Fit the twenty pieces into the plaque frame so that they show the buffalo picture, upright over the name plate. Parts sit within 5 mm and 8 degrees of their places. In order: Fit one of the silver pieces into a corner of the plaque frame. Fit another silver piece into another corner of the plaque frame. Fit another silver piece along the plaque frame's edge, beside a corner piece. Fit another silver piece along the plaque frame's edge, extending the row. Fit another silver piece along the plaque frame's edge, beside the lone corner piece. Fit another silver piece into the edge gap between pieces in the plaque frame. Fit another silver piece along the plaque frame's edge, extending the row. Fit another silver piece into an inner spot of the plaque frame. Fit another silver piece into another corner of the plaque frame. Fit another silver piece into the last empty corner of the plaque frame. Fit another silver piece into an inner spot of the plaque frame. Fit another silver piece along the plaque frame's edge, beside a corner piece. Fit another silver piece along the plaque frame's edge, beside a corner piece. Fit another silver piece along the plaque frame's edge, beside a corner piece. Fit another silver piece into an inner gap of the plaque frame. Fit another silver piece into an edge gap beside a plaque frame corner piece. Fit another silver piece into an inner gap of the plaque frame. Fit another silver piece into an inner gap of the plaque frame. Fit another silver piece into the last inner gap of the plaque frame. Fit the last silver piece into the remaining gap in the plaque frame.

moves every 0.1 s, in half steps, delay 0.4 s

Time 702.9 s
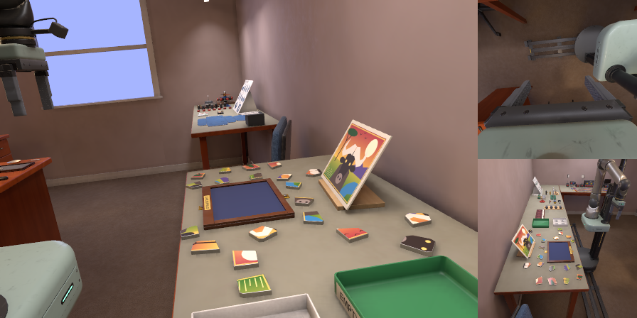C515 R394511424500600500511500401110e415427340

hold
B500502497
B500507488
B500514475
B499522463
B498529452
B498534443
B496538436
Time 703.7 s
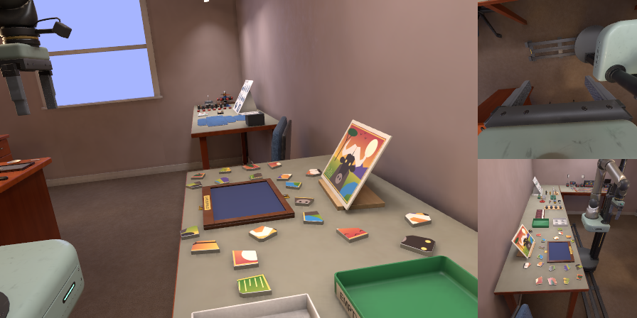C515 R396511426500600500509500400110e416427341

B493542431
B490544427
B487544425
B486543425
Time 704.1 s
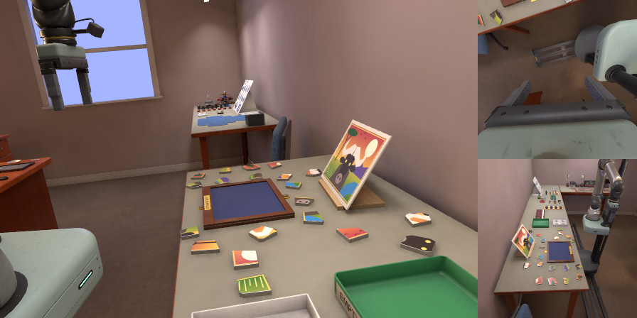C515 R411511439500600500493500400110e417427350

B484541428
B482536433
B482532439
B484527448
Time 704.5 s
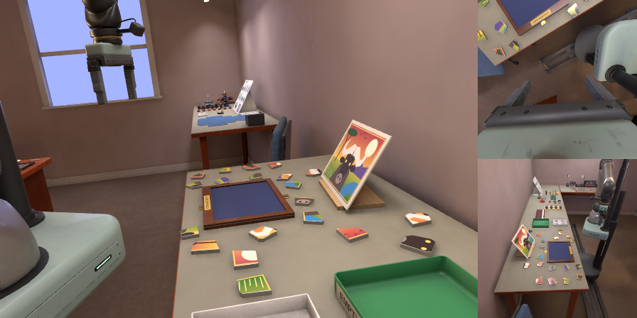C515 R431511454500600500471500404110e417427366

B486521458
B489514469
B493508480
hold
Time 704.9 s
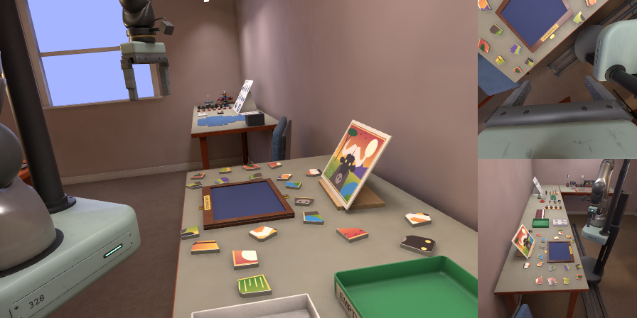C515 R448511462500600500452500412110e417427379

hold
hold
hold
hold
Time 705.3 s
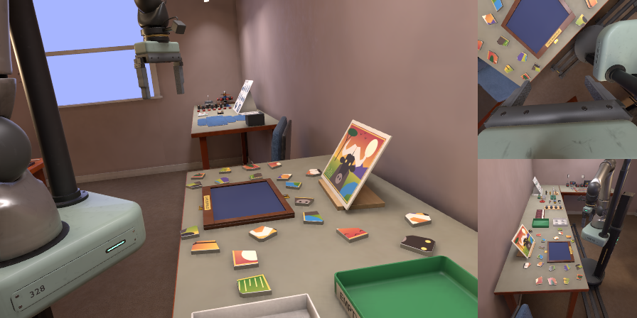C515 R454511464500600500445500417110e416427386

R507500485500502500500
R515504467500504500500
R531514437500510500500
R545526410500516500460
R554544392500522500460
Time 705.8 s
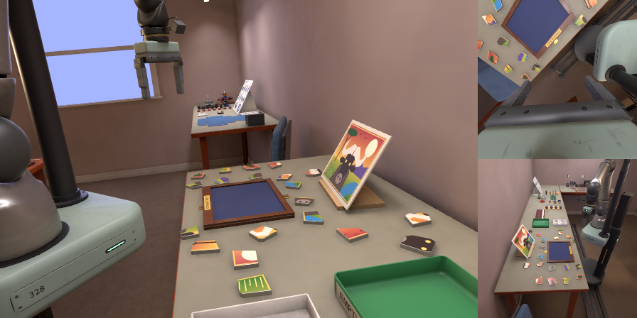C515 R454511464500600500445500416110e416427386

R555562386500528500462
R558578385500530500500
R557588383498530499500
R557592383498530499500
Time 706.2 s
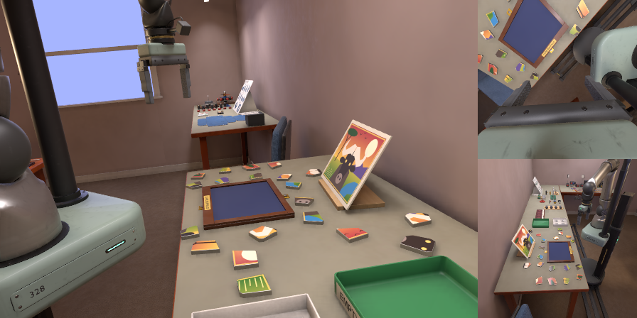C515 R460514451500600500439500421101e408426383

R556594384500532500500
R557594383500532500500
R559594384498530499500
R559594384498530499500
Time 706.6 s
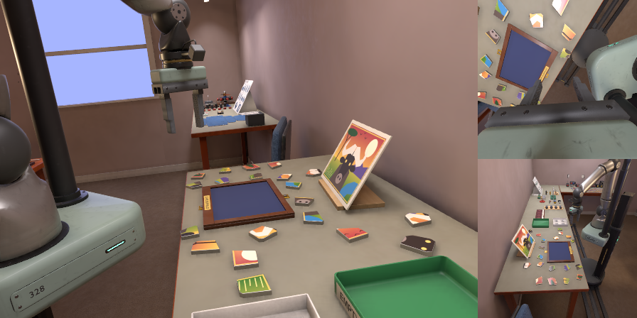C515 R473531425500600500423500436063e409426381

R559594384498530499500
R558592385498526499500
R554584395498522499500
R543570418498516499500
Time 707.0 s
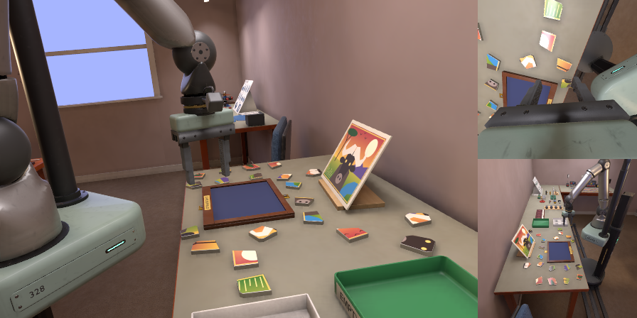C515 R485552399500600500410500457063e427429375

R529556445499508497500
R517536473
R507518492
hold
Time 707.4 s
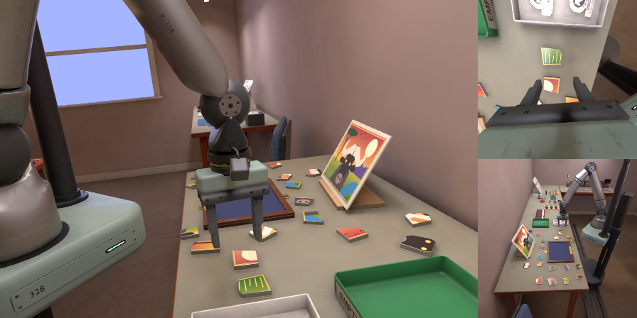C515 R497572374499600500403499476063e448438364

R502502501
hold
hold
hold
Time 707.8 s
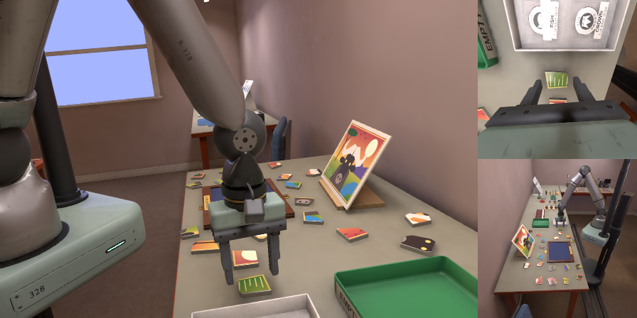C515 R501580366500600500402500479063e456444360

R501508498500500500497
R501518498499498502500
R502524501
R500522500
hold
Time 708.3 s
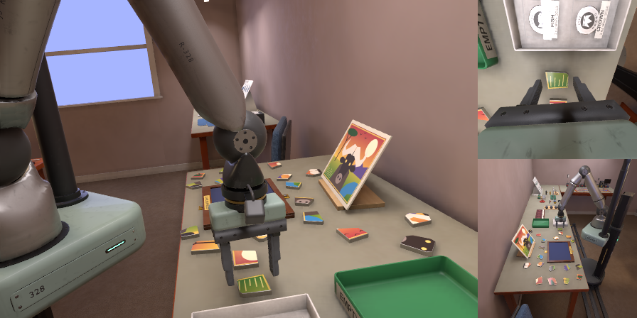C515 R501581366500600500402500479063e456444360

R500502500
R499500502501500498484
hold
R500500500
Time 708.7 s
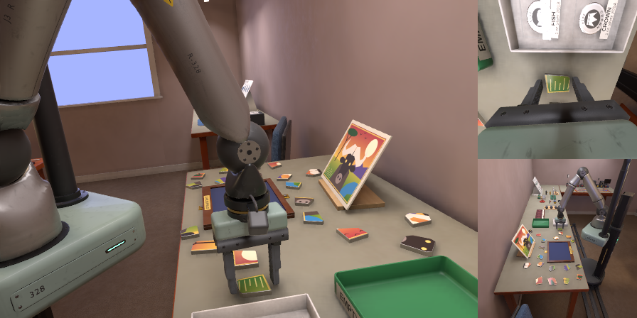C515 R501585366500600500402499478060e460447360

hold
hold
R500500500500500500490
hold
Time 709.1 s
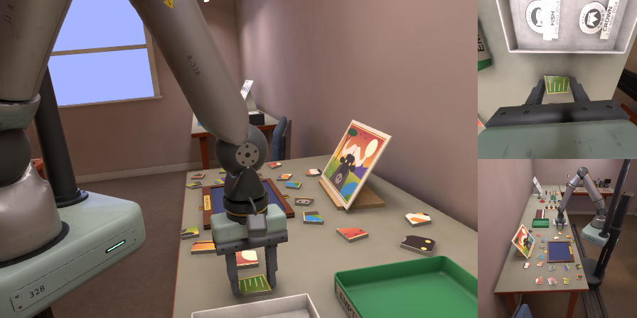C515 R501585366500600500402500478051e460447360

hold
R500490500
R499476502
R496458514500498500500
R495446532500494500500
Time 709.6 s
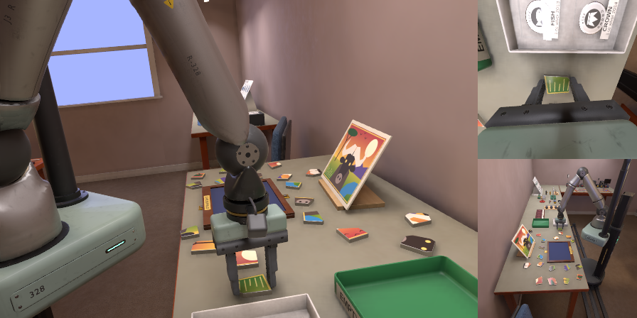C515 R501585366500600500402500478051e460447360

R488456570500484500500
R481474605500474500500e484484542
R478488625499462502500e496494545
R476496628500452500500
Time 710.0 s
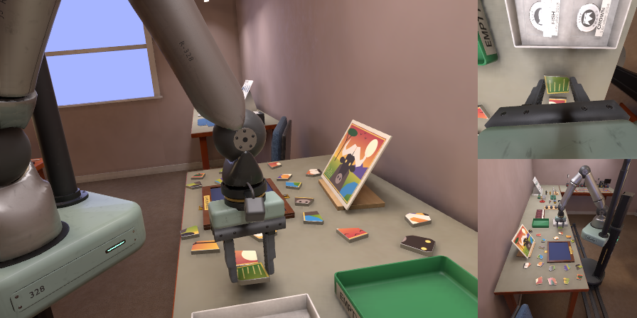C515 R501579368500600500403500477050e456444361

R476500628502444501500
R476500628502442501500
R478500629502440501500
R476500628500440500500
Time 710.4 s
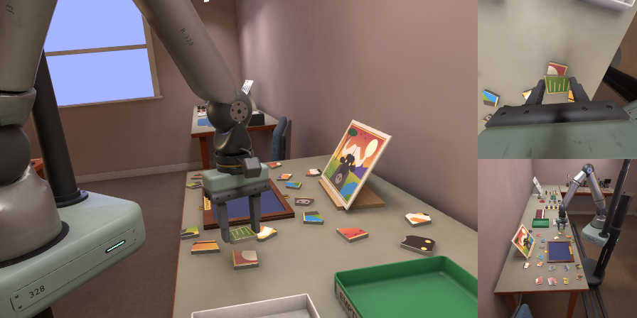C515 R497574392500600499411500455050e451440370

R477500626500442500500
R477498626502442501500
R476500628502442501500
R477502626501444498500e530536555
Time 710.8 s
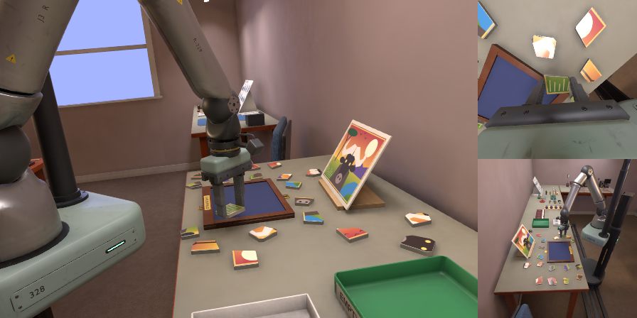C515 R491574421500600500440499420050e454442381

R476508628501450498500
R477514622502460501500
R482518603502472501500
R486520578500484500500
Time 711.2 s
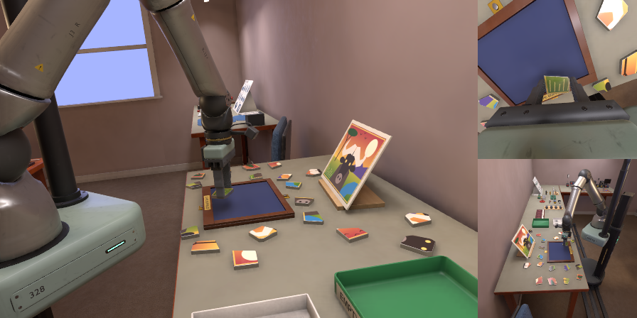C515 R486574449500600499481499402050e459447393

R493516542500492500500
R498508515
R500502500
hold
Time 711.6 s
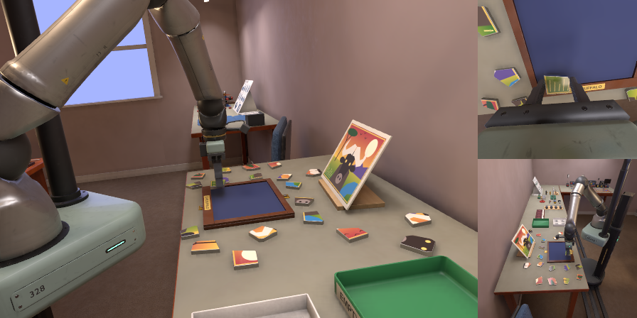C515 R482577474500600500508500400050e465457408

hold
hold
hold
R502502501
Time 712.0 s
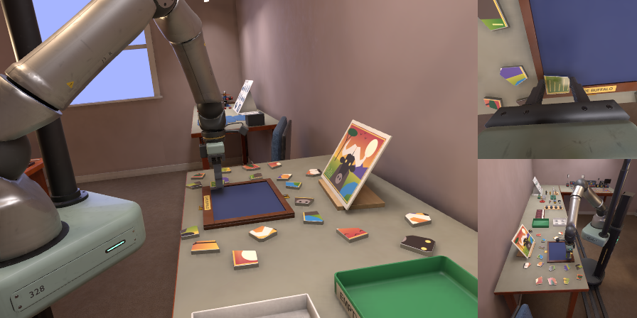C515 R481579478500600500510500401050e466460412

R502506501
R502510501
R500512500501500498500
R497512501
R496508502
R498504503
R496506502500500500510
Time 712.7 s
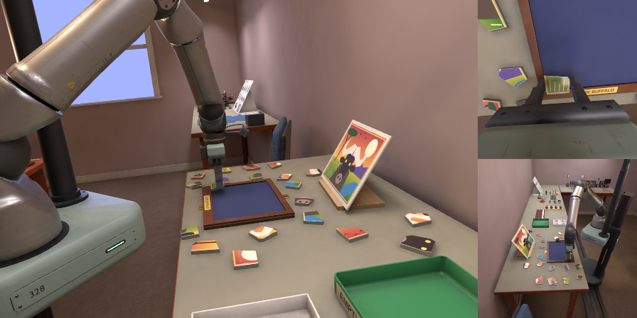C515 R482581478500600500510500401050e467461413

R497504501500500500505
hold
hold
hold
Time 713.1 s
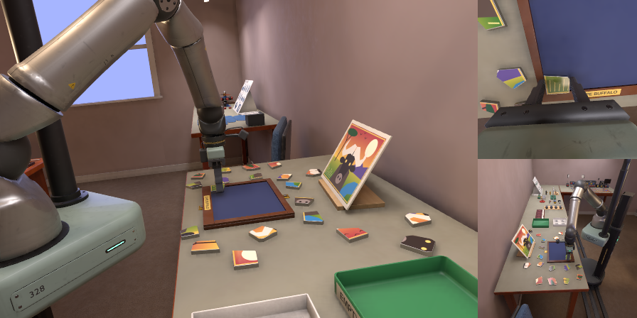C515 R481583478500600500510500401050e466462414

hold
R500490500
R499478502
R494470513500502500500
R486468531500506500500
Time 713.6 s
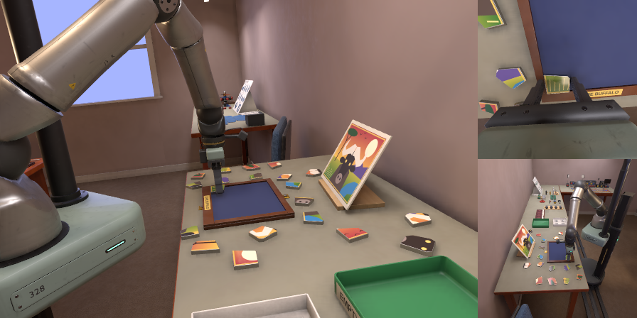C515 R481583478501600500510500401055e466462414

R471480560500510500500
R457494586500514500500
R449502603500516500500e481536570
R446500608500518500500
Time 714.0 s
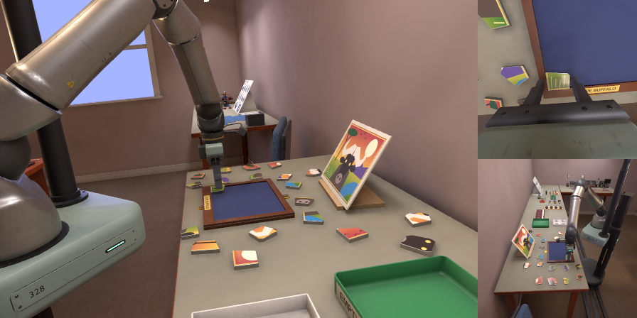C515 R480579479501600500510500400055e465460413

R447504606500518500500
R449510600500516500500
R462516575500512500500
R475518548502508501500
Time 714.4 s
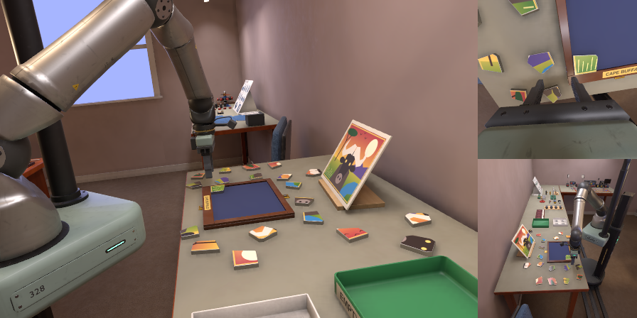C515 R472576497500600500500500400055e461464425

R490514524
R498510508
R500504500501500498500
hold
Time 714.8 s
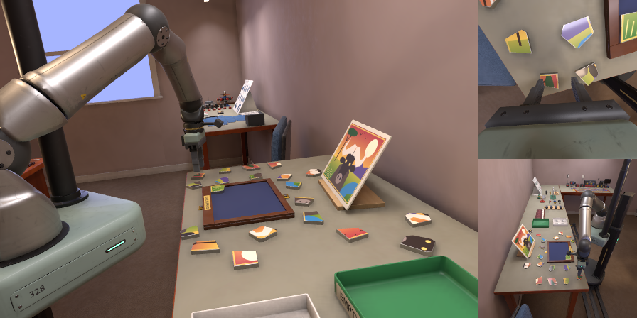C515 R461578518500600499488499401055e454474440

R500500500
hold
hold
hold
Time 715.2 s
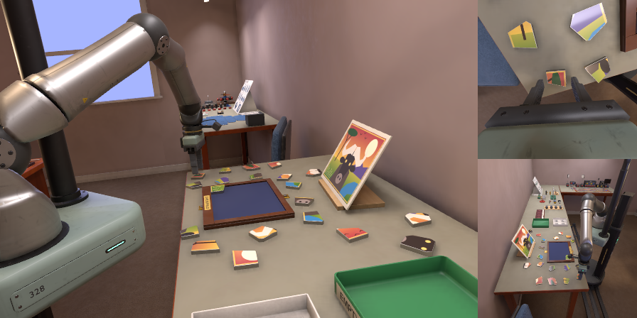C515 R460581521500600500486500401055e453477443

R502510504500500500497
R504520505
R502524504
R500520500
R500512500
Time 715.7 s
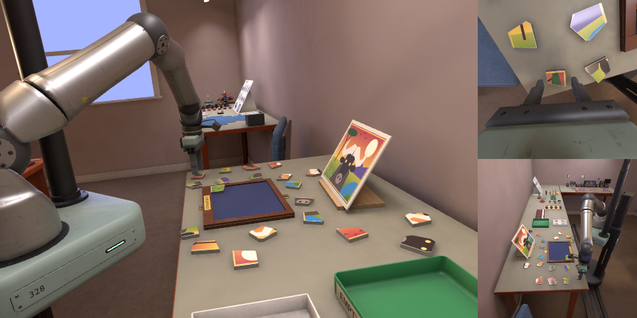C515 R460581521500600500486500401054e453477443

hold
hold
R500500500500500500484
hold
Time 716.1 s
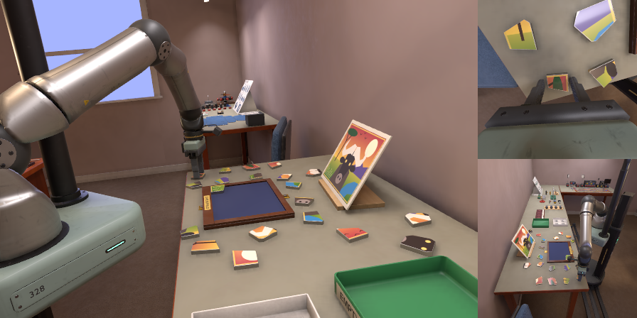C515 R461585522500600500486500401052e453480445

hold
hold
hold
hold
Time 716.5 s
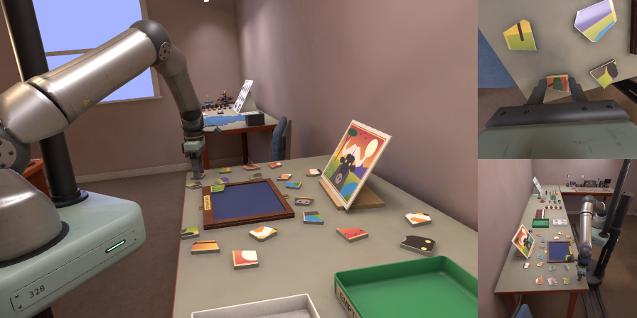C515 R461586522500600500486500401042e453480445

R500490500500500500490
R500476500
R504458498500496500500
R511448493500490500500e509476477
R526458481500476500500
R542476469500458500500
R558490458499440502500
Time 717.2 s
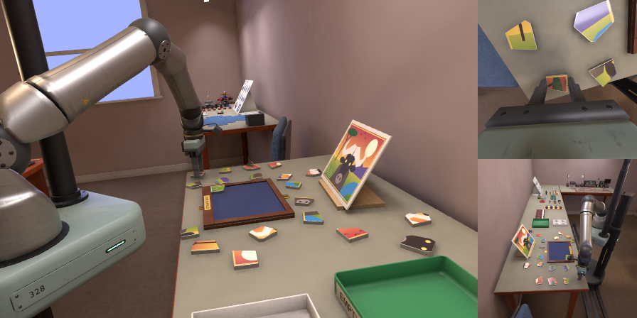C515 R461583522500600500486500401042e453479444

R573498446499426502500
R580500441500418500500
R582500442500416500500
R583500440500416500500e556514438
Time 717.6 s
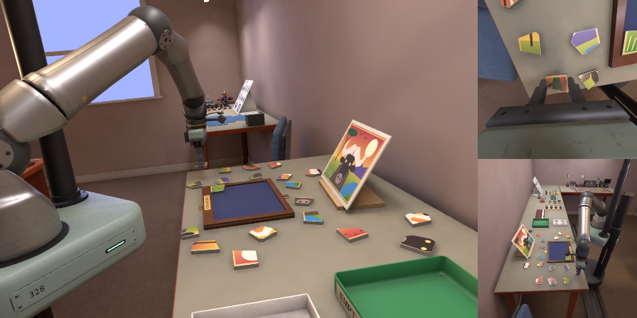C515 R466575518500600500505500400042e457474438

R584500439500416500500e556518435
R582500438500416500500
R580502441500416500500
R573506446500424500500
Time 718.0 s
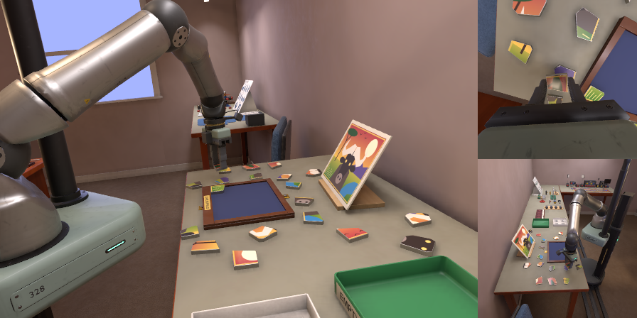C515 R483574505500600500561500421042e468475426

R563512454500436500500
R545518469498454499500
R526520481498470499500
R512516491
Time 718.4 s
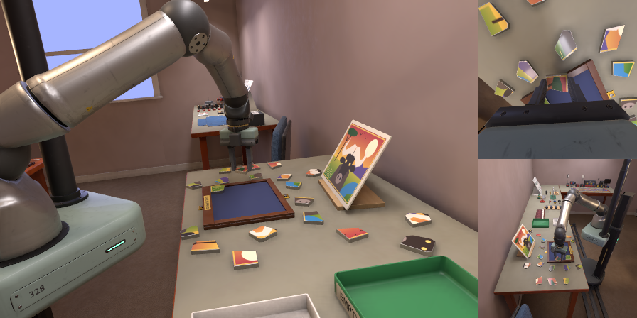C515 R499575493500600500594500466042e479479412

R504512498500496500500
R500514500
R500516500
R501512503
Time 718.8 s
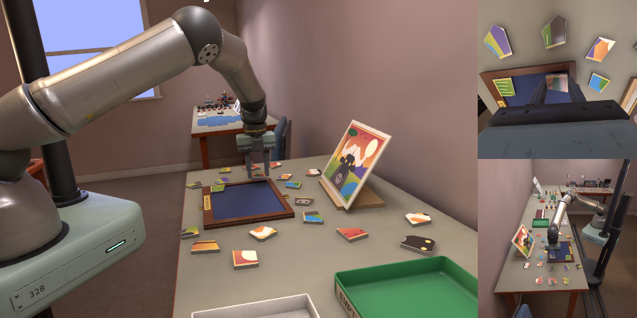C515 R512578484500600499599500510042e484484406

R501508505
R502504504
R502504501500500500510
R500502500500500500505
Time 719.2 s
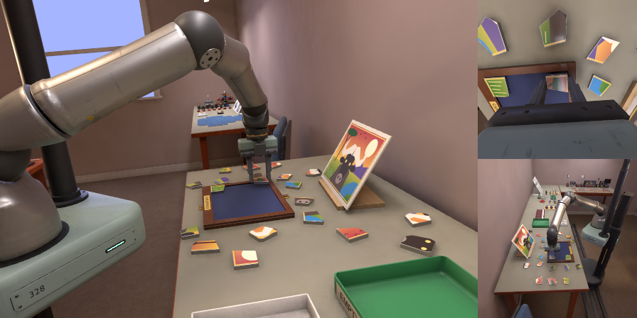C515 R512582483500600499599500512042e485485406

R500500500
hold
hold
hold
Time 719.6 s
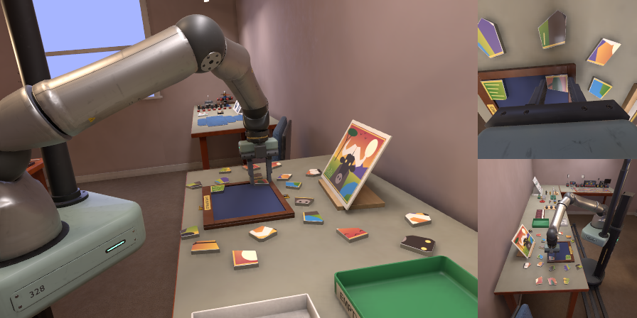C515 R513583484500600499599500512048e485487407

R500490500
R500478500500502500500e500494493
R499474506500508500500
R498480515500520500510
R496488530500542500500
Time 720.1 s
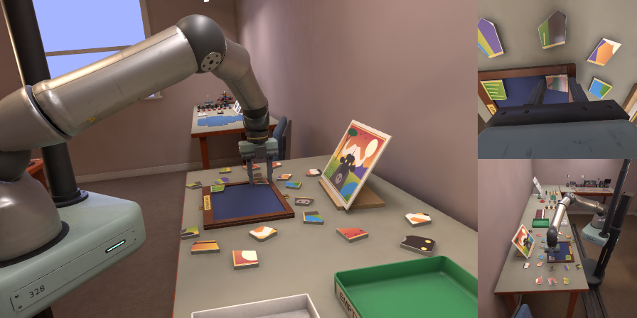C515 R513583484500600499599500512047e485487407

R496498542500560500500
R494500552500572500500
R493500554500578500500
R493502554500576500500
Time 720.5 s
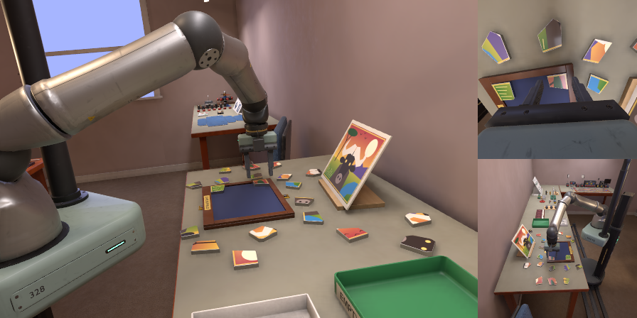C515 R512578487500600500600500500057e484485407

R493504550501570498500e481518547
R495508539501554498500e486520534
R497512524500536500500
R500512512500516500500
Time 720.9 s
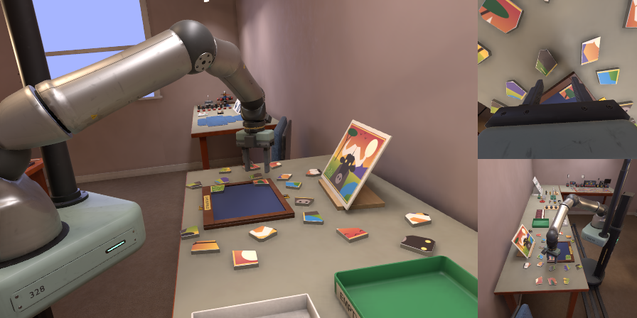C515 R511578496500600500589500454057e480487418

R501508503500504500500
R500504500
hold
hold
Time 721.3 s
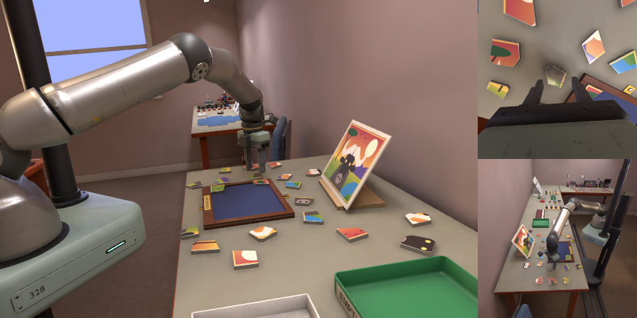C515 R510580505500600500561500420057e476491427

R500500500
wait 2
R502510501500500500497
R503520502
R502522501
R499520502
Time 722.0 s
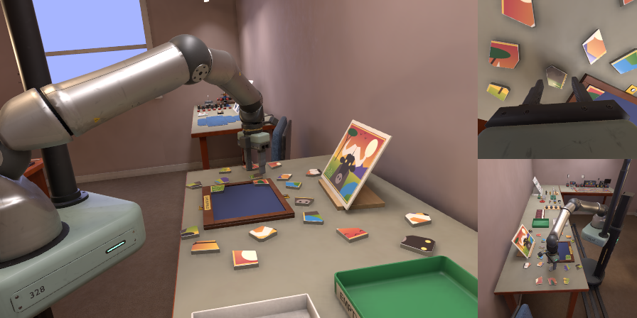C515 R510581505500600500560500420057e476492428

hold
R500504500
R501500498
R501500498500500500485
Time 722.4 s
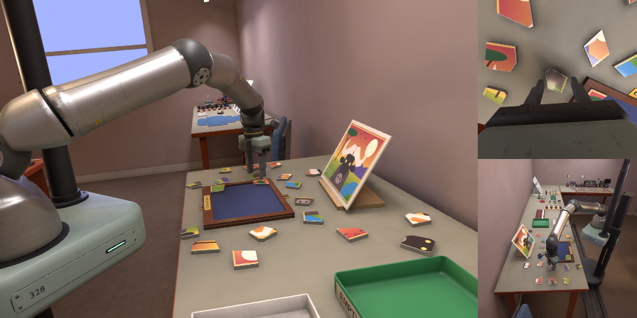C515 R511584506500600500560500420054e477494428

R500500500
hold
hold
hold
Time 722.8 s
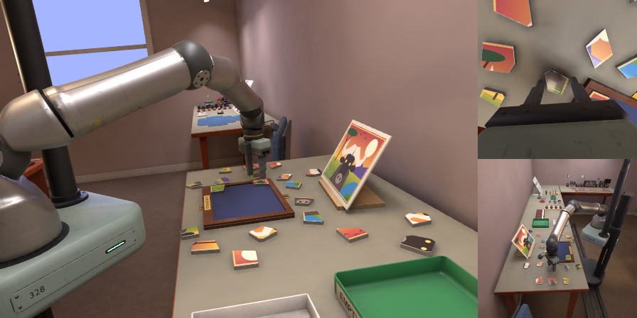C515 R511586506500600500560500420054e477495429

hold
R500490500500500500490
R500476500
R498460496500506500500
R493450489500514500500
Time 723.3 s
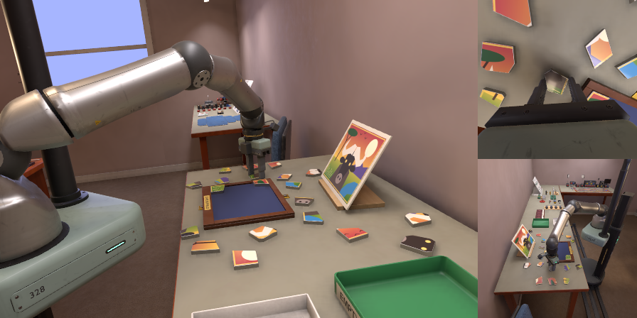C515 R511586506500600500560500420045e477495429

R482460472500532500500
R469480458500554500500
R458492442500572500500e490432459
R448496431500582500500
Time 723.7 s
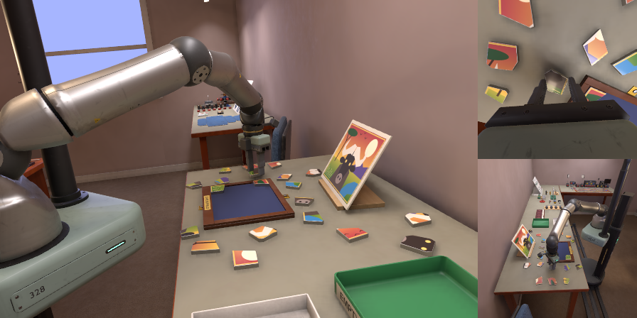C515 R510581505500600500559500419045e476492428

R448500424500588500500
R447500426499588502500
R447498426499588502500
R447498426499588502500
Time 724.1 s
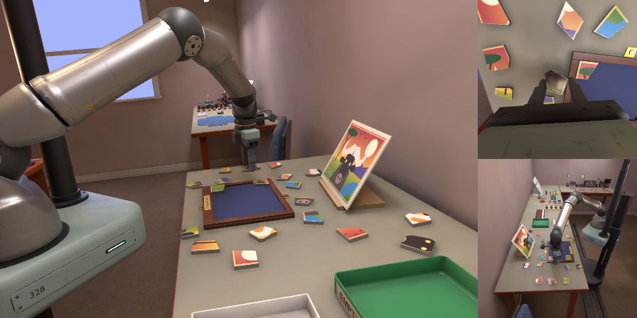C515 R504575497500600500524500403045e474478421

R448502431500584500500
R455508440498576499500e461458491
R469514455497558501500
R482518472499536502500
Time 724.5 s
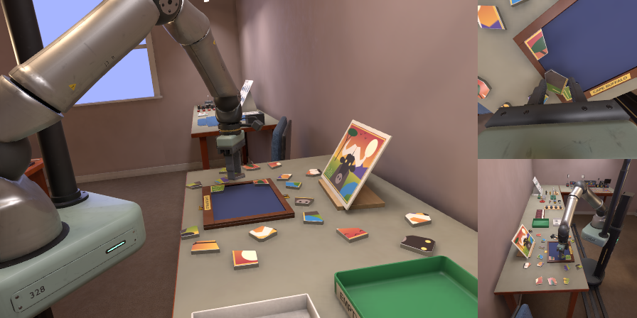C515 R492576480500600500458500409045e465461414

R489516487500518500500
R496510495
R500512500
R500516500
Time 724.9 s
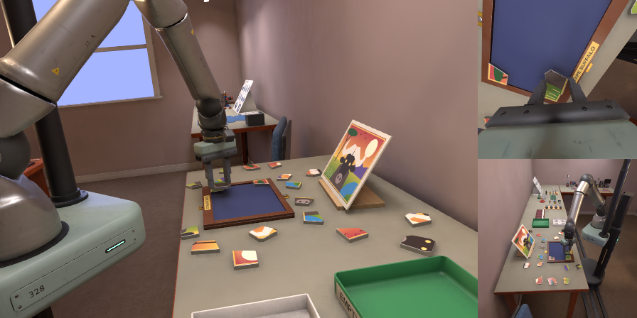C515 R482577467500600500416500446045e457452412

R499514502
R496508502
R498504503
R497504501500500500510
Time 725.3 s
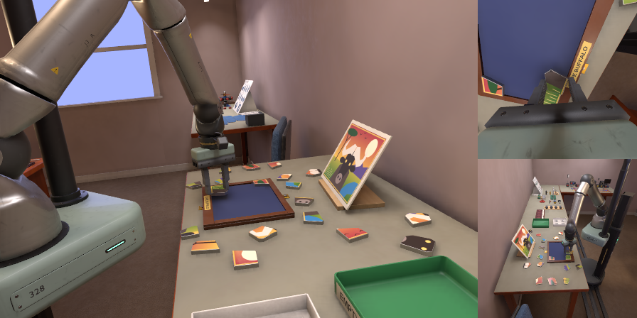C515 R481581465500600500412500453045e457452413

R497502501500500500505
hold
hold
hold
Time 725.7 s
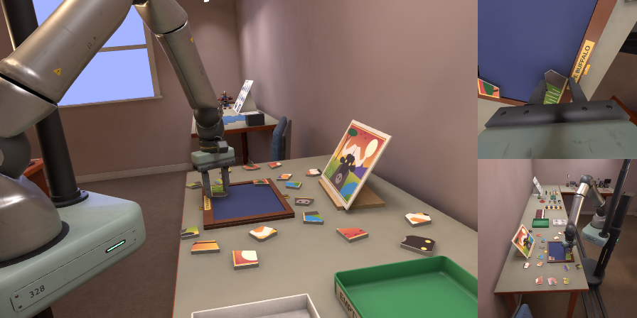C515 R481583465500600500412500453045e457454414

hold
R500490500
R503478499
R514468497500496500500
R530466490500488500500
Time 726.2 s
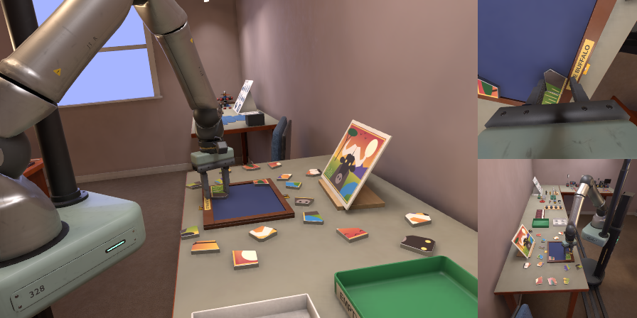C515 R480583466500600500412500453050e457454415

R560476482500478500500
R590490475500468500500
R608500469499462502500
R614502466499458502500
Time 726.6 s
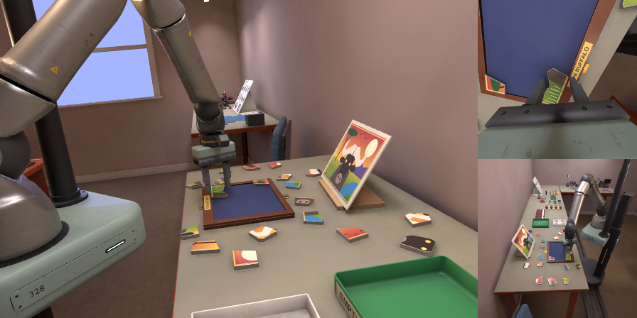C515 R482578465501600500413500450050e456452412

R617502466500458500500e562546456
R617502466500458500500
R612506465502458501500
R602514471500462500500
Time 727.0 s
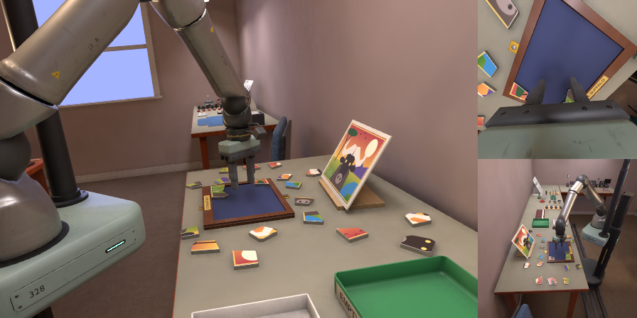C515 R503576459500600499428500430050e464455405

R577520477501472498500
R549520485501482498500
R523516493500490500500
R507510500
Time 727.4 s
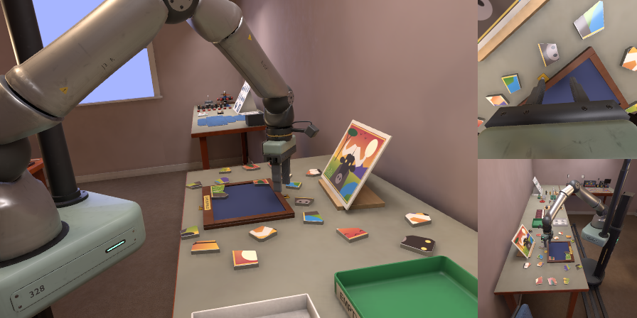C515 R528577451499600500454499411050e477466396

hold
R498502499
hold
hold
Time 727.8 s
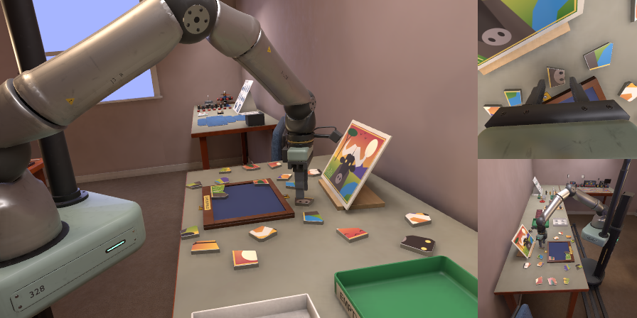C515 R537581448499600500465500406050e483475394

hold
R502510501501500498497
R502518501
R502522501
R500520500
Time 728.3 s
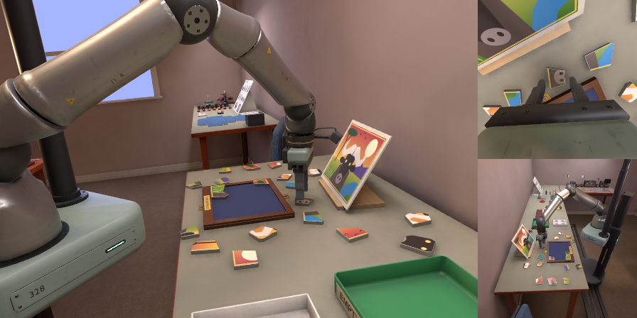C515 R537581448499600500465500406050e483475394

R500512500
R500504500
hold
R500500500500500500485
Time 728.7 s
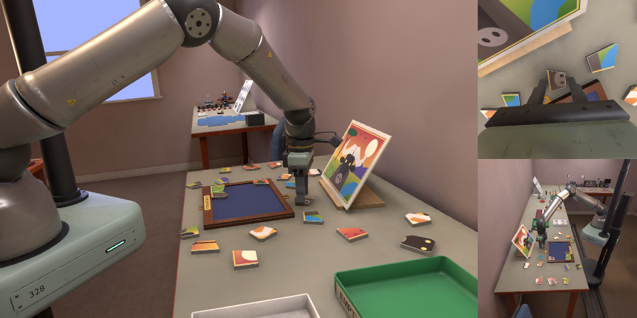C515 R538584448500600500465500406047e484476394

hold
hold
hold
hold
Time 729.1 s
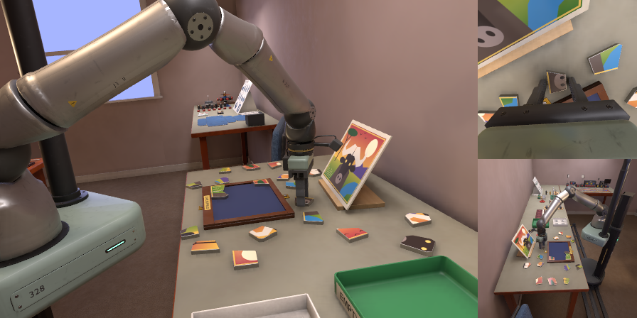C515 R538586448500600500465500406047e485477394

R500500500500500500490
hold
hold
R500490500
R500476500
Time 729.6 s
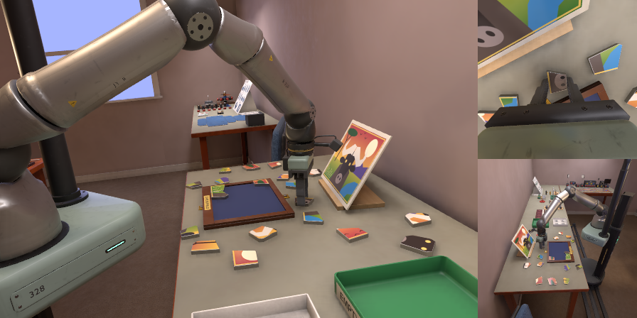C515 R538586448500600500465500406038e485477394

R496458500500496500500
R490450501500486500500e488474486
R475460503500468500500e488474481
R456480504499448502500e488476481
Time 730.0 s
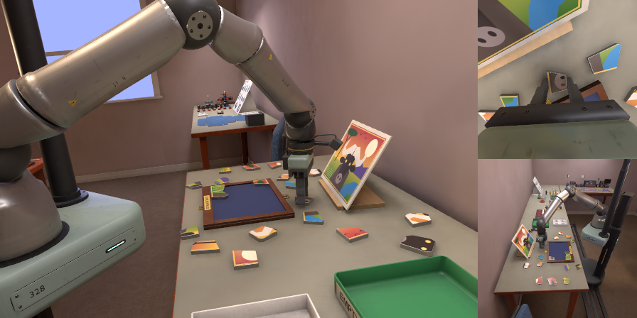C515 R538584448500600500465500406037e484477394

R435492507500430500500e488474481
R422498509500418500500e487474478
R415498509500414500500
R413500508499412502500
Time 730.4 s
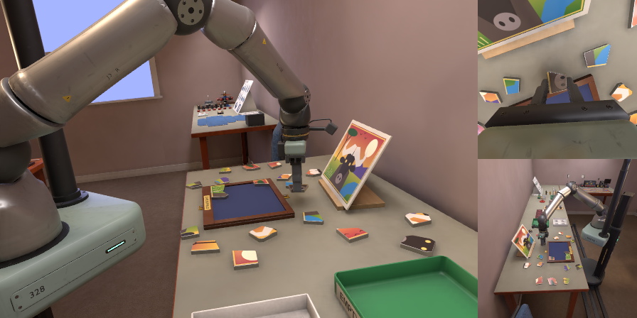C515 R533576449500600500483500401037e482471391

R412498510500412500500
R412500510500414500500
R410500509500412500500e495490485
R413500508499414502500
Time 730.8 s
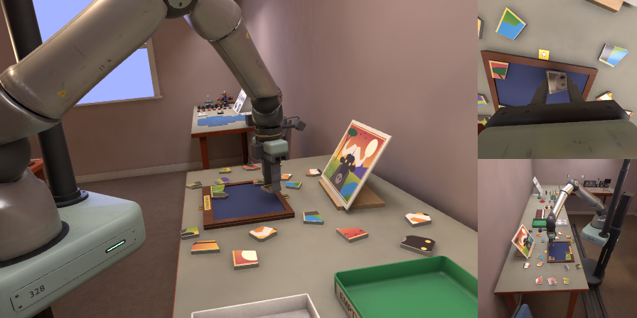C515 R516575451500600500544500410037e479465387

R423504507499418502500
R435510507500426500500
R453516504500444500500
R470518503502464501500
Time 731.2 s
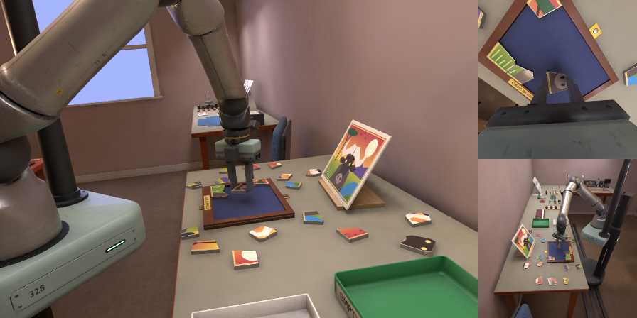C515 R496575453501600500591499459037e476461384

R486516503501484503500
R497512501499496502500
R500512500
R500514500
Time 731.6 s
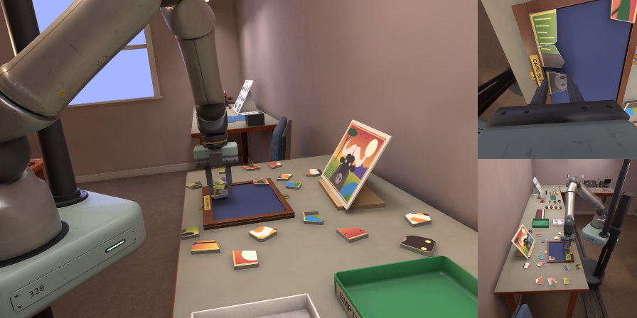C515 R483578454501600500600499507037e476462385

R499514502
R498510503
R496504502
R497502501501500498510
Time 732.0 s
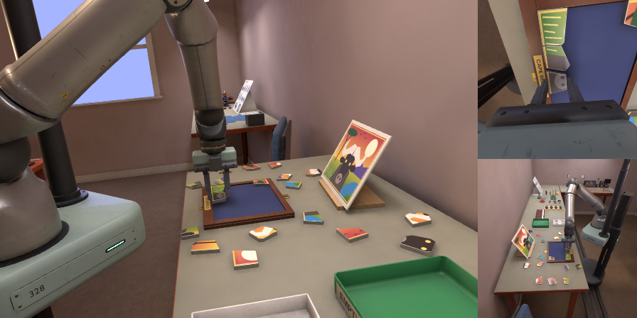C515 R482581455500600500599500512037e478464386

R497502501500500500505
hold
hold
hold
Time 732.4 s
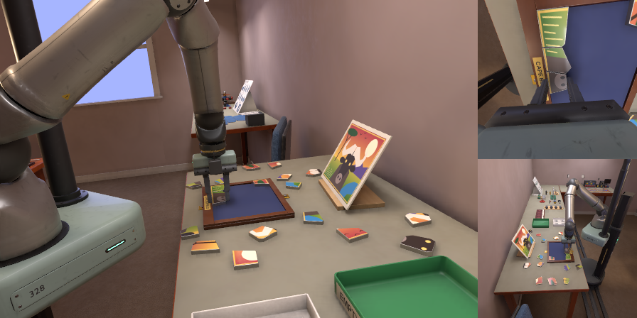C515 R482583455500600500599500512038e478465387

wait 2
R500490500e499498490
R501478498500502500500e494492487
R499468490500508500500e485478482
R498466480500518500508e479470478
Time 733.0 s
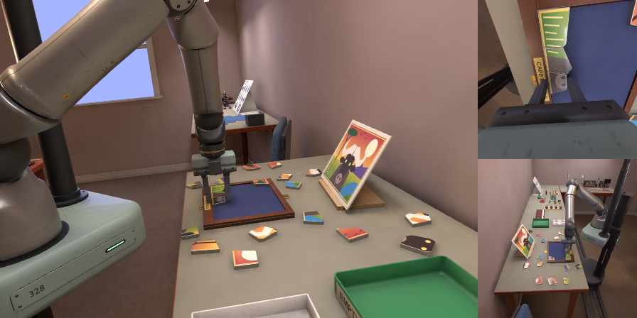C515 R482583455500600500599500512042e478465387

R497480458500538500500e474464473
R495492439500558500500e467460470
R495498420500574500500e459454468
R495500408500584500500e451452468
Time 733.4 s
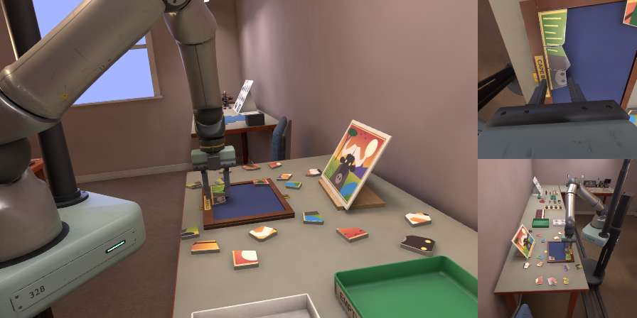C515 R482579454500600500600500509042e477462385

R493500404500586500500e449452472
R492500406500586500500e450458474
R493500407499586502500
R493502407499586502500
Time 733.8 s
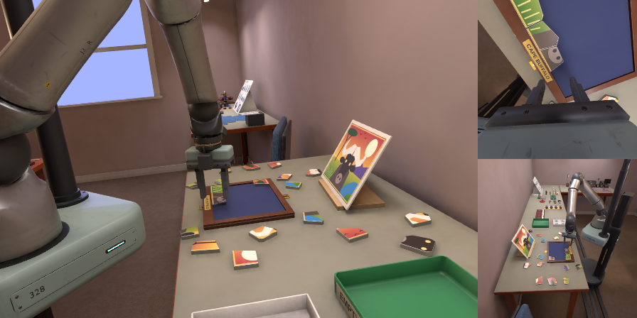C515 R481576441500600500595500468050e469453378

R495506413500580500500
R495510424500570500500
R497516444497550501500
R497520466497532501500
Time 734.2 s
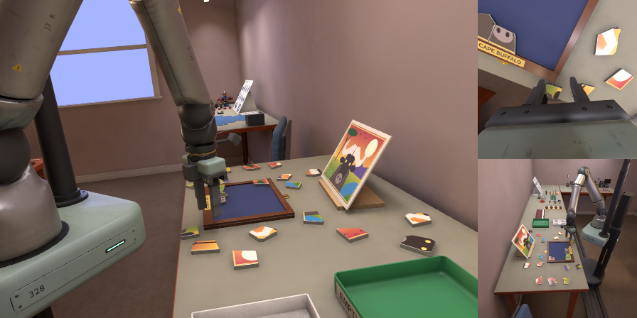C515 R479576420500600500554500416050e458444372

R499516486500514500500
R499508495500504500500
hold
R500502500
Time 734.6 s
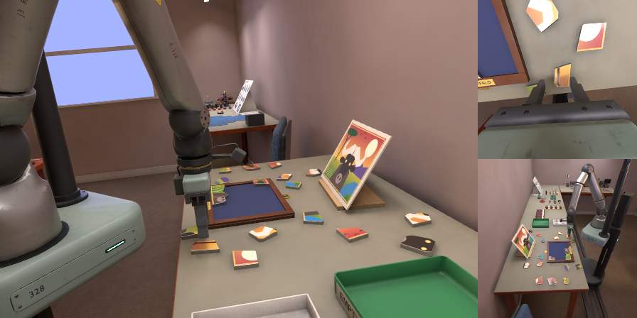C515 R478578404500600500504500400050e452440370

hold
hold
hold
R501510503500500500497
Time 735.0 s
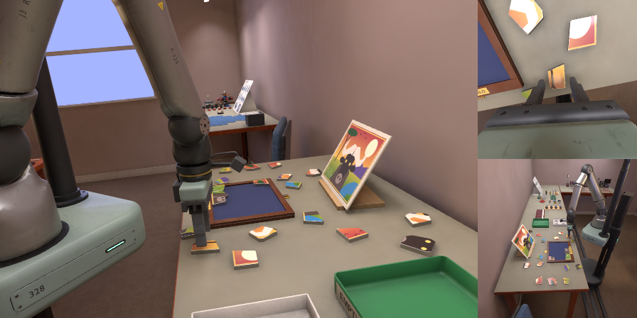C515 R477581401500600500497500400050e453440371

R501520503500502500500
R499522502
R500520500
R500512500
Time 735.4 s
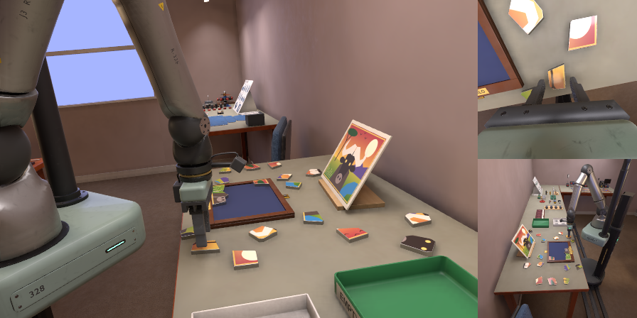C515 R477581401500600500497500400049e453441371

hold
hold
R500500500500500500484
hold
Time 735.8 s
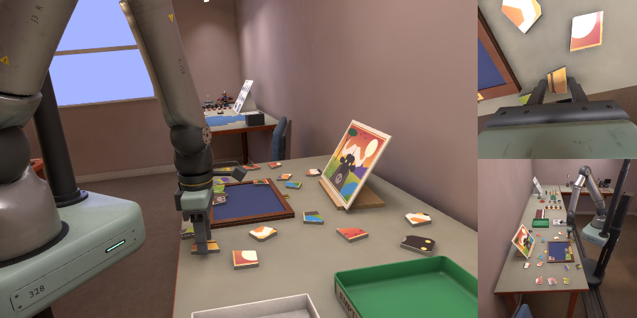C515 R477586402500600500497500400047e457443374

hold
hold
hold
R500500500500500500490
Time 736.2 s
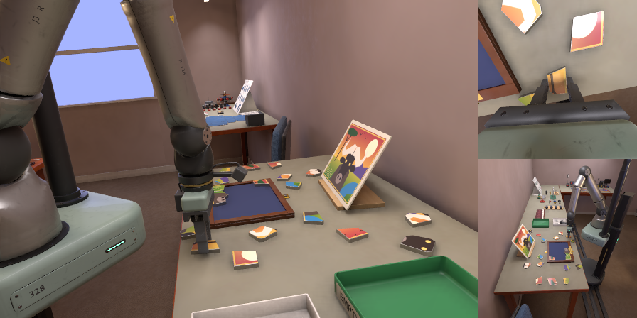C515 R477586402500600500497500400037e457443375

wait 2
R500490500
R500476500
R501458503500496500500
R503446507500488500500
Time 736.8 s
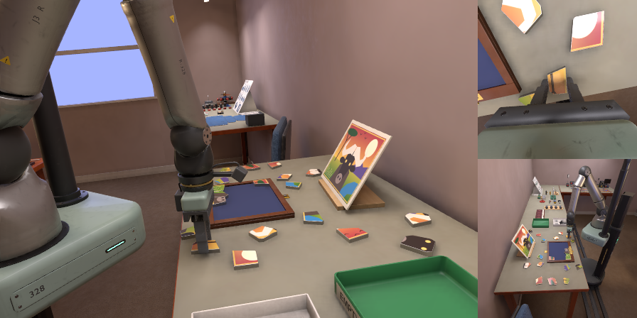C515 R477586402500600500497500400037e457443375

R505456515500472500500
R507474527500454500500e496500479
R512490542500436500500
R514498553500422500500
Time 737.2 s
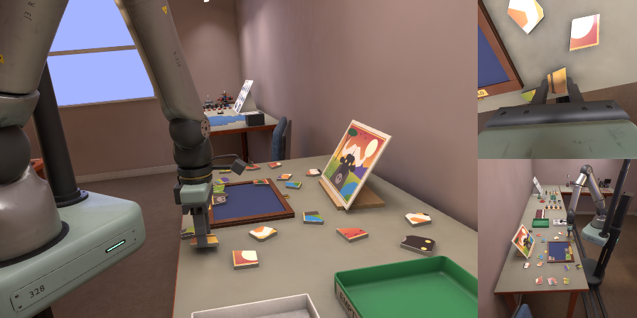C515 R478581402500600500498500400037e453440372

R518500567500416500500
R522500576502414501500
R523500582502412501500
R524500585500412500500
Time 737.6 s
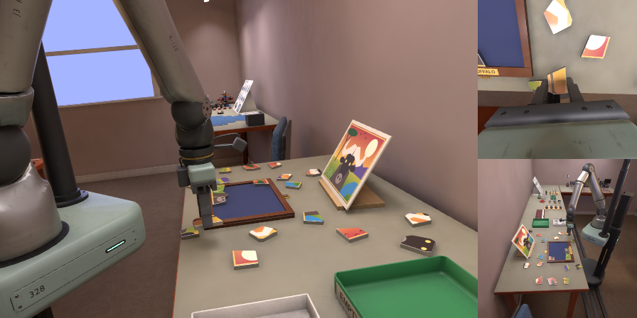C515 R479574408500600499531499405037e451440367

R523500586501412498500e558552516
R524500585501412498500e557558518
R524498585500414500500
R523498586500414500500
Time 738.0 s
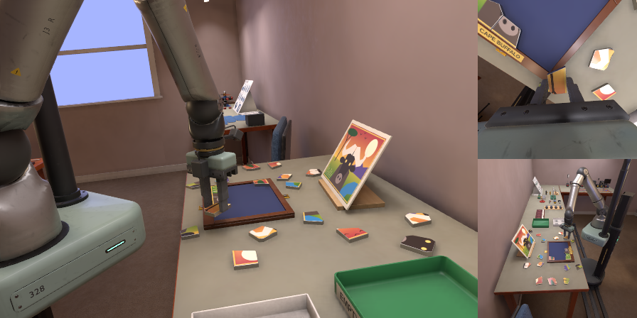C515 R484574424500600500583500445037e462448368

R524500585502412501500
R524500585503412499500
R524500585501412498500
R522500583501412498500e533564550
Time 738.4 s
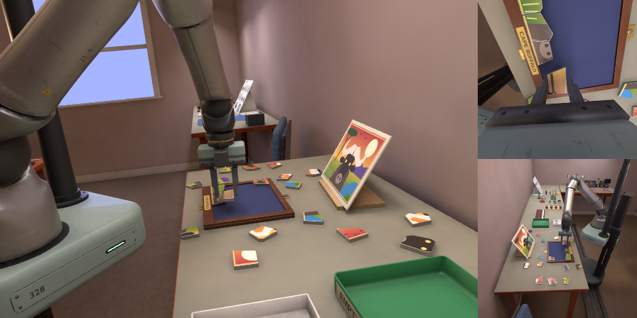C515 R489574443500600500600500509037e475460373

R522502576500412500500
R520504568500414500500
R513508555501420498500
R512514542503430499500
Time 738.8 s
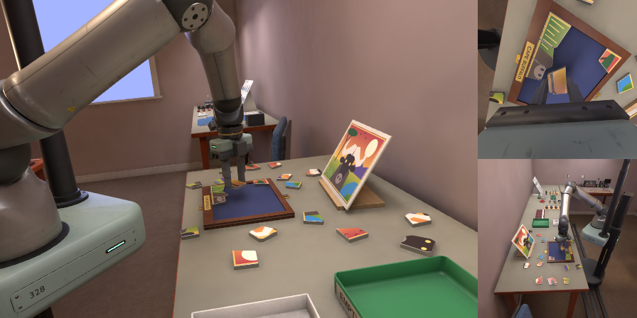C515 R495574462500600500572500570037e484473383

R508520529502450501500
R504522516500470500500e508530514
R500516507501486498500
R501510503
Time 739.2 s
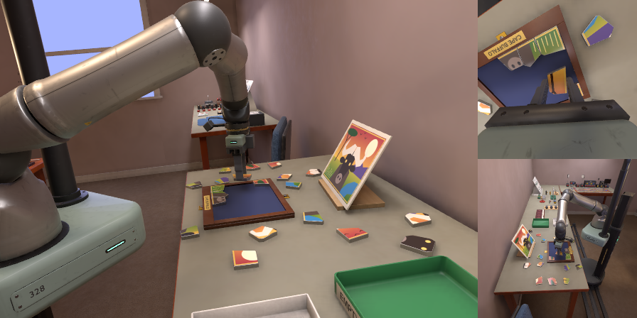C515 R499575477500600500515501599037e488485393

R500512500500500500500
R500516500
R502512501
R502508501
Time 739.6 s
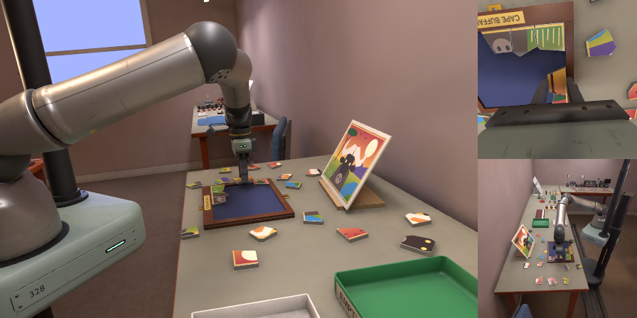C515 R500579482500600500488500599037e490491397

R502504501
R502504501500500500510
R502502501500500500505
hold
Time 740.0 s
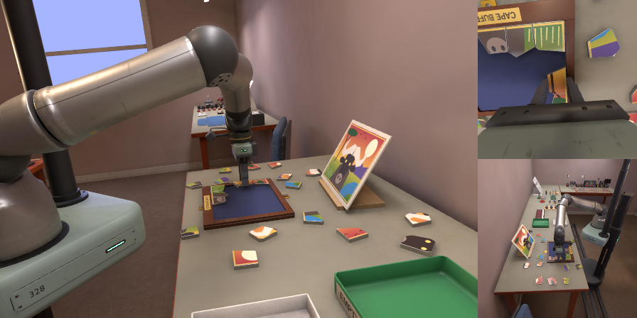C515 R500582482500600500488500599037e490493398

hold
hold
hold
R500490500
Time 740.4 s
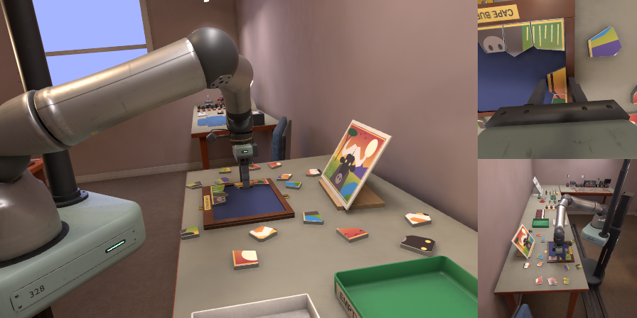C515 R501583482500600500488500599042e491494398

R498478503
R493468515500502500500
R488468535500504500516
R476480570500508500500
R464492602500510500500e476526590
R457500617498512499500
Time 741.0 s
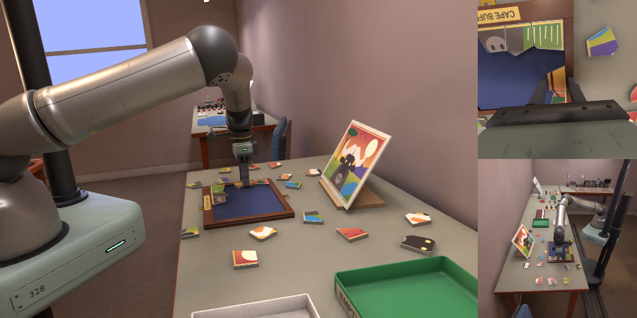C515 R500581483500600500488500599042e490492398

R455502620500514500500
R455506620500514500500
R458512612501512498500
R468516588501508498500
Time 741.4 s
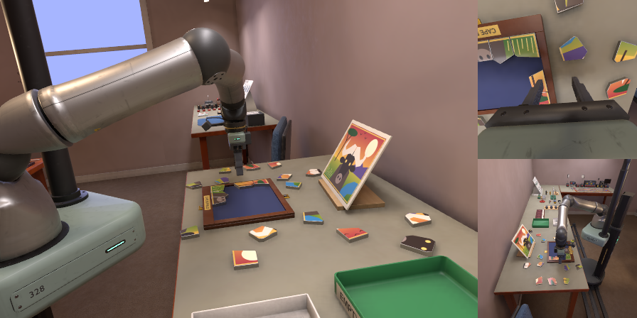C515 R495576497500600500493500600058e486493410

R479518558501506498500
R492516528
R498510511
R502504501
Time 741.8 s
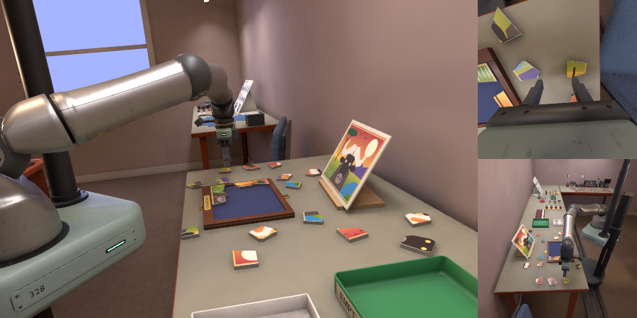C515 R486577523499600500503500600058e474502436

hold
hold
hold
hold
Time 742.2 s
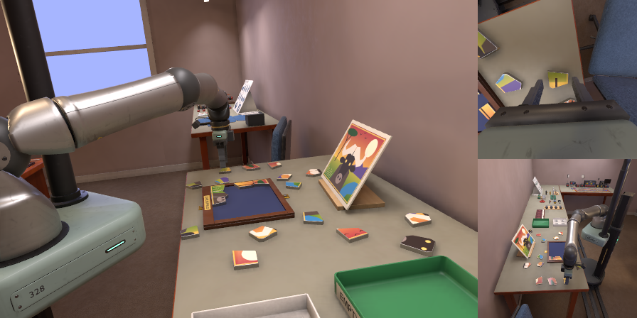C515 R483581531500600500506500600058e467507444

R502510501500504500497
R504520500500508500500
R503524502500508500500
R502520501
R500514500
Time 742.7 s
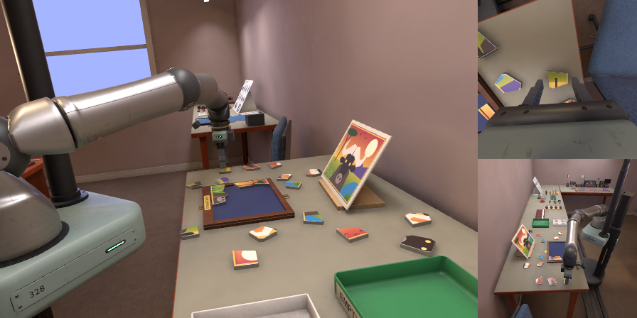C515 R483581531500600500506500600058e467507444

hold
hold
R498498499500500500485
hold
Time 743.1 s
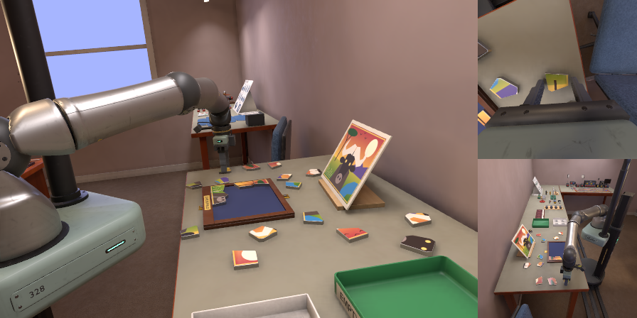C515 R484585532500600500511500599055e467510444

R500500500
R502500501500500500492
hold
hold
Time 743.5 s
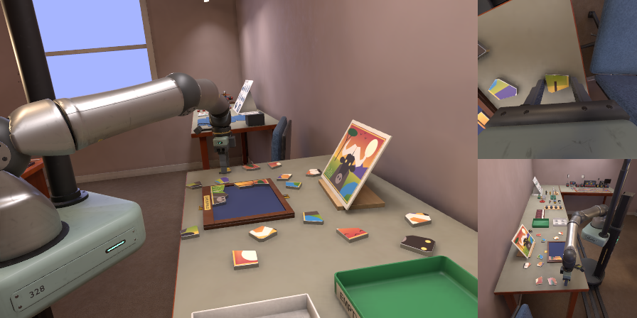C515 R484586532500600500511500599045e467510444

R500490500e503502499
R500476500
R501460491
R503450480500498500500
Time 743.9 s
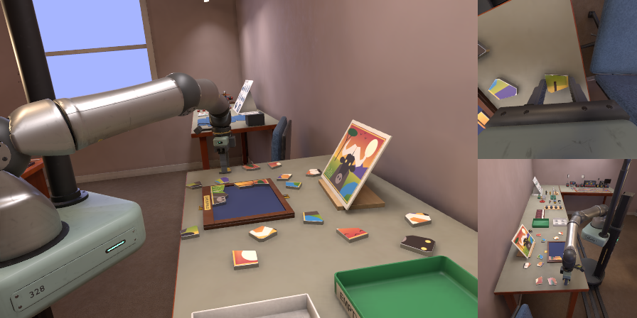C515 R484586532500600500511500599045e467510444

R507462453500494500500
R510480426499490502500
R513490402499488502500e561458408
R512496392499486502500
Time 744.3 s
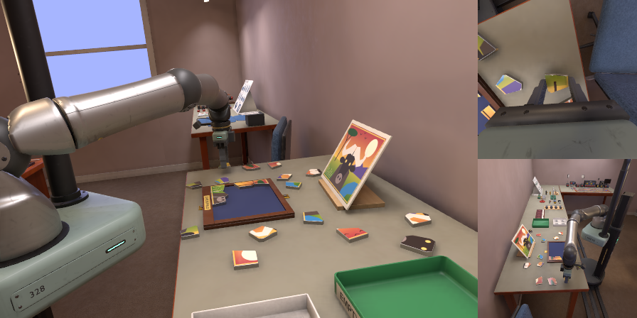C515 R484579530500600500511500599045e468507443

R513498386499486502500
R513500386499486502500
R513506391500486500500e532474400
R512510400500486500500
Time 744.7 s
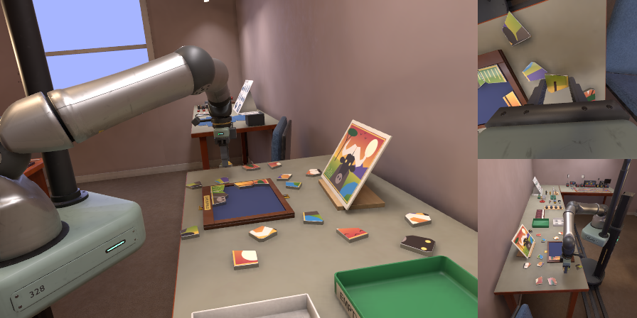C515 R486575513500600500503500600045e478497428

R509514424499490502500
R507518450499494502500
R503516476
R501510491
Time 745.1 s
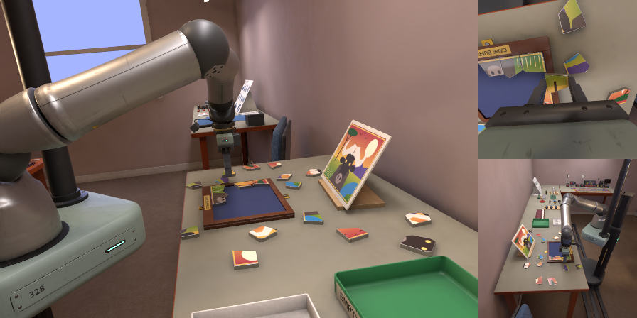C515 R488576488500600500492500600045e487489405

R501512498
R502516501
R500512504
R498508508500498500500
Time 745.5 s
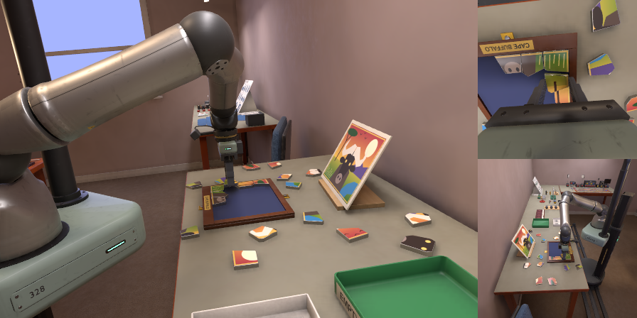C515 R490579479500600500488500599045e489488395

R499506506
R500504504500500500510
R499502502500500500505
R500500500
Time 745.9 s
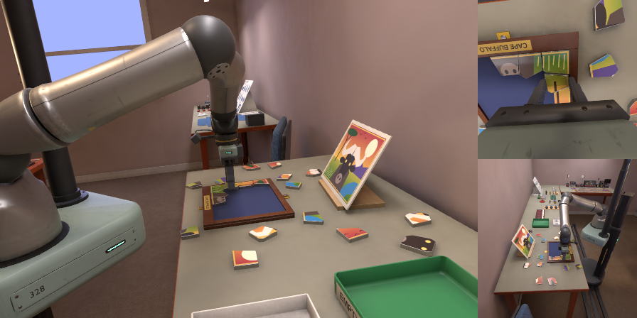C515 R490582479499600500488500599045e490489396

hold
hold
hold
R500490500
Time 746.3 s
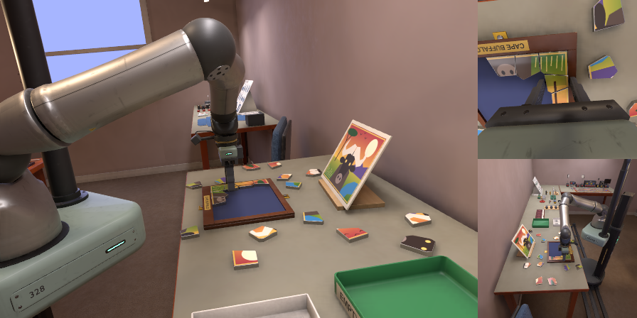C515 R489583480499600500487500599050e490490397

R501478498500502500500
R508464491500508500500
R519460476500518500507
R539472451500536500500e500478453
R559488430500556500500e502482438
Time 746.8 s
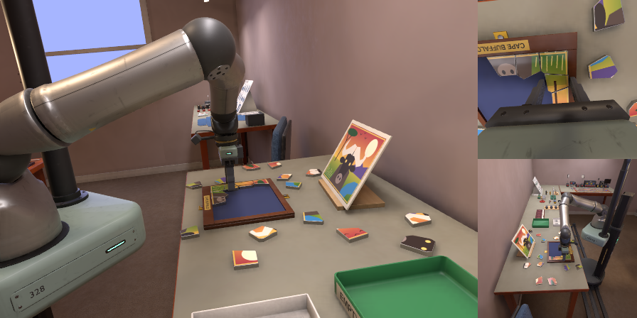C515 R490582480499600500487500599050e489489396

R574498414500570500500e500480430
R580500403500580500500e496478430
R584500401500584500500e492480432
R584500401500582500500e491482438
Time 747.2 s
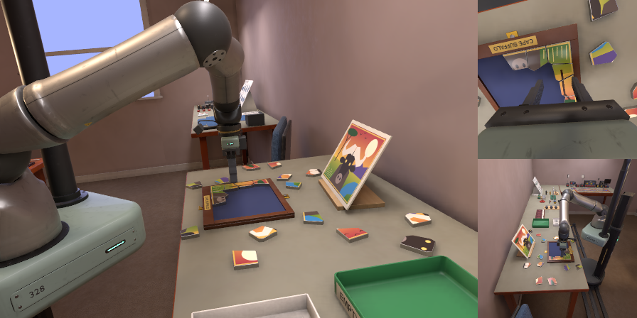C515 R494575474500600500503500600057e489484390

R584502401498582499500e491486445
R582504403498582499500
R578510407500576500500
R570516416500568500500
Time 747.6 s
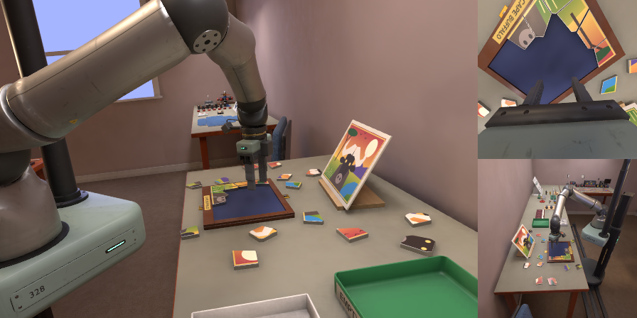C515 R511575454500600501558500581057e488479374

R552522438500550500500
R533522461500530500500
R516516482498514499500
R505510496
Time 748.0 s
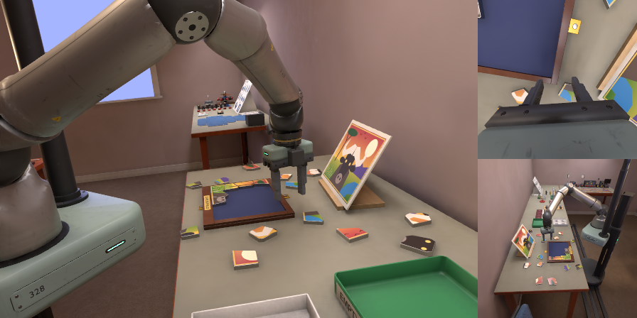C515 R529576432500600500595500532057e486477363

hold
hold
hold
hold
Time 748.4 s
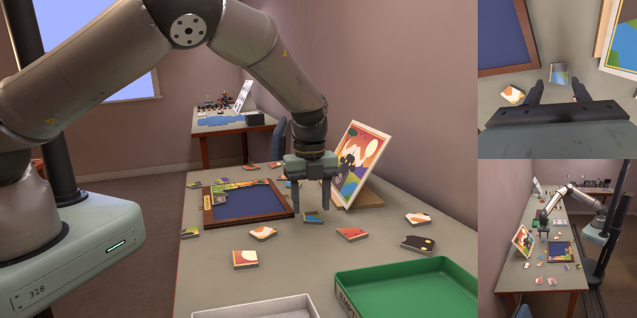C515 R537580422500600500600500505057e486479360

hold
R500510500500500500497
R503520499500502500500e508518498
R503524499
R500520500
R499512502
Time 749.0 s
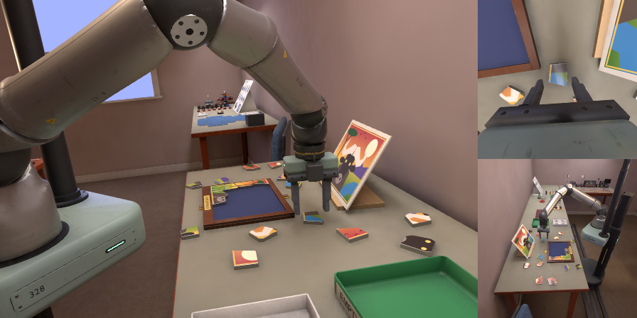C515 R537581422500600500600500506057e487479361

R500504500
hold
R500500500500500500484
R500500500
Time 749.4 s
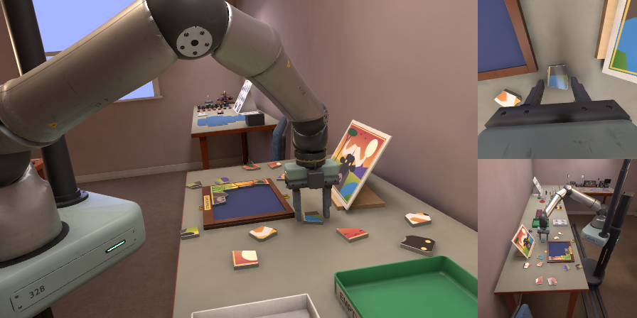C515 R538585422500600500600500505054e488483361

hold
hold
hold
R500500500500500500490
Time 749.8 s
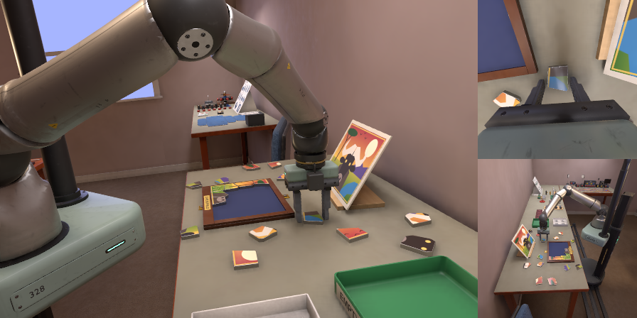C515 R538586422500600500600500505051e488483361

hold
hold
R500490500
R497476501
R492458502
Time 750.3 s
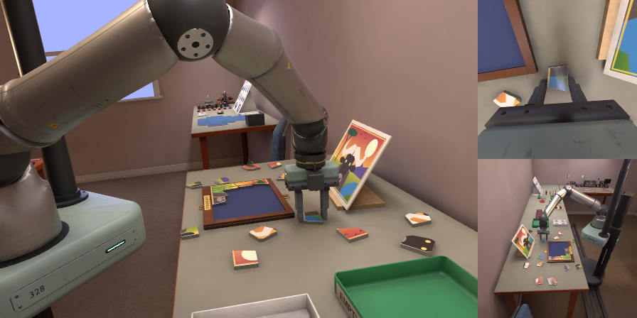C515 R538586422500600500600500505044e488483361

R482450506500498500500
R455460517500492500500
R425478527499488502500
R403492532499486502500e479464504
R390498539502486501500e480466506
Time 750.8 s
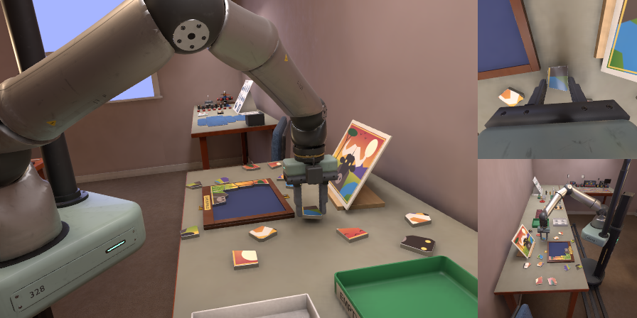C515 R537581422500600500600500505044e486480360

R385498540502484501500e479464515
R387500539500484500500e480466525
R391506537499484502500
R398510534499486502500
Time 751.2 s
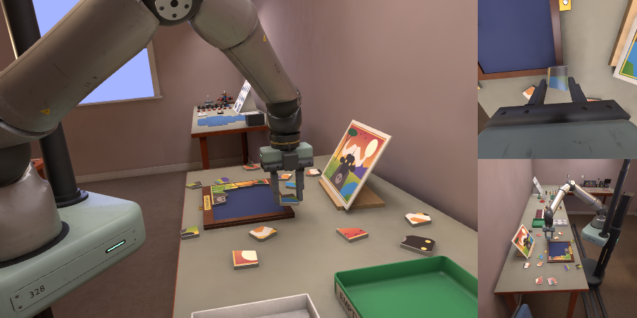C515 R522575427500600499599500513044e482471361

R422514528502488501500
R450518517502492501500
R477516507
R492510502
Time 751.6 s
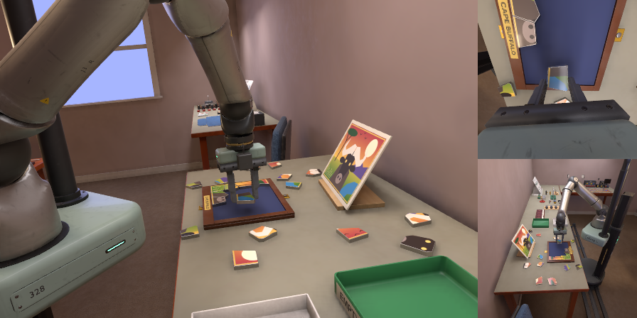C515 R500575435500600500597500523044e477464366

R500512500
R500516500
R499512502
R496508502
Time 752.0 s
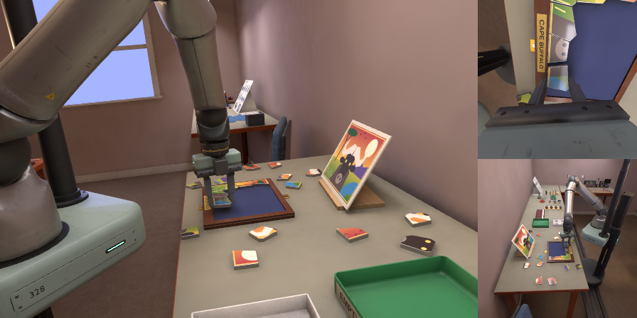C515 R485579441500600500595500531044e477462372

hold
R499504502500500500510
R500504500500500500505
hold
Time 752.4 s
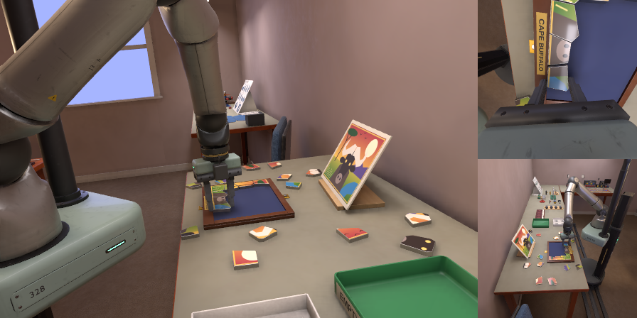C515 R484582441500600500595500531044e478463373

hold
hold
hold
hold
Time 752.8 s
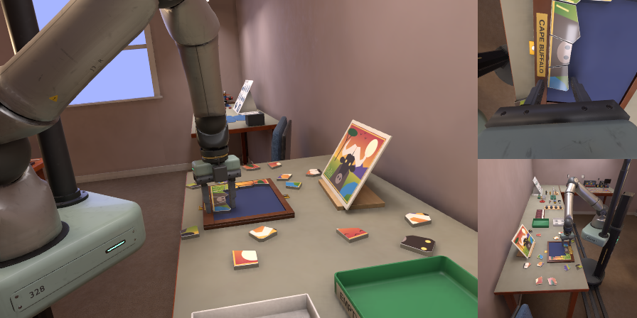C515 R484583441500600500595500530054e478464374

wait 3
R500488500e498498492
R498478499500502500500
R495474492500514500500
R490478485500532500507
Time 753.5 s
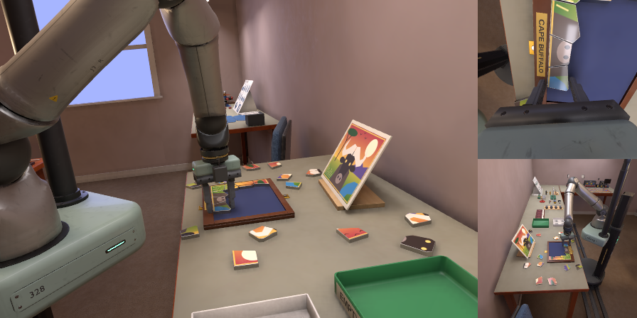C515 R484583441500600500595500530049e478464374

R480486471500556500500
R469496455500576500500
R465498446500586500500e453452497
R463500442499588502500
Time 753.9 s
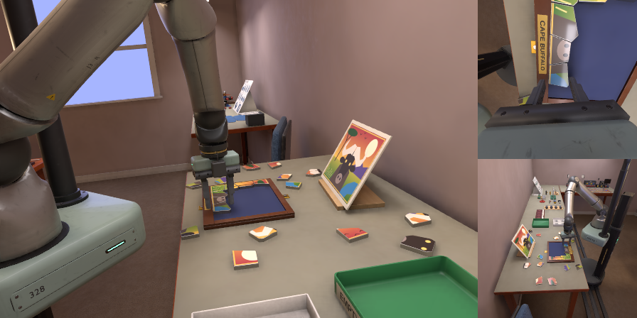C515 R484579440500600500597500526049e476462372

R462502444499588502500
R466502449500584500500
R474508461500568500500
R483514474500550500500
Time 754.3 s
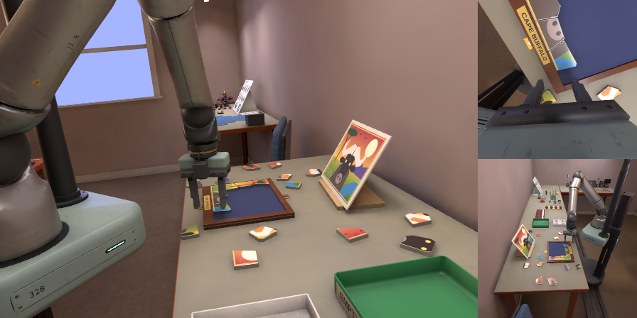C515 R477578431500600500596500473056e467452372

R491514488499526502500
R498508496499508502500
R500504500
R500502500
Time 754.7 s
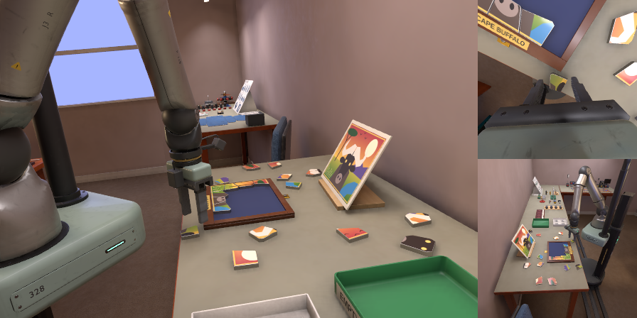C515 R470579420500600500563500422056e457443374

hold
hold
hold
R500510500500502500497
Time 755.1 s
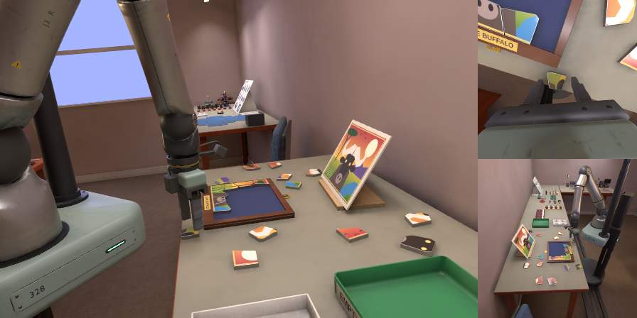C515 R469581419500600500553500415056e457443376

R500520500
R499522502
R498520499
R498512499
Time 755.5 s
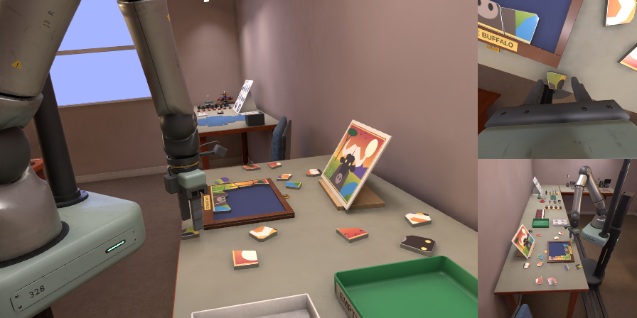C515 R469581419500600500553500415054e457443376

R500504500
hold
R500500500500500500485
hold
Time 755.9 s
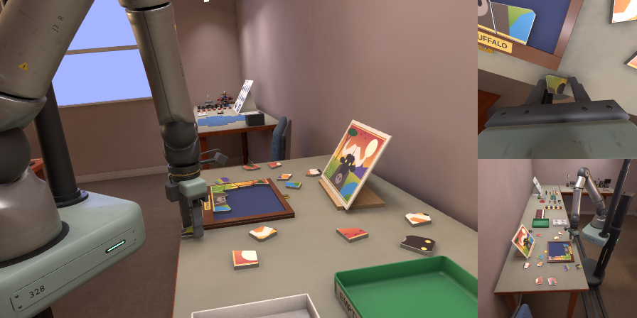C515 R469586419499600500553500415053e460445380

hold
R500500500500500500491
hold
hold
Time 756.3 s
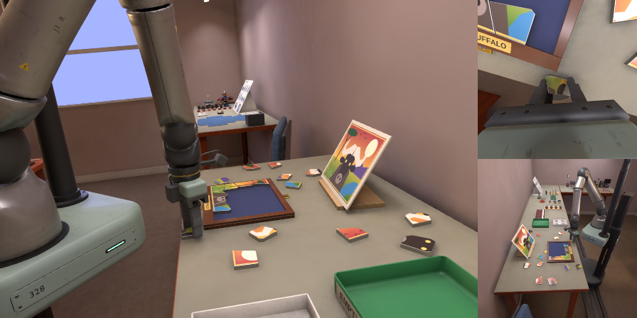C515 R469586419499600500552500415043e460446380

R500490500
R499476502
R501460505500496500500
R506450513500488500500e476482462
R515460533500472500500e499500474
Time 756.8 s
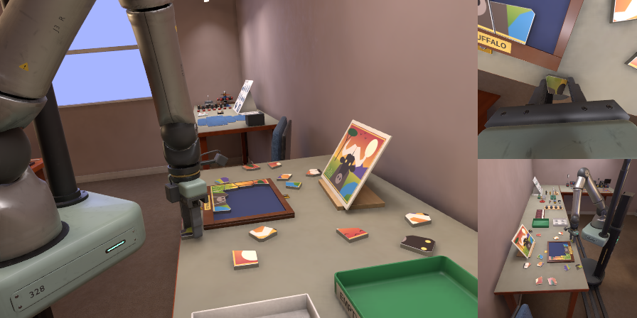C515 R469586419499600500552500415043e460446380

R523480554500456500500
R532494575500438500500
R538498588500426500500
R541500595500422500500
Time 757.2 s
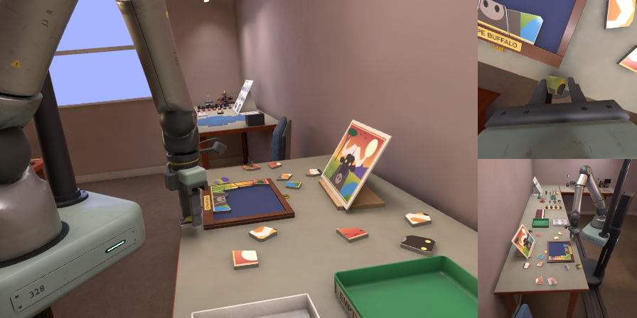C515 R469578420500600500556500417043e456442375

R540500597503420499500
R540500597503420499500e558568531
R541502595501420498500e554570538
R538506588501426498500e544566543
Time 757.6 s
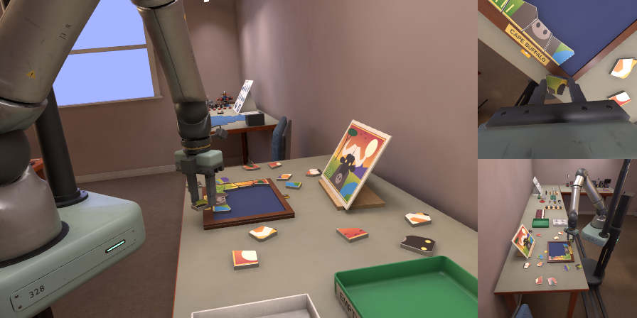C515 R476575436499600500587500450043e465450376

R532510578501434498500e534562544
R524516557501450498500
R515520537500468500500
R506516518500486500500
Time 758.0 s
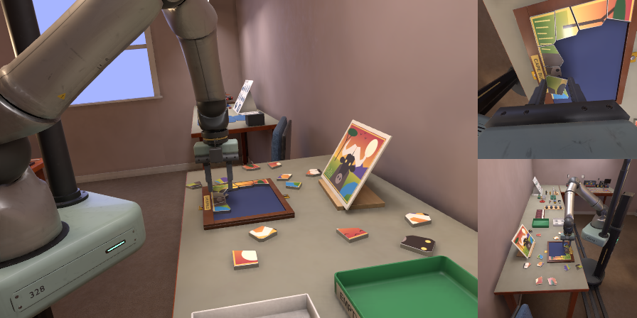C515 R485575457499600500600501509043e478465383

R502510504
R500508500
R500512500
R497510501500498500500
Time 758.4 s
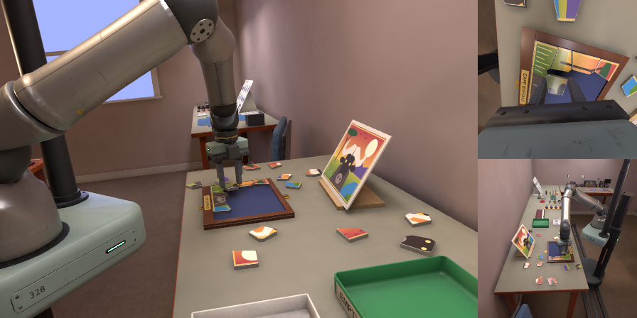C515 R491579470500600500589500546043e484476392

R496504500
R497502501
R499502502500502500510
R499502502500502500505
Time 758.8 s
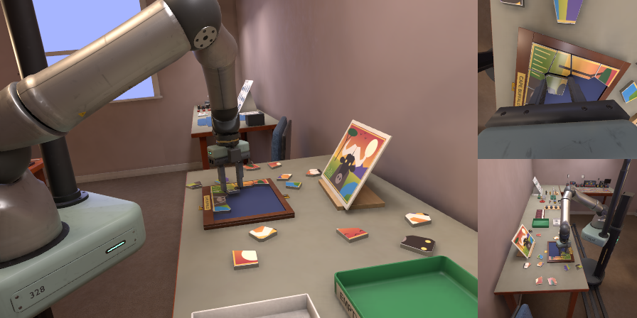C515 R491581471500600500588500548043e485478393

hold
hold
hold
hold
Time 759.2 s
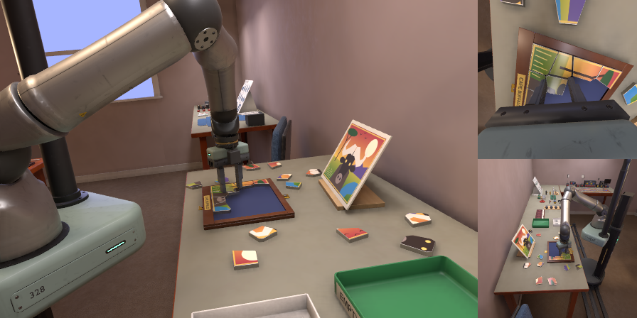C515 R490582471500600500588500548043e485478393

R500488500
R502478501
R515474502500506500500
R534476506500512500515
R564486513500524500500
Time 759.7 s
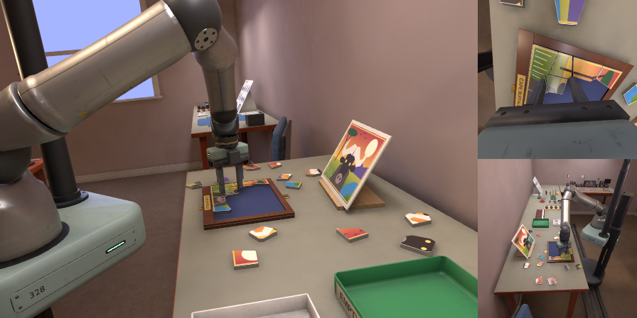C515 R490582471500600500588500548048e485478393

R592496521500536500500
R612500524500542500500e516544524
R618502522500546500500e516552531
R618506522500546500500e513556541
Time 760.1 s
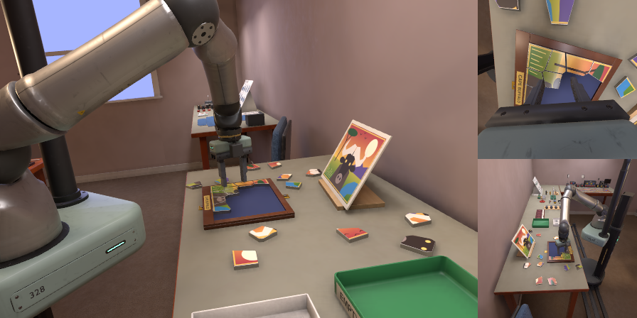C515 R494577472500600500590500544062e484476392

R608510523501542498500e510560548
R583516518499532497500
R555520510499522497500
R527516505
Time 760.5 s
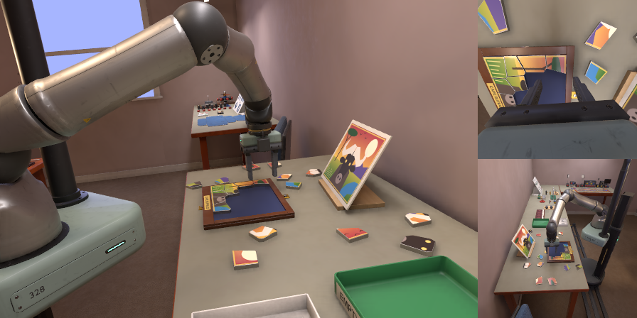C515 R517576476499600500599501514063e487485398

R510510503
R501504503500500500500
R500502500
hold
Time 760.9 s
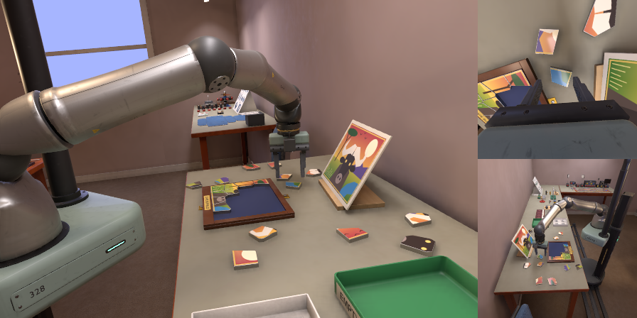C515 R536579480500600500599500489063e489497407

hold
hold
R500510500501500498496
R500518500
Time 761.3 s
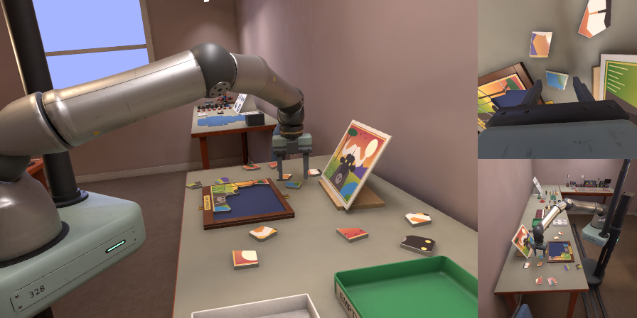C515 R537581480500600500599500488063e489498408

R501522498
R500522500
hold
R500504500
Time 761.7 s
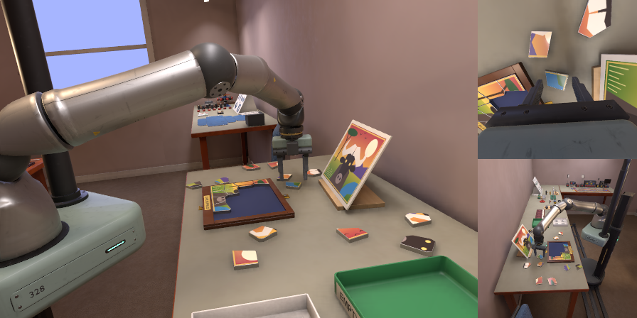C515 R537582480501600500599500488059e489498408

R501500498500500500485
hold
hold
hold
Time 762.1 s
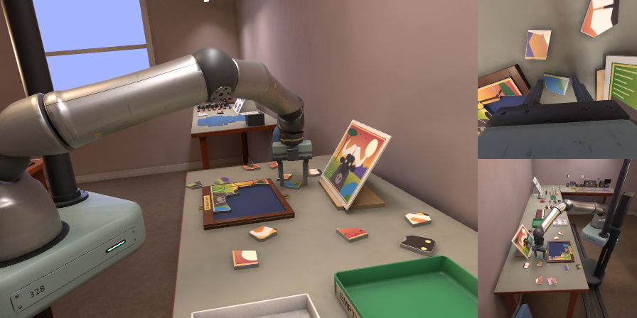C515 R537586480500600500599500488059e489500408

hold
R500500500500500500490
hold
hold
R500490500
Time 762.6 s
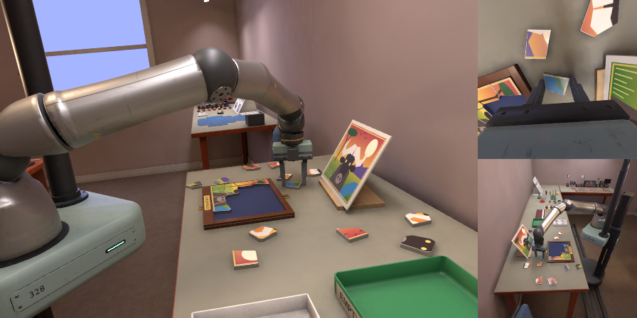C515 R537586480500600500599500488050e489500408

R500476500500502500500
R497458498500508500500
R492446493500520500500
R481456481500546500500
R468474469500570500500e494448464
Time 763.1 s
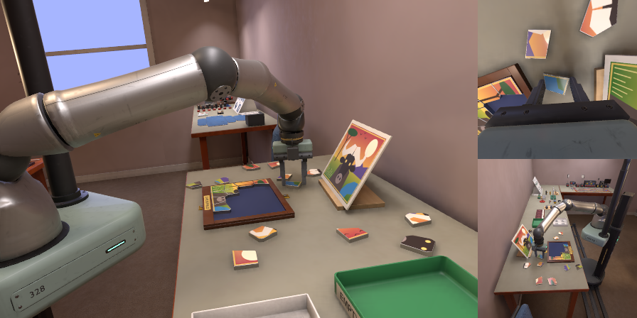C515 R537584480500600500599500487049e489500408

R453488455500582500500
R441496443501586503500
R432498435499588502500
R428498430499588502500
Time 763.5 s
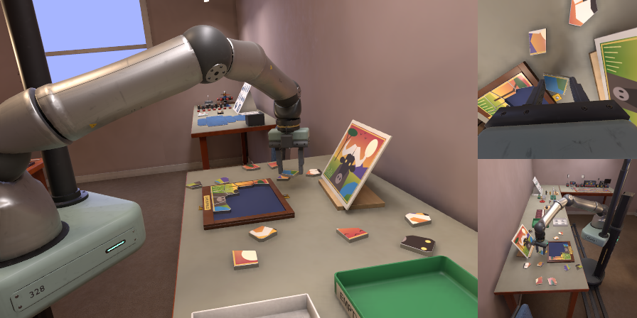C515 R534575477501600500593499462049e488491405

R426498429500588500500
R428500430500588500500e454426472
R427500432499588502500
R428498430501588503500
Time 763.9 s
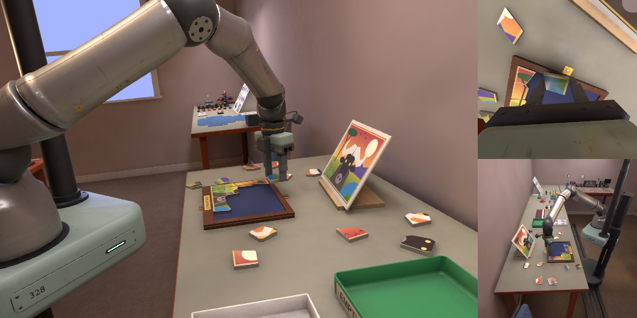C515 R521574464501600500550500413049e483476395

R428498430500588500500
R430500434499588502500
R440506445499588502500
R452512452500584500500
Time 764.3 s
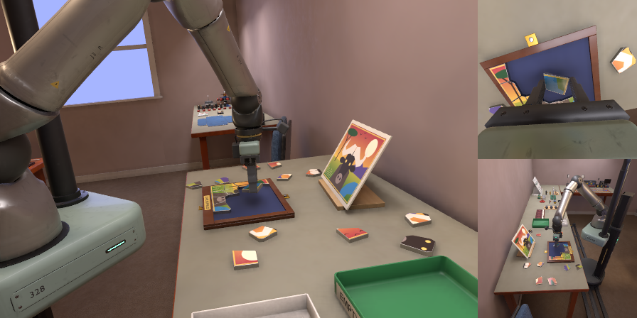C515 R504574449501600500484500401049e473459389

R466518468500570500500e479486511
R479520480500550500500
R492516490499528502500
R497508498
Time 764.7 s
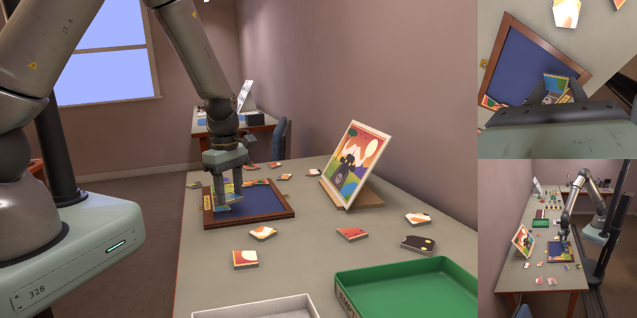C515 R490575435500600500426500433049e459446389

R500504500
hold
hold
hold
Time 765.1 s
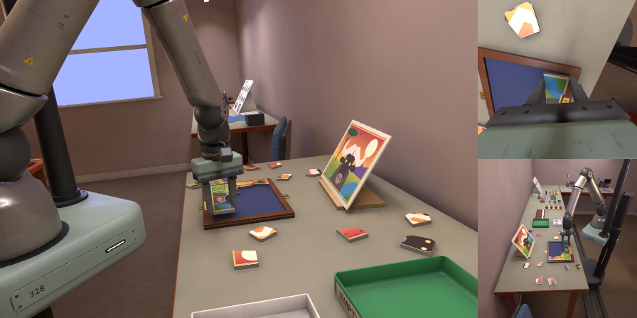C515 R486579431500600500408500460049e457444392

hold
R500502500
R499506502501500498500
R499510502
R500512500
R500512500
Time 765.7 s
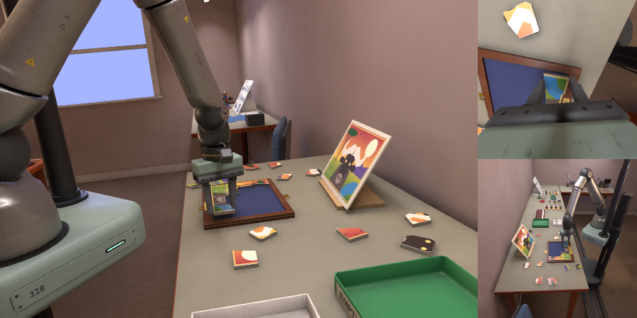C515 R486579431500600500408500460049e457445392

R498508499
R498504499
R498502499
R498502499
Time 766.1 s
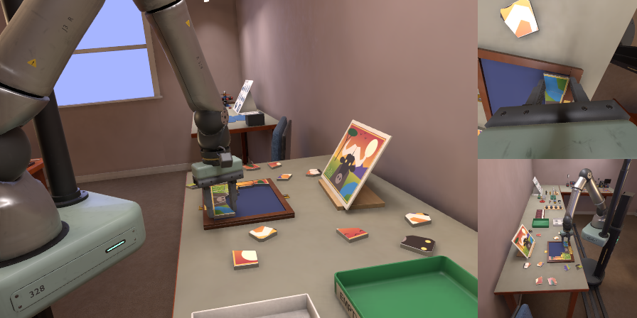C515 R486582432500600500408500460049e458446393

hold
hold
R500500500
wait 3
R498500499500500500510
R498500499500500500505
hold
hold
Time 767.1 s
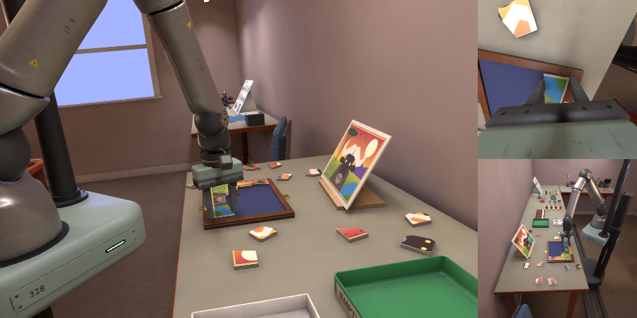C515 R485583431500600500408500460049e459446394

hold
hold
R500490500
R499478497
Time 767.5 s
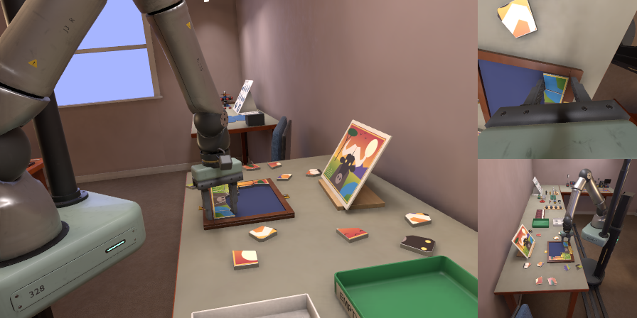C515 R485583431500600500408500460054e458446394

R504472486500502500500
R510472468500506500505
R517484440500512500500
R526494415500520500500
R533500396500522500500
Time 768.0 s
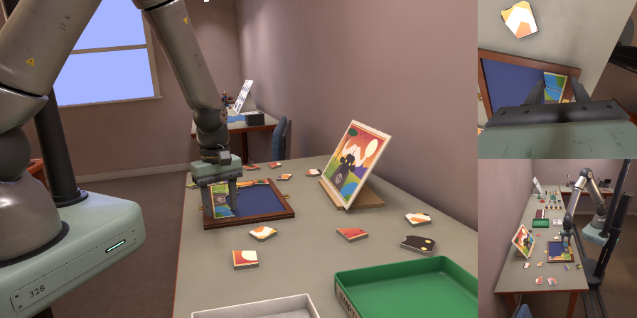C515 R485580431500600500408500460054e457445393

R534500390500524500500
R531504390499524502500
R529510398499522502500
R523516423500516500500
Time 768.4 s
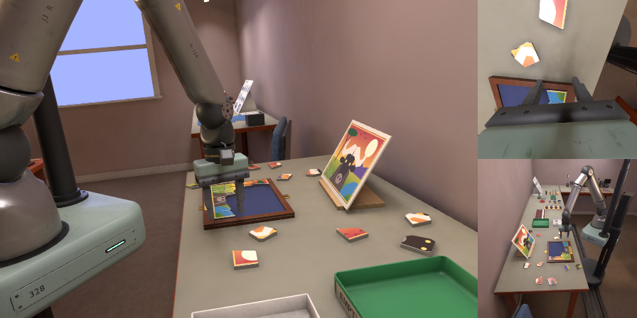C515 R490577416500600500404500471059e454442385

R516518451498510499500e514512473
R507514476498506499500e511508486
R502508492e508504498
Re503502502
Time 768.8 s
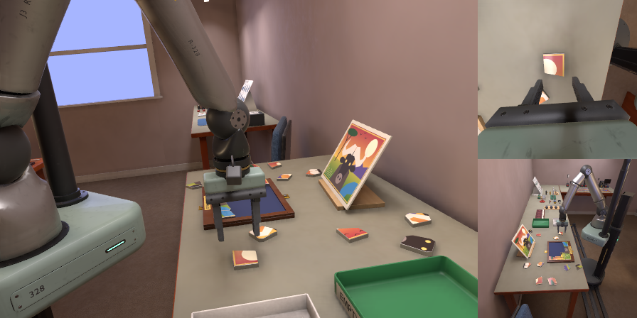C515 R496578392500600500401500488059e455442373

R502502501
hold
hold
hold
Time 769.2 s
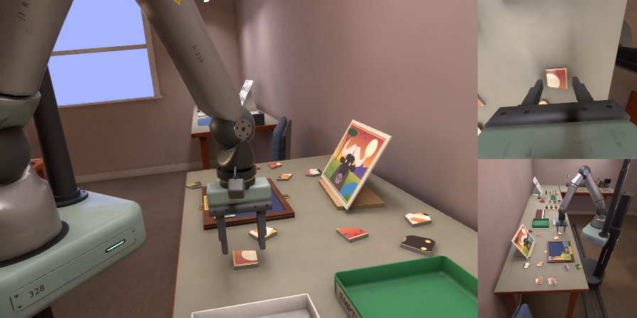C515 R498581388500600500400500491059e457443369

R500510500500500500497
R500520500
R502522501500502500500
R500520500
R500512500
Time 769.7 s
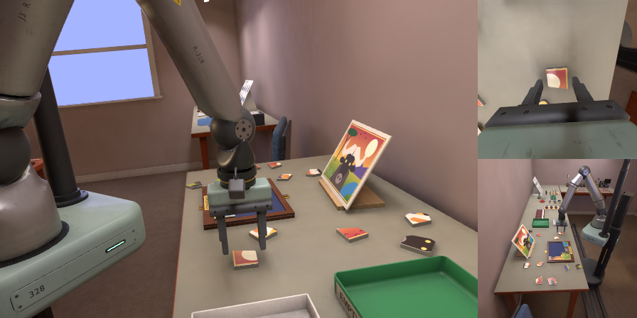C515 R498581388500600500400500491059e457444369

hold
hold
R500500500500500500485
hold
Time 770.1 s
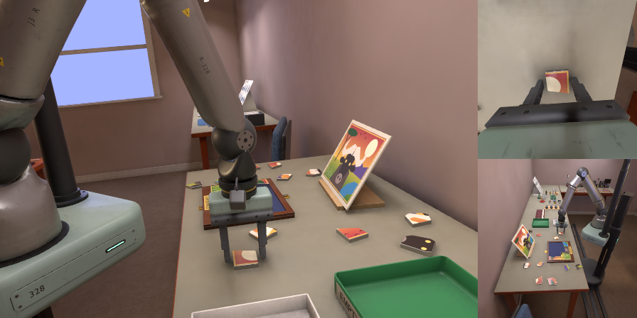C515 R498586388500600500400500492056e461446370

R500500500500500500492
R500500500500500500490
hold
hold
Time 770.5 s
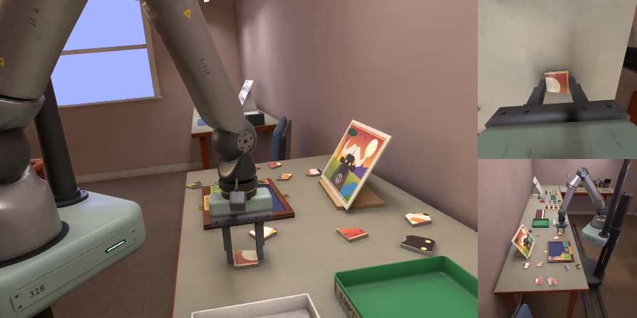C515 R498586388500600500400500492047e461446371

R500490500
R500476500500498500500
R501460505500494500500
R504450512500488500500
R512462531500472500500
R520480552500452500500
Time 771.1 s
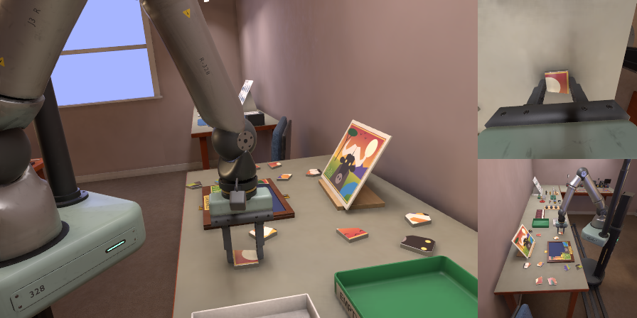C515 R498585388500600500400500492047e461446370

R528492573500434500500
R532498585500422500500
R534500591502416501500
R533500592502416501500e547538507
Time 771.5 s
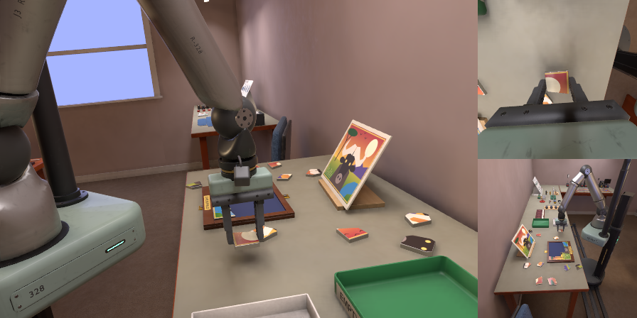C515 R499576391500600500402500480047e455442370

R532500590500416500500e546542509
R533500588501416498500e547544515
R532504585501422498500
R529510576500430500500
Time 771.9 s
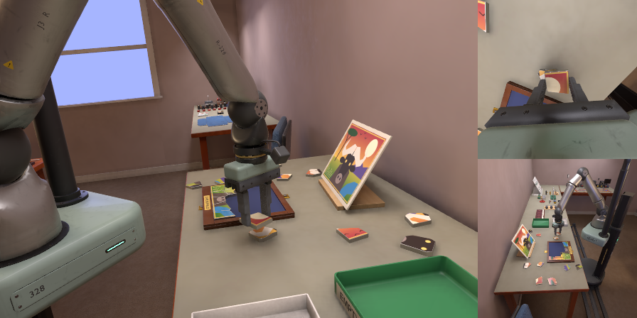C515 R505575407500600499423500436047e462447373

R521516555500448500500
R513518533502468501500
R505514515502484501500
R501510505500496500500
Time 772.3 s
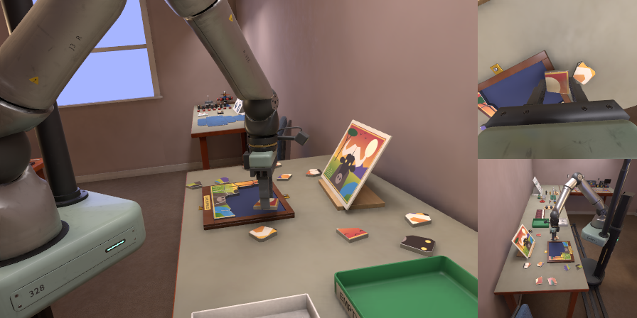C515 R514576429500600500484500401047e473457376

R500510500
R501514498
R502514497
R502510497
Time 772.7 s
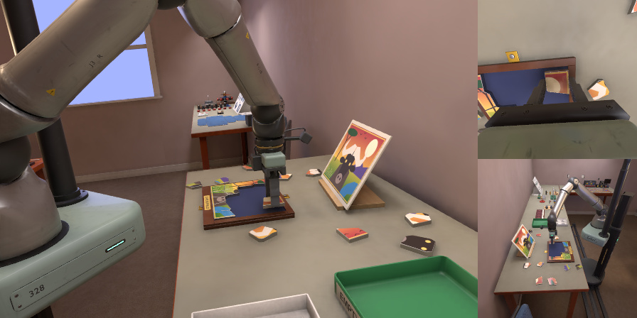C515 R517580437499600500512500401047e478464379

hold
R502502501500500500510
R500502500500500500505
hold
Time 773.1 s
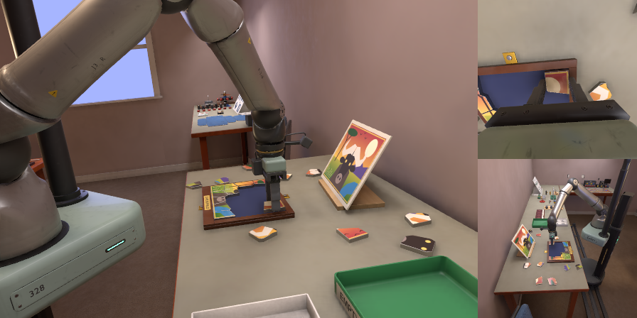C515 R517582437500600500512500401047e479465380

hold
hold
hold
R500490500
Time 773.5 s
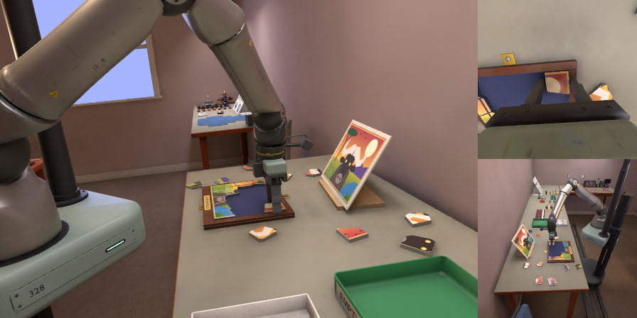C515 R517583437500600500512500401052e480466380

R501478498
R513464487501496498500
R529460471501490498513
R559472449500482496500e501504452
R585488433502472492500
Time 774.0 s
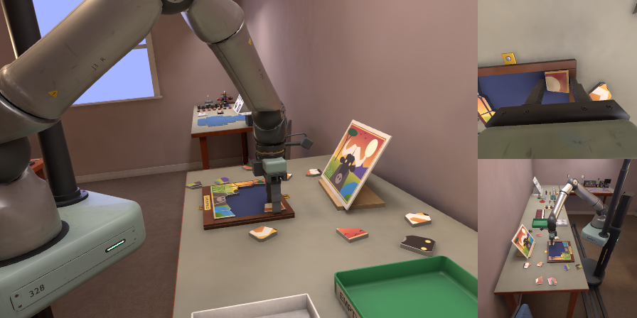C515 R517582437500600500512500401052e479465380

R603498427503464490500
R610500434505460489500
R618502445505458489500
R621502454506458487500e534570460
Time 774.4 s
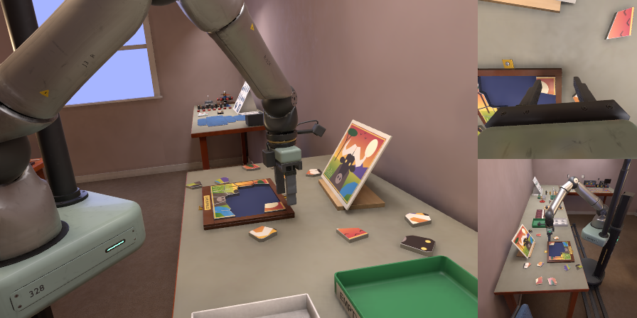C515 R527575428503600501523500403065e478463373

R627502467507456488500
R627504479509458489500
R616510491508464491500
R603514500505470491500
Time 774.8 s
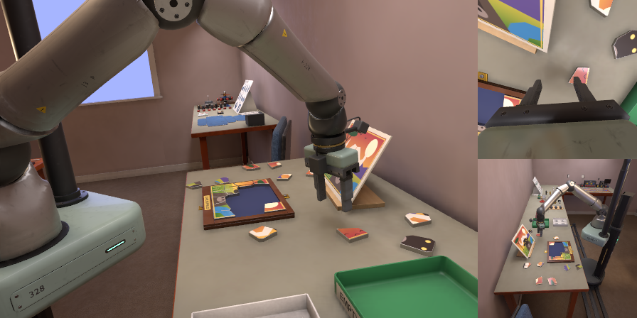C515 R552575415509599506552501414065e483473361

R590518506504476493500
R571520510503482495500
R549520508502488497500
R524514507
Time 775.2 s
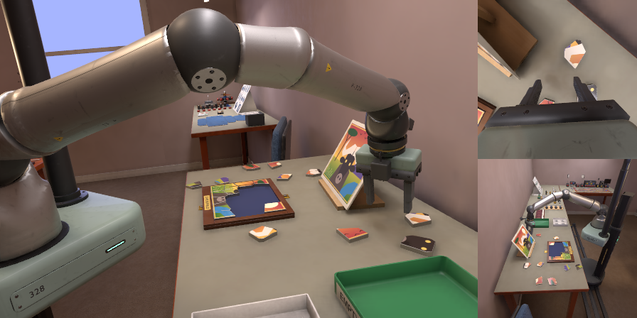C515 R578576410513598516574501433065e492493360

R506508506
hold
hold
hold
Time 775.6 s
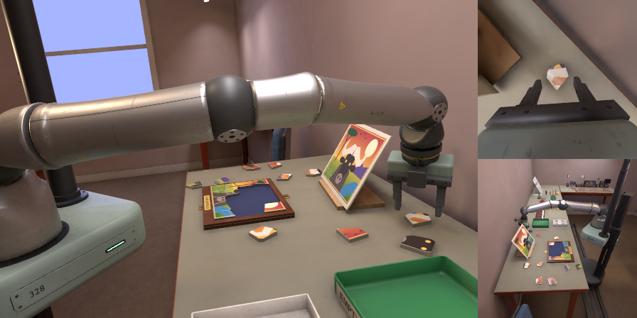C515 R592580410513597520582500443065e497513375

R500500500
hold
hold
R500502500500500500497
R500506500500502500500
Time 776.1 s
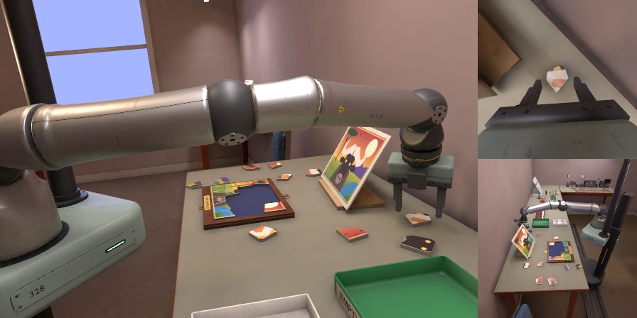C515 R592581411514597519582500443065e497515377

R500516500
R500524500500502500500
R500522500
R500516500
R500508500
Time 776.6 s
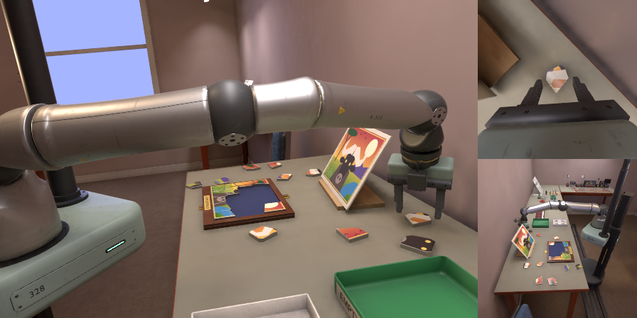C515 R592582411514597519581500442062e497515377

hold
R500500500500500500484
hold
hold
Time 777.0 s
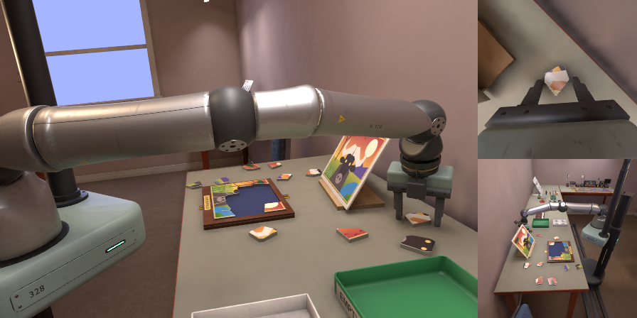C515 R592586411514597519581500441062e497517377

hold
R500500500500500500492
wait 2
R500490500
R498476499
R494456499500498500500
R483446497500492500500
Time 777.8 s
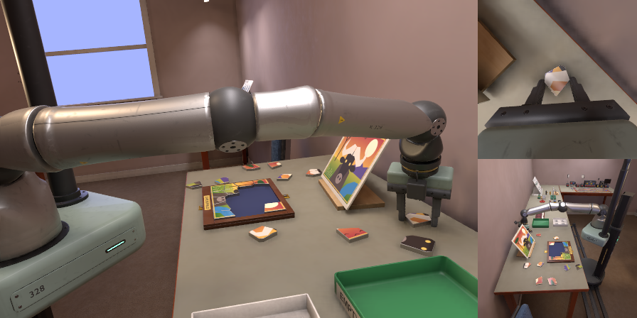C515 R592586411514597519581500441051e497517377

R459454491500482500500e488434427
R431470486500470500500
R402484487502454501500
R379494495502440501500
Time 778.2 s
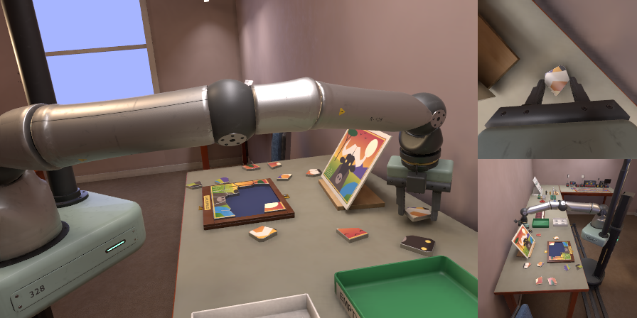C515 R592581411514597519581500442051e497513376

R368500502502432501500e464454413
R365500514502428501500e467466431
R367498529502424501500e474474454
R372498542501424503500e483484474
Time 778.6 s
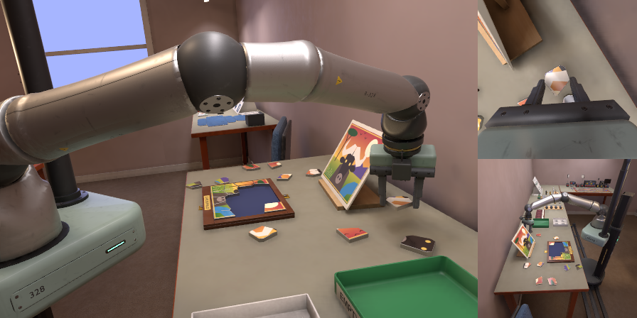C515 R577574409509597521592500462051e493498357

R380500556499426502500e494492494
R384500568500426500500
R393500580502426501500
R405502587501428503500
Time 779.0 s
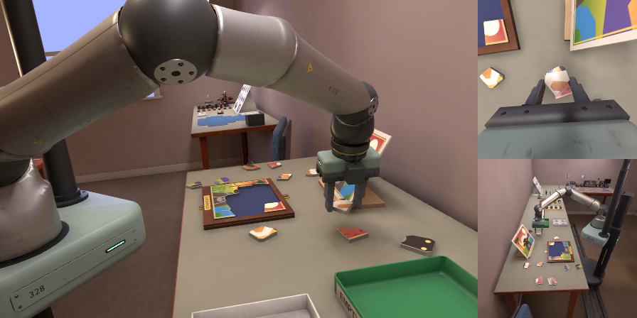C515 R548574412497597524599499515051e485489341

R419508591499436502500e527520563
R432514585500448500500
R454518564502464501500
R472520542502478501500
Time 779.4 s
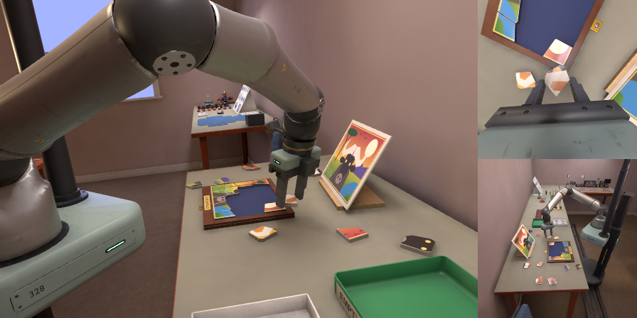C515 R523574426485597518575500566051e485487344

R488518521
R496510507500498500500
hold
hold
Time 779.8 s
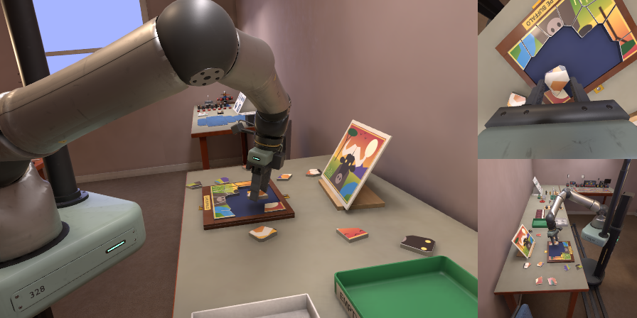C515 R508577444478597510543500590051e491491358

hold
hold
hold
R500502500
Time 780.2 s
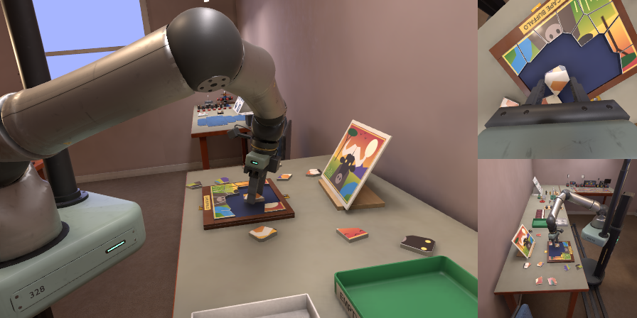C515 R506580446478597509539500592051e492493360

R500506500
R500512500
R501514498
R501512498
R500508500
R500504500
R500502500501500498510
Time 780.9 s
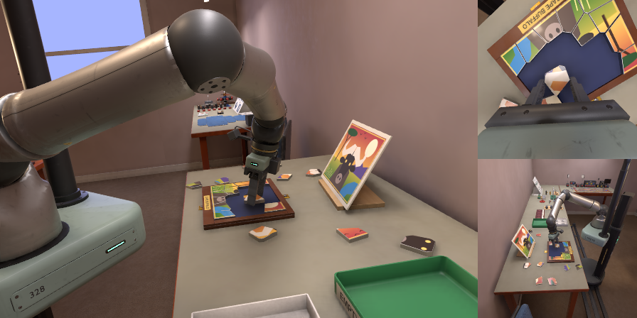C515 R506581446478597509539500592051e492493361

R500502500501500498505
R500500500500500500500
hold
R500500500
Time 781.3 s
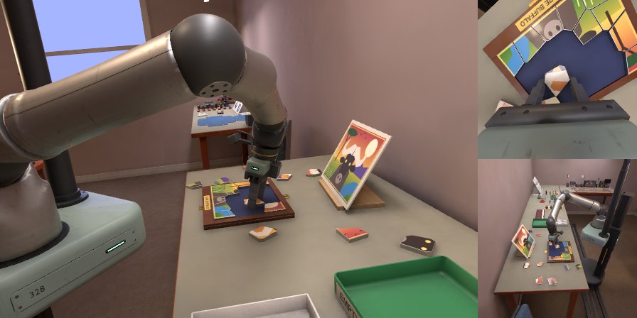C515 R506583446478597509539500592051e492495361

hold
hold
hold
hold
R500488500
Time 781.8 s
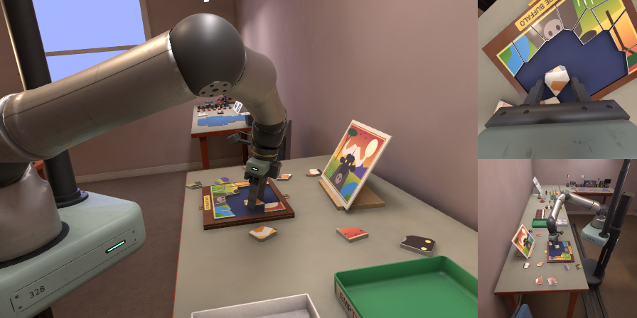C515 R506584446478597510539500592056e492494361

R500476500
R500472500
R500474500e498492496
R500484500
R500494500
hold
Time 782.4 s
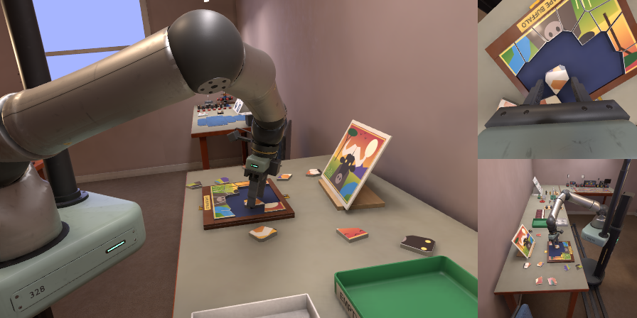C515 R506581446478597510539500592056e492493360

hold
B500501500
B495507500
B485517500
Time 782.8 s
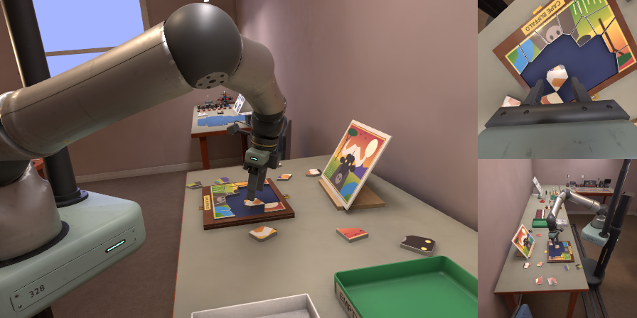C515 R506577446478597510539500592056e491492360

B475529500
B469537499
B465541499
R500500500 B466541500
B470537500
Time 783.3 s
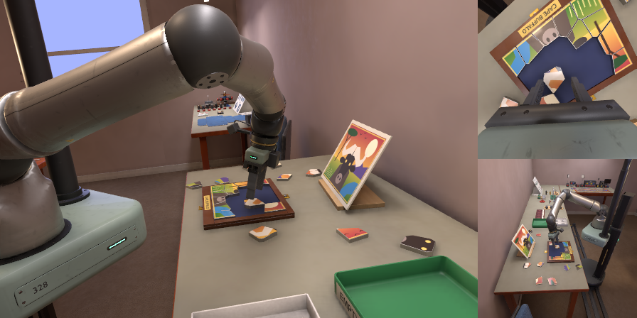C515 R506577450478597510539500592056e491492364

B476528500
B485516500
hold
hold
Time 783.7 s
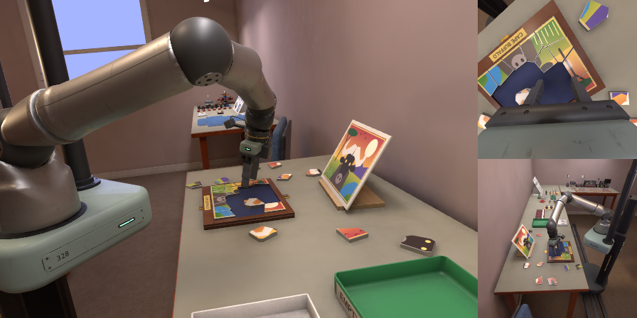C515 R503577473478597510539500592056e488492386

hold
hold
hold
R501496503
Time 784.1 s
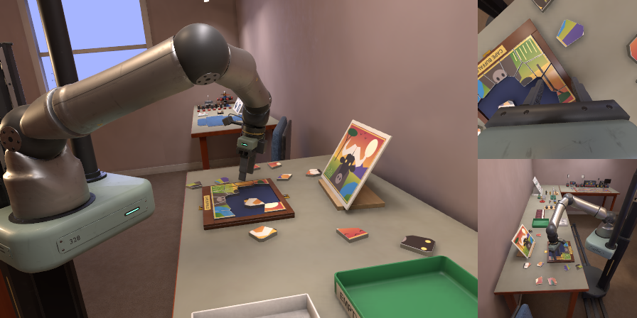C515 R502577484478597509539500592056e487492398

R500490507500504500500
R503492530498512496500
R506498555495522492508
R509502585495534490500
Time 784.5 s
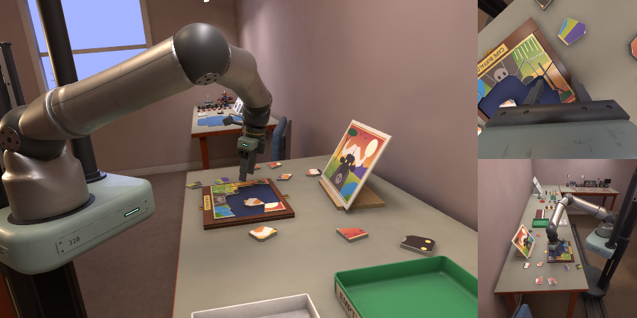C515 R502577483478597510539500592056e487492397

R510502607491546488500e499490605
R511500617489550487500
R511502617488550488500
R510506614488550488500
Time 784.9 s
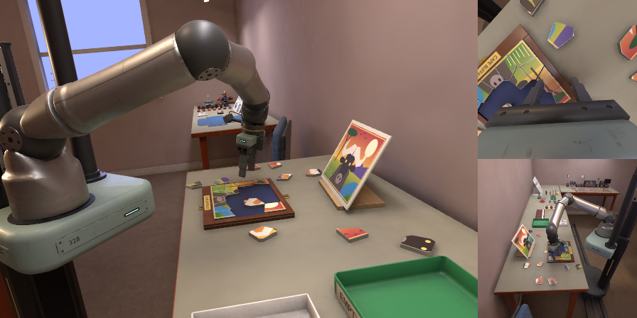C515 R503576490482598510548500588063e487489403

R508512606487546490500
R506516579491534492500e478532594
R504520551496522495500
R504516524498510499500
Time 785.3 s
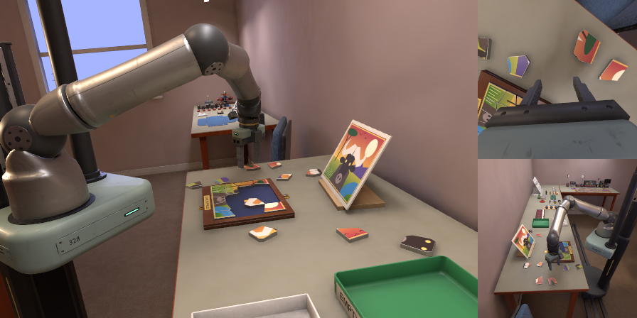C515 R505576515493600507576501565064e486488429

R502508508498502499500
R500504500
R500502500500500500500
R500502500
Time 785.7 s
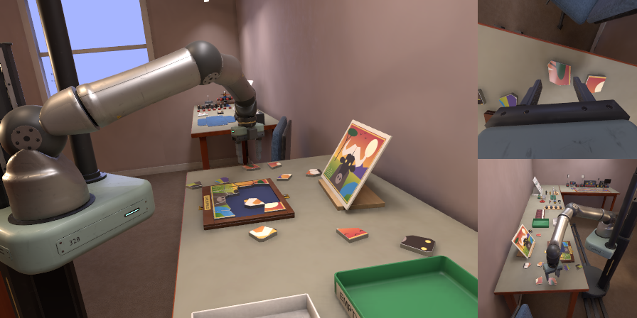C515 R507580533500600500591500542064e481494450

hold
hold
hold
hold
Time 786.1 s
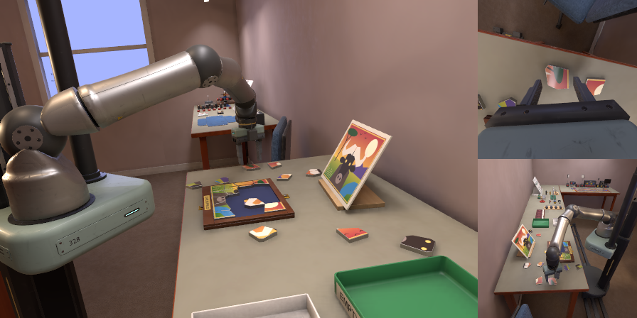C515 R507581534500600500591500541064e480495452

R500510500500502500496
R499518502500504500500
R501522503
R501520503
R500512500
hold
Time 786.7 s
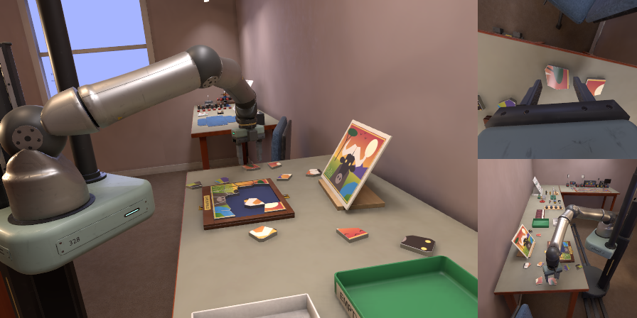C515 R507582534500600500591500540062e481496452

hold
R500500500500500500485
hold
hold
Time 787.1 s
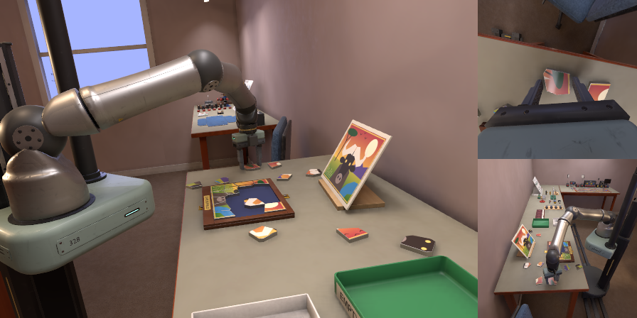C515 R507586534500600500592500539060e481498453

hold
hold
hold
R500490500500500500490
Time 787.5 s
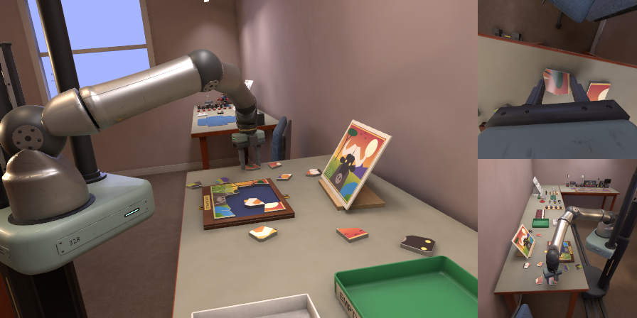C515 R507586534500600500592500539050e481498453

R501476498
R501458491
R502446478500502500500
R506458443500508500500
R511476408500512500500e516454416
R513490386500516500500e517458398
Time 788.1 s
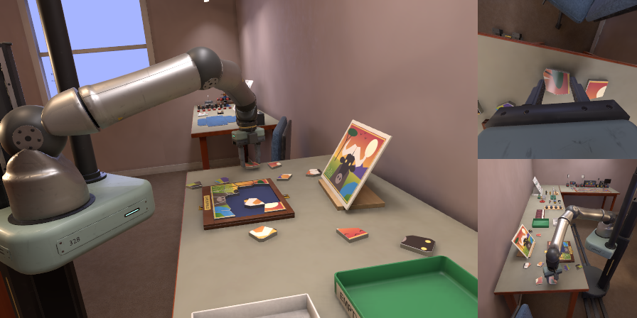C515 R507582534500600500592500539050e481496453

R512496376500518500500
R513500370499518502500
R513500370499516502500
R513506375499516502500
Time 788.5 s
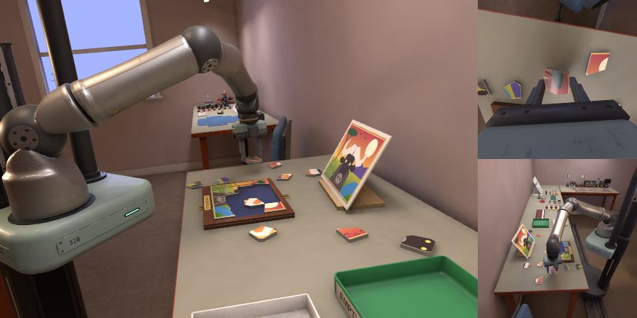C515 R509575519501600500594499533050e482486441

R512512381500516500500
R511518408500512500500e490490431
R507518439500508500500
R503516472
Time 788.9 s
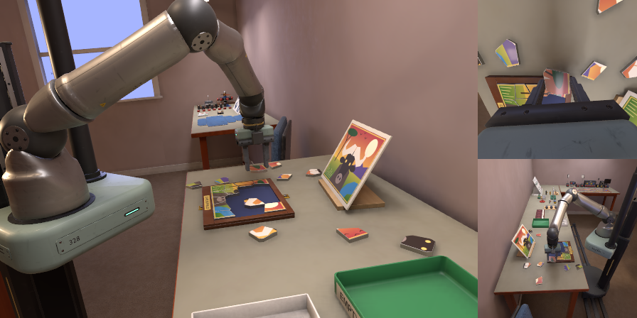C515 R511575490500600500598500520050e482477418

R501510491
R501512498
R500514500
R500512504
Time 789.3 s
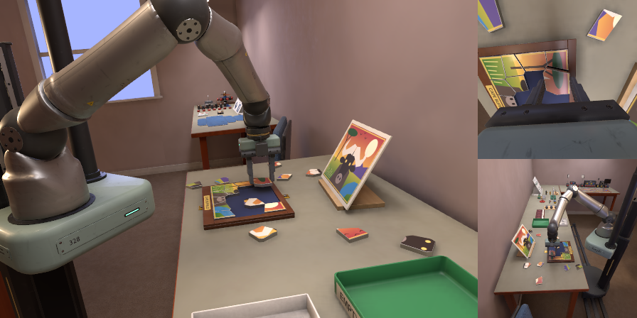C515 R513579472500600500599500512050e480473403

R501508505
R502504504
R501504503500500500510
R501504503500500500505
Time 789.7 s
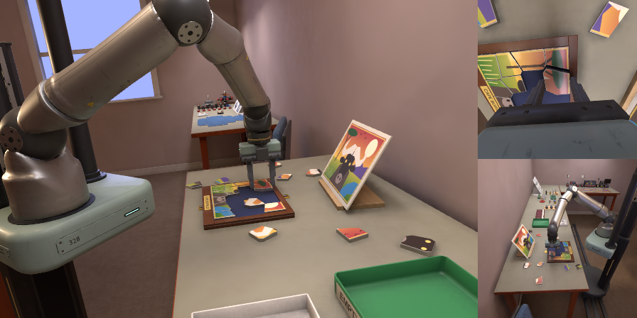C515 R513582472500600500599500512050e480475403

hold
hold
hold
hold
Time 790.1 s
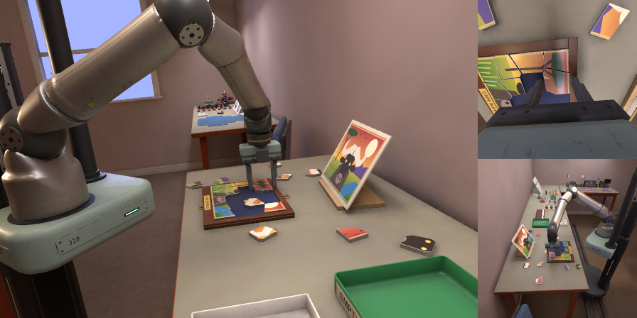C515 R513583473500600500599500512058e481475404

R500490500
R501478503
R503466514
R508464533500500500503
R517476564500498500500
R525492594e521536569
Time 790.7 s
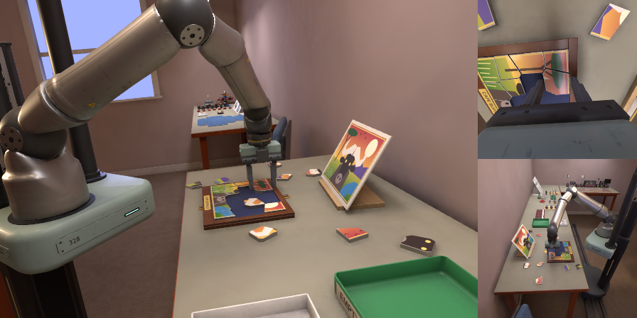C515 R513582473500600500599500512055e481475404

R529500614500496500500e523550589
R531502622e518556602
R532500625500498500500e509558608
R533502623500496500500e500564615
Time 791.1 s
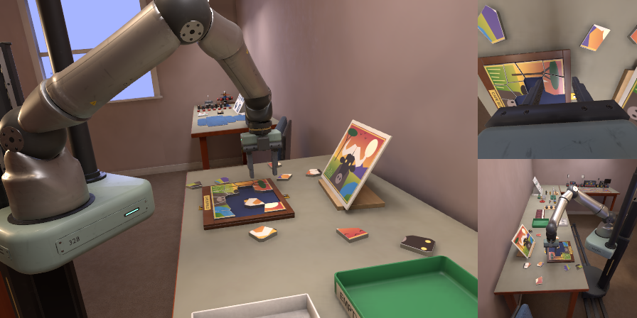C515 R515576481500600500599500513058e481474409

R531508619e489570618
R529516611501498498500
R522520583
R514522553
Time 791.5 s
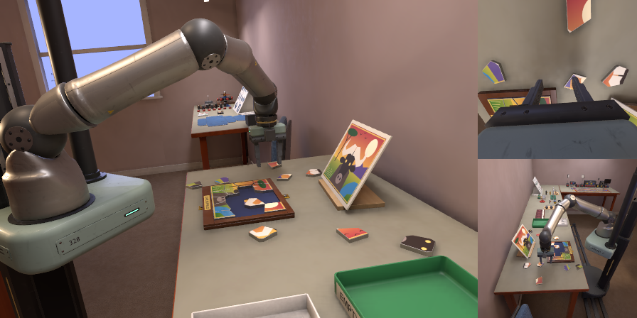C515 R522575507499600500599501515058e485487431

R509516524
R505510508
hold
hold
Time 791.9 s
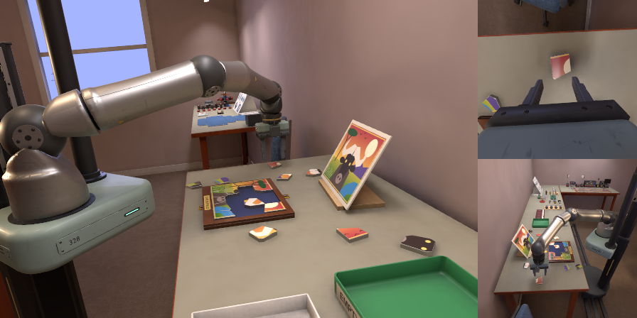C515 R528578530499600500599501517058e481502455

hold
R500500500
hold
hold
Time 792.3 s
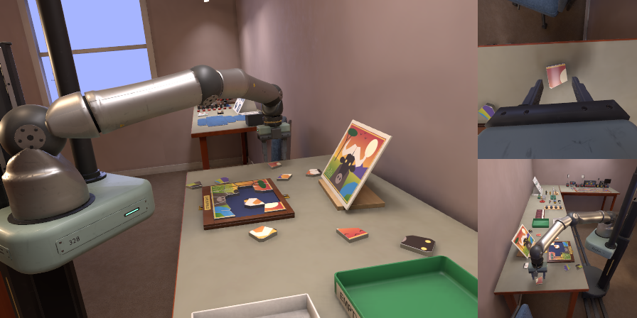C515 R529581533500600500599500517058e479506460

R502510501500500500496
R502520501
R499524502
R499520502
R500512500
hold
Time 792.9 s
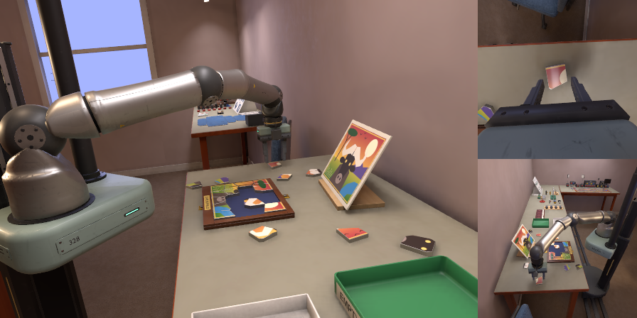C515 R530582533500600500599500517054e479507460

hold
R500500500500500500485
hold
R500500500500500500492
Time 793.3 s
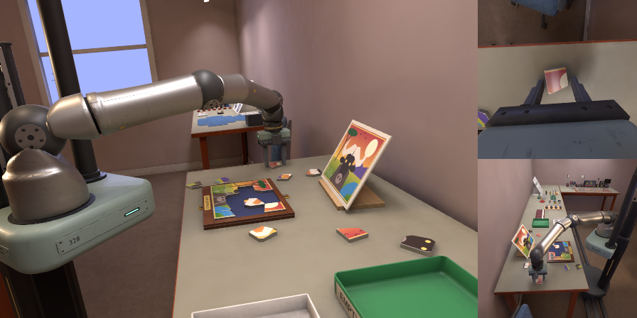C515 R530586534500600500599500517054e479509460

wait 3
R500490500
R500476500
R499456495500504500500
R497446482500510500500
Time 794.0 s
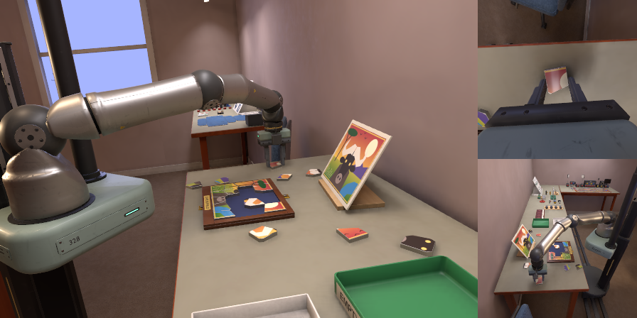C515 R530586534500600500599500517044e479509460

R493454454500524500500
R488472427500540500500e524438414
R482488398499556502500
R479496380499568502500
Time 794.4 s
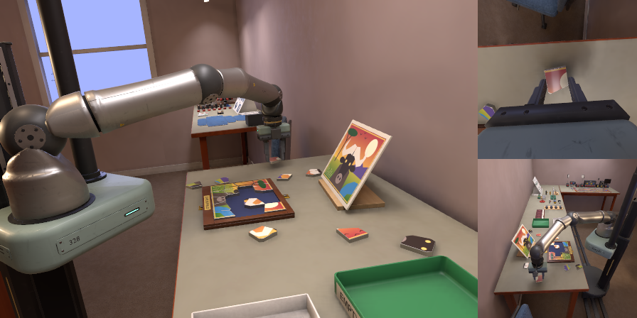C515 R529579533500600500599500514044e479506459

R477498372499576502500
R477498372499580502500
R477500372500580500500e478428409
R477500369500580500500
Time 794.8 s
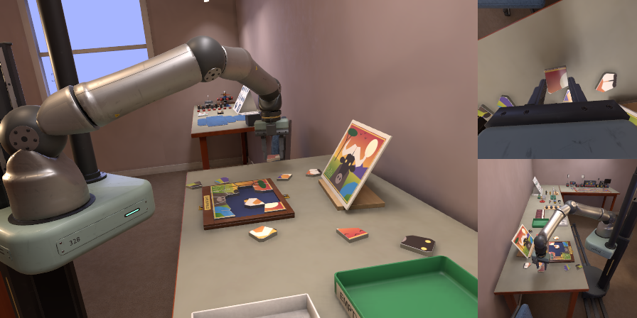C515 R526574514500600500598500480044e483492442

R477500372501580503500
R478502374501578503500
R479508380499570502500
R480514394500560500500e469466455
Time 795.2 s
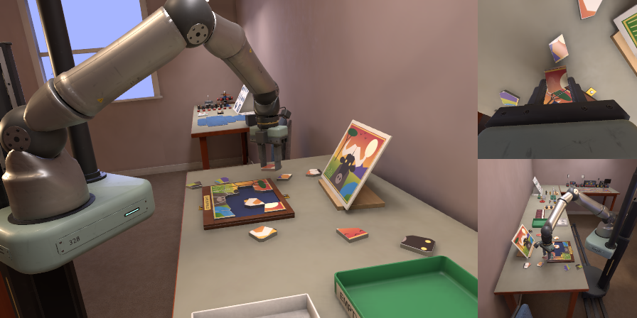C515 R521574486501600500569500427044e480474420

R486520423500544500500e482484468
R492522451499526502500e493496484
R497516477497512501500e500502496
R500508493
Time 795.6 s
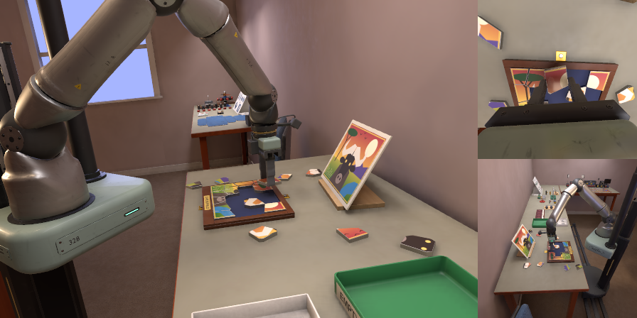C515 R516576459500600500519500402044e471461406

R500510500
R500512500
R501508498
R501504494
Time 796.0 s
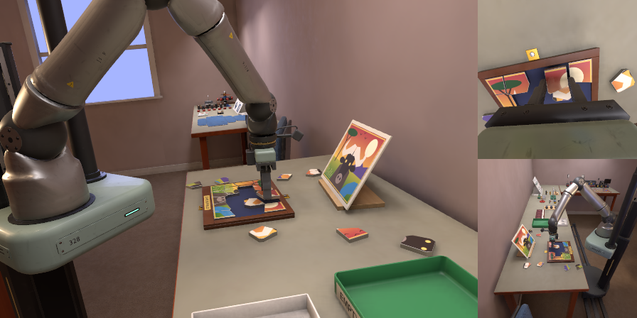C515 R514580449500600500501500400044e469459401

R503502495
R502502497500498500510
R501502498500498500505
hold
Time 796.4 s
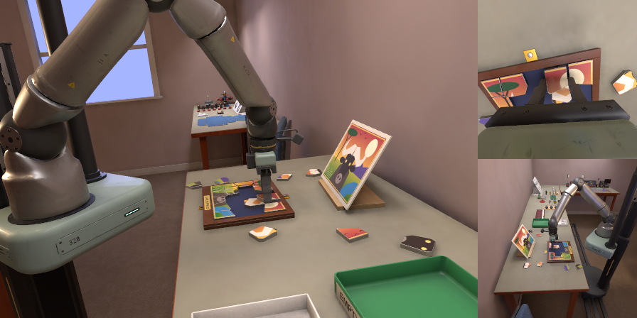C515 R514582449500600500501500400044e470460402

hold
hold
hold
R500490500
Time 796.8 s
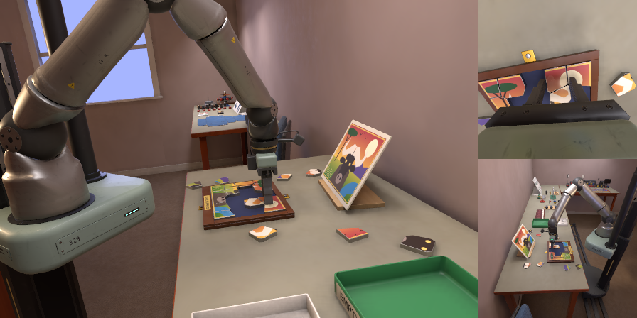C515 R514582448500600500502500400049e470460401

R498478503
R492470514500496500500
R483470527500488500516
R467480555500478500500
R450494582500468500500
R442500600500462500500
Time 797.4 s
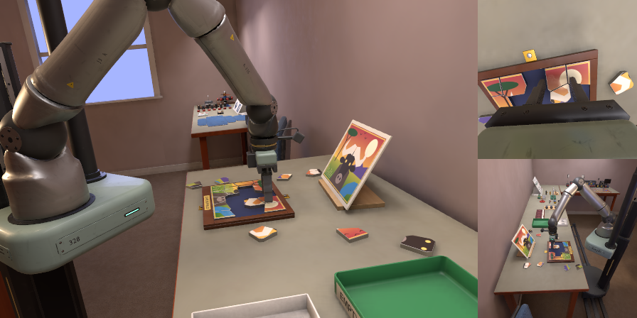C515 R514580448500600500502500400049e469459401

R437500607500458500500e510508553
R434500609500458500500
R435502608502458501500
R437506604502460501500
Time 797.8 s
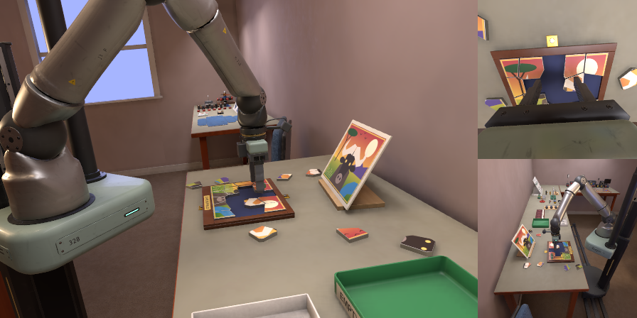C515 R507576460500600500518500402065e467456407

R442512596500464500500
R456520572500472500500
R472522546500482500500e513526533
R488516521502490501500e510518515
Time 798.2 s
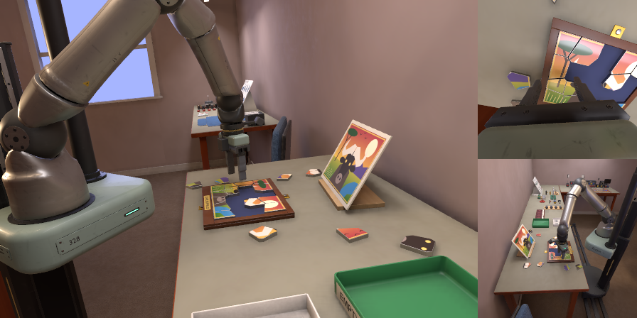C515 R493576484500600500549500413065e469458420

R498508508e504506505
Re502502501
R500502500
hold
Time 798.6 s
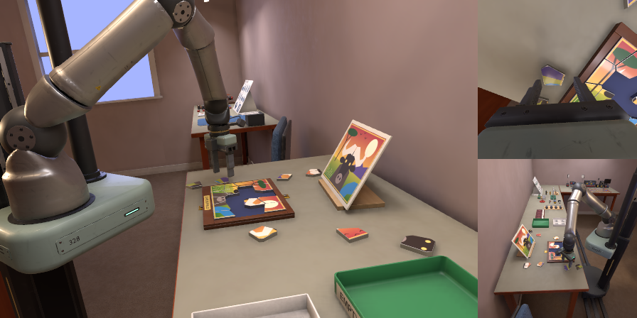C515 R483580501500600499567500425065e471464432

hold
R501500498
hold
hold
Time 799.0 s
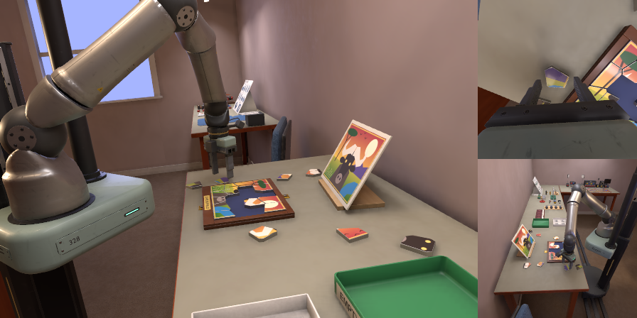C515 R483581502499600500568501426065e472465433

hold
R500510500498502499497
R500520500
R500522500
R500520500
R500514500
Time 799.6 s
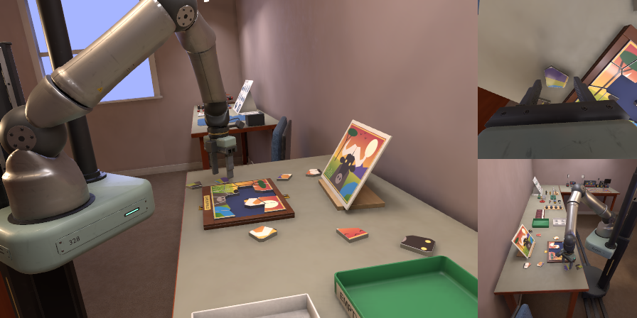C515 R483581502499600500568501426065e472465433

hold
hold
R500498500500500500485
hold
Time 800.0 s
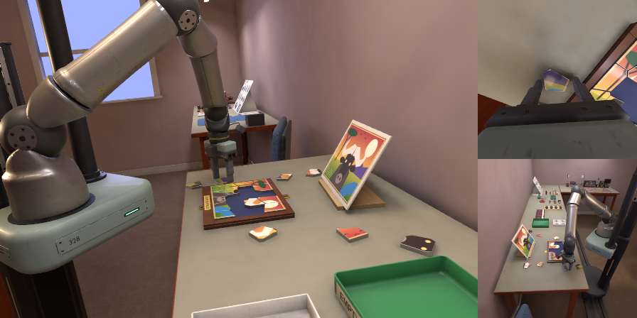C515 R483585502500600500567500426062e473467435

R500500500
R500500500500500500491
R499500502500500500490
hold
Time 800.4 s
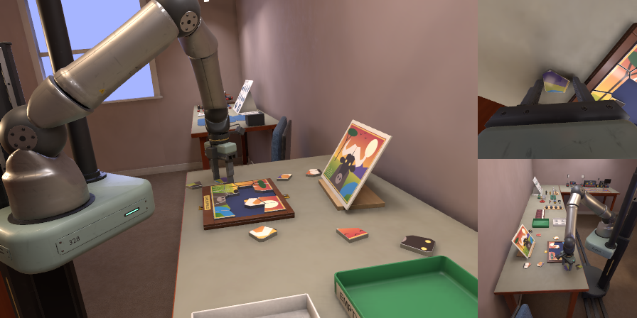C515 R483586502500600500567500426060e473467435

R500500500
hold
hold
hold
hold
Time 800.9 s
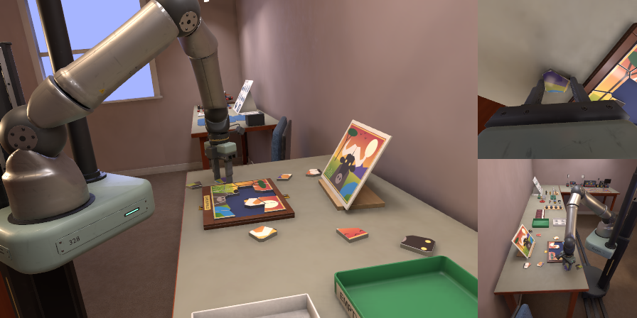C515 R483586502500600500567500426052e473467435

R501500498
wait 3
R500490500
R501476498
R502458492
R504448482500502500500e486470466
R510456457500504500500e487470452
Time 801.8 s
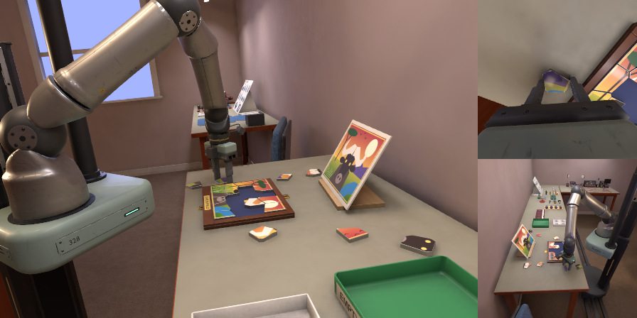C515 R483586501500600499567500426052e473467435

R516474430500506500500
R523490404500510500500
R527498386500510500500
R528500377502510501500
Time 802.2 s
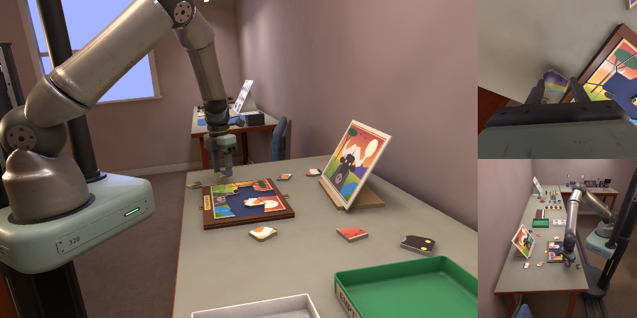C515 R484578499500600500567500425052e471462431

R528498377500512500500e478480417
R528500377500512500500
R529502379500512500500
R526508385500510500500
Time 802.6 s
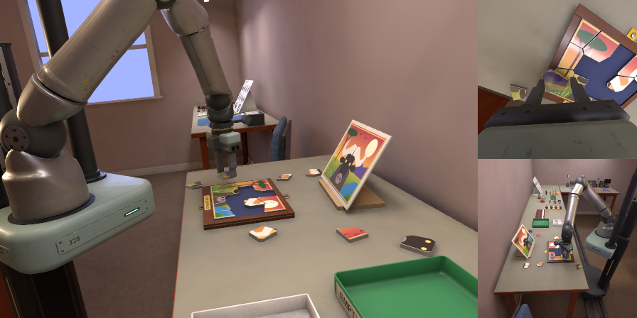C515 R488574479500600500562500421052e467455416

R523514397500508500500
R518520424497508501500
R511520455
R505516480500502500500
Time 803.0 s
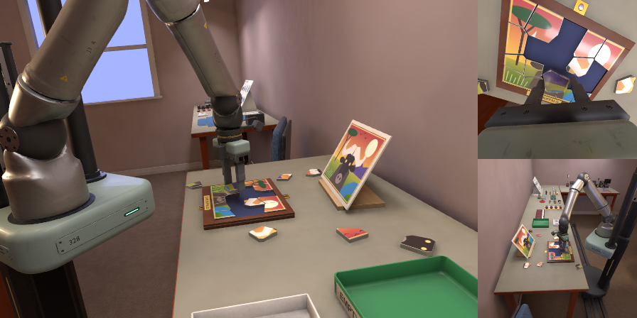C515 R494575452500600501554500416052e461451398

R501510494
R500510500
R499512502
R498508503
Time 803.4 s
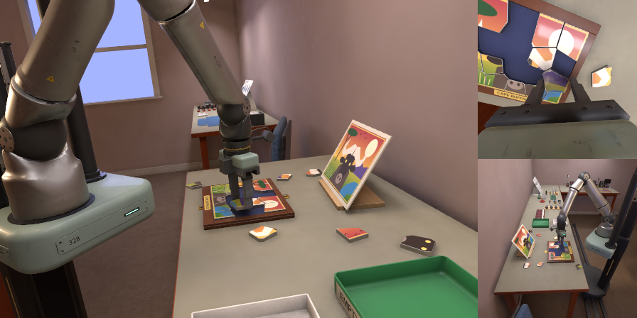C515 R498579434500600500550500413052e459452389

R499502506
hold
R499500502
R499502502
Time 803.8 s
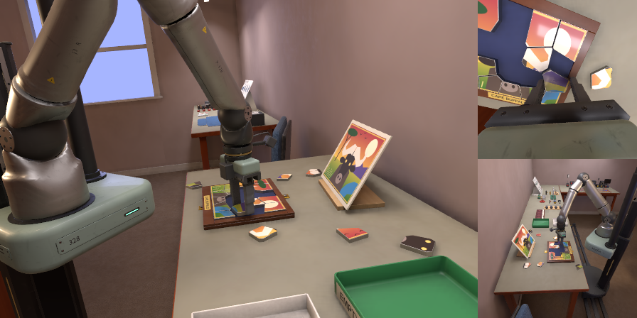C515 R498581434500600500549500413052e461453389

R497506501
R498506499
R497504498
hold
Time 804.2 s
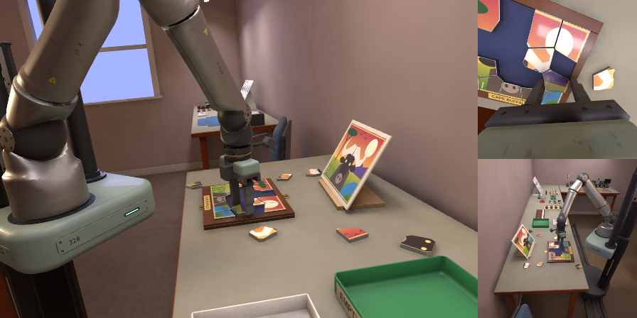C515 R498582434500600500550500413052e461454390

R499502497498500499510
R501502498498500499505
R500500500500500500500
hold
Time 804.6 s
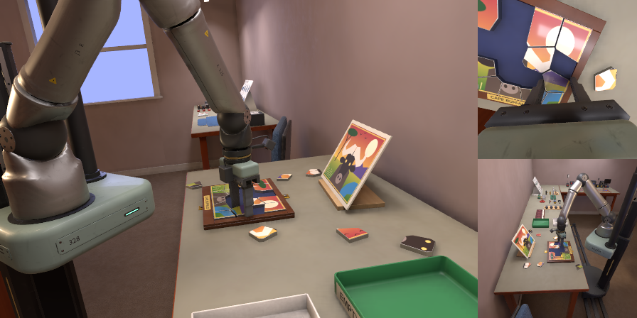C515 R497583434500600501550501413052e462454390

hold
hold
hold
hold
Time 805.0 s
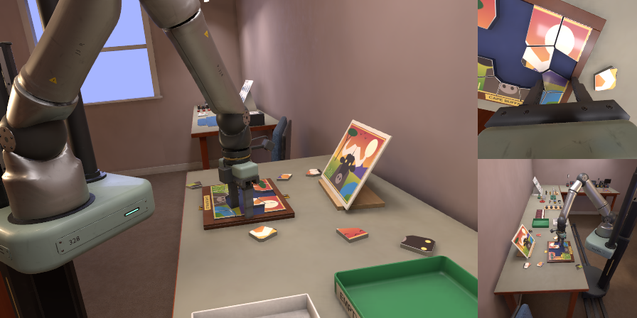C515 R497583434500600500550500413057e462454390

R500490500
R499478502e486492489
R494466510
R485460524
R472472551500498500500
R457490575
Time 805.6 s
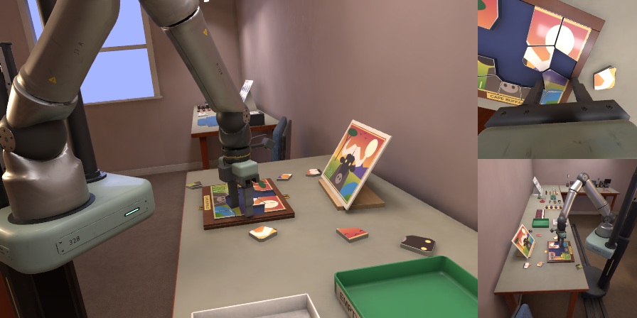C515 R497582434500600500550500413057e461453390

R446498596500498500500
R439498608500498500500
R437500611500496500500e514502574
R437500611
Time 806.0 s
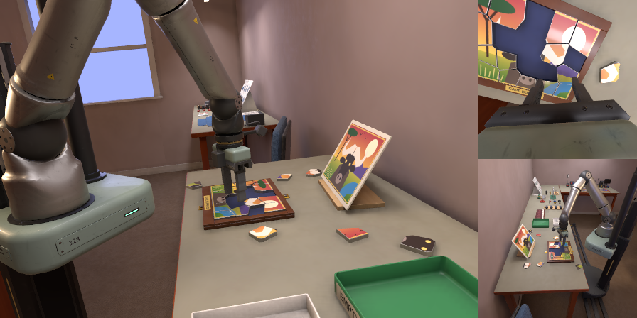C515 R493575442500600500550500414057e457449392

R437502611502498501500
R437504611
R442510603500496500500
R448516590
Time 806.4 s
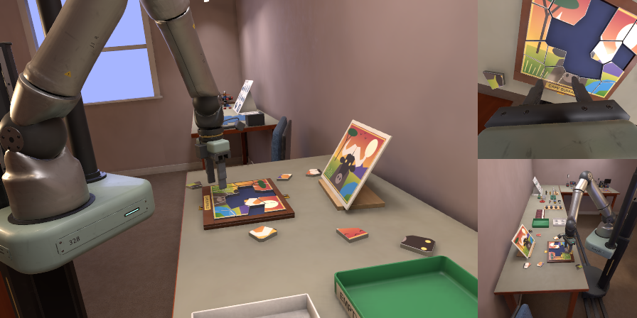C515 R481575463501600500552500414057e459448408

R462520566e512526557
R478522540e513524536
R489516519e506514520
R496508507e502506508
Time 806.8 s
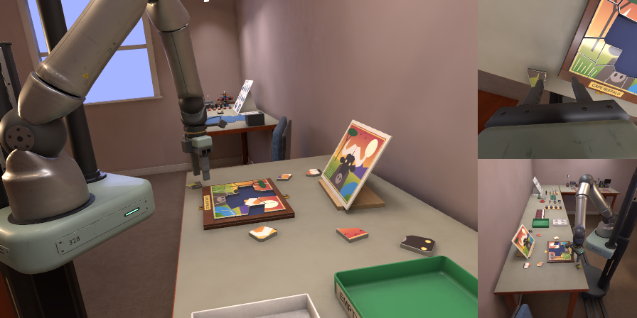C515 R466576490501600500554500416057e460450427

R500504500e502502501
hold
hold
hold
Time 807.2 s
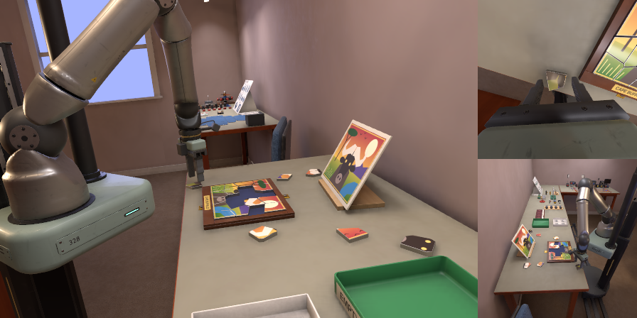C515 R462580498500600500554500416057e462455437

hold
R500510500500496500497
R499520502500494500497
R499522502
R500520500
hold
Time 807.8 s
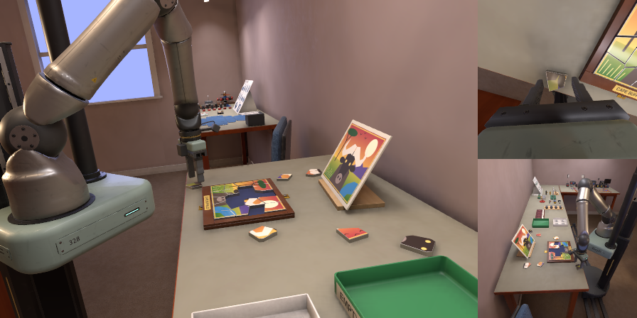C515 R462581498500600500554500416057e462455437

R500504500
hold
R500500500500500500486
hold
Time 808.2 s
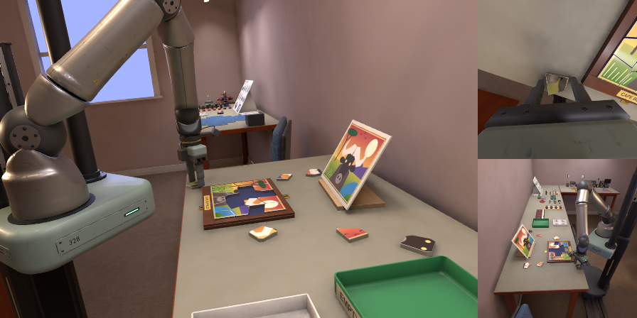C515 R461585498500600500556500417054e464458440

hold
hold
hold
R500500500500500500490
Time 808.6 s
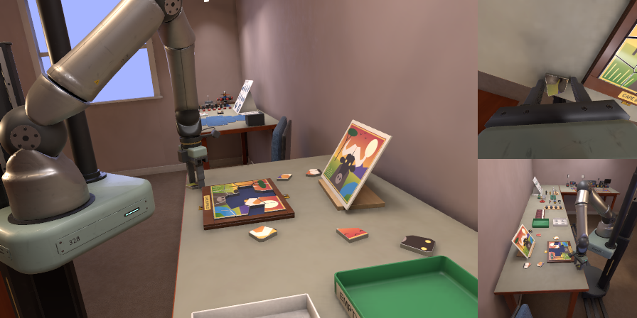C515 R462586498500600500556500417046e464458440

hold
hold
R500490500
R501476498
R504460493500494500500
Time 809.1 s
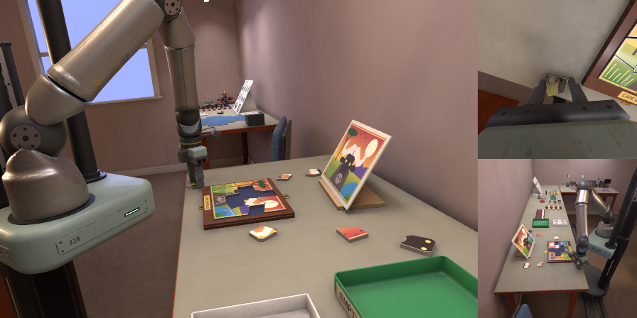C515 R462586498500600500556500417045e464458440

R511450481500486500500
R529460457500468500500
R547478430499450502500
R562492409499434502500
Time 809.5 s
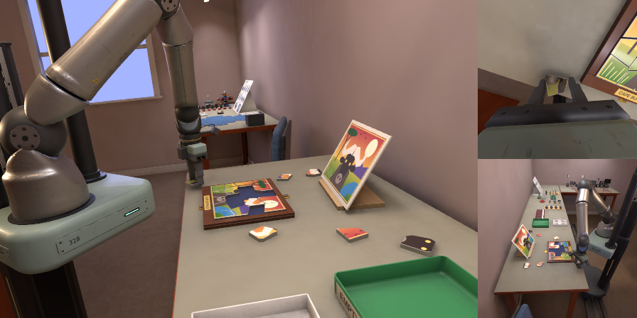C515 R462582498500600500557500418045e463457438

R567498398500424500500e524514388
R569500394500420500500
R572500394500420500500
R568504399500422500500
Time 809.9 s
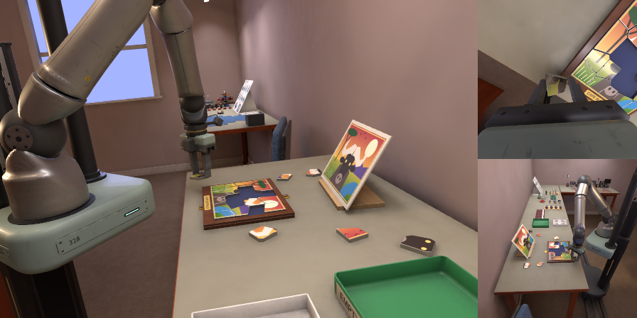C515 R470575486500600500578500438045e463452425

R563510405500428500500
R548516429498446499500e505532430
R531520453498464499500
R516516477498482499500
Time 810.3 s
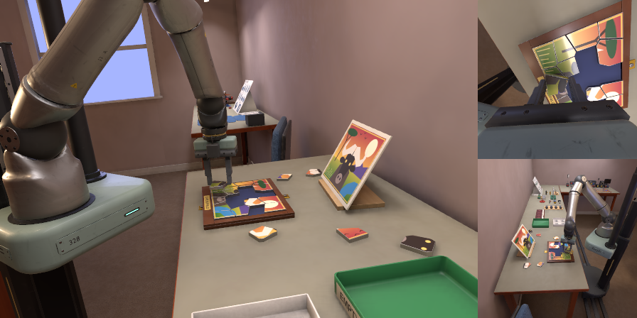C515 R485575463500600500600500494045e466456400

R504508493500494500500
R500502500
hold
R500500500
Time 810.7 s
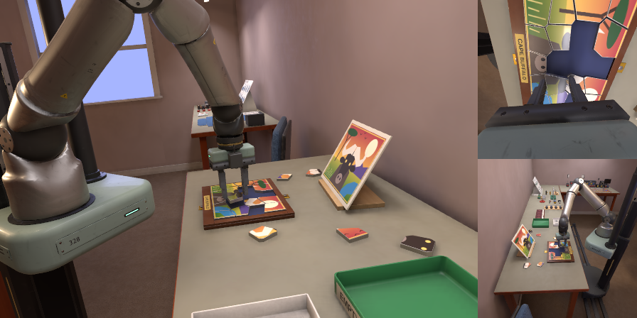C515 R494579448500600500595501530045e467463384

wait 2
R500502500
R498506499
R498508499
R500510500
R500508500
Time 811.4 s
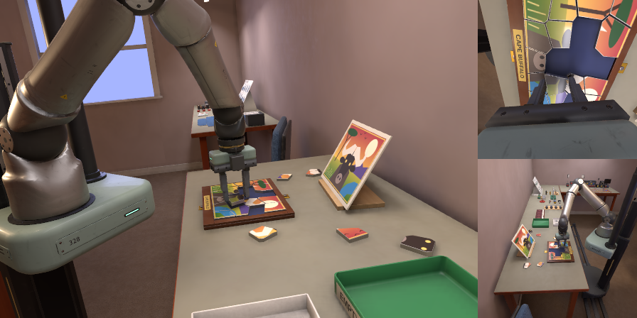C515 R494579448500600500595500531045e468464383

R499504497
R499502497
hold
hold
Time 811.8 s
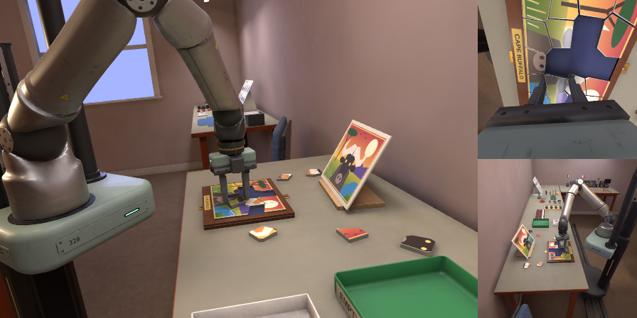C515 R494581448500600500595500531045e469465383

hold
R500502500500500500510
R500502500500500500505
R500500500
hold
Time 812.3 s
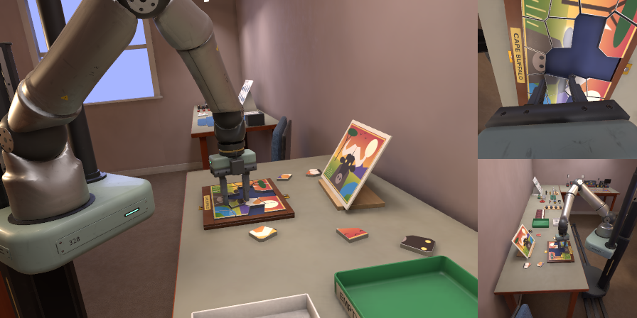C515 R494582448500600500595500531045e469465383

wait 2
R500490500
R502478501500502500500
R509470512500506500500
R521468527500512500497
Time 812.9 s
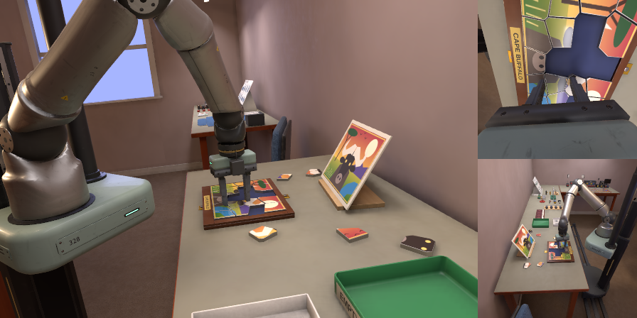C515 R494582448500600500595500531050e469465383

R541480555500524500500
R561494581500534500500e542526563
R572500597498542499500e550538579
R576500602498546499500e547542589
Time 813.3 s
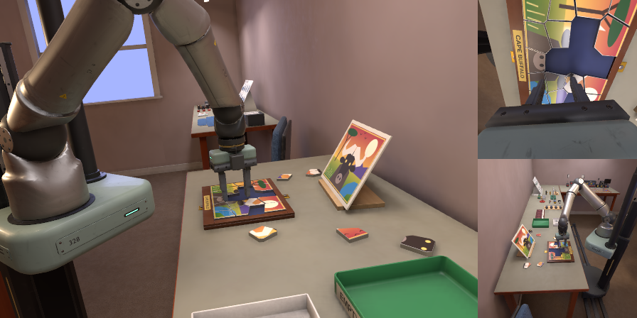C515 R495578449500600500596500529050e467463384

R578502603500548500500e540544592
R578504603501548498500e534550593
R575508600499546497500
R569514594499542497500
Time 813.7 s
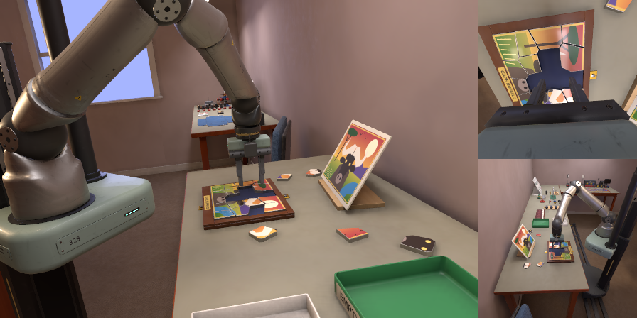C515 R507575465500600500600500505047e475468396

R554520573501530498500
R536522545501520498500
R520516521
R508508507500502500500
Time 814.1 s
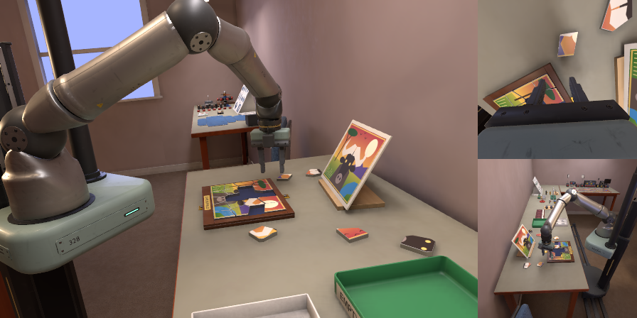C515 R524576487500600499595500469047e483479417

R501504498500500500500
R501502498
R500500500
hold
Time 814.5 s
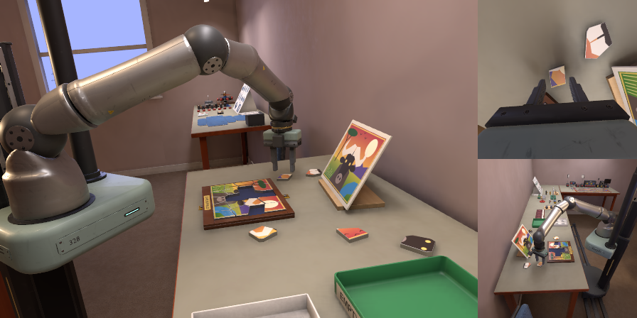C515 R533580499500600500588500453047e485488430

hold
R500510500500498500497
R500520500
R500524500500498500500
R500520500
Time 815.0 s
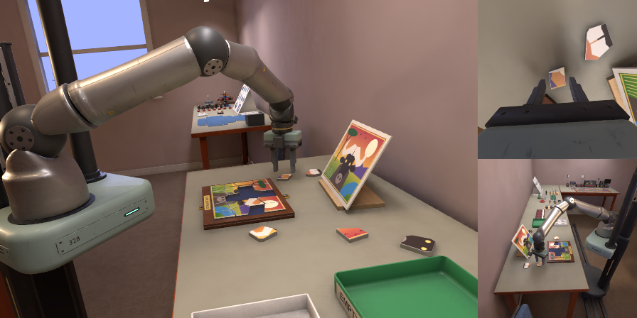C515 R533581499500600500588500453047e486489430

R500512500
hold
hold
R500500500500500500485
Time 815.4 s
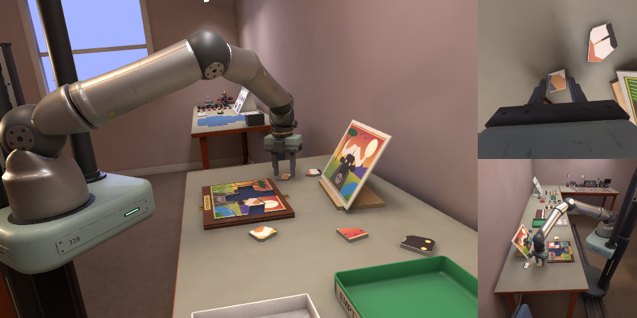C515 R533585499500600500589500455044e486490431

hold
hold
hold
hold
R500500500500500500492
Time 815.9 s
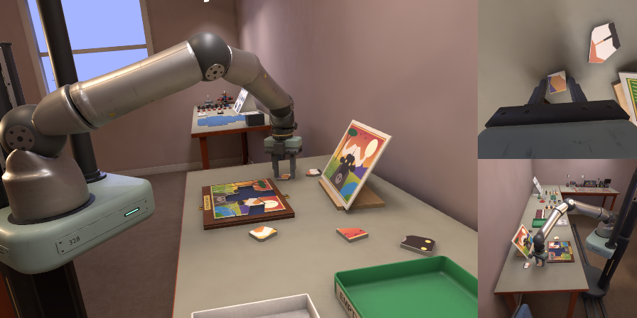C515 R533586499500600500589500455039e486491431

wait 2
R500490500
R500476500
R498458492e496478484
R492446479500498500500e493464470
R481454446500492500500e488450446
R468474418500488500500e484446422
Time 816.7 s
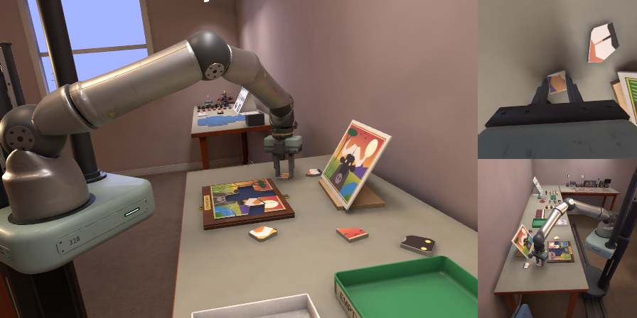C515 R533584499500600500589500455035e486491431

R461488394500486500500e479446408
R457496382499482502500e473450402
R455500377499480502500e467454400
R454500379502480501500e460458403
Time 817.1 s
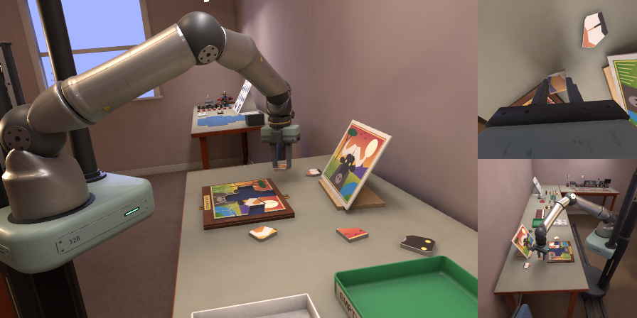C515 R530575490501600500591499458035e484483424

R454498379502482501500e454460406
R454502379499482502500e451466412
R455508381499482502500e451474419
R460514389499484502500e454482425
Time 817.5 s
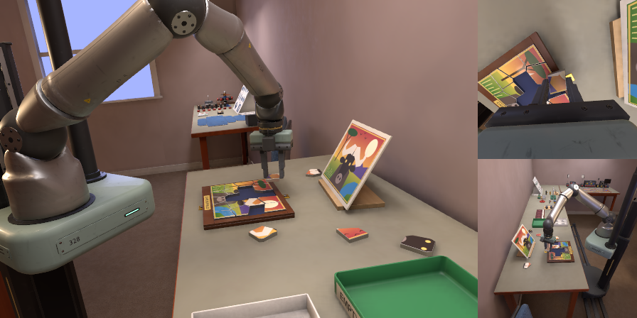C515 R520574465501600500596499471035e478471402

R469518416500488500500e466492444
R479520445500492500500
R489516472
R496510491
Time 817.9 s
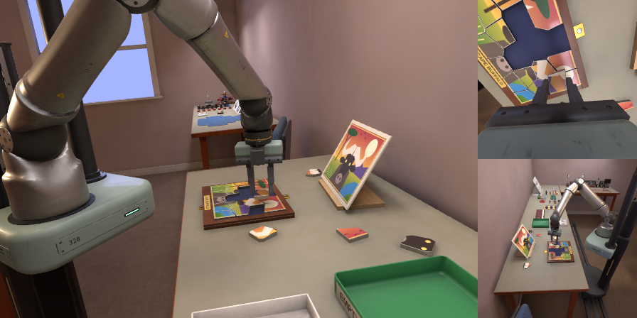C515 R510575438500600500599500485035e467463382

hold
hold
hold
hold
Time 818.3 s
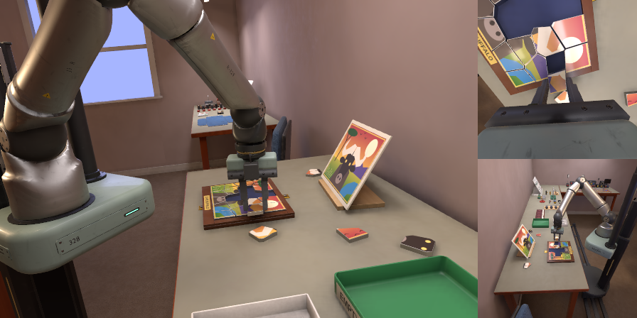C515 R506579427500600500599500490035e462463374

hold
R500504500
R500506500
R502508501
R501510503
R501506510
R500502516
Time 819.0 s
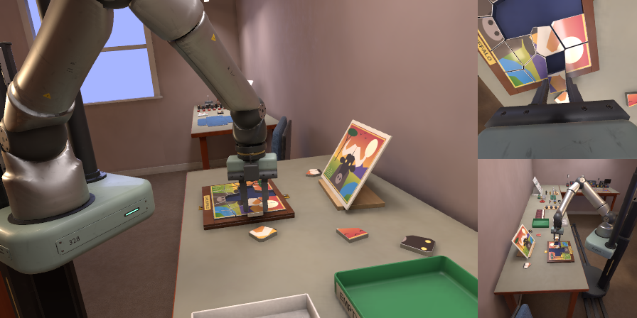C515 R506580428500600500599500489035e462463374

R502500520
R503500523
R502500520
R501500517
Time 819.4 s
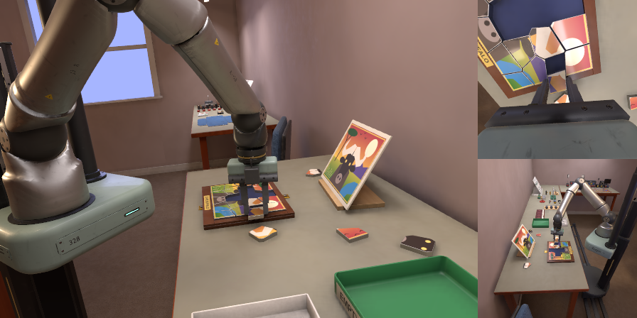C515 R506582429500600500599500489035e464464375

R502498513
R502498508
R501502505
hold
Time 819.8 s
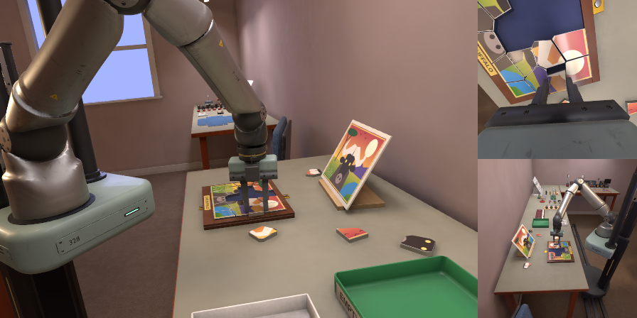C515 R506582433500600500599500489035e466465378

R500502500
hold
hold
hold
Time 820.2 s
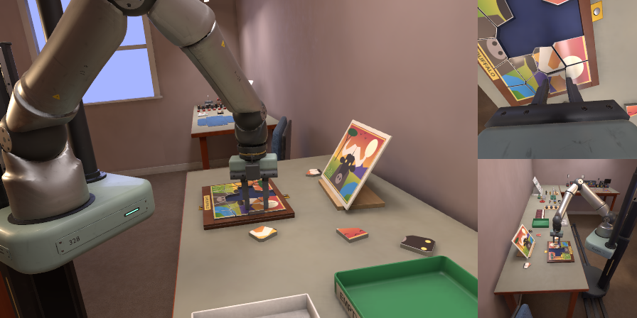C515 R507582435500600500599500489035e467465379

R500500500500500500510
R500500500500500500505
hold
hold
hold
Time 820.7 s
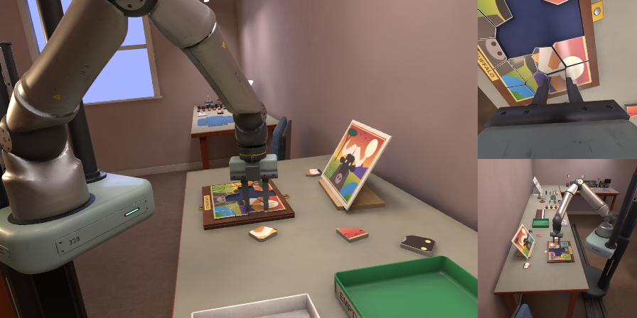C515 R507582435500600500599500489035e467465379

hold
R500488500
R500478504
R504468524
R514466550500500500528
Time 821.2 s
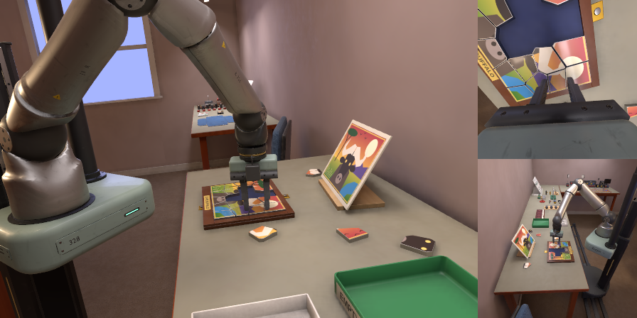C515 R507582435500600500599500489040e467465379

R525476586500496500500e530514546
R537492609e549534565
R548500618500496500500e555544578
R555500618500494500500e552550583
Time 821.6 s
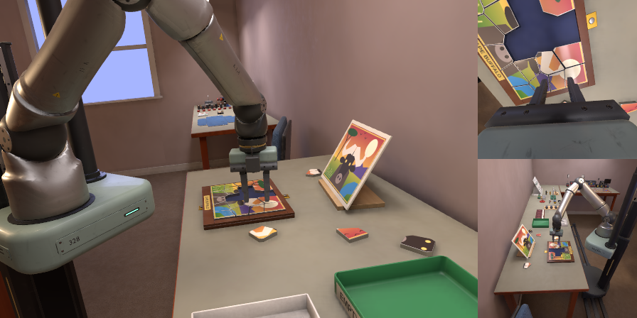C515 R508577439500600500599500489040e466463380

R565500612500492500500e548556587
R574502606500494500500e542560589
R582502599501494498500e537568593
R589504592499494497500e530574598
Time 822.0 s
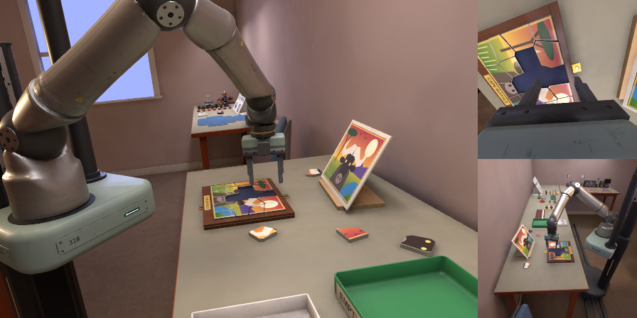C515 R517575463500600500600500493068e475469394

R592510579499494497500e522582598
R590514568501496498500
R580518553501496498500
R567520540
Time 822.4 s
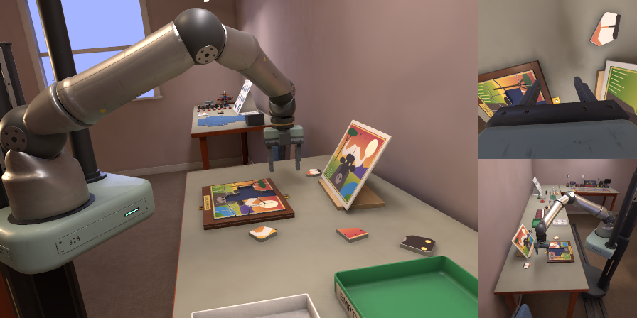C515 R534575486499600500600501498068e485483414

R552520527
R529514510
R511508502
hold
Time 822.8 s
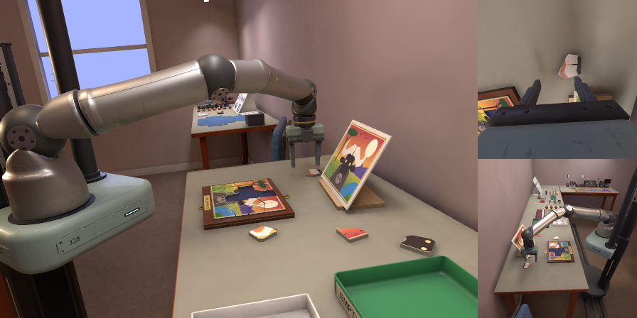C515 R552578500499600500600501501068e488502436

hold
hold
hold
hold
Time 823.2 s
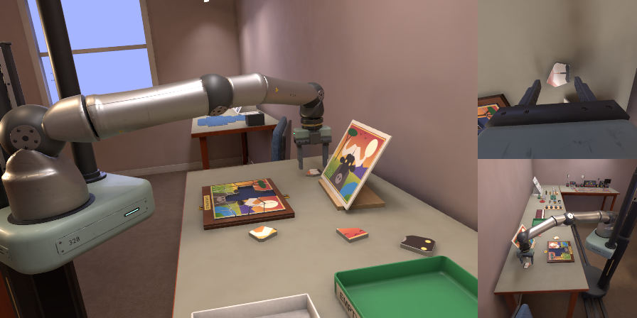C515 R557581502500600500600500501068e486512448

R501510498500498500497
R503520499500496500500
R502524501500496500500
R499520502
R500512500
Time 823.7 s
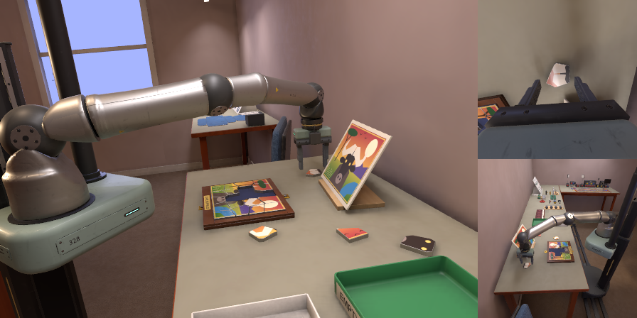C515 R557581503500600500600500501068e486512448

hold
hold
R500500500500500500485
hold
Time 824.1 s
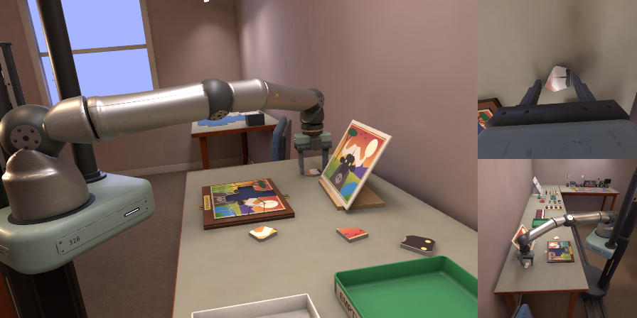C515 R557586503500600500600500504065e486515448

hold
R498500499500500500492
hold
hold
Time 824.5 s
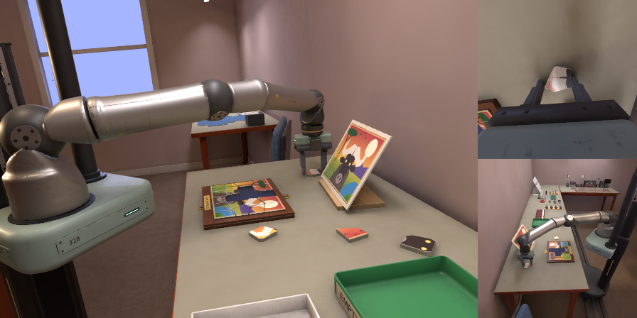C515 R557586503500600500600500504055e486515449

hold
R500490500
R500476500
R498458499500504500500
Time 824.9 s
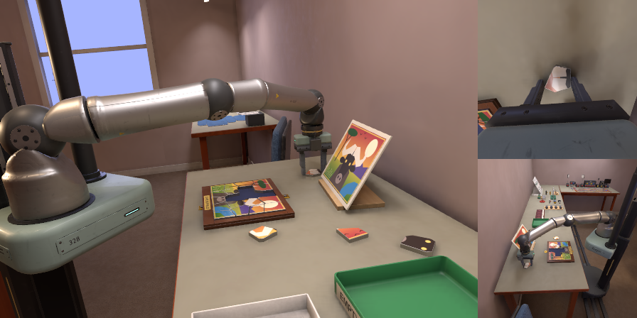C515 R557586502500600500600500504055e486515448

R494448499500512500500
R485456493500528500500
R476474490500546500500
R463490484500566500500e507450446
R450496479500580500500
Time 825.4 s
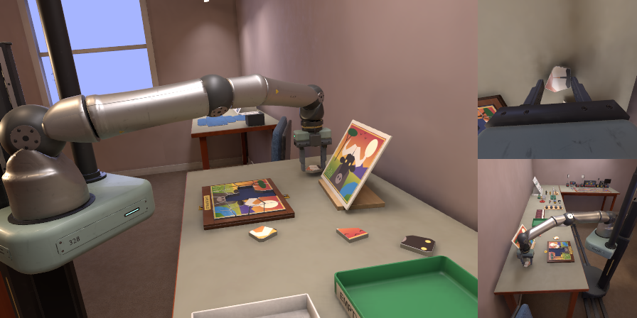C515 R557581502500600500600500502055e486512447

R440498471502586501500
R434498467501588503500
R432498461499588502500
R433498460500588500500e478430459
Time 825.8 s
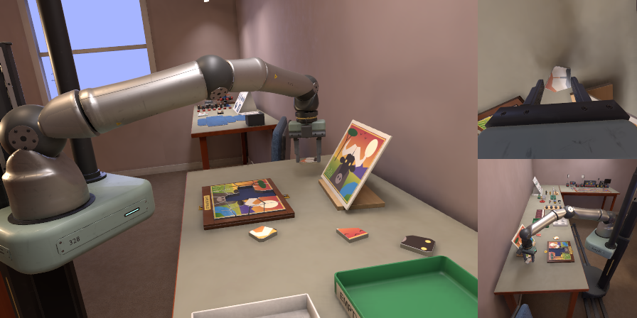C515 R553575501501600500597499476055e487501439

R433498457502590501500
R435498453501590503500
R437498453499588502500
R440498449499588502500
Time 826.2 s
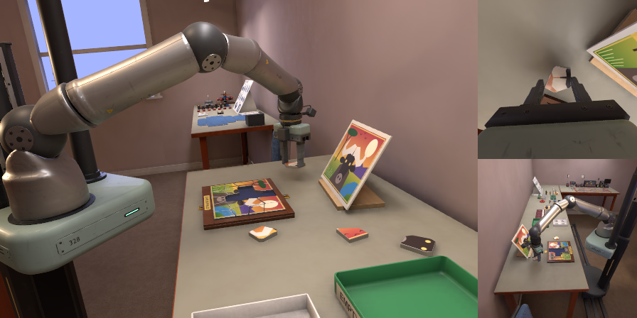C515 R537575493500600500555499416055e484484427

R443498447500588500500e457440486
R444498445500588500500e458444488
R448500447500588500500e458450496
R456502450499586502500
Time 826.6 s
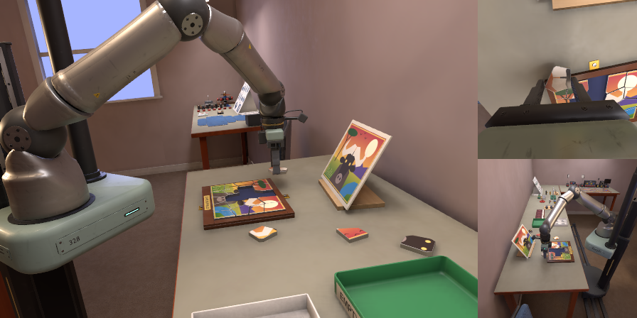C515 R523575483500600500490500401055e477469421

R465506458499580502500
R473512467500570500500
R483518478498550499500
R489520487497532501500
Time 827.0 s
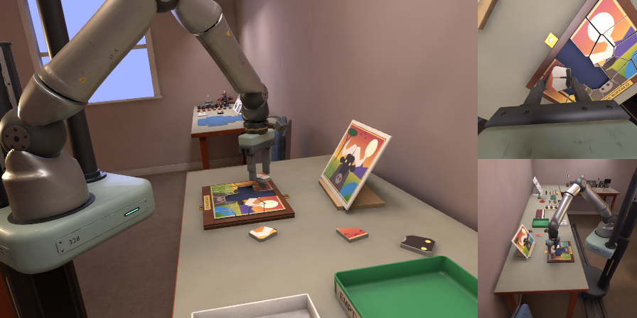C515 R510575471500600501429501429055e467456419

R496516495500516500500
R499510497
R500510500
R500514500
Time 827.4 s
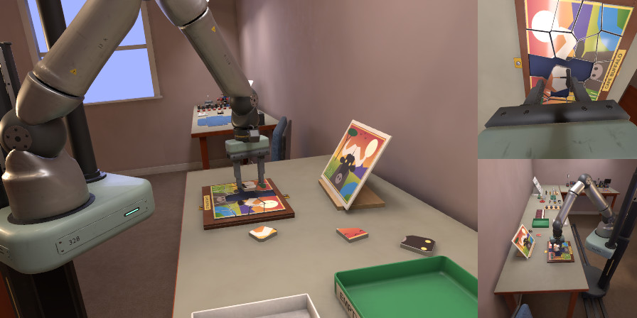C515 R504577464500600500403500474055e462451421

R500510500
R500504500
R505502499
R511500497
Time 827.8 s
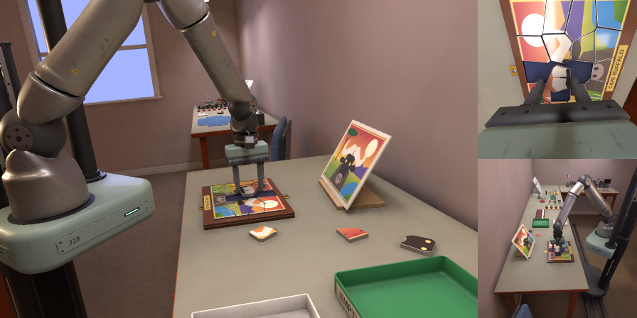C515 R504581463500600500402500481055e463452422

R514498497
R512500500
R509500501
hold
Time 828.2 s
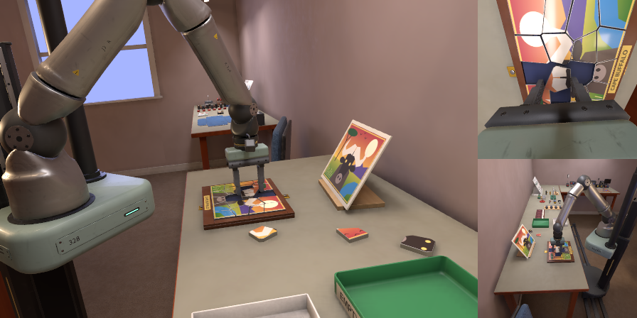C515 R504582463500600500402500481055e464453423

R501500498
R499498497
R498498496
R498500499500500500510
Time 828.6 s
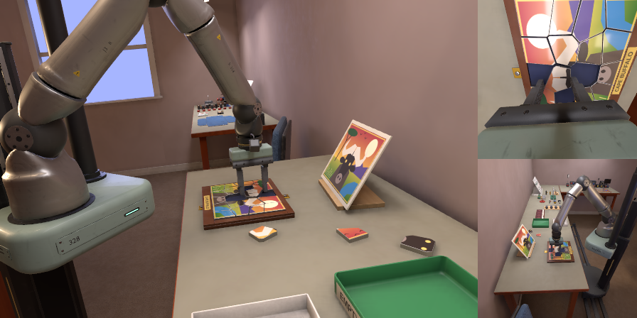C515 R506582462500600500402500481055e465454423

R500500500500500500505
R500500500
hold
hold
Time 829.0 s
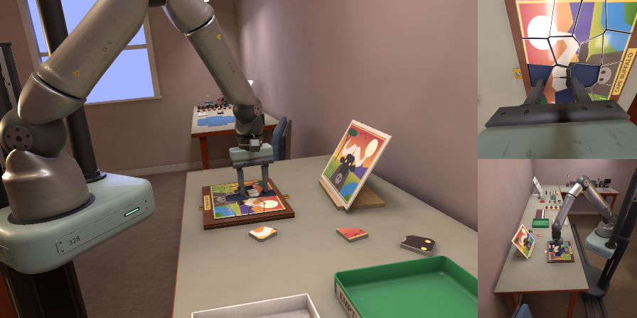C515 R506582462500600500402500481055e465454422

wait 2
R500490500
R501478498
R507468488500496500500e488488477
R517466475500490500514
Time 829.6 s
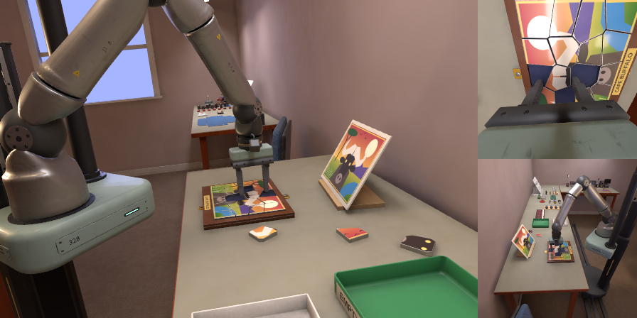C515 R506582462500600500402500481060e465454422

R536476449500482500500
R554490427500472500500
R569500409500462500500
R578502402500454500500
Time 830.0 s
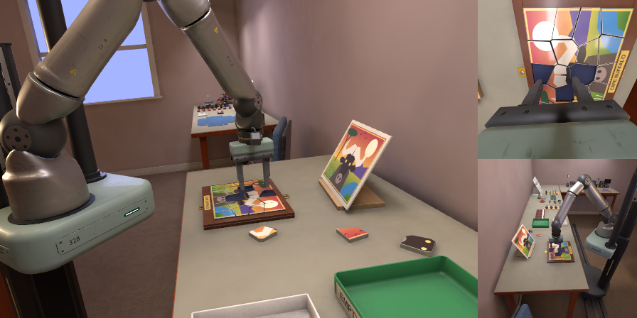C515 R507577460500600500402500479060e463452420

R584500401500450500500e530542420
R585500402500448500500
R589502404500446500500
R591502408500446500500
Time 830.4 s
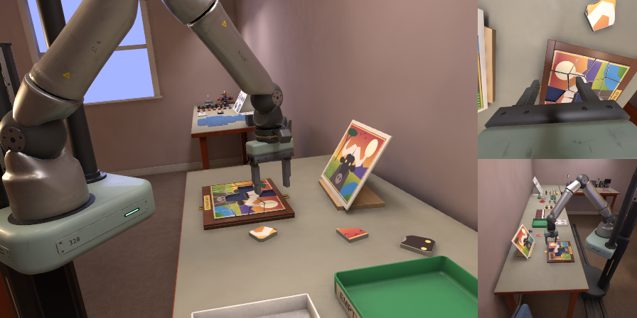C515 R520575443500600500410500456074e465453408

R593502409500446500500
R593500412500446500500e531574456
R598502416499448497500e536584468
R598504419499450497500e542592485
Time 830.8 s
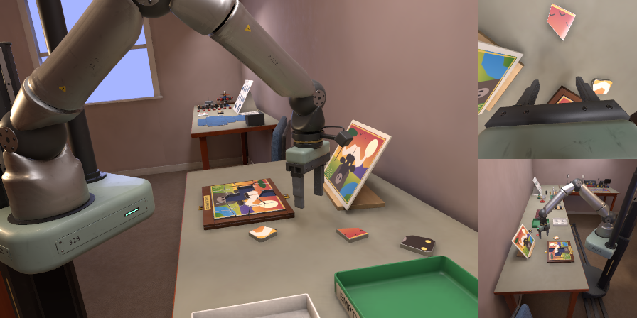C515 R539575421499600500435500424074e471464392

R592508429498456499500
R584516439498466499500
R566520456499476497500
R545522471499484497500
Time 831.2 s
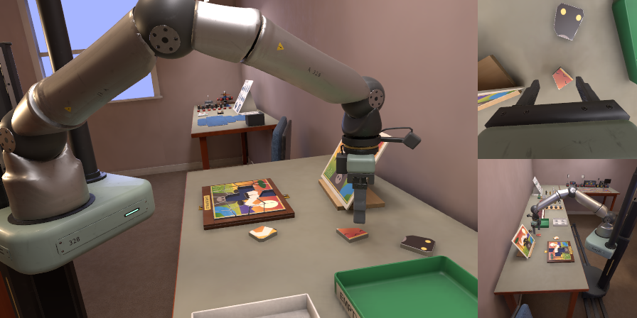C515 R561575401499600500470500404074e478480382

R526518488498490499500
R511512497
R503504499
hold
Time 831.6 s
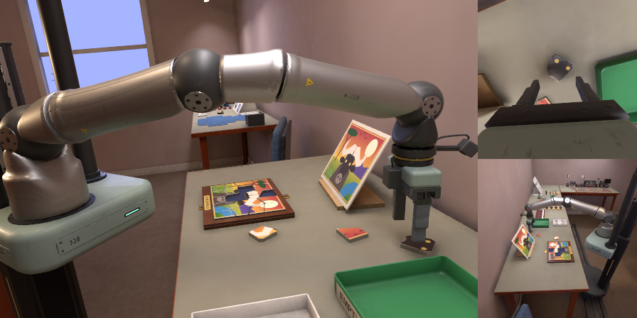C515 R576579389500600500493500400074e487502386

hold
hold
hold
R502510501501502498496
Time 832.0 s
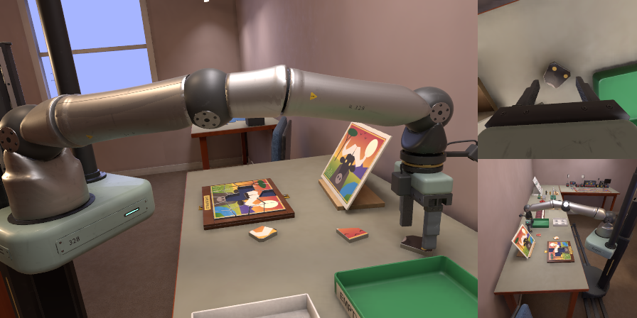C515 R579581387500600500496500400074e489510390

R502520501501504498500
R500524500
R502520501
R500512500
hold
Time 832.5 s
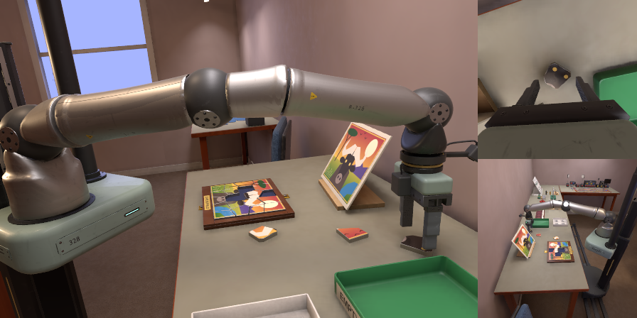C515 R579581388500600500496500400072e489510390

R500500500
R500500500500500500485
hold
hold
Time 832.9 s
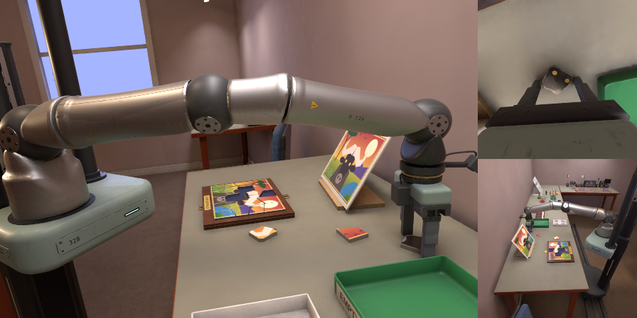C515 R579586388500600500495500400070e490512390

hold
hold
hold
R500490500500500500490
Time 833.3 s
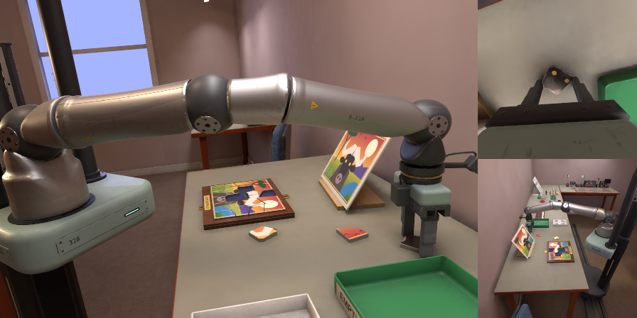C515 R579586388500600500495500400060e490512390

R499476502
R491458506
R481446516500498500500
R458454535500492500500
R436472552502488501500e462408458
R419486561502482501500e457412462
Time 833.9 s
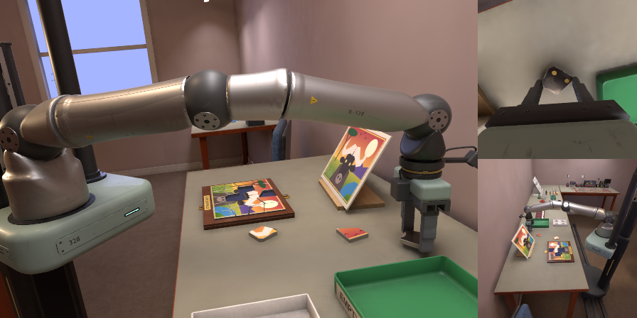C515 R579583388500600500495500400060e489510390

R407494572500474500500e456414476
R399498581500470500500e461424488
R396498582501466503500
R397498580501464503500
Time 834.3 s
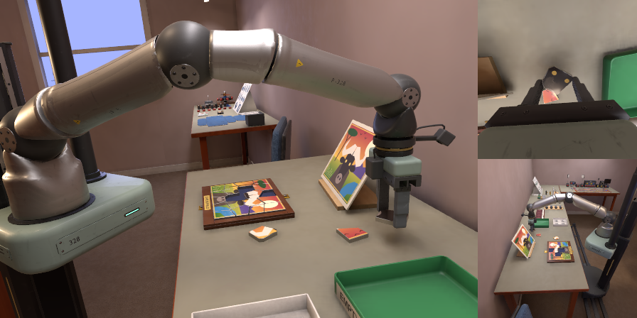C515 R568574397500600500502500400060e483492383

R396498582502464501500
R396500582502464501500e474456512
R396500582501464503500e478462517
R399500581499466502500e482464526
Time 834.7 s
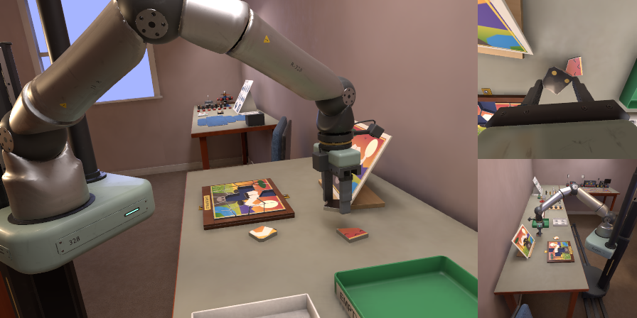C515 R546574414500600500525500403060e474475380

R399500581500466500500e484466530
R397504580502468501500e488472535
R397510580501472503500e495478544
R410516572500480500500e500486547
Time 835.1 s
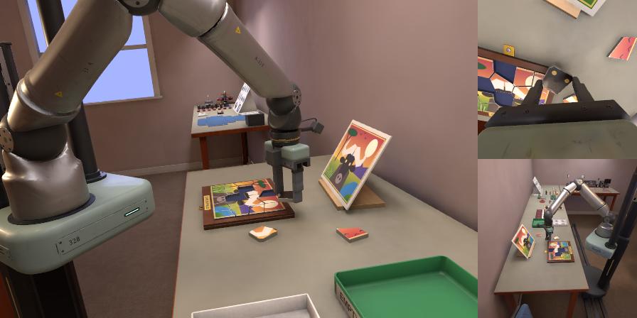C515 R523574432500600500551500414060e468464383

R433520553500488500500
R460518532502494501500
R484512514
R495506504500498500500
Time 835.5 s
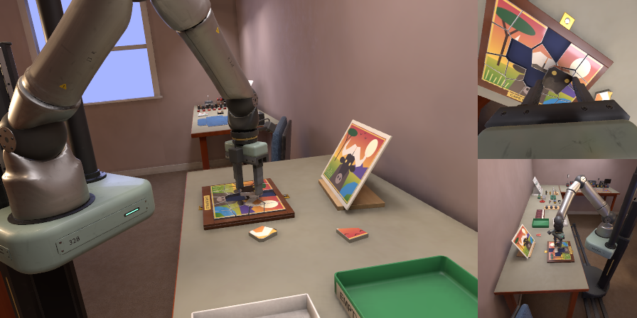C515 R500576450500600500569500428060e465457392

hold
hold
hold
hold
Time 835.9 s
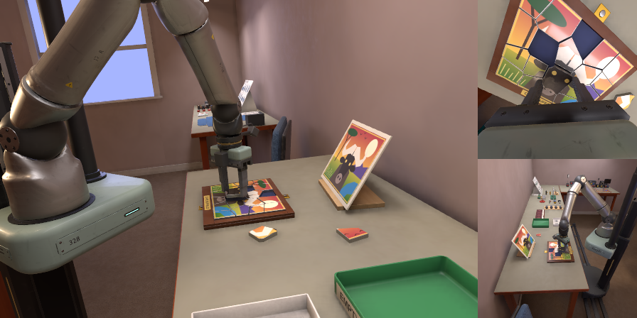C515 R493579456500600500572500430060e466457398

hold
R500502500
R500504500500502500500
R500508500
R500510500
R499506497
R499502497
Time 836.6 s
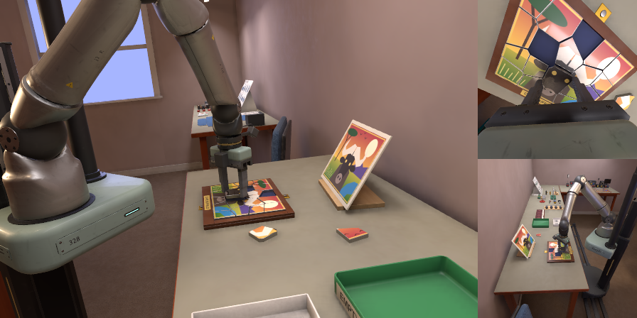C515 R493580456500600500572500431060e467457398

R499502497
hold
hold
R500500500
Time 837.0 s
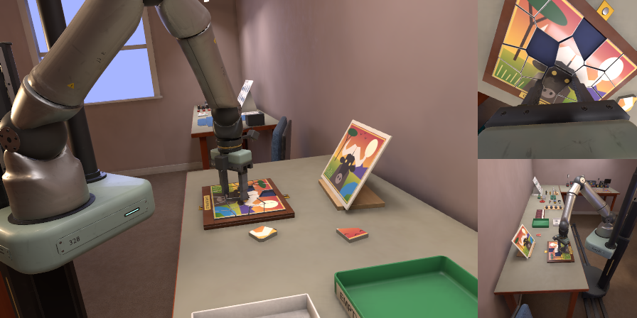C515 R493582456500600500572500430060e468458399

hold
hold
R500500500500498500510
R500500500500498500505
hold
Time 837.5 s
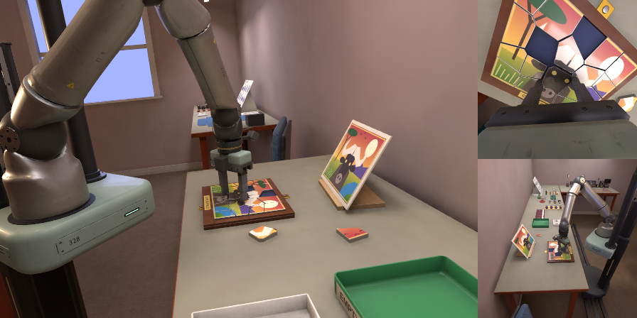C515 R493582456500600500572500430060e468458399

hold
hold
hold
R500488500
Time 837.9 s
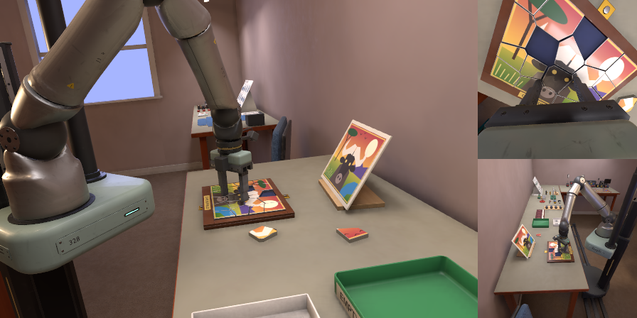C515 R493582456500600500572500431065e468458399

R501478498
R504474486500494500500
R510476468500484500510
R522484436500468500500
R533494410500454500500e485514416
R539500393500446500500
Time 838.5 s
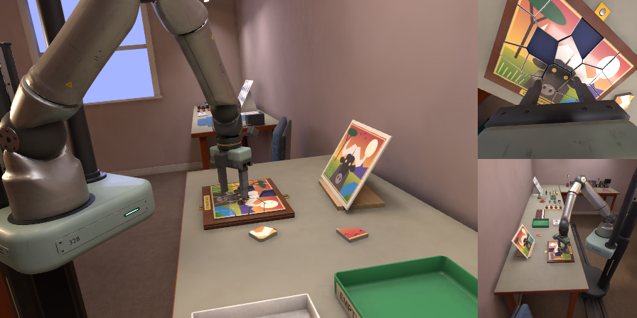C515 R493579455500600500573500431065e466457398

R539502386500442500500
R538506387500442500500
R538510395500446500500
R528516419500460500500e487534441
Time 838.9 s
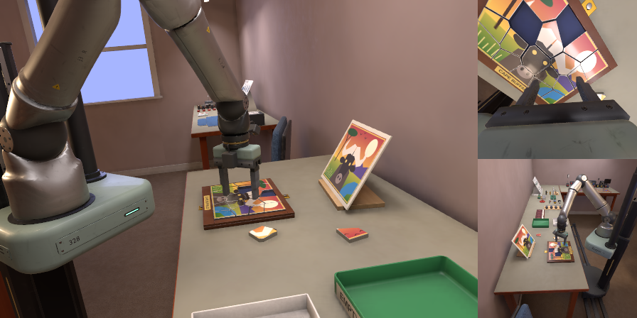C515 R498576440500600500589500454075e462457386

R518518448498474499500e495528462
R509514477498486499500e502516485
R501510494e504506498
Re503502502
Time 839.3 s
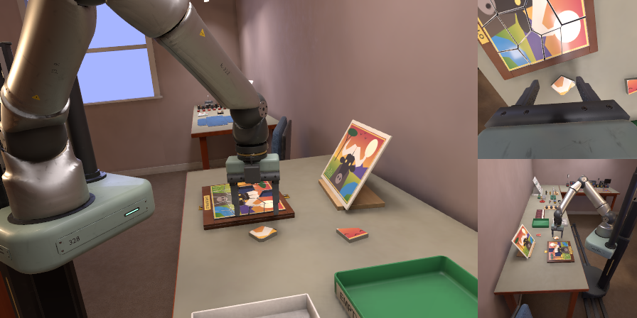C515 R507578415500600500600500494075e457463366

R500502500
hold
hold
hold
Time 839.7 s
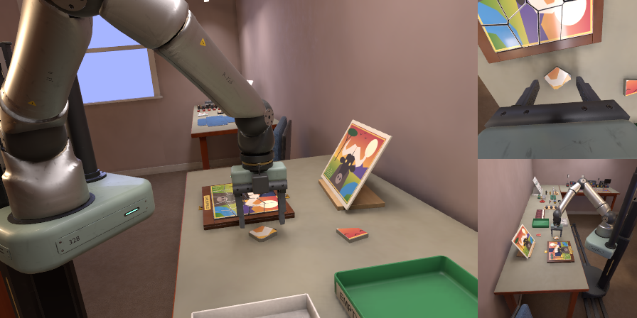C515 R508581411500600500600500503075e457467361

R500510500500500500497
R500518500
R500522500
R500520500
R500512500
R500504500
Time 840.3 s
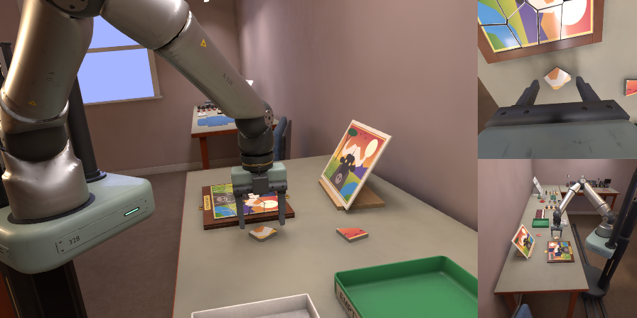C515 R508582411500600500600500503075e457467361

hold
R500500500500500500485
hold
hold
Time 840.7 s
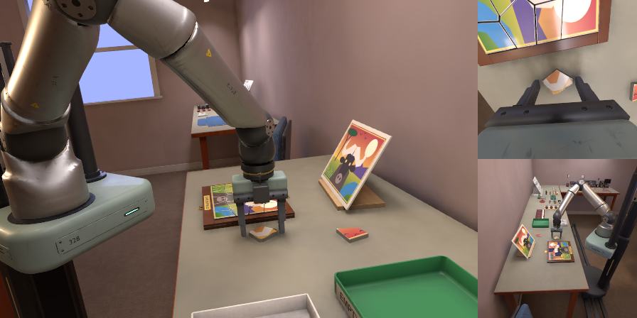C515 R508586411500600500600500503072e459469361

R500500500500500500492
hold
hold
R500490500
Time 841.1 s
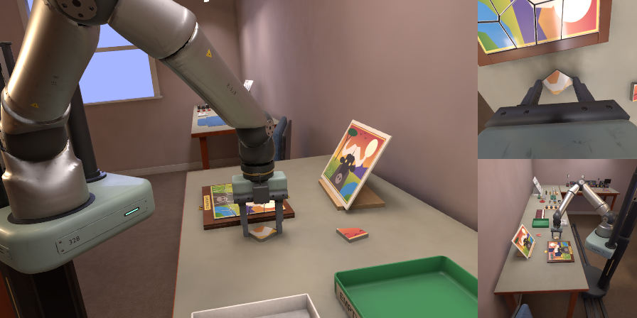C515 R508586411500600500600500503062e459469361

R500476500
R500458504500506500500
R498448511500514500500
R496460530500534500500
R493478550499556502500
R492492570499572502500e520478559
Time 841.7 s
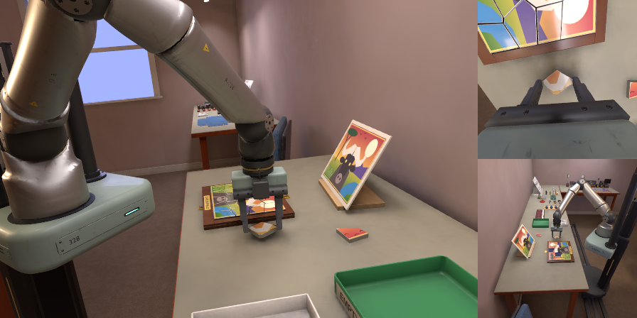C515 R508583411500600500600500503062e458468361

R490498585500582500500
R488500593500586500500
R489498596500588500500
R489498596500588500500e518484586
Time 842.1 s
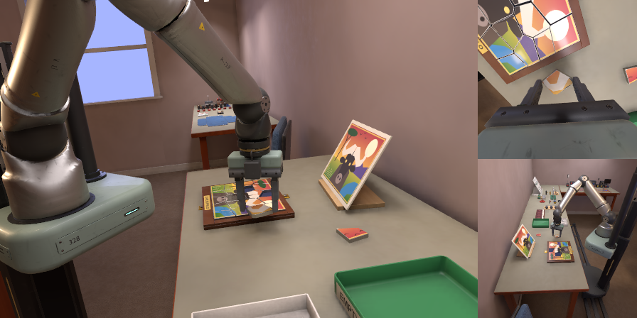C515 R507575419500600499595500470062e456461368

R487498598500588500500e516488585
R489500596501588498500e510488588
R488500593501588498500e507492589
R490504585500586500500e504496582
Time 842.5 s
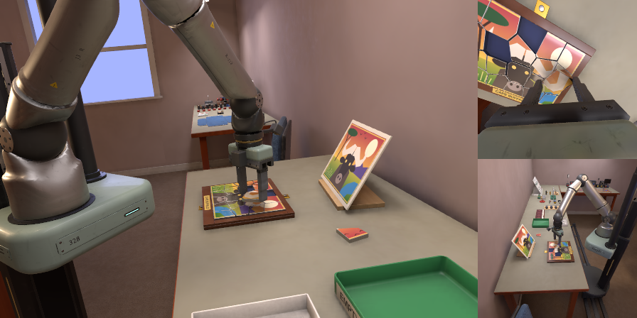C515 R505575440499600500556500417062e462456386

R490508574500578500500e502502574
R492516551500558500500
R496518530501538498500
R501514514501520498500
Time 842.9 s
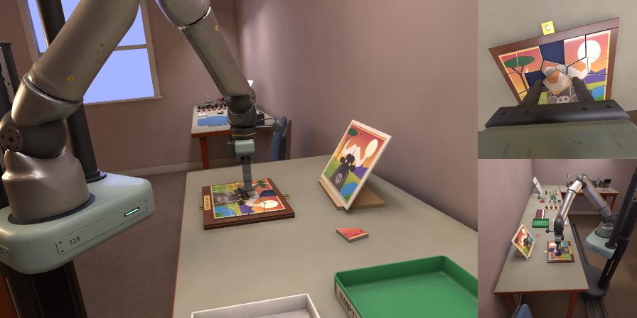C515 R502575461500600500492500400062e465454406

R500508504
hold
hold
hold
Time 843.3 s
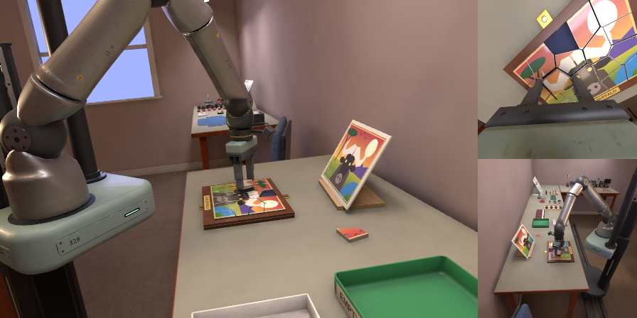C515 R501579471500600500454500411062e466455419

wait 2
R500502500
R499506497500498500500
R499510497
R500510500
R499508502
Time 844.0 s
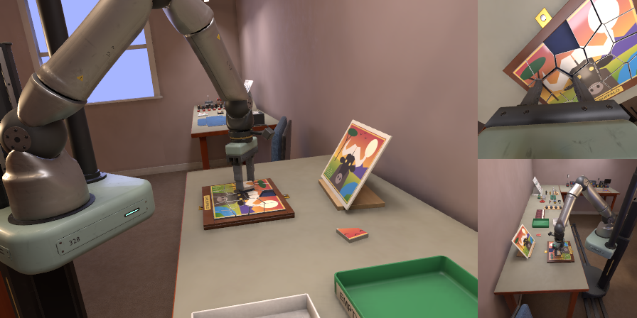C515 R501579471500600500453500412062e466455420

R500504500
R500502500
hold
R500500500
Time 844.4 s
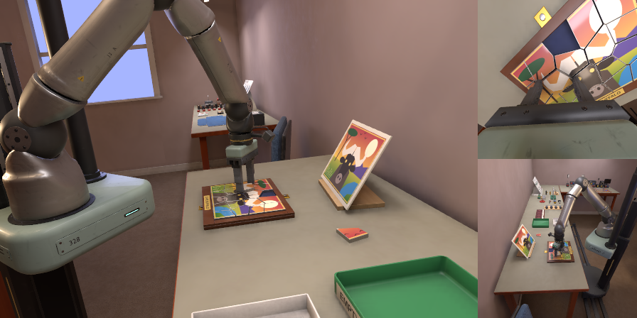C515 R501581471500600500454500411062e467456420

hold
hold
R500500500500500500510
R500500500500500500505
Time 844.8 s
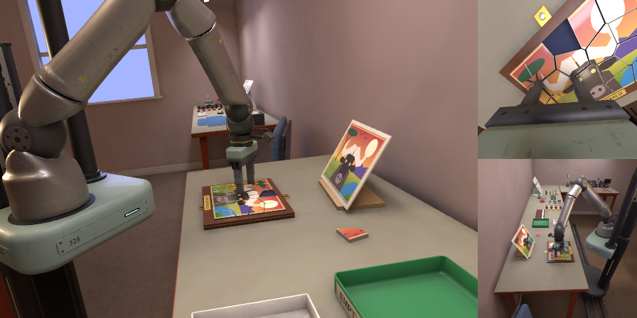C515 R501582471500600500454500411062e467456421

hold
hold
hold
hold
R500490500
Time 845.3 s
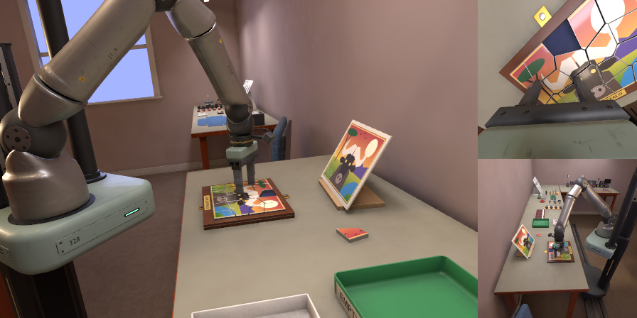C515 R501582471500600500454500411067e467457421

R502478497
R514468481500498500500
R531466460500496500492
R551476431500490500500
R568492408500486500500e513514428
R577500397500484500500
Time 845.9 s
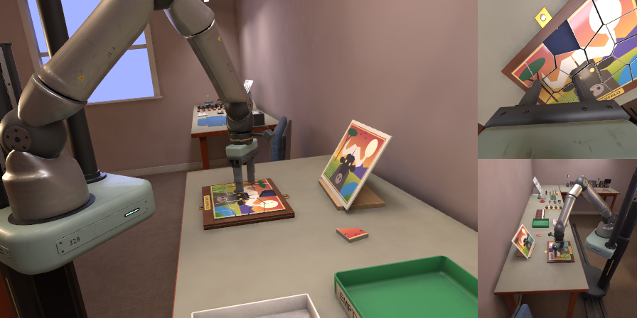C515 R501580471500600500454500411067e466455420

R578500395500480500500
R578500395500478500500
R579502396500478500500
R579502396500480500500e518542436
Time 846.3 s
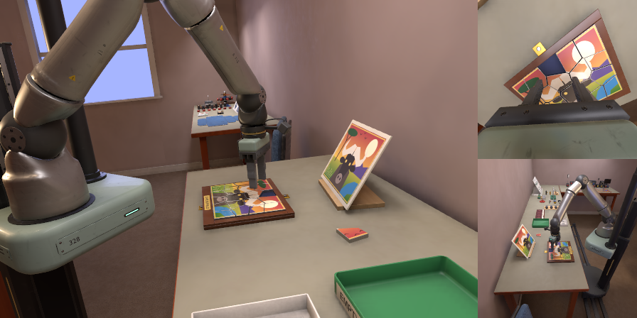C515 R512575457501600500460500408059e466455408

R577504397500480500500e517546440
R578510395500482500500e519552449
R575518400498484499500e521558457
R563522416498488499500
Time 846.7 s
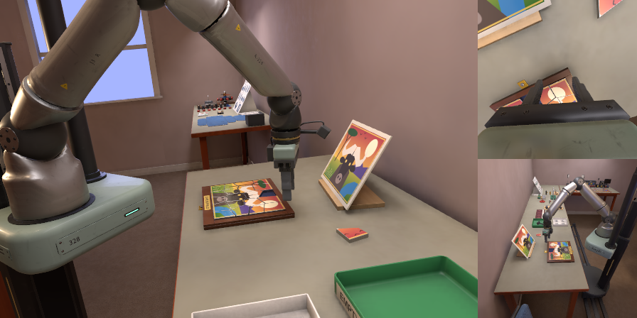C515 R529575433500600501476501403059e469461393

R545522441498492499500
R524516468
R508510491500498500500
hold
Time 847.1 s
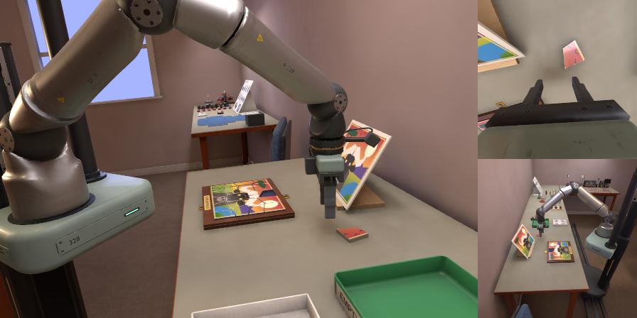C515 R546577410500600500489500401059e474473381

R500502500
hold
hold
hold
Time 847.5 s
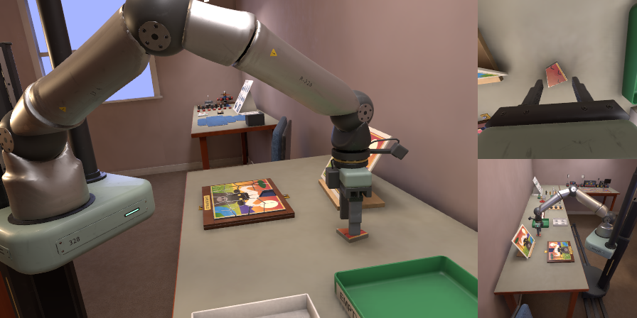C515 R552581401499600500493500400059e476480378

R500510500500500500497
R500520500500502500500
R500524500
R500520500
R500512500
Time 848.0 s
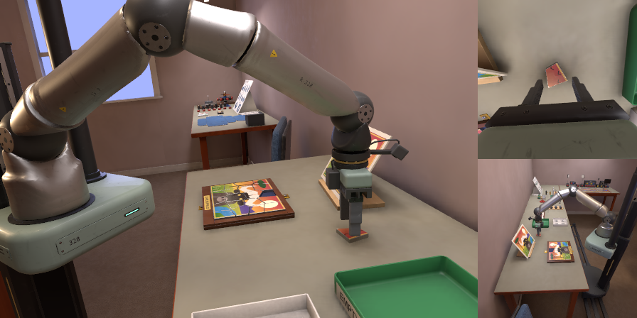C515 R552581401500600500493500400058e476480378

hold
hold
R500500500500500500485
hold
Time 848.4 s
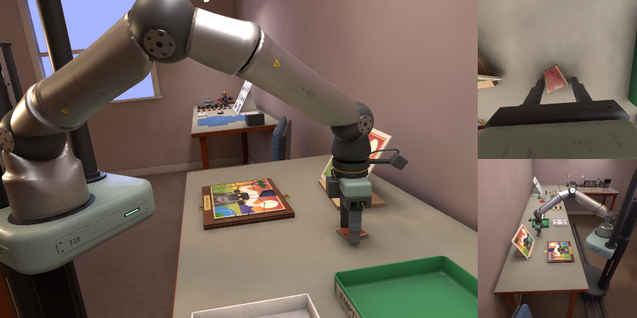C515 R552586401499600500493500400056e477482378

hold
hold
hold
R500500500500500500490
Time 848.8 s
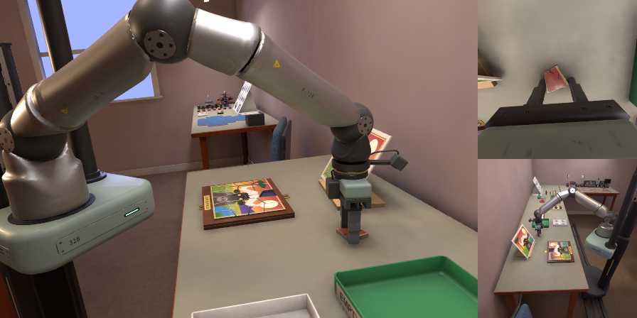C515 R552586401500600500493500400047e477482378

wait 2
R500490500
R499476502
R497458505500496500500
R492446514500490500500
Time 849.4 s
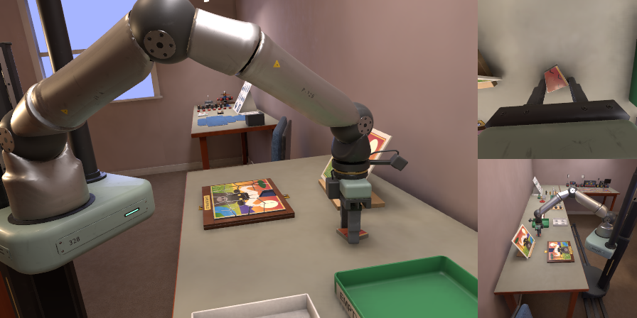C515 R552586401500600500493500400046e478482378

R478458536500476500500e485470502
R465476561500460500500e488474504
R453490581500446500500e492476514
R444496597500436500500e493478519
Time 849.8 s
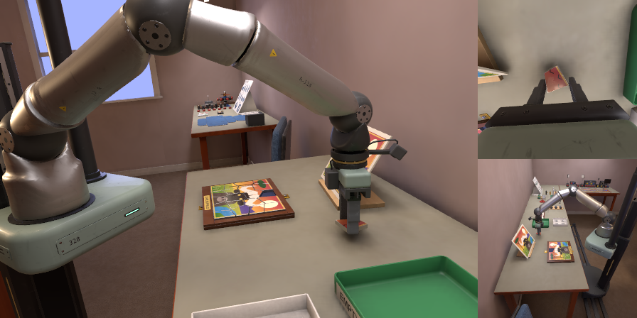C515 R552579402500600500495500400046e476479379

R440500602500430500500
R440500602502430501500
R440500602502432501500
R440500602500432500500
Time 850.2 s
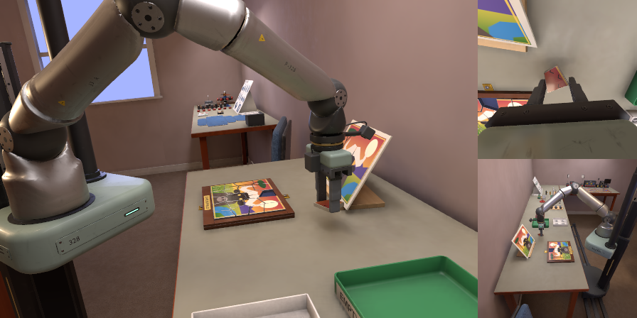C515 R543575417500600500529500404046e473473380

R442506596500436500500e513504529
R449512584500442500500
R465518561502458501500
R478520540502474501500
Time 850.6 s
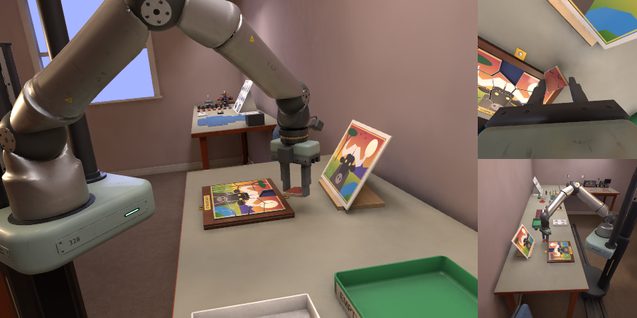C515 R530575440500600500574500433046e473470386

R490518517502488501500
R497510505
R500510500
R498512499
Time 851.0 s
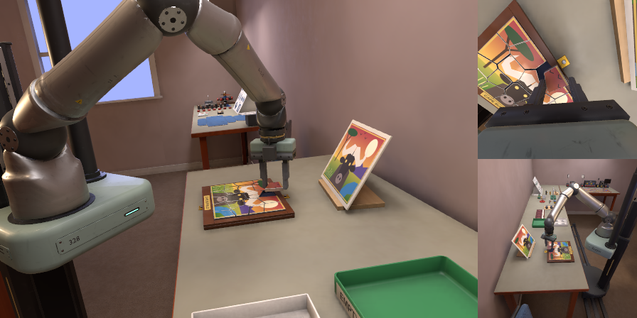C515 R520578456500600500594500465046e476471393

R494508499
R487502499
R487500499
R489500498
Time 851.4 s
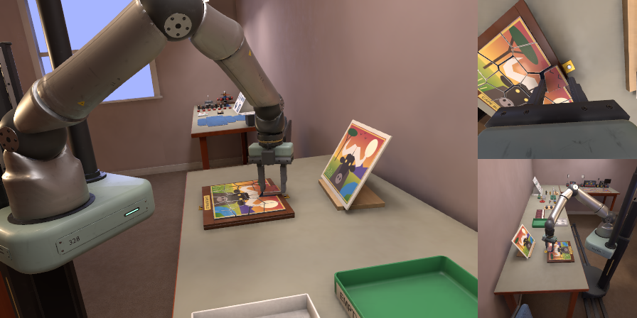C515 R519581458499600500595501469046e478473394

R494500499
R496498500
R500500500
R500502500
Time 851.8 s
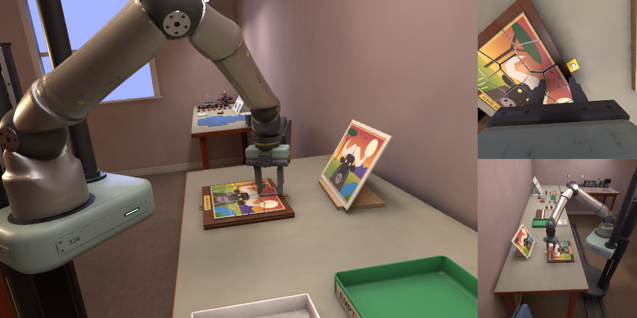C515 R517582458500600500595501469046e478473394

hold
R500500500498500499510
R500500500498500499505
hold
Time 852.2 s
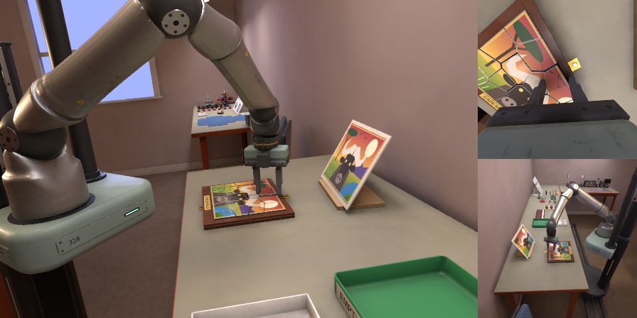C515 R516582457499600500595501468046e477472394

hold
hold
hold
R500490500
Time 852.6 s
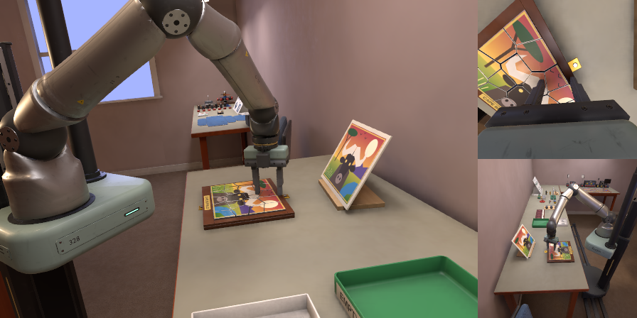C515 R516582458500600500595500468051e477472395

R500476500
R496450500
R489428495500500500540e468462480
R473412486500500500540e454450472
R459406480500500500540
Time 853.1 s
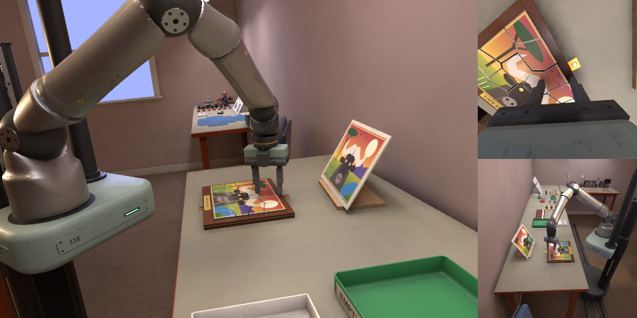C515 R516581457500600500595500468051e477471395

R449404476500500500526
R444410473
R444426473e427446470
R449446476
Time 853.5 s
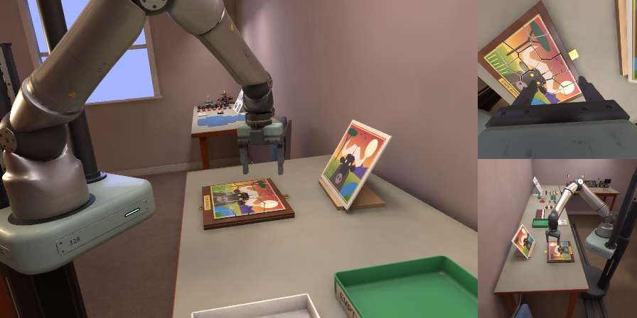C515 R512564455500600500595500468093e470463391

R464472483
R480490490502500501500
R493498496
R497500498
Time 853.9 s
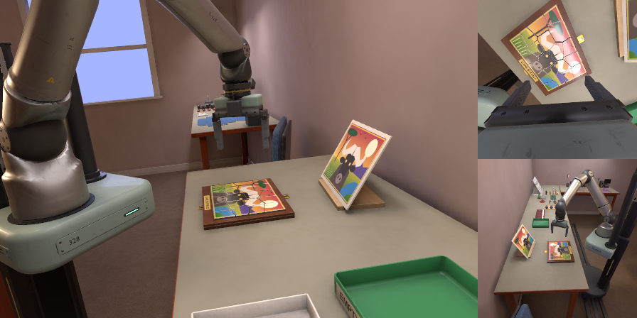C515 R500546450501600500595499468110e453448385

hold
R500500500
hold
hold
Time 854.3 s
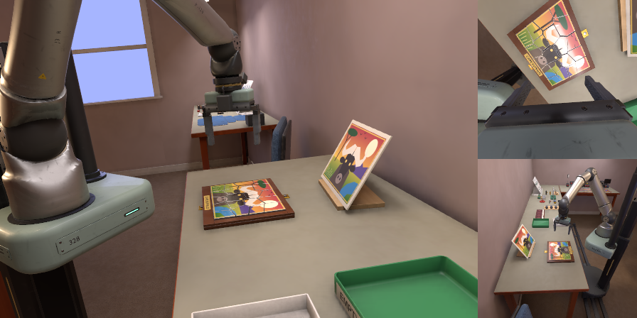C515 R496543448500600501595500468110e447445383

hold
hold
hold
hold
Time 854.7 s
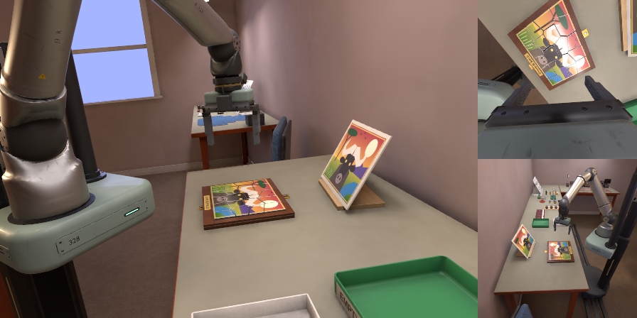C515 R496543448500600500595500468110e447445383

hold
hold
hold
hold
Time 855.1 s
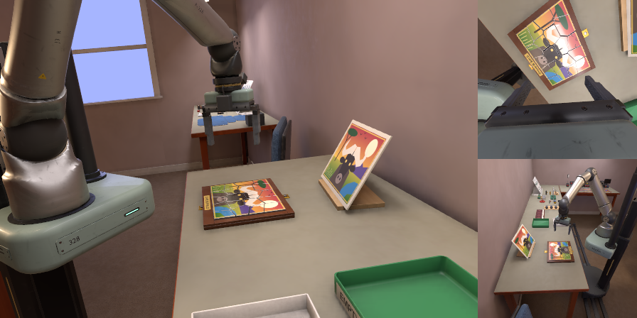C515 R496543448500600500595500468110e447445383

done
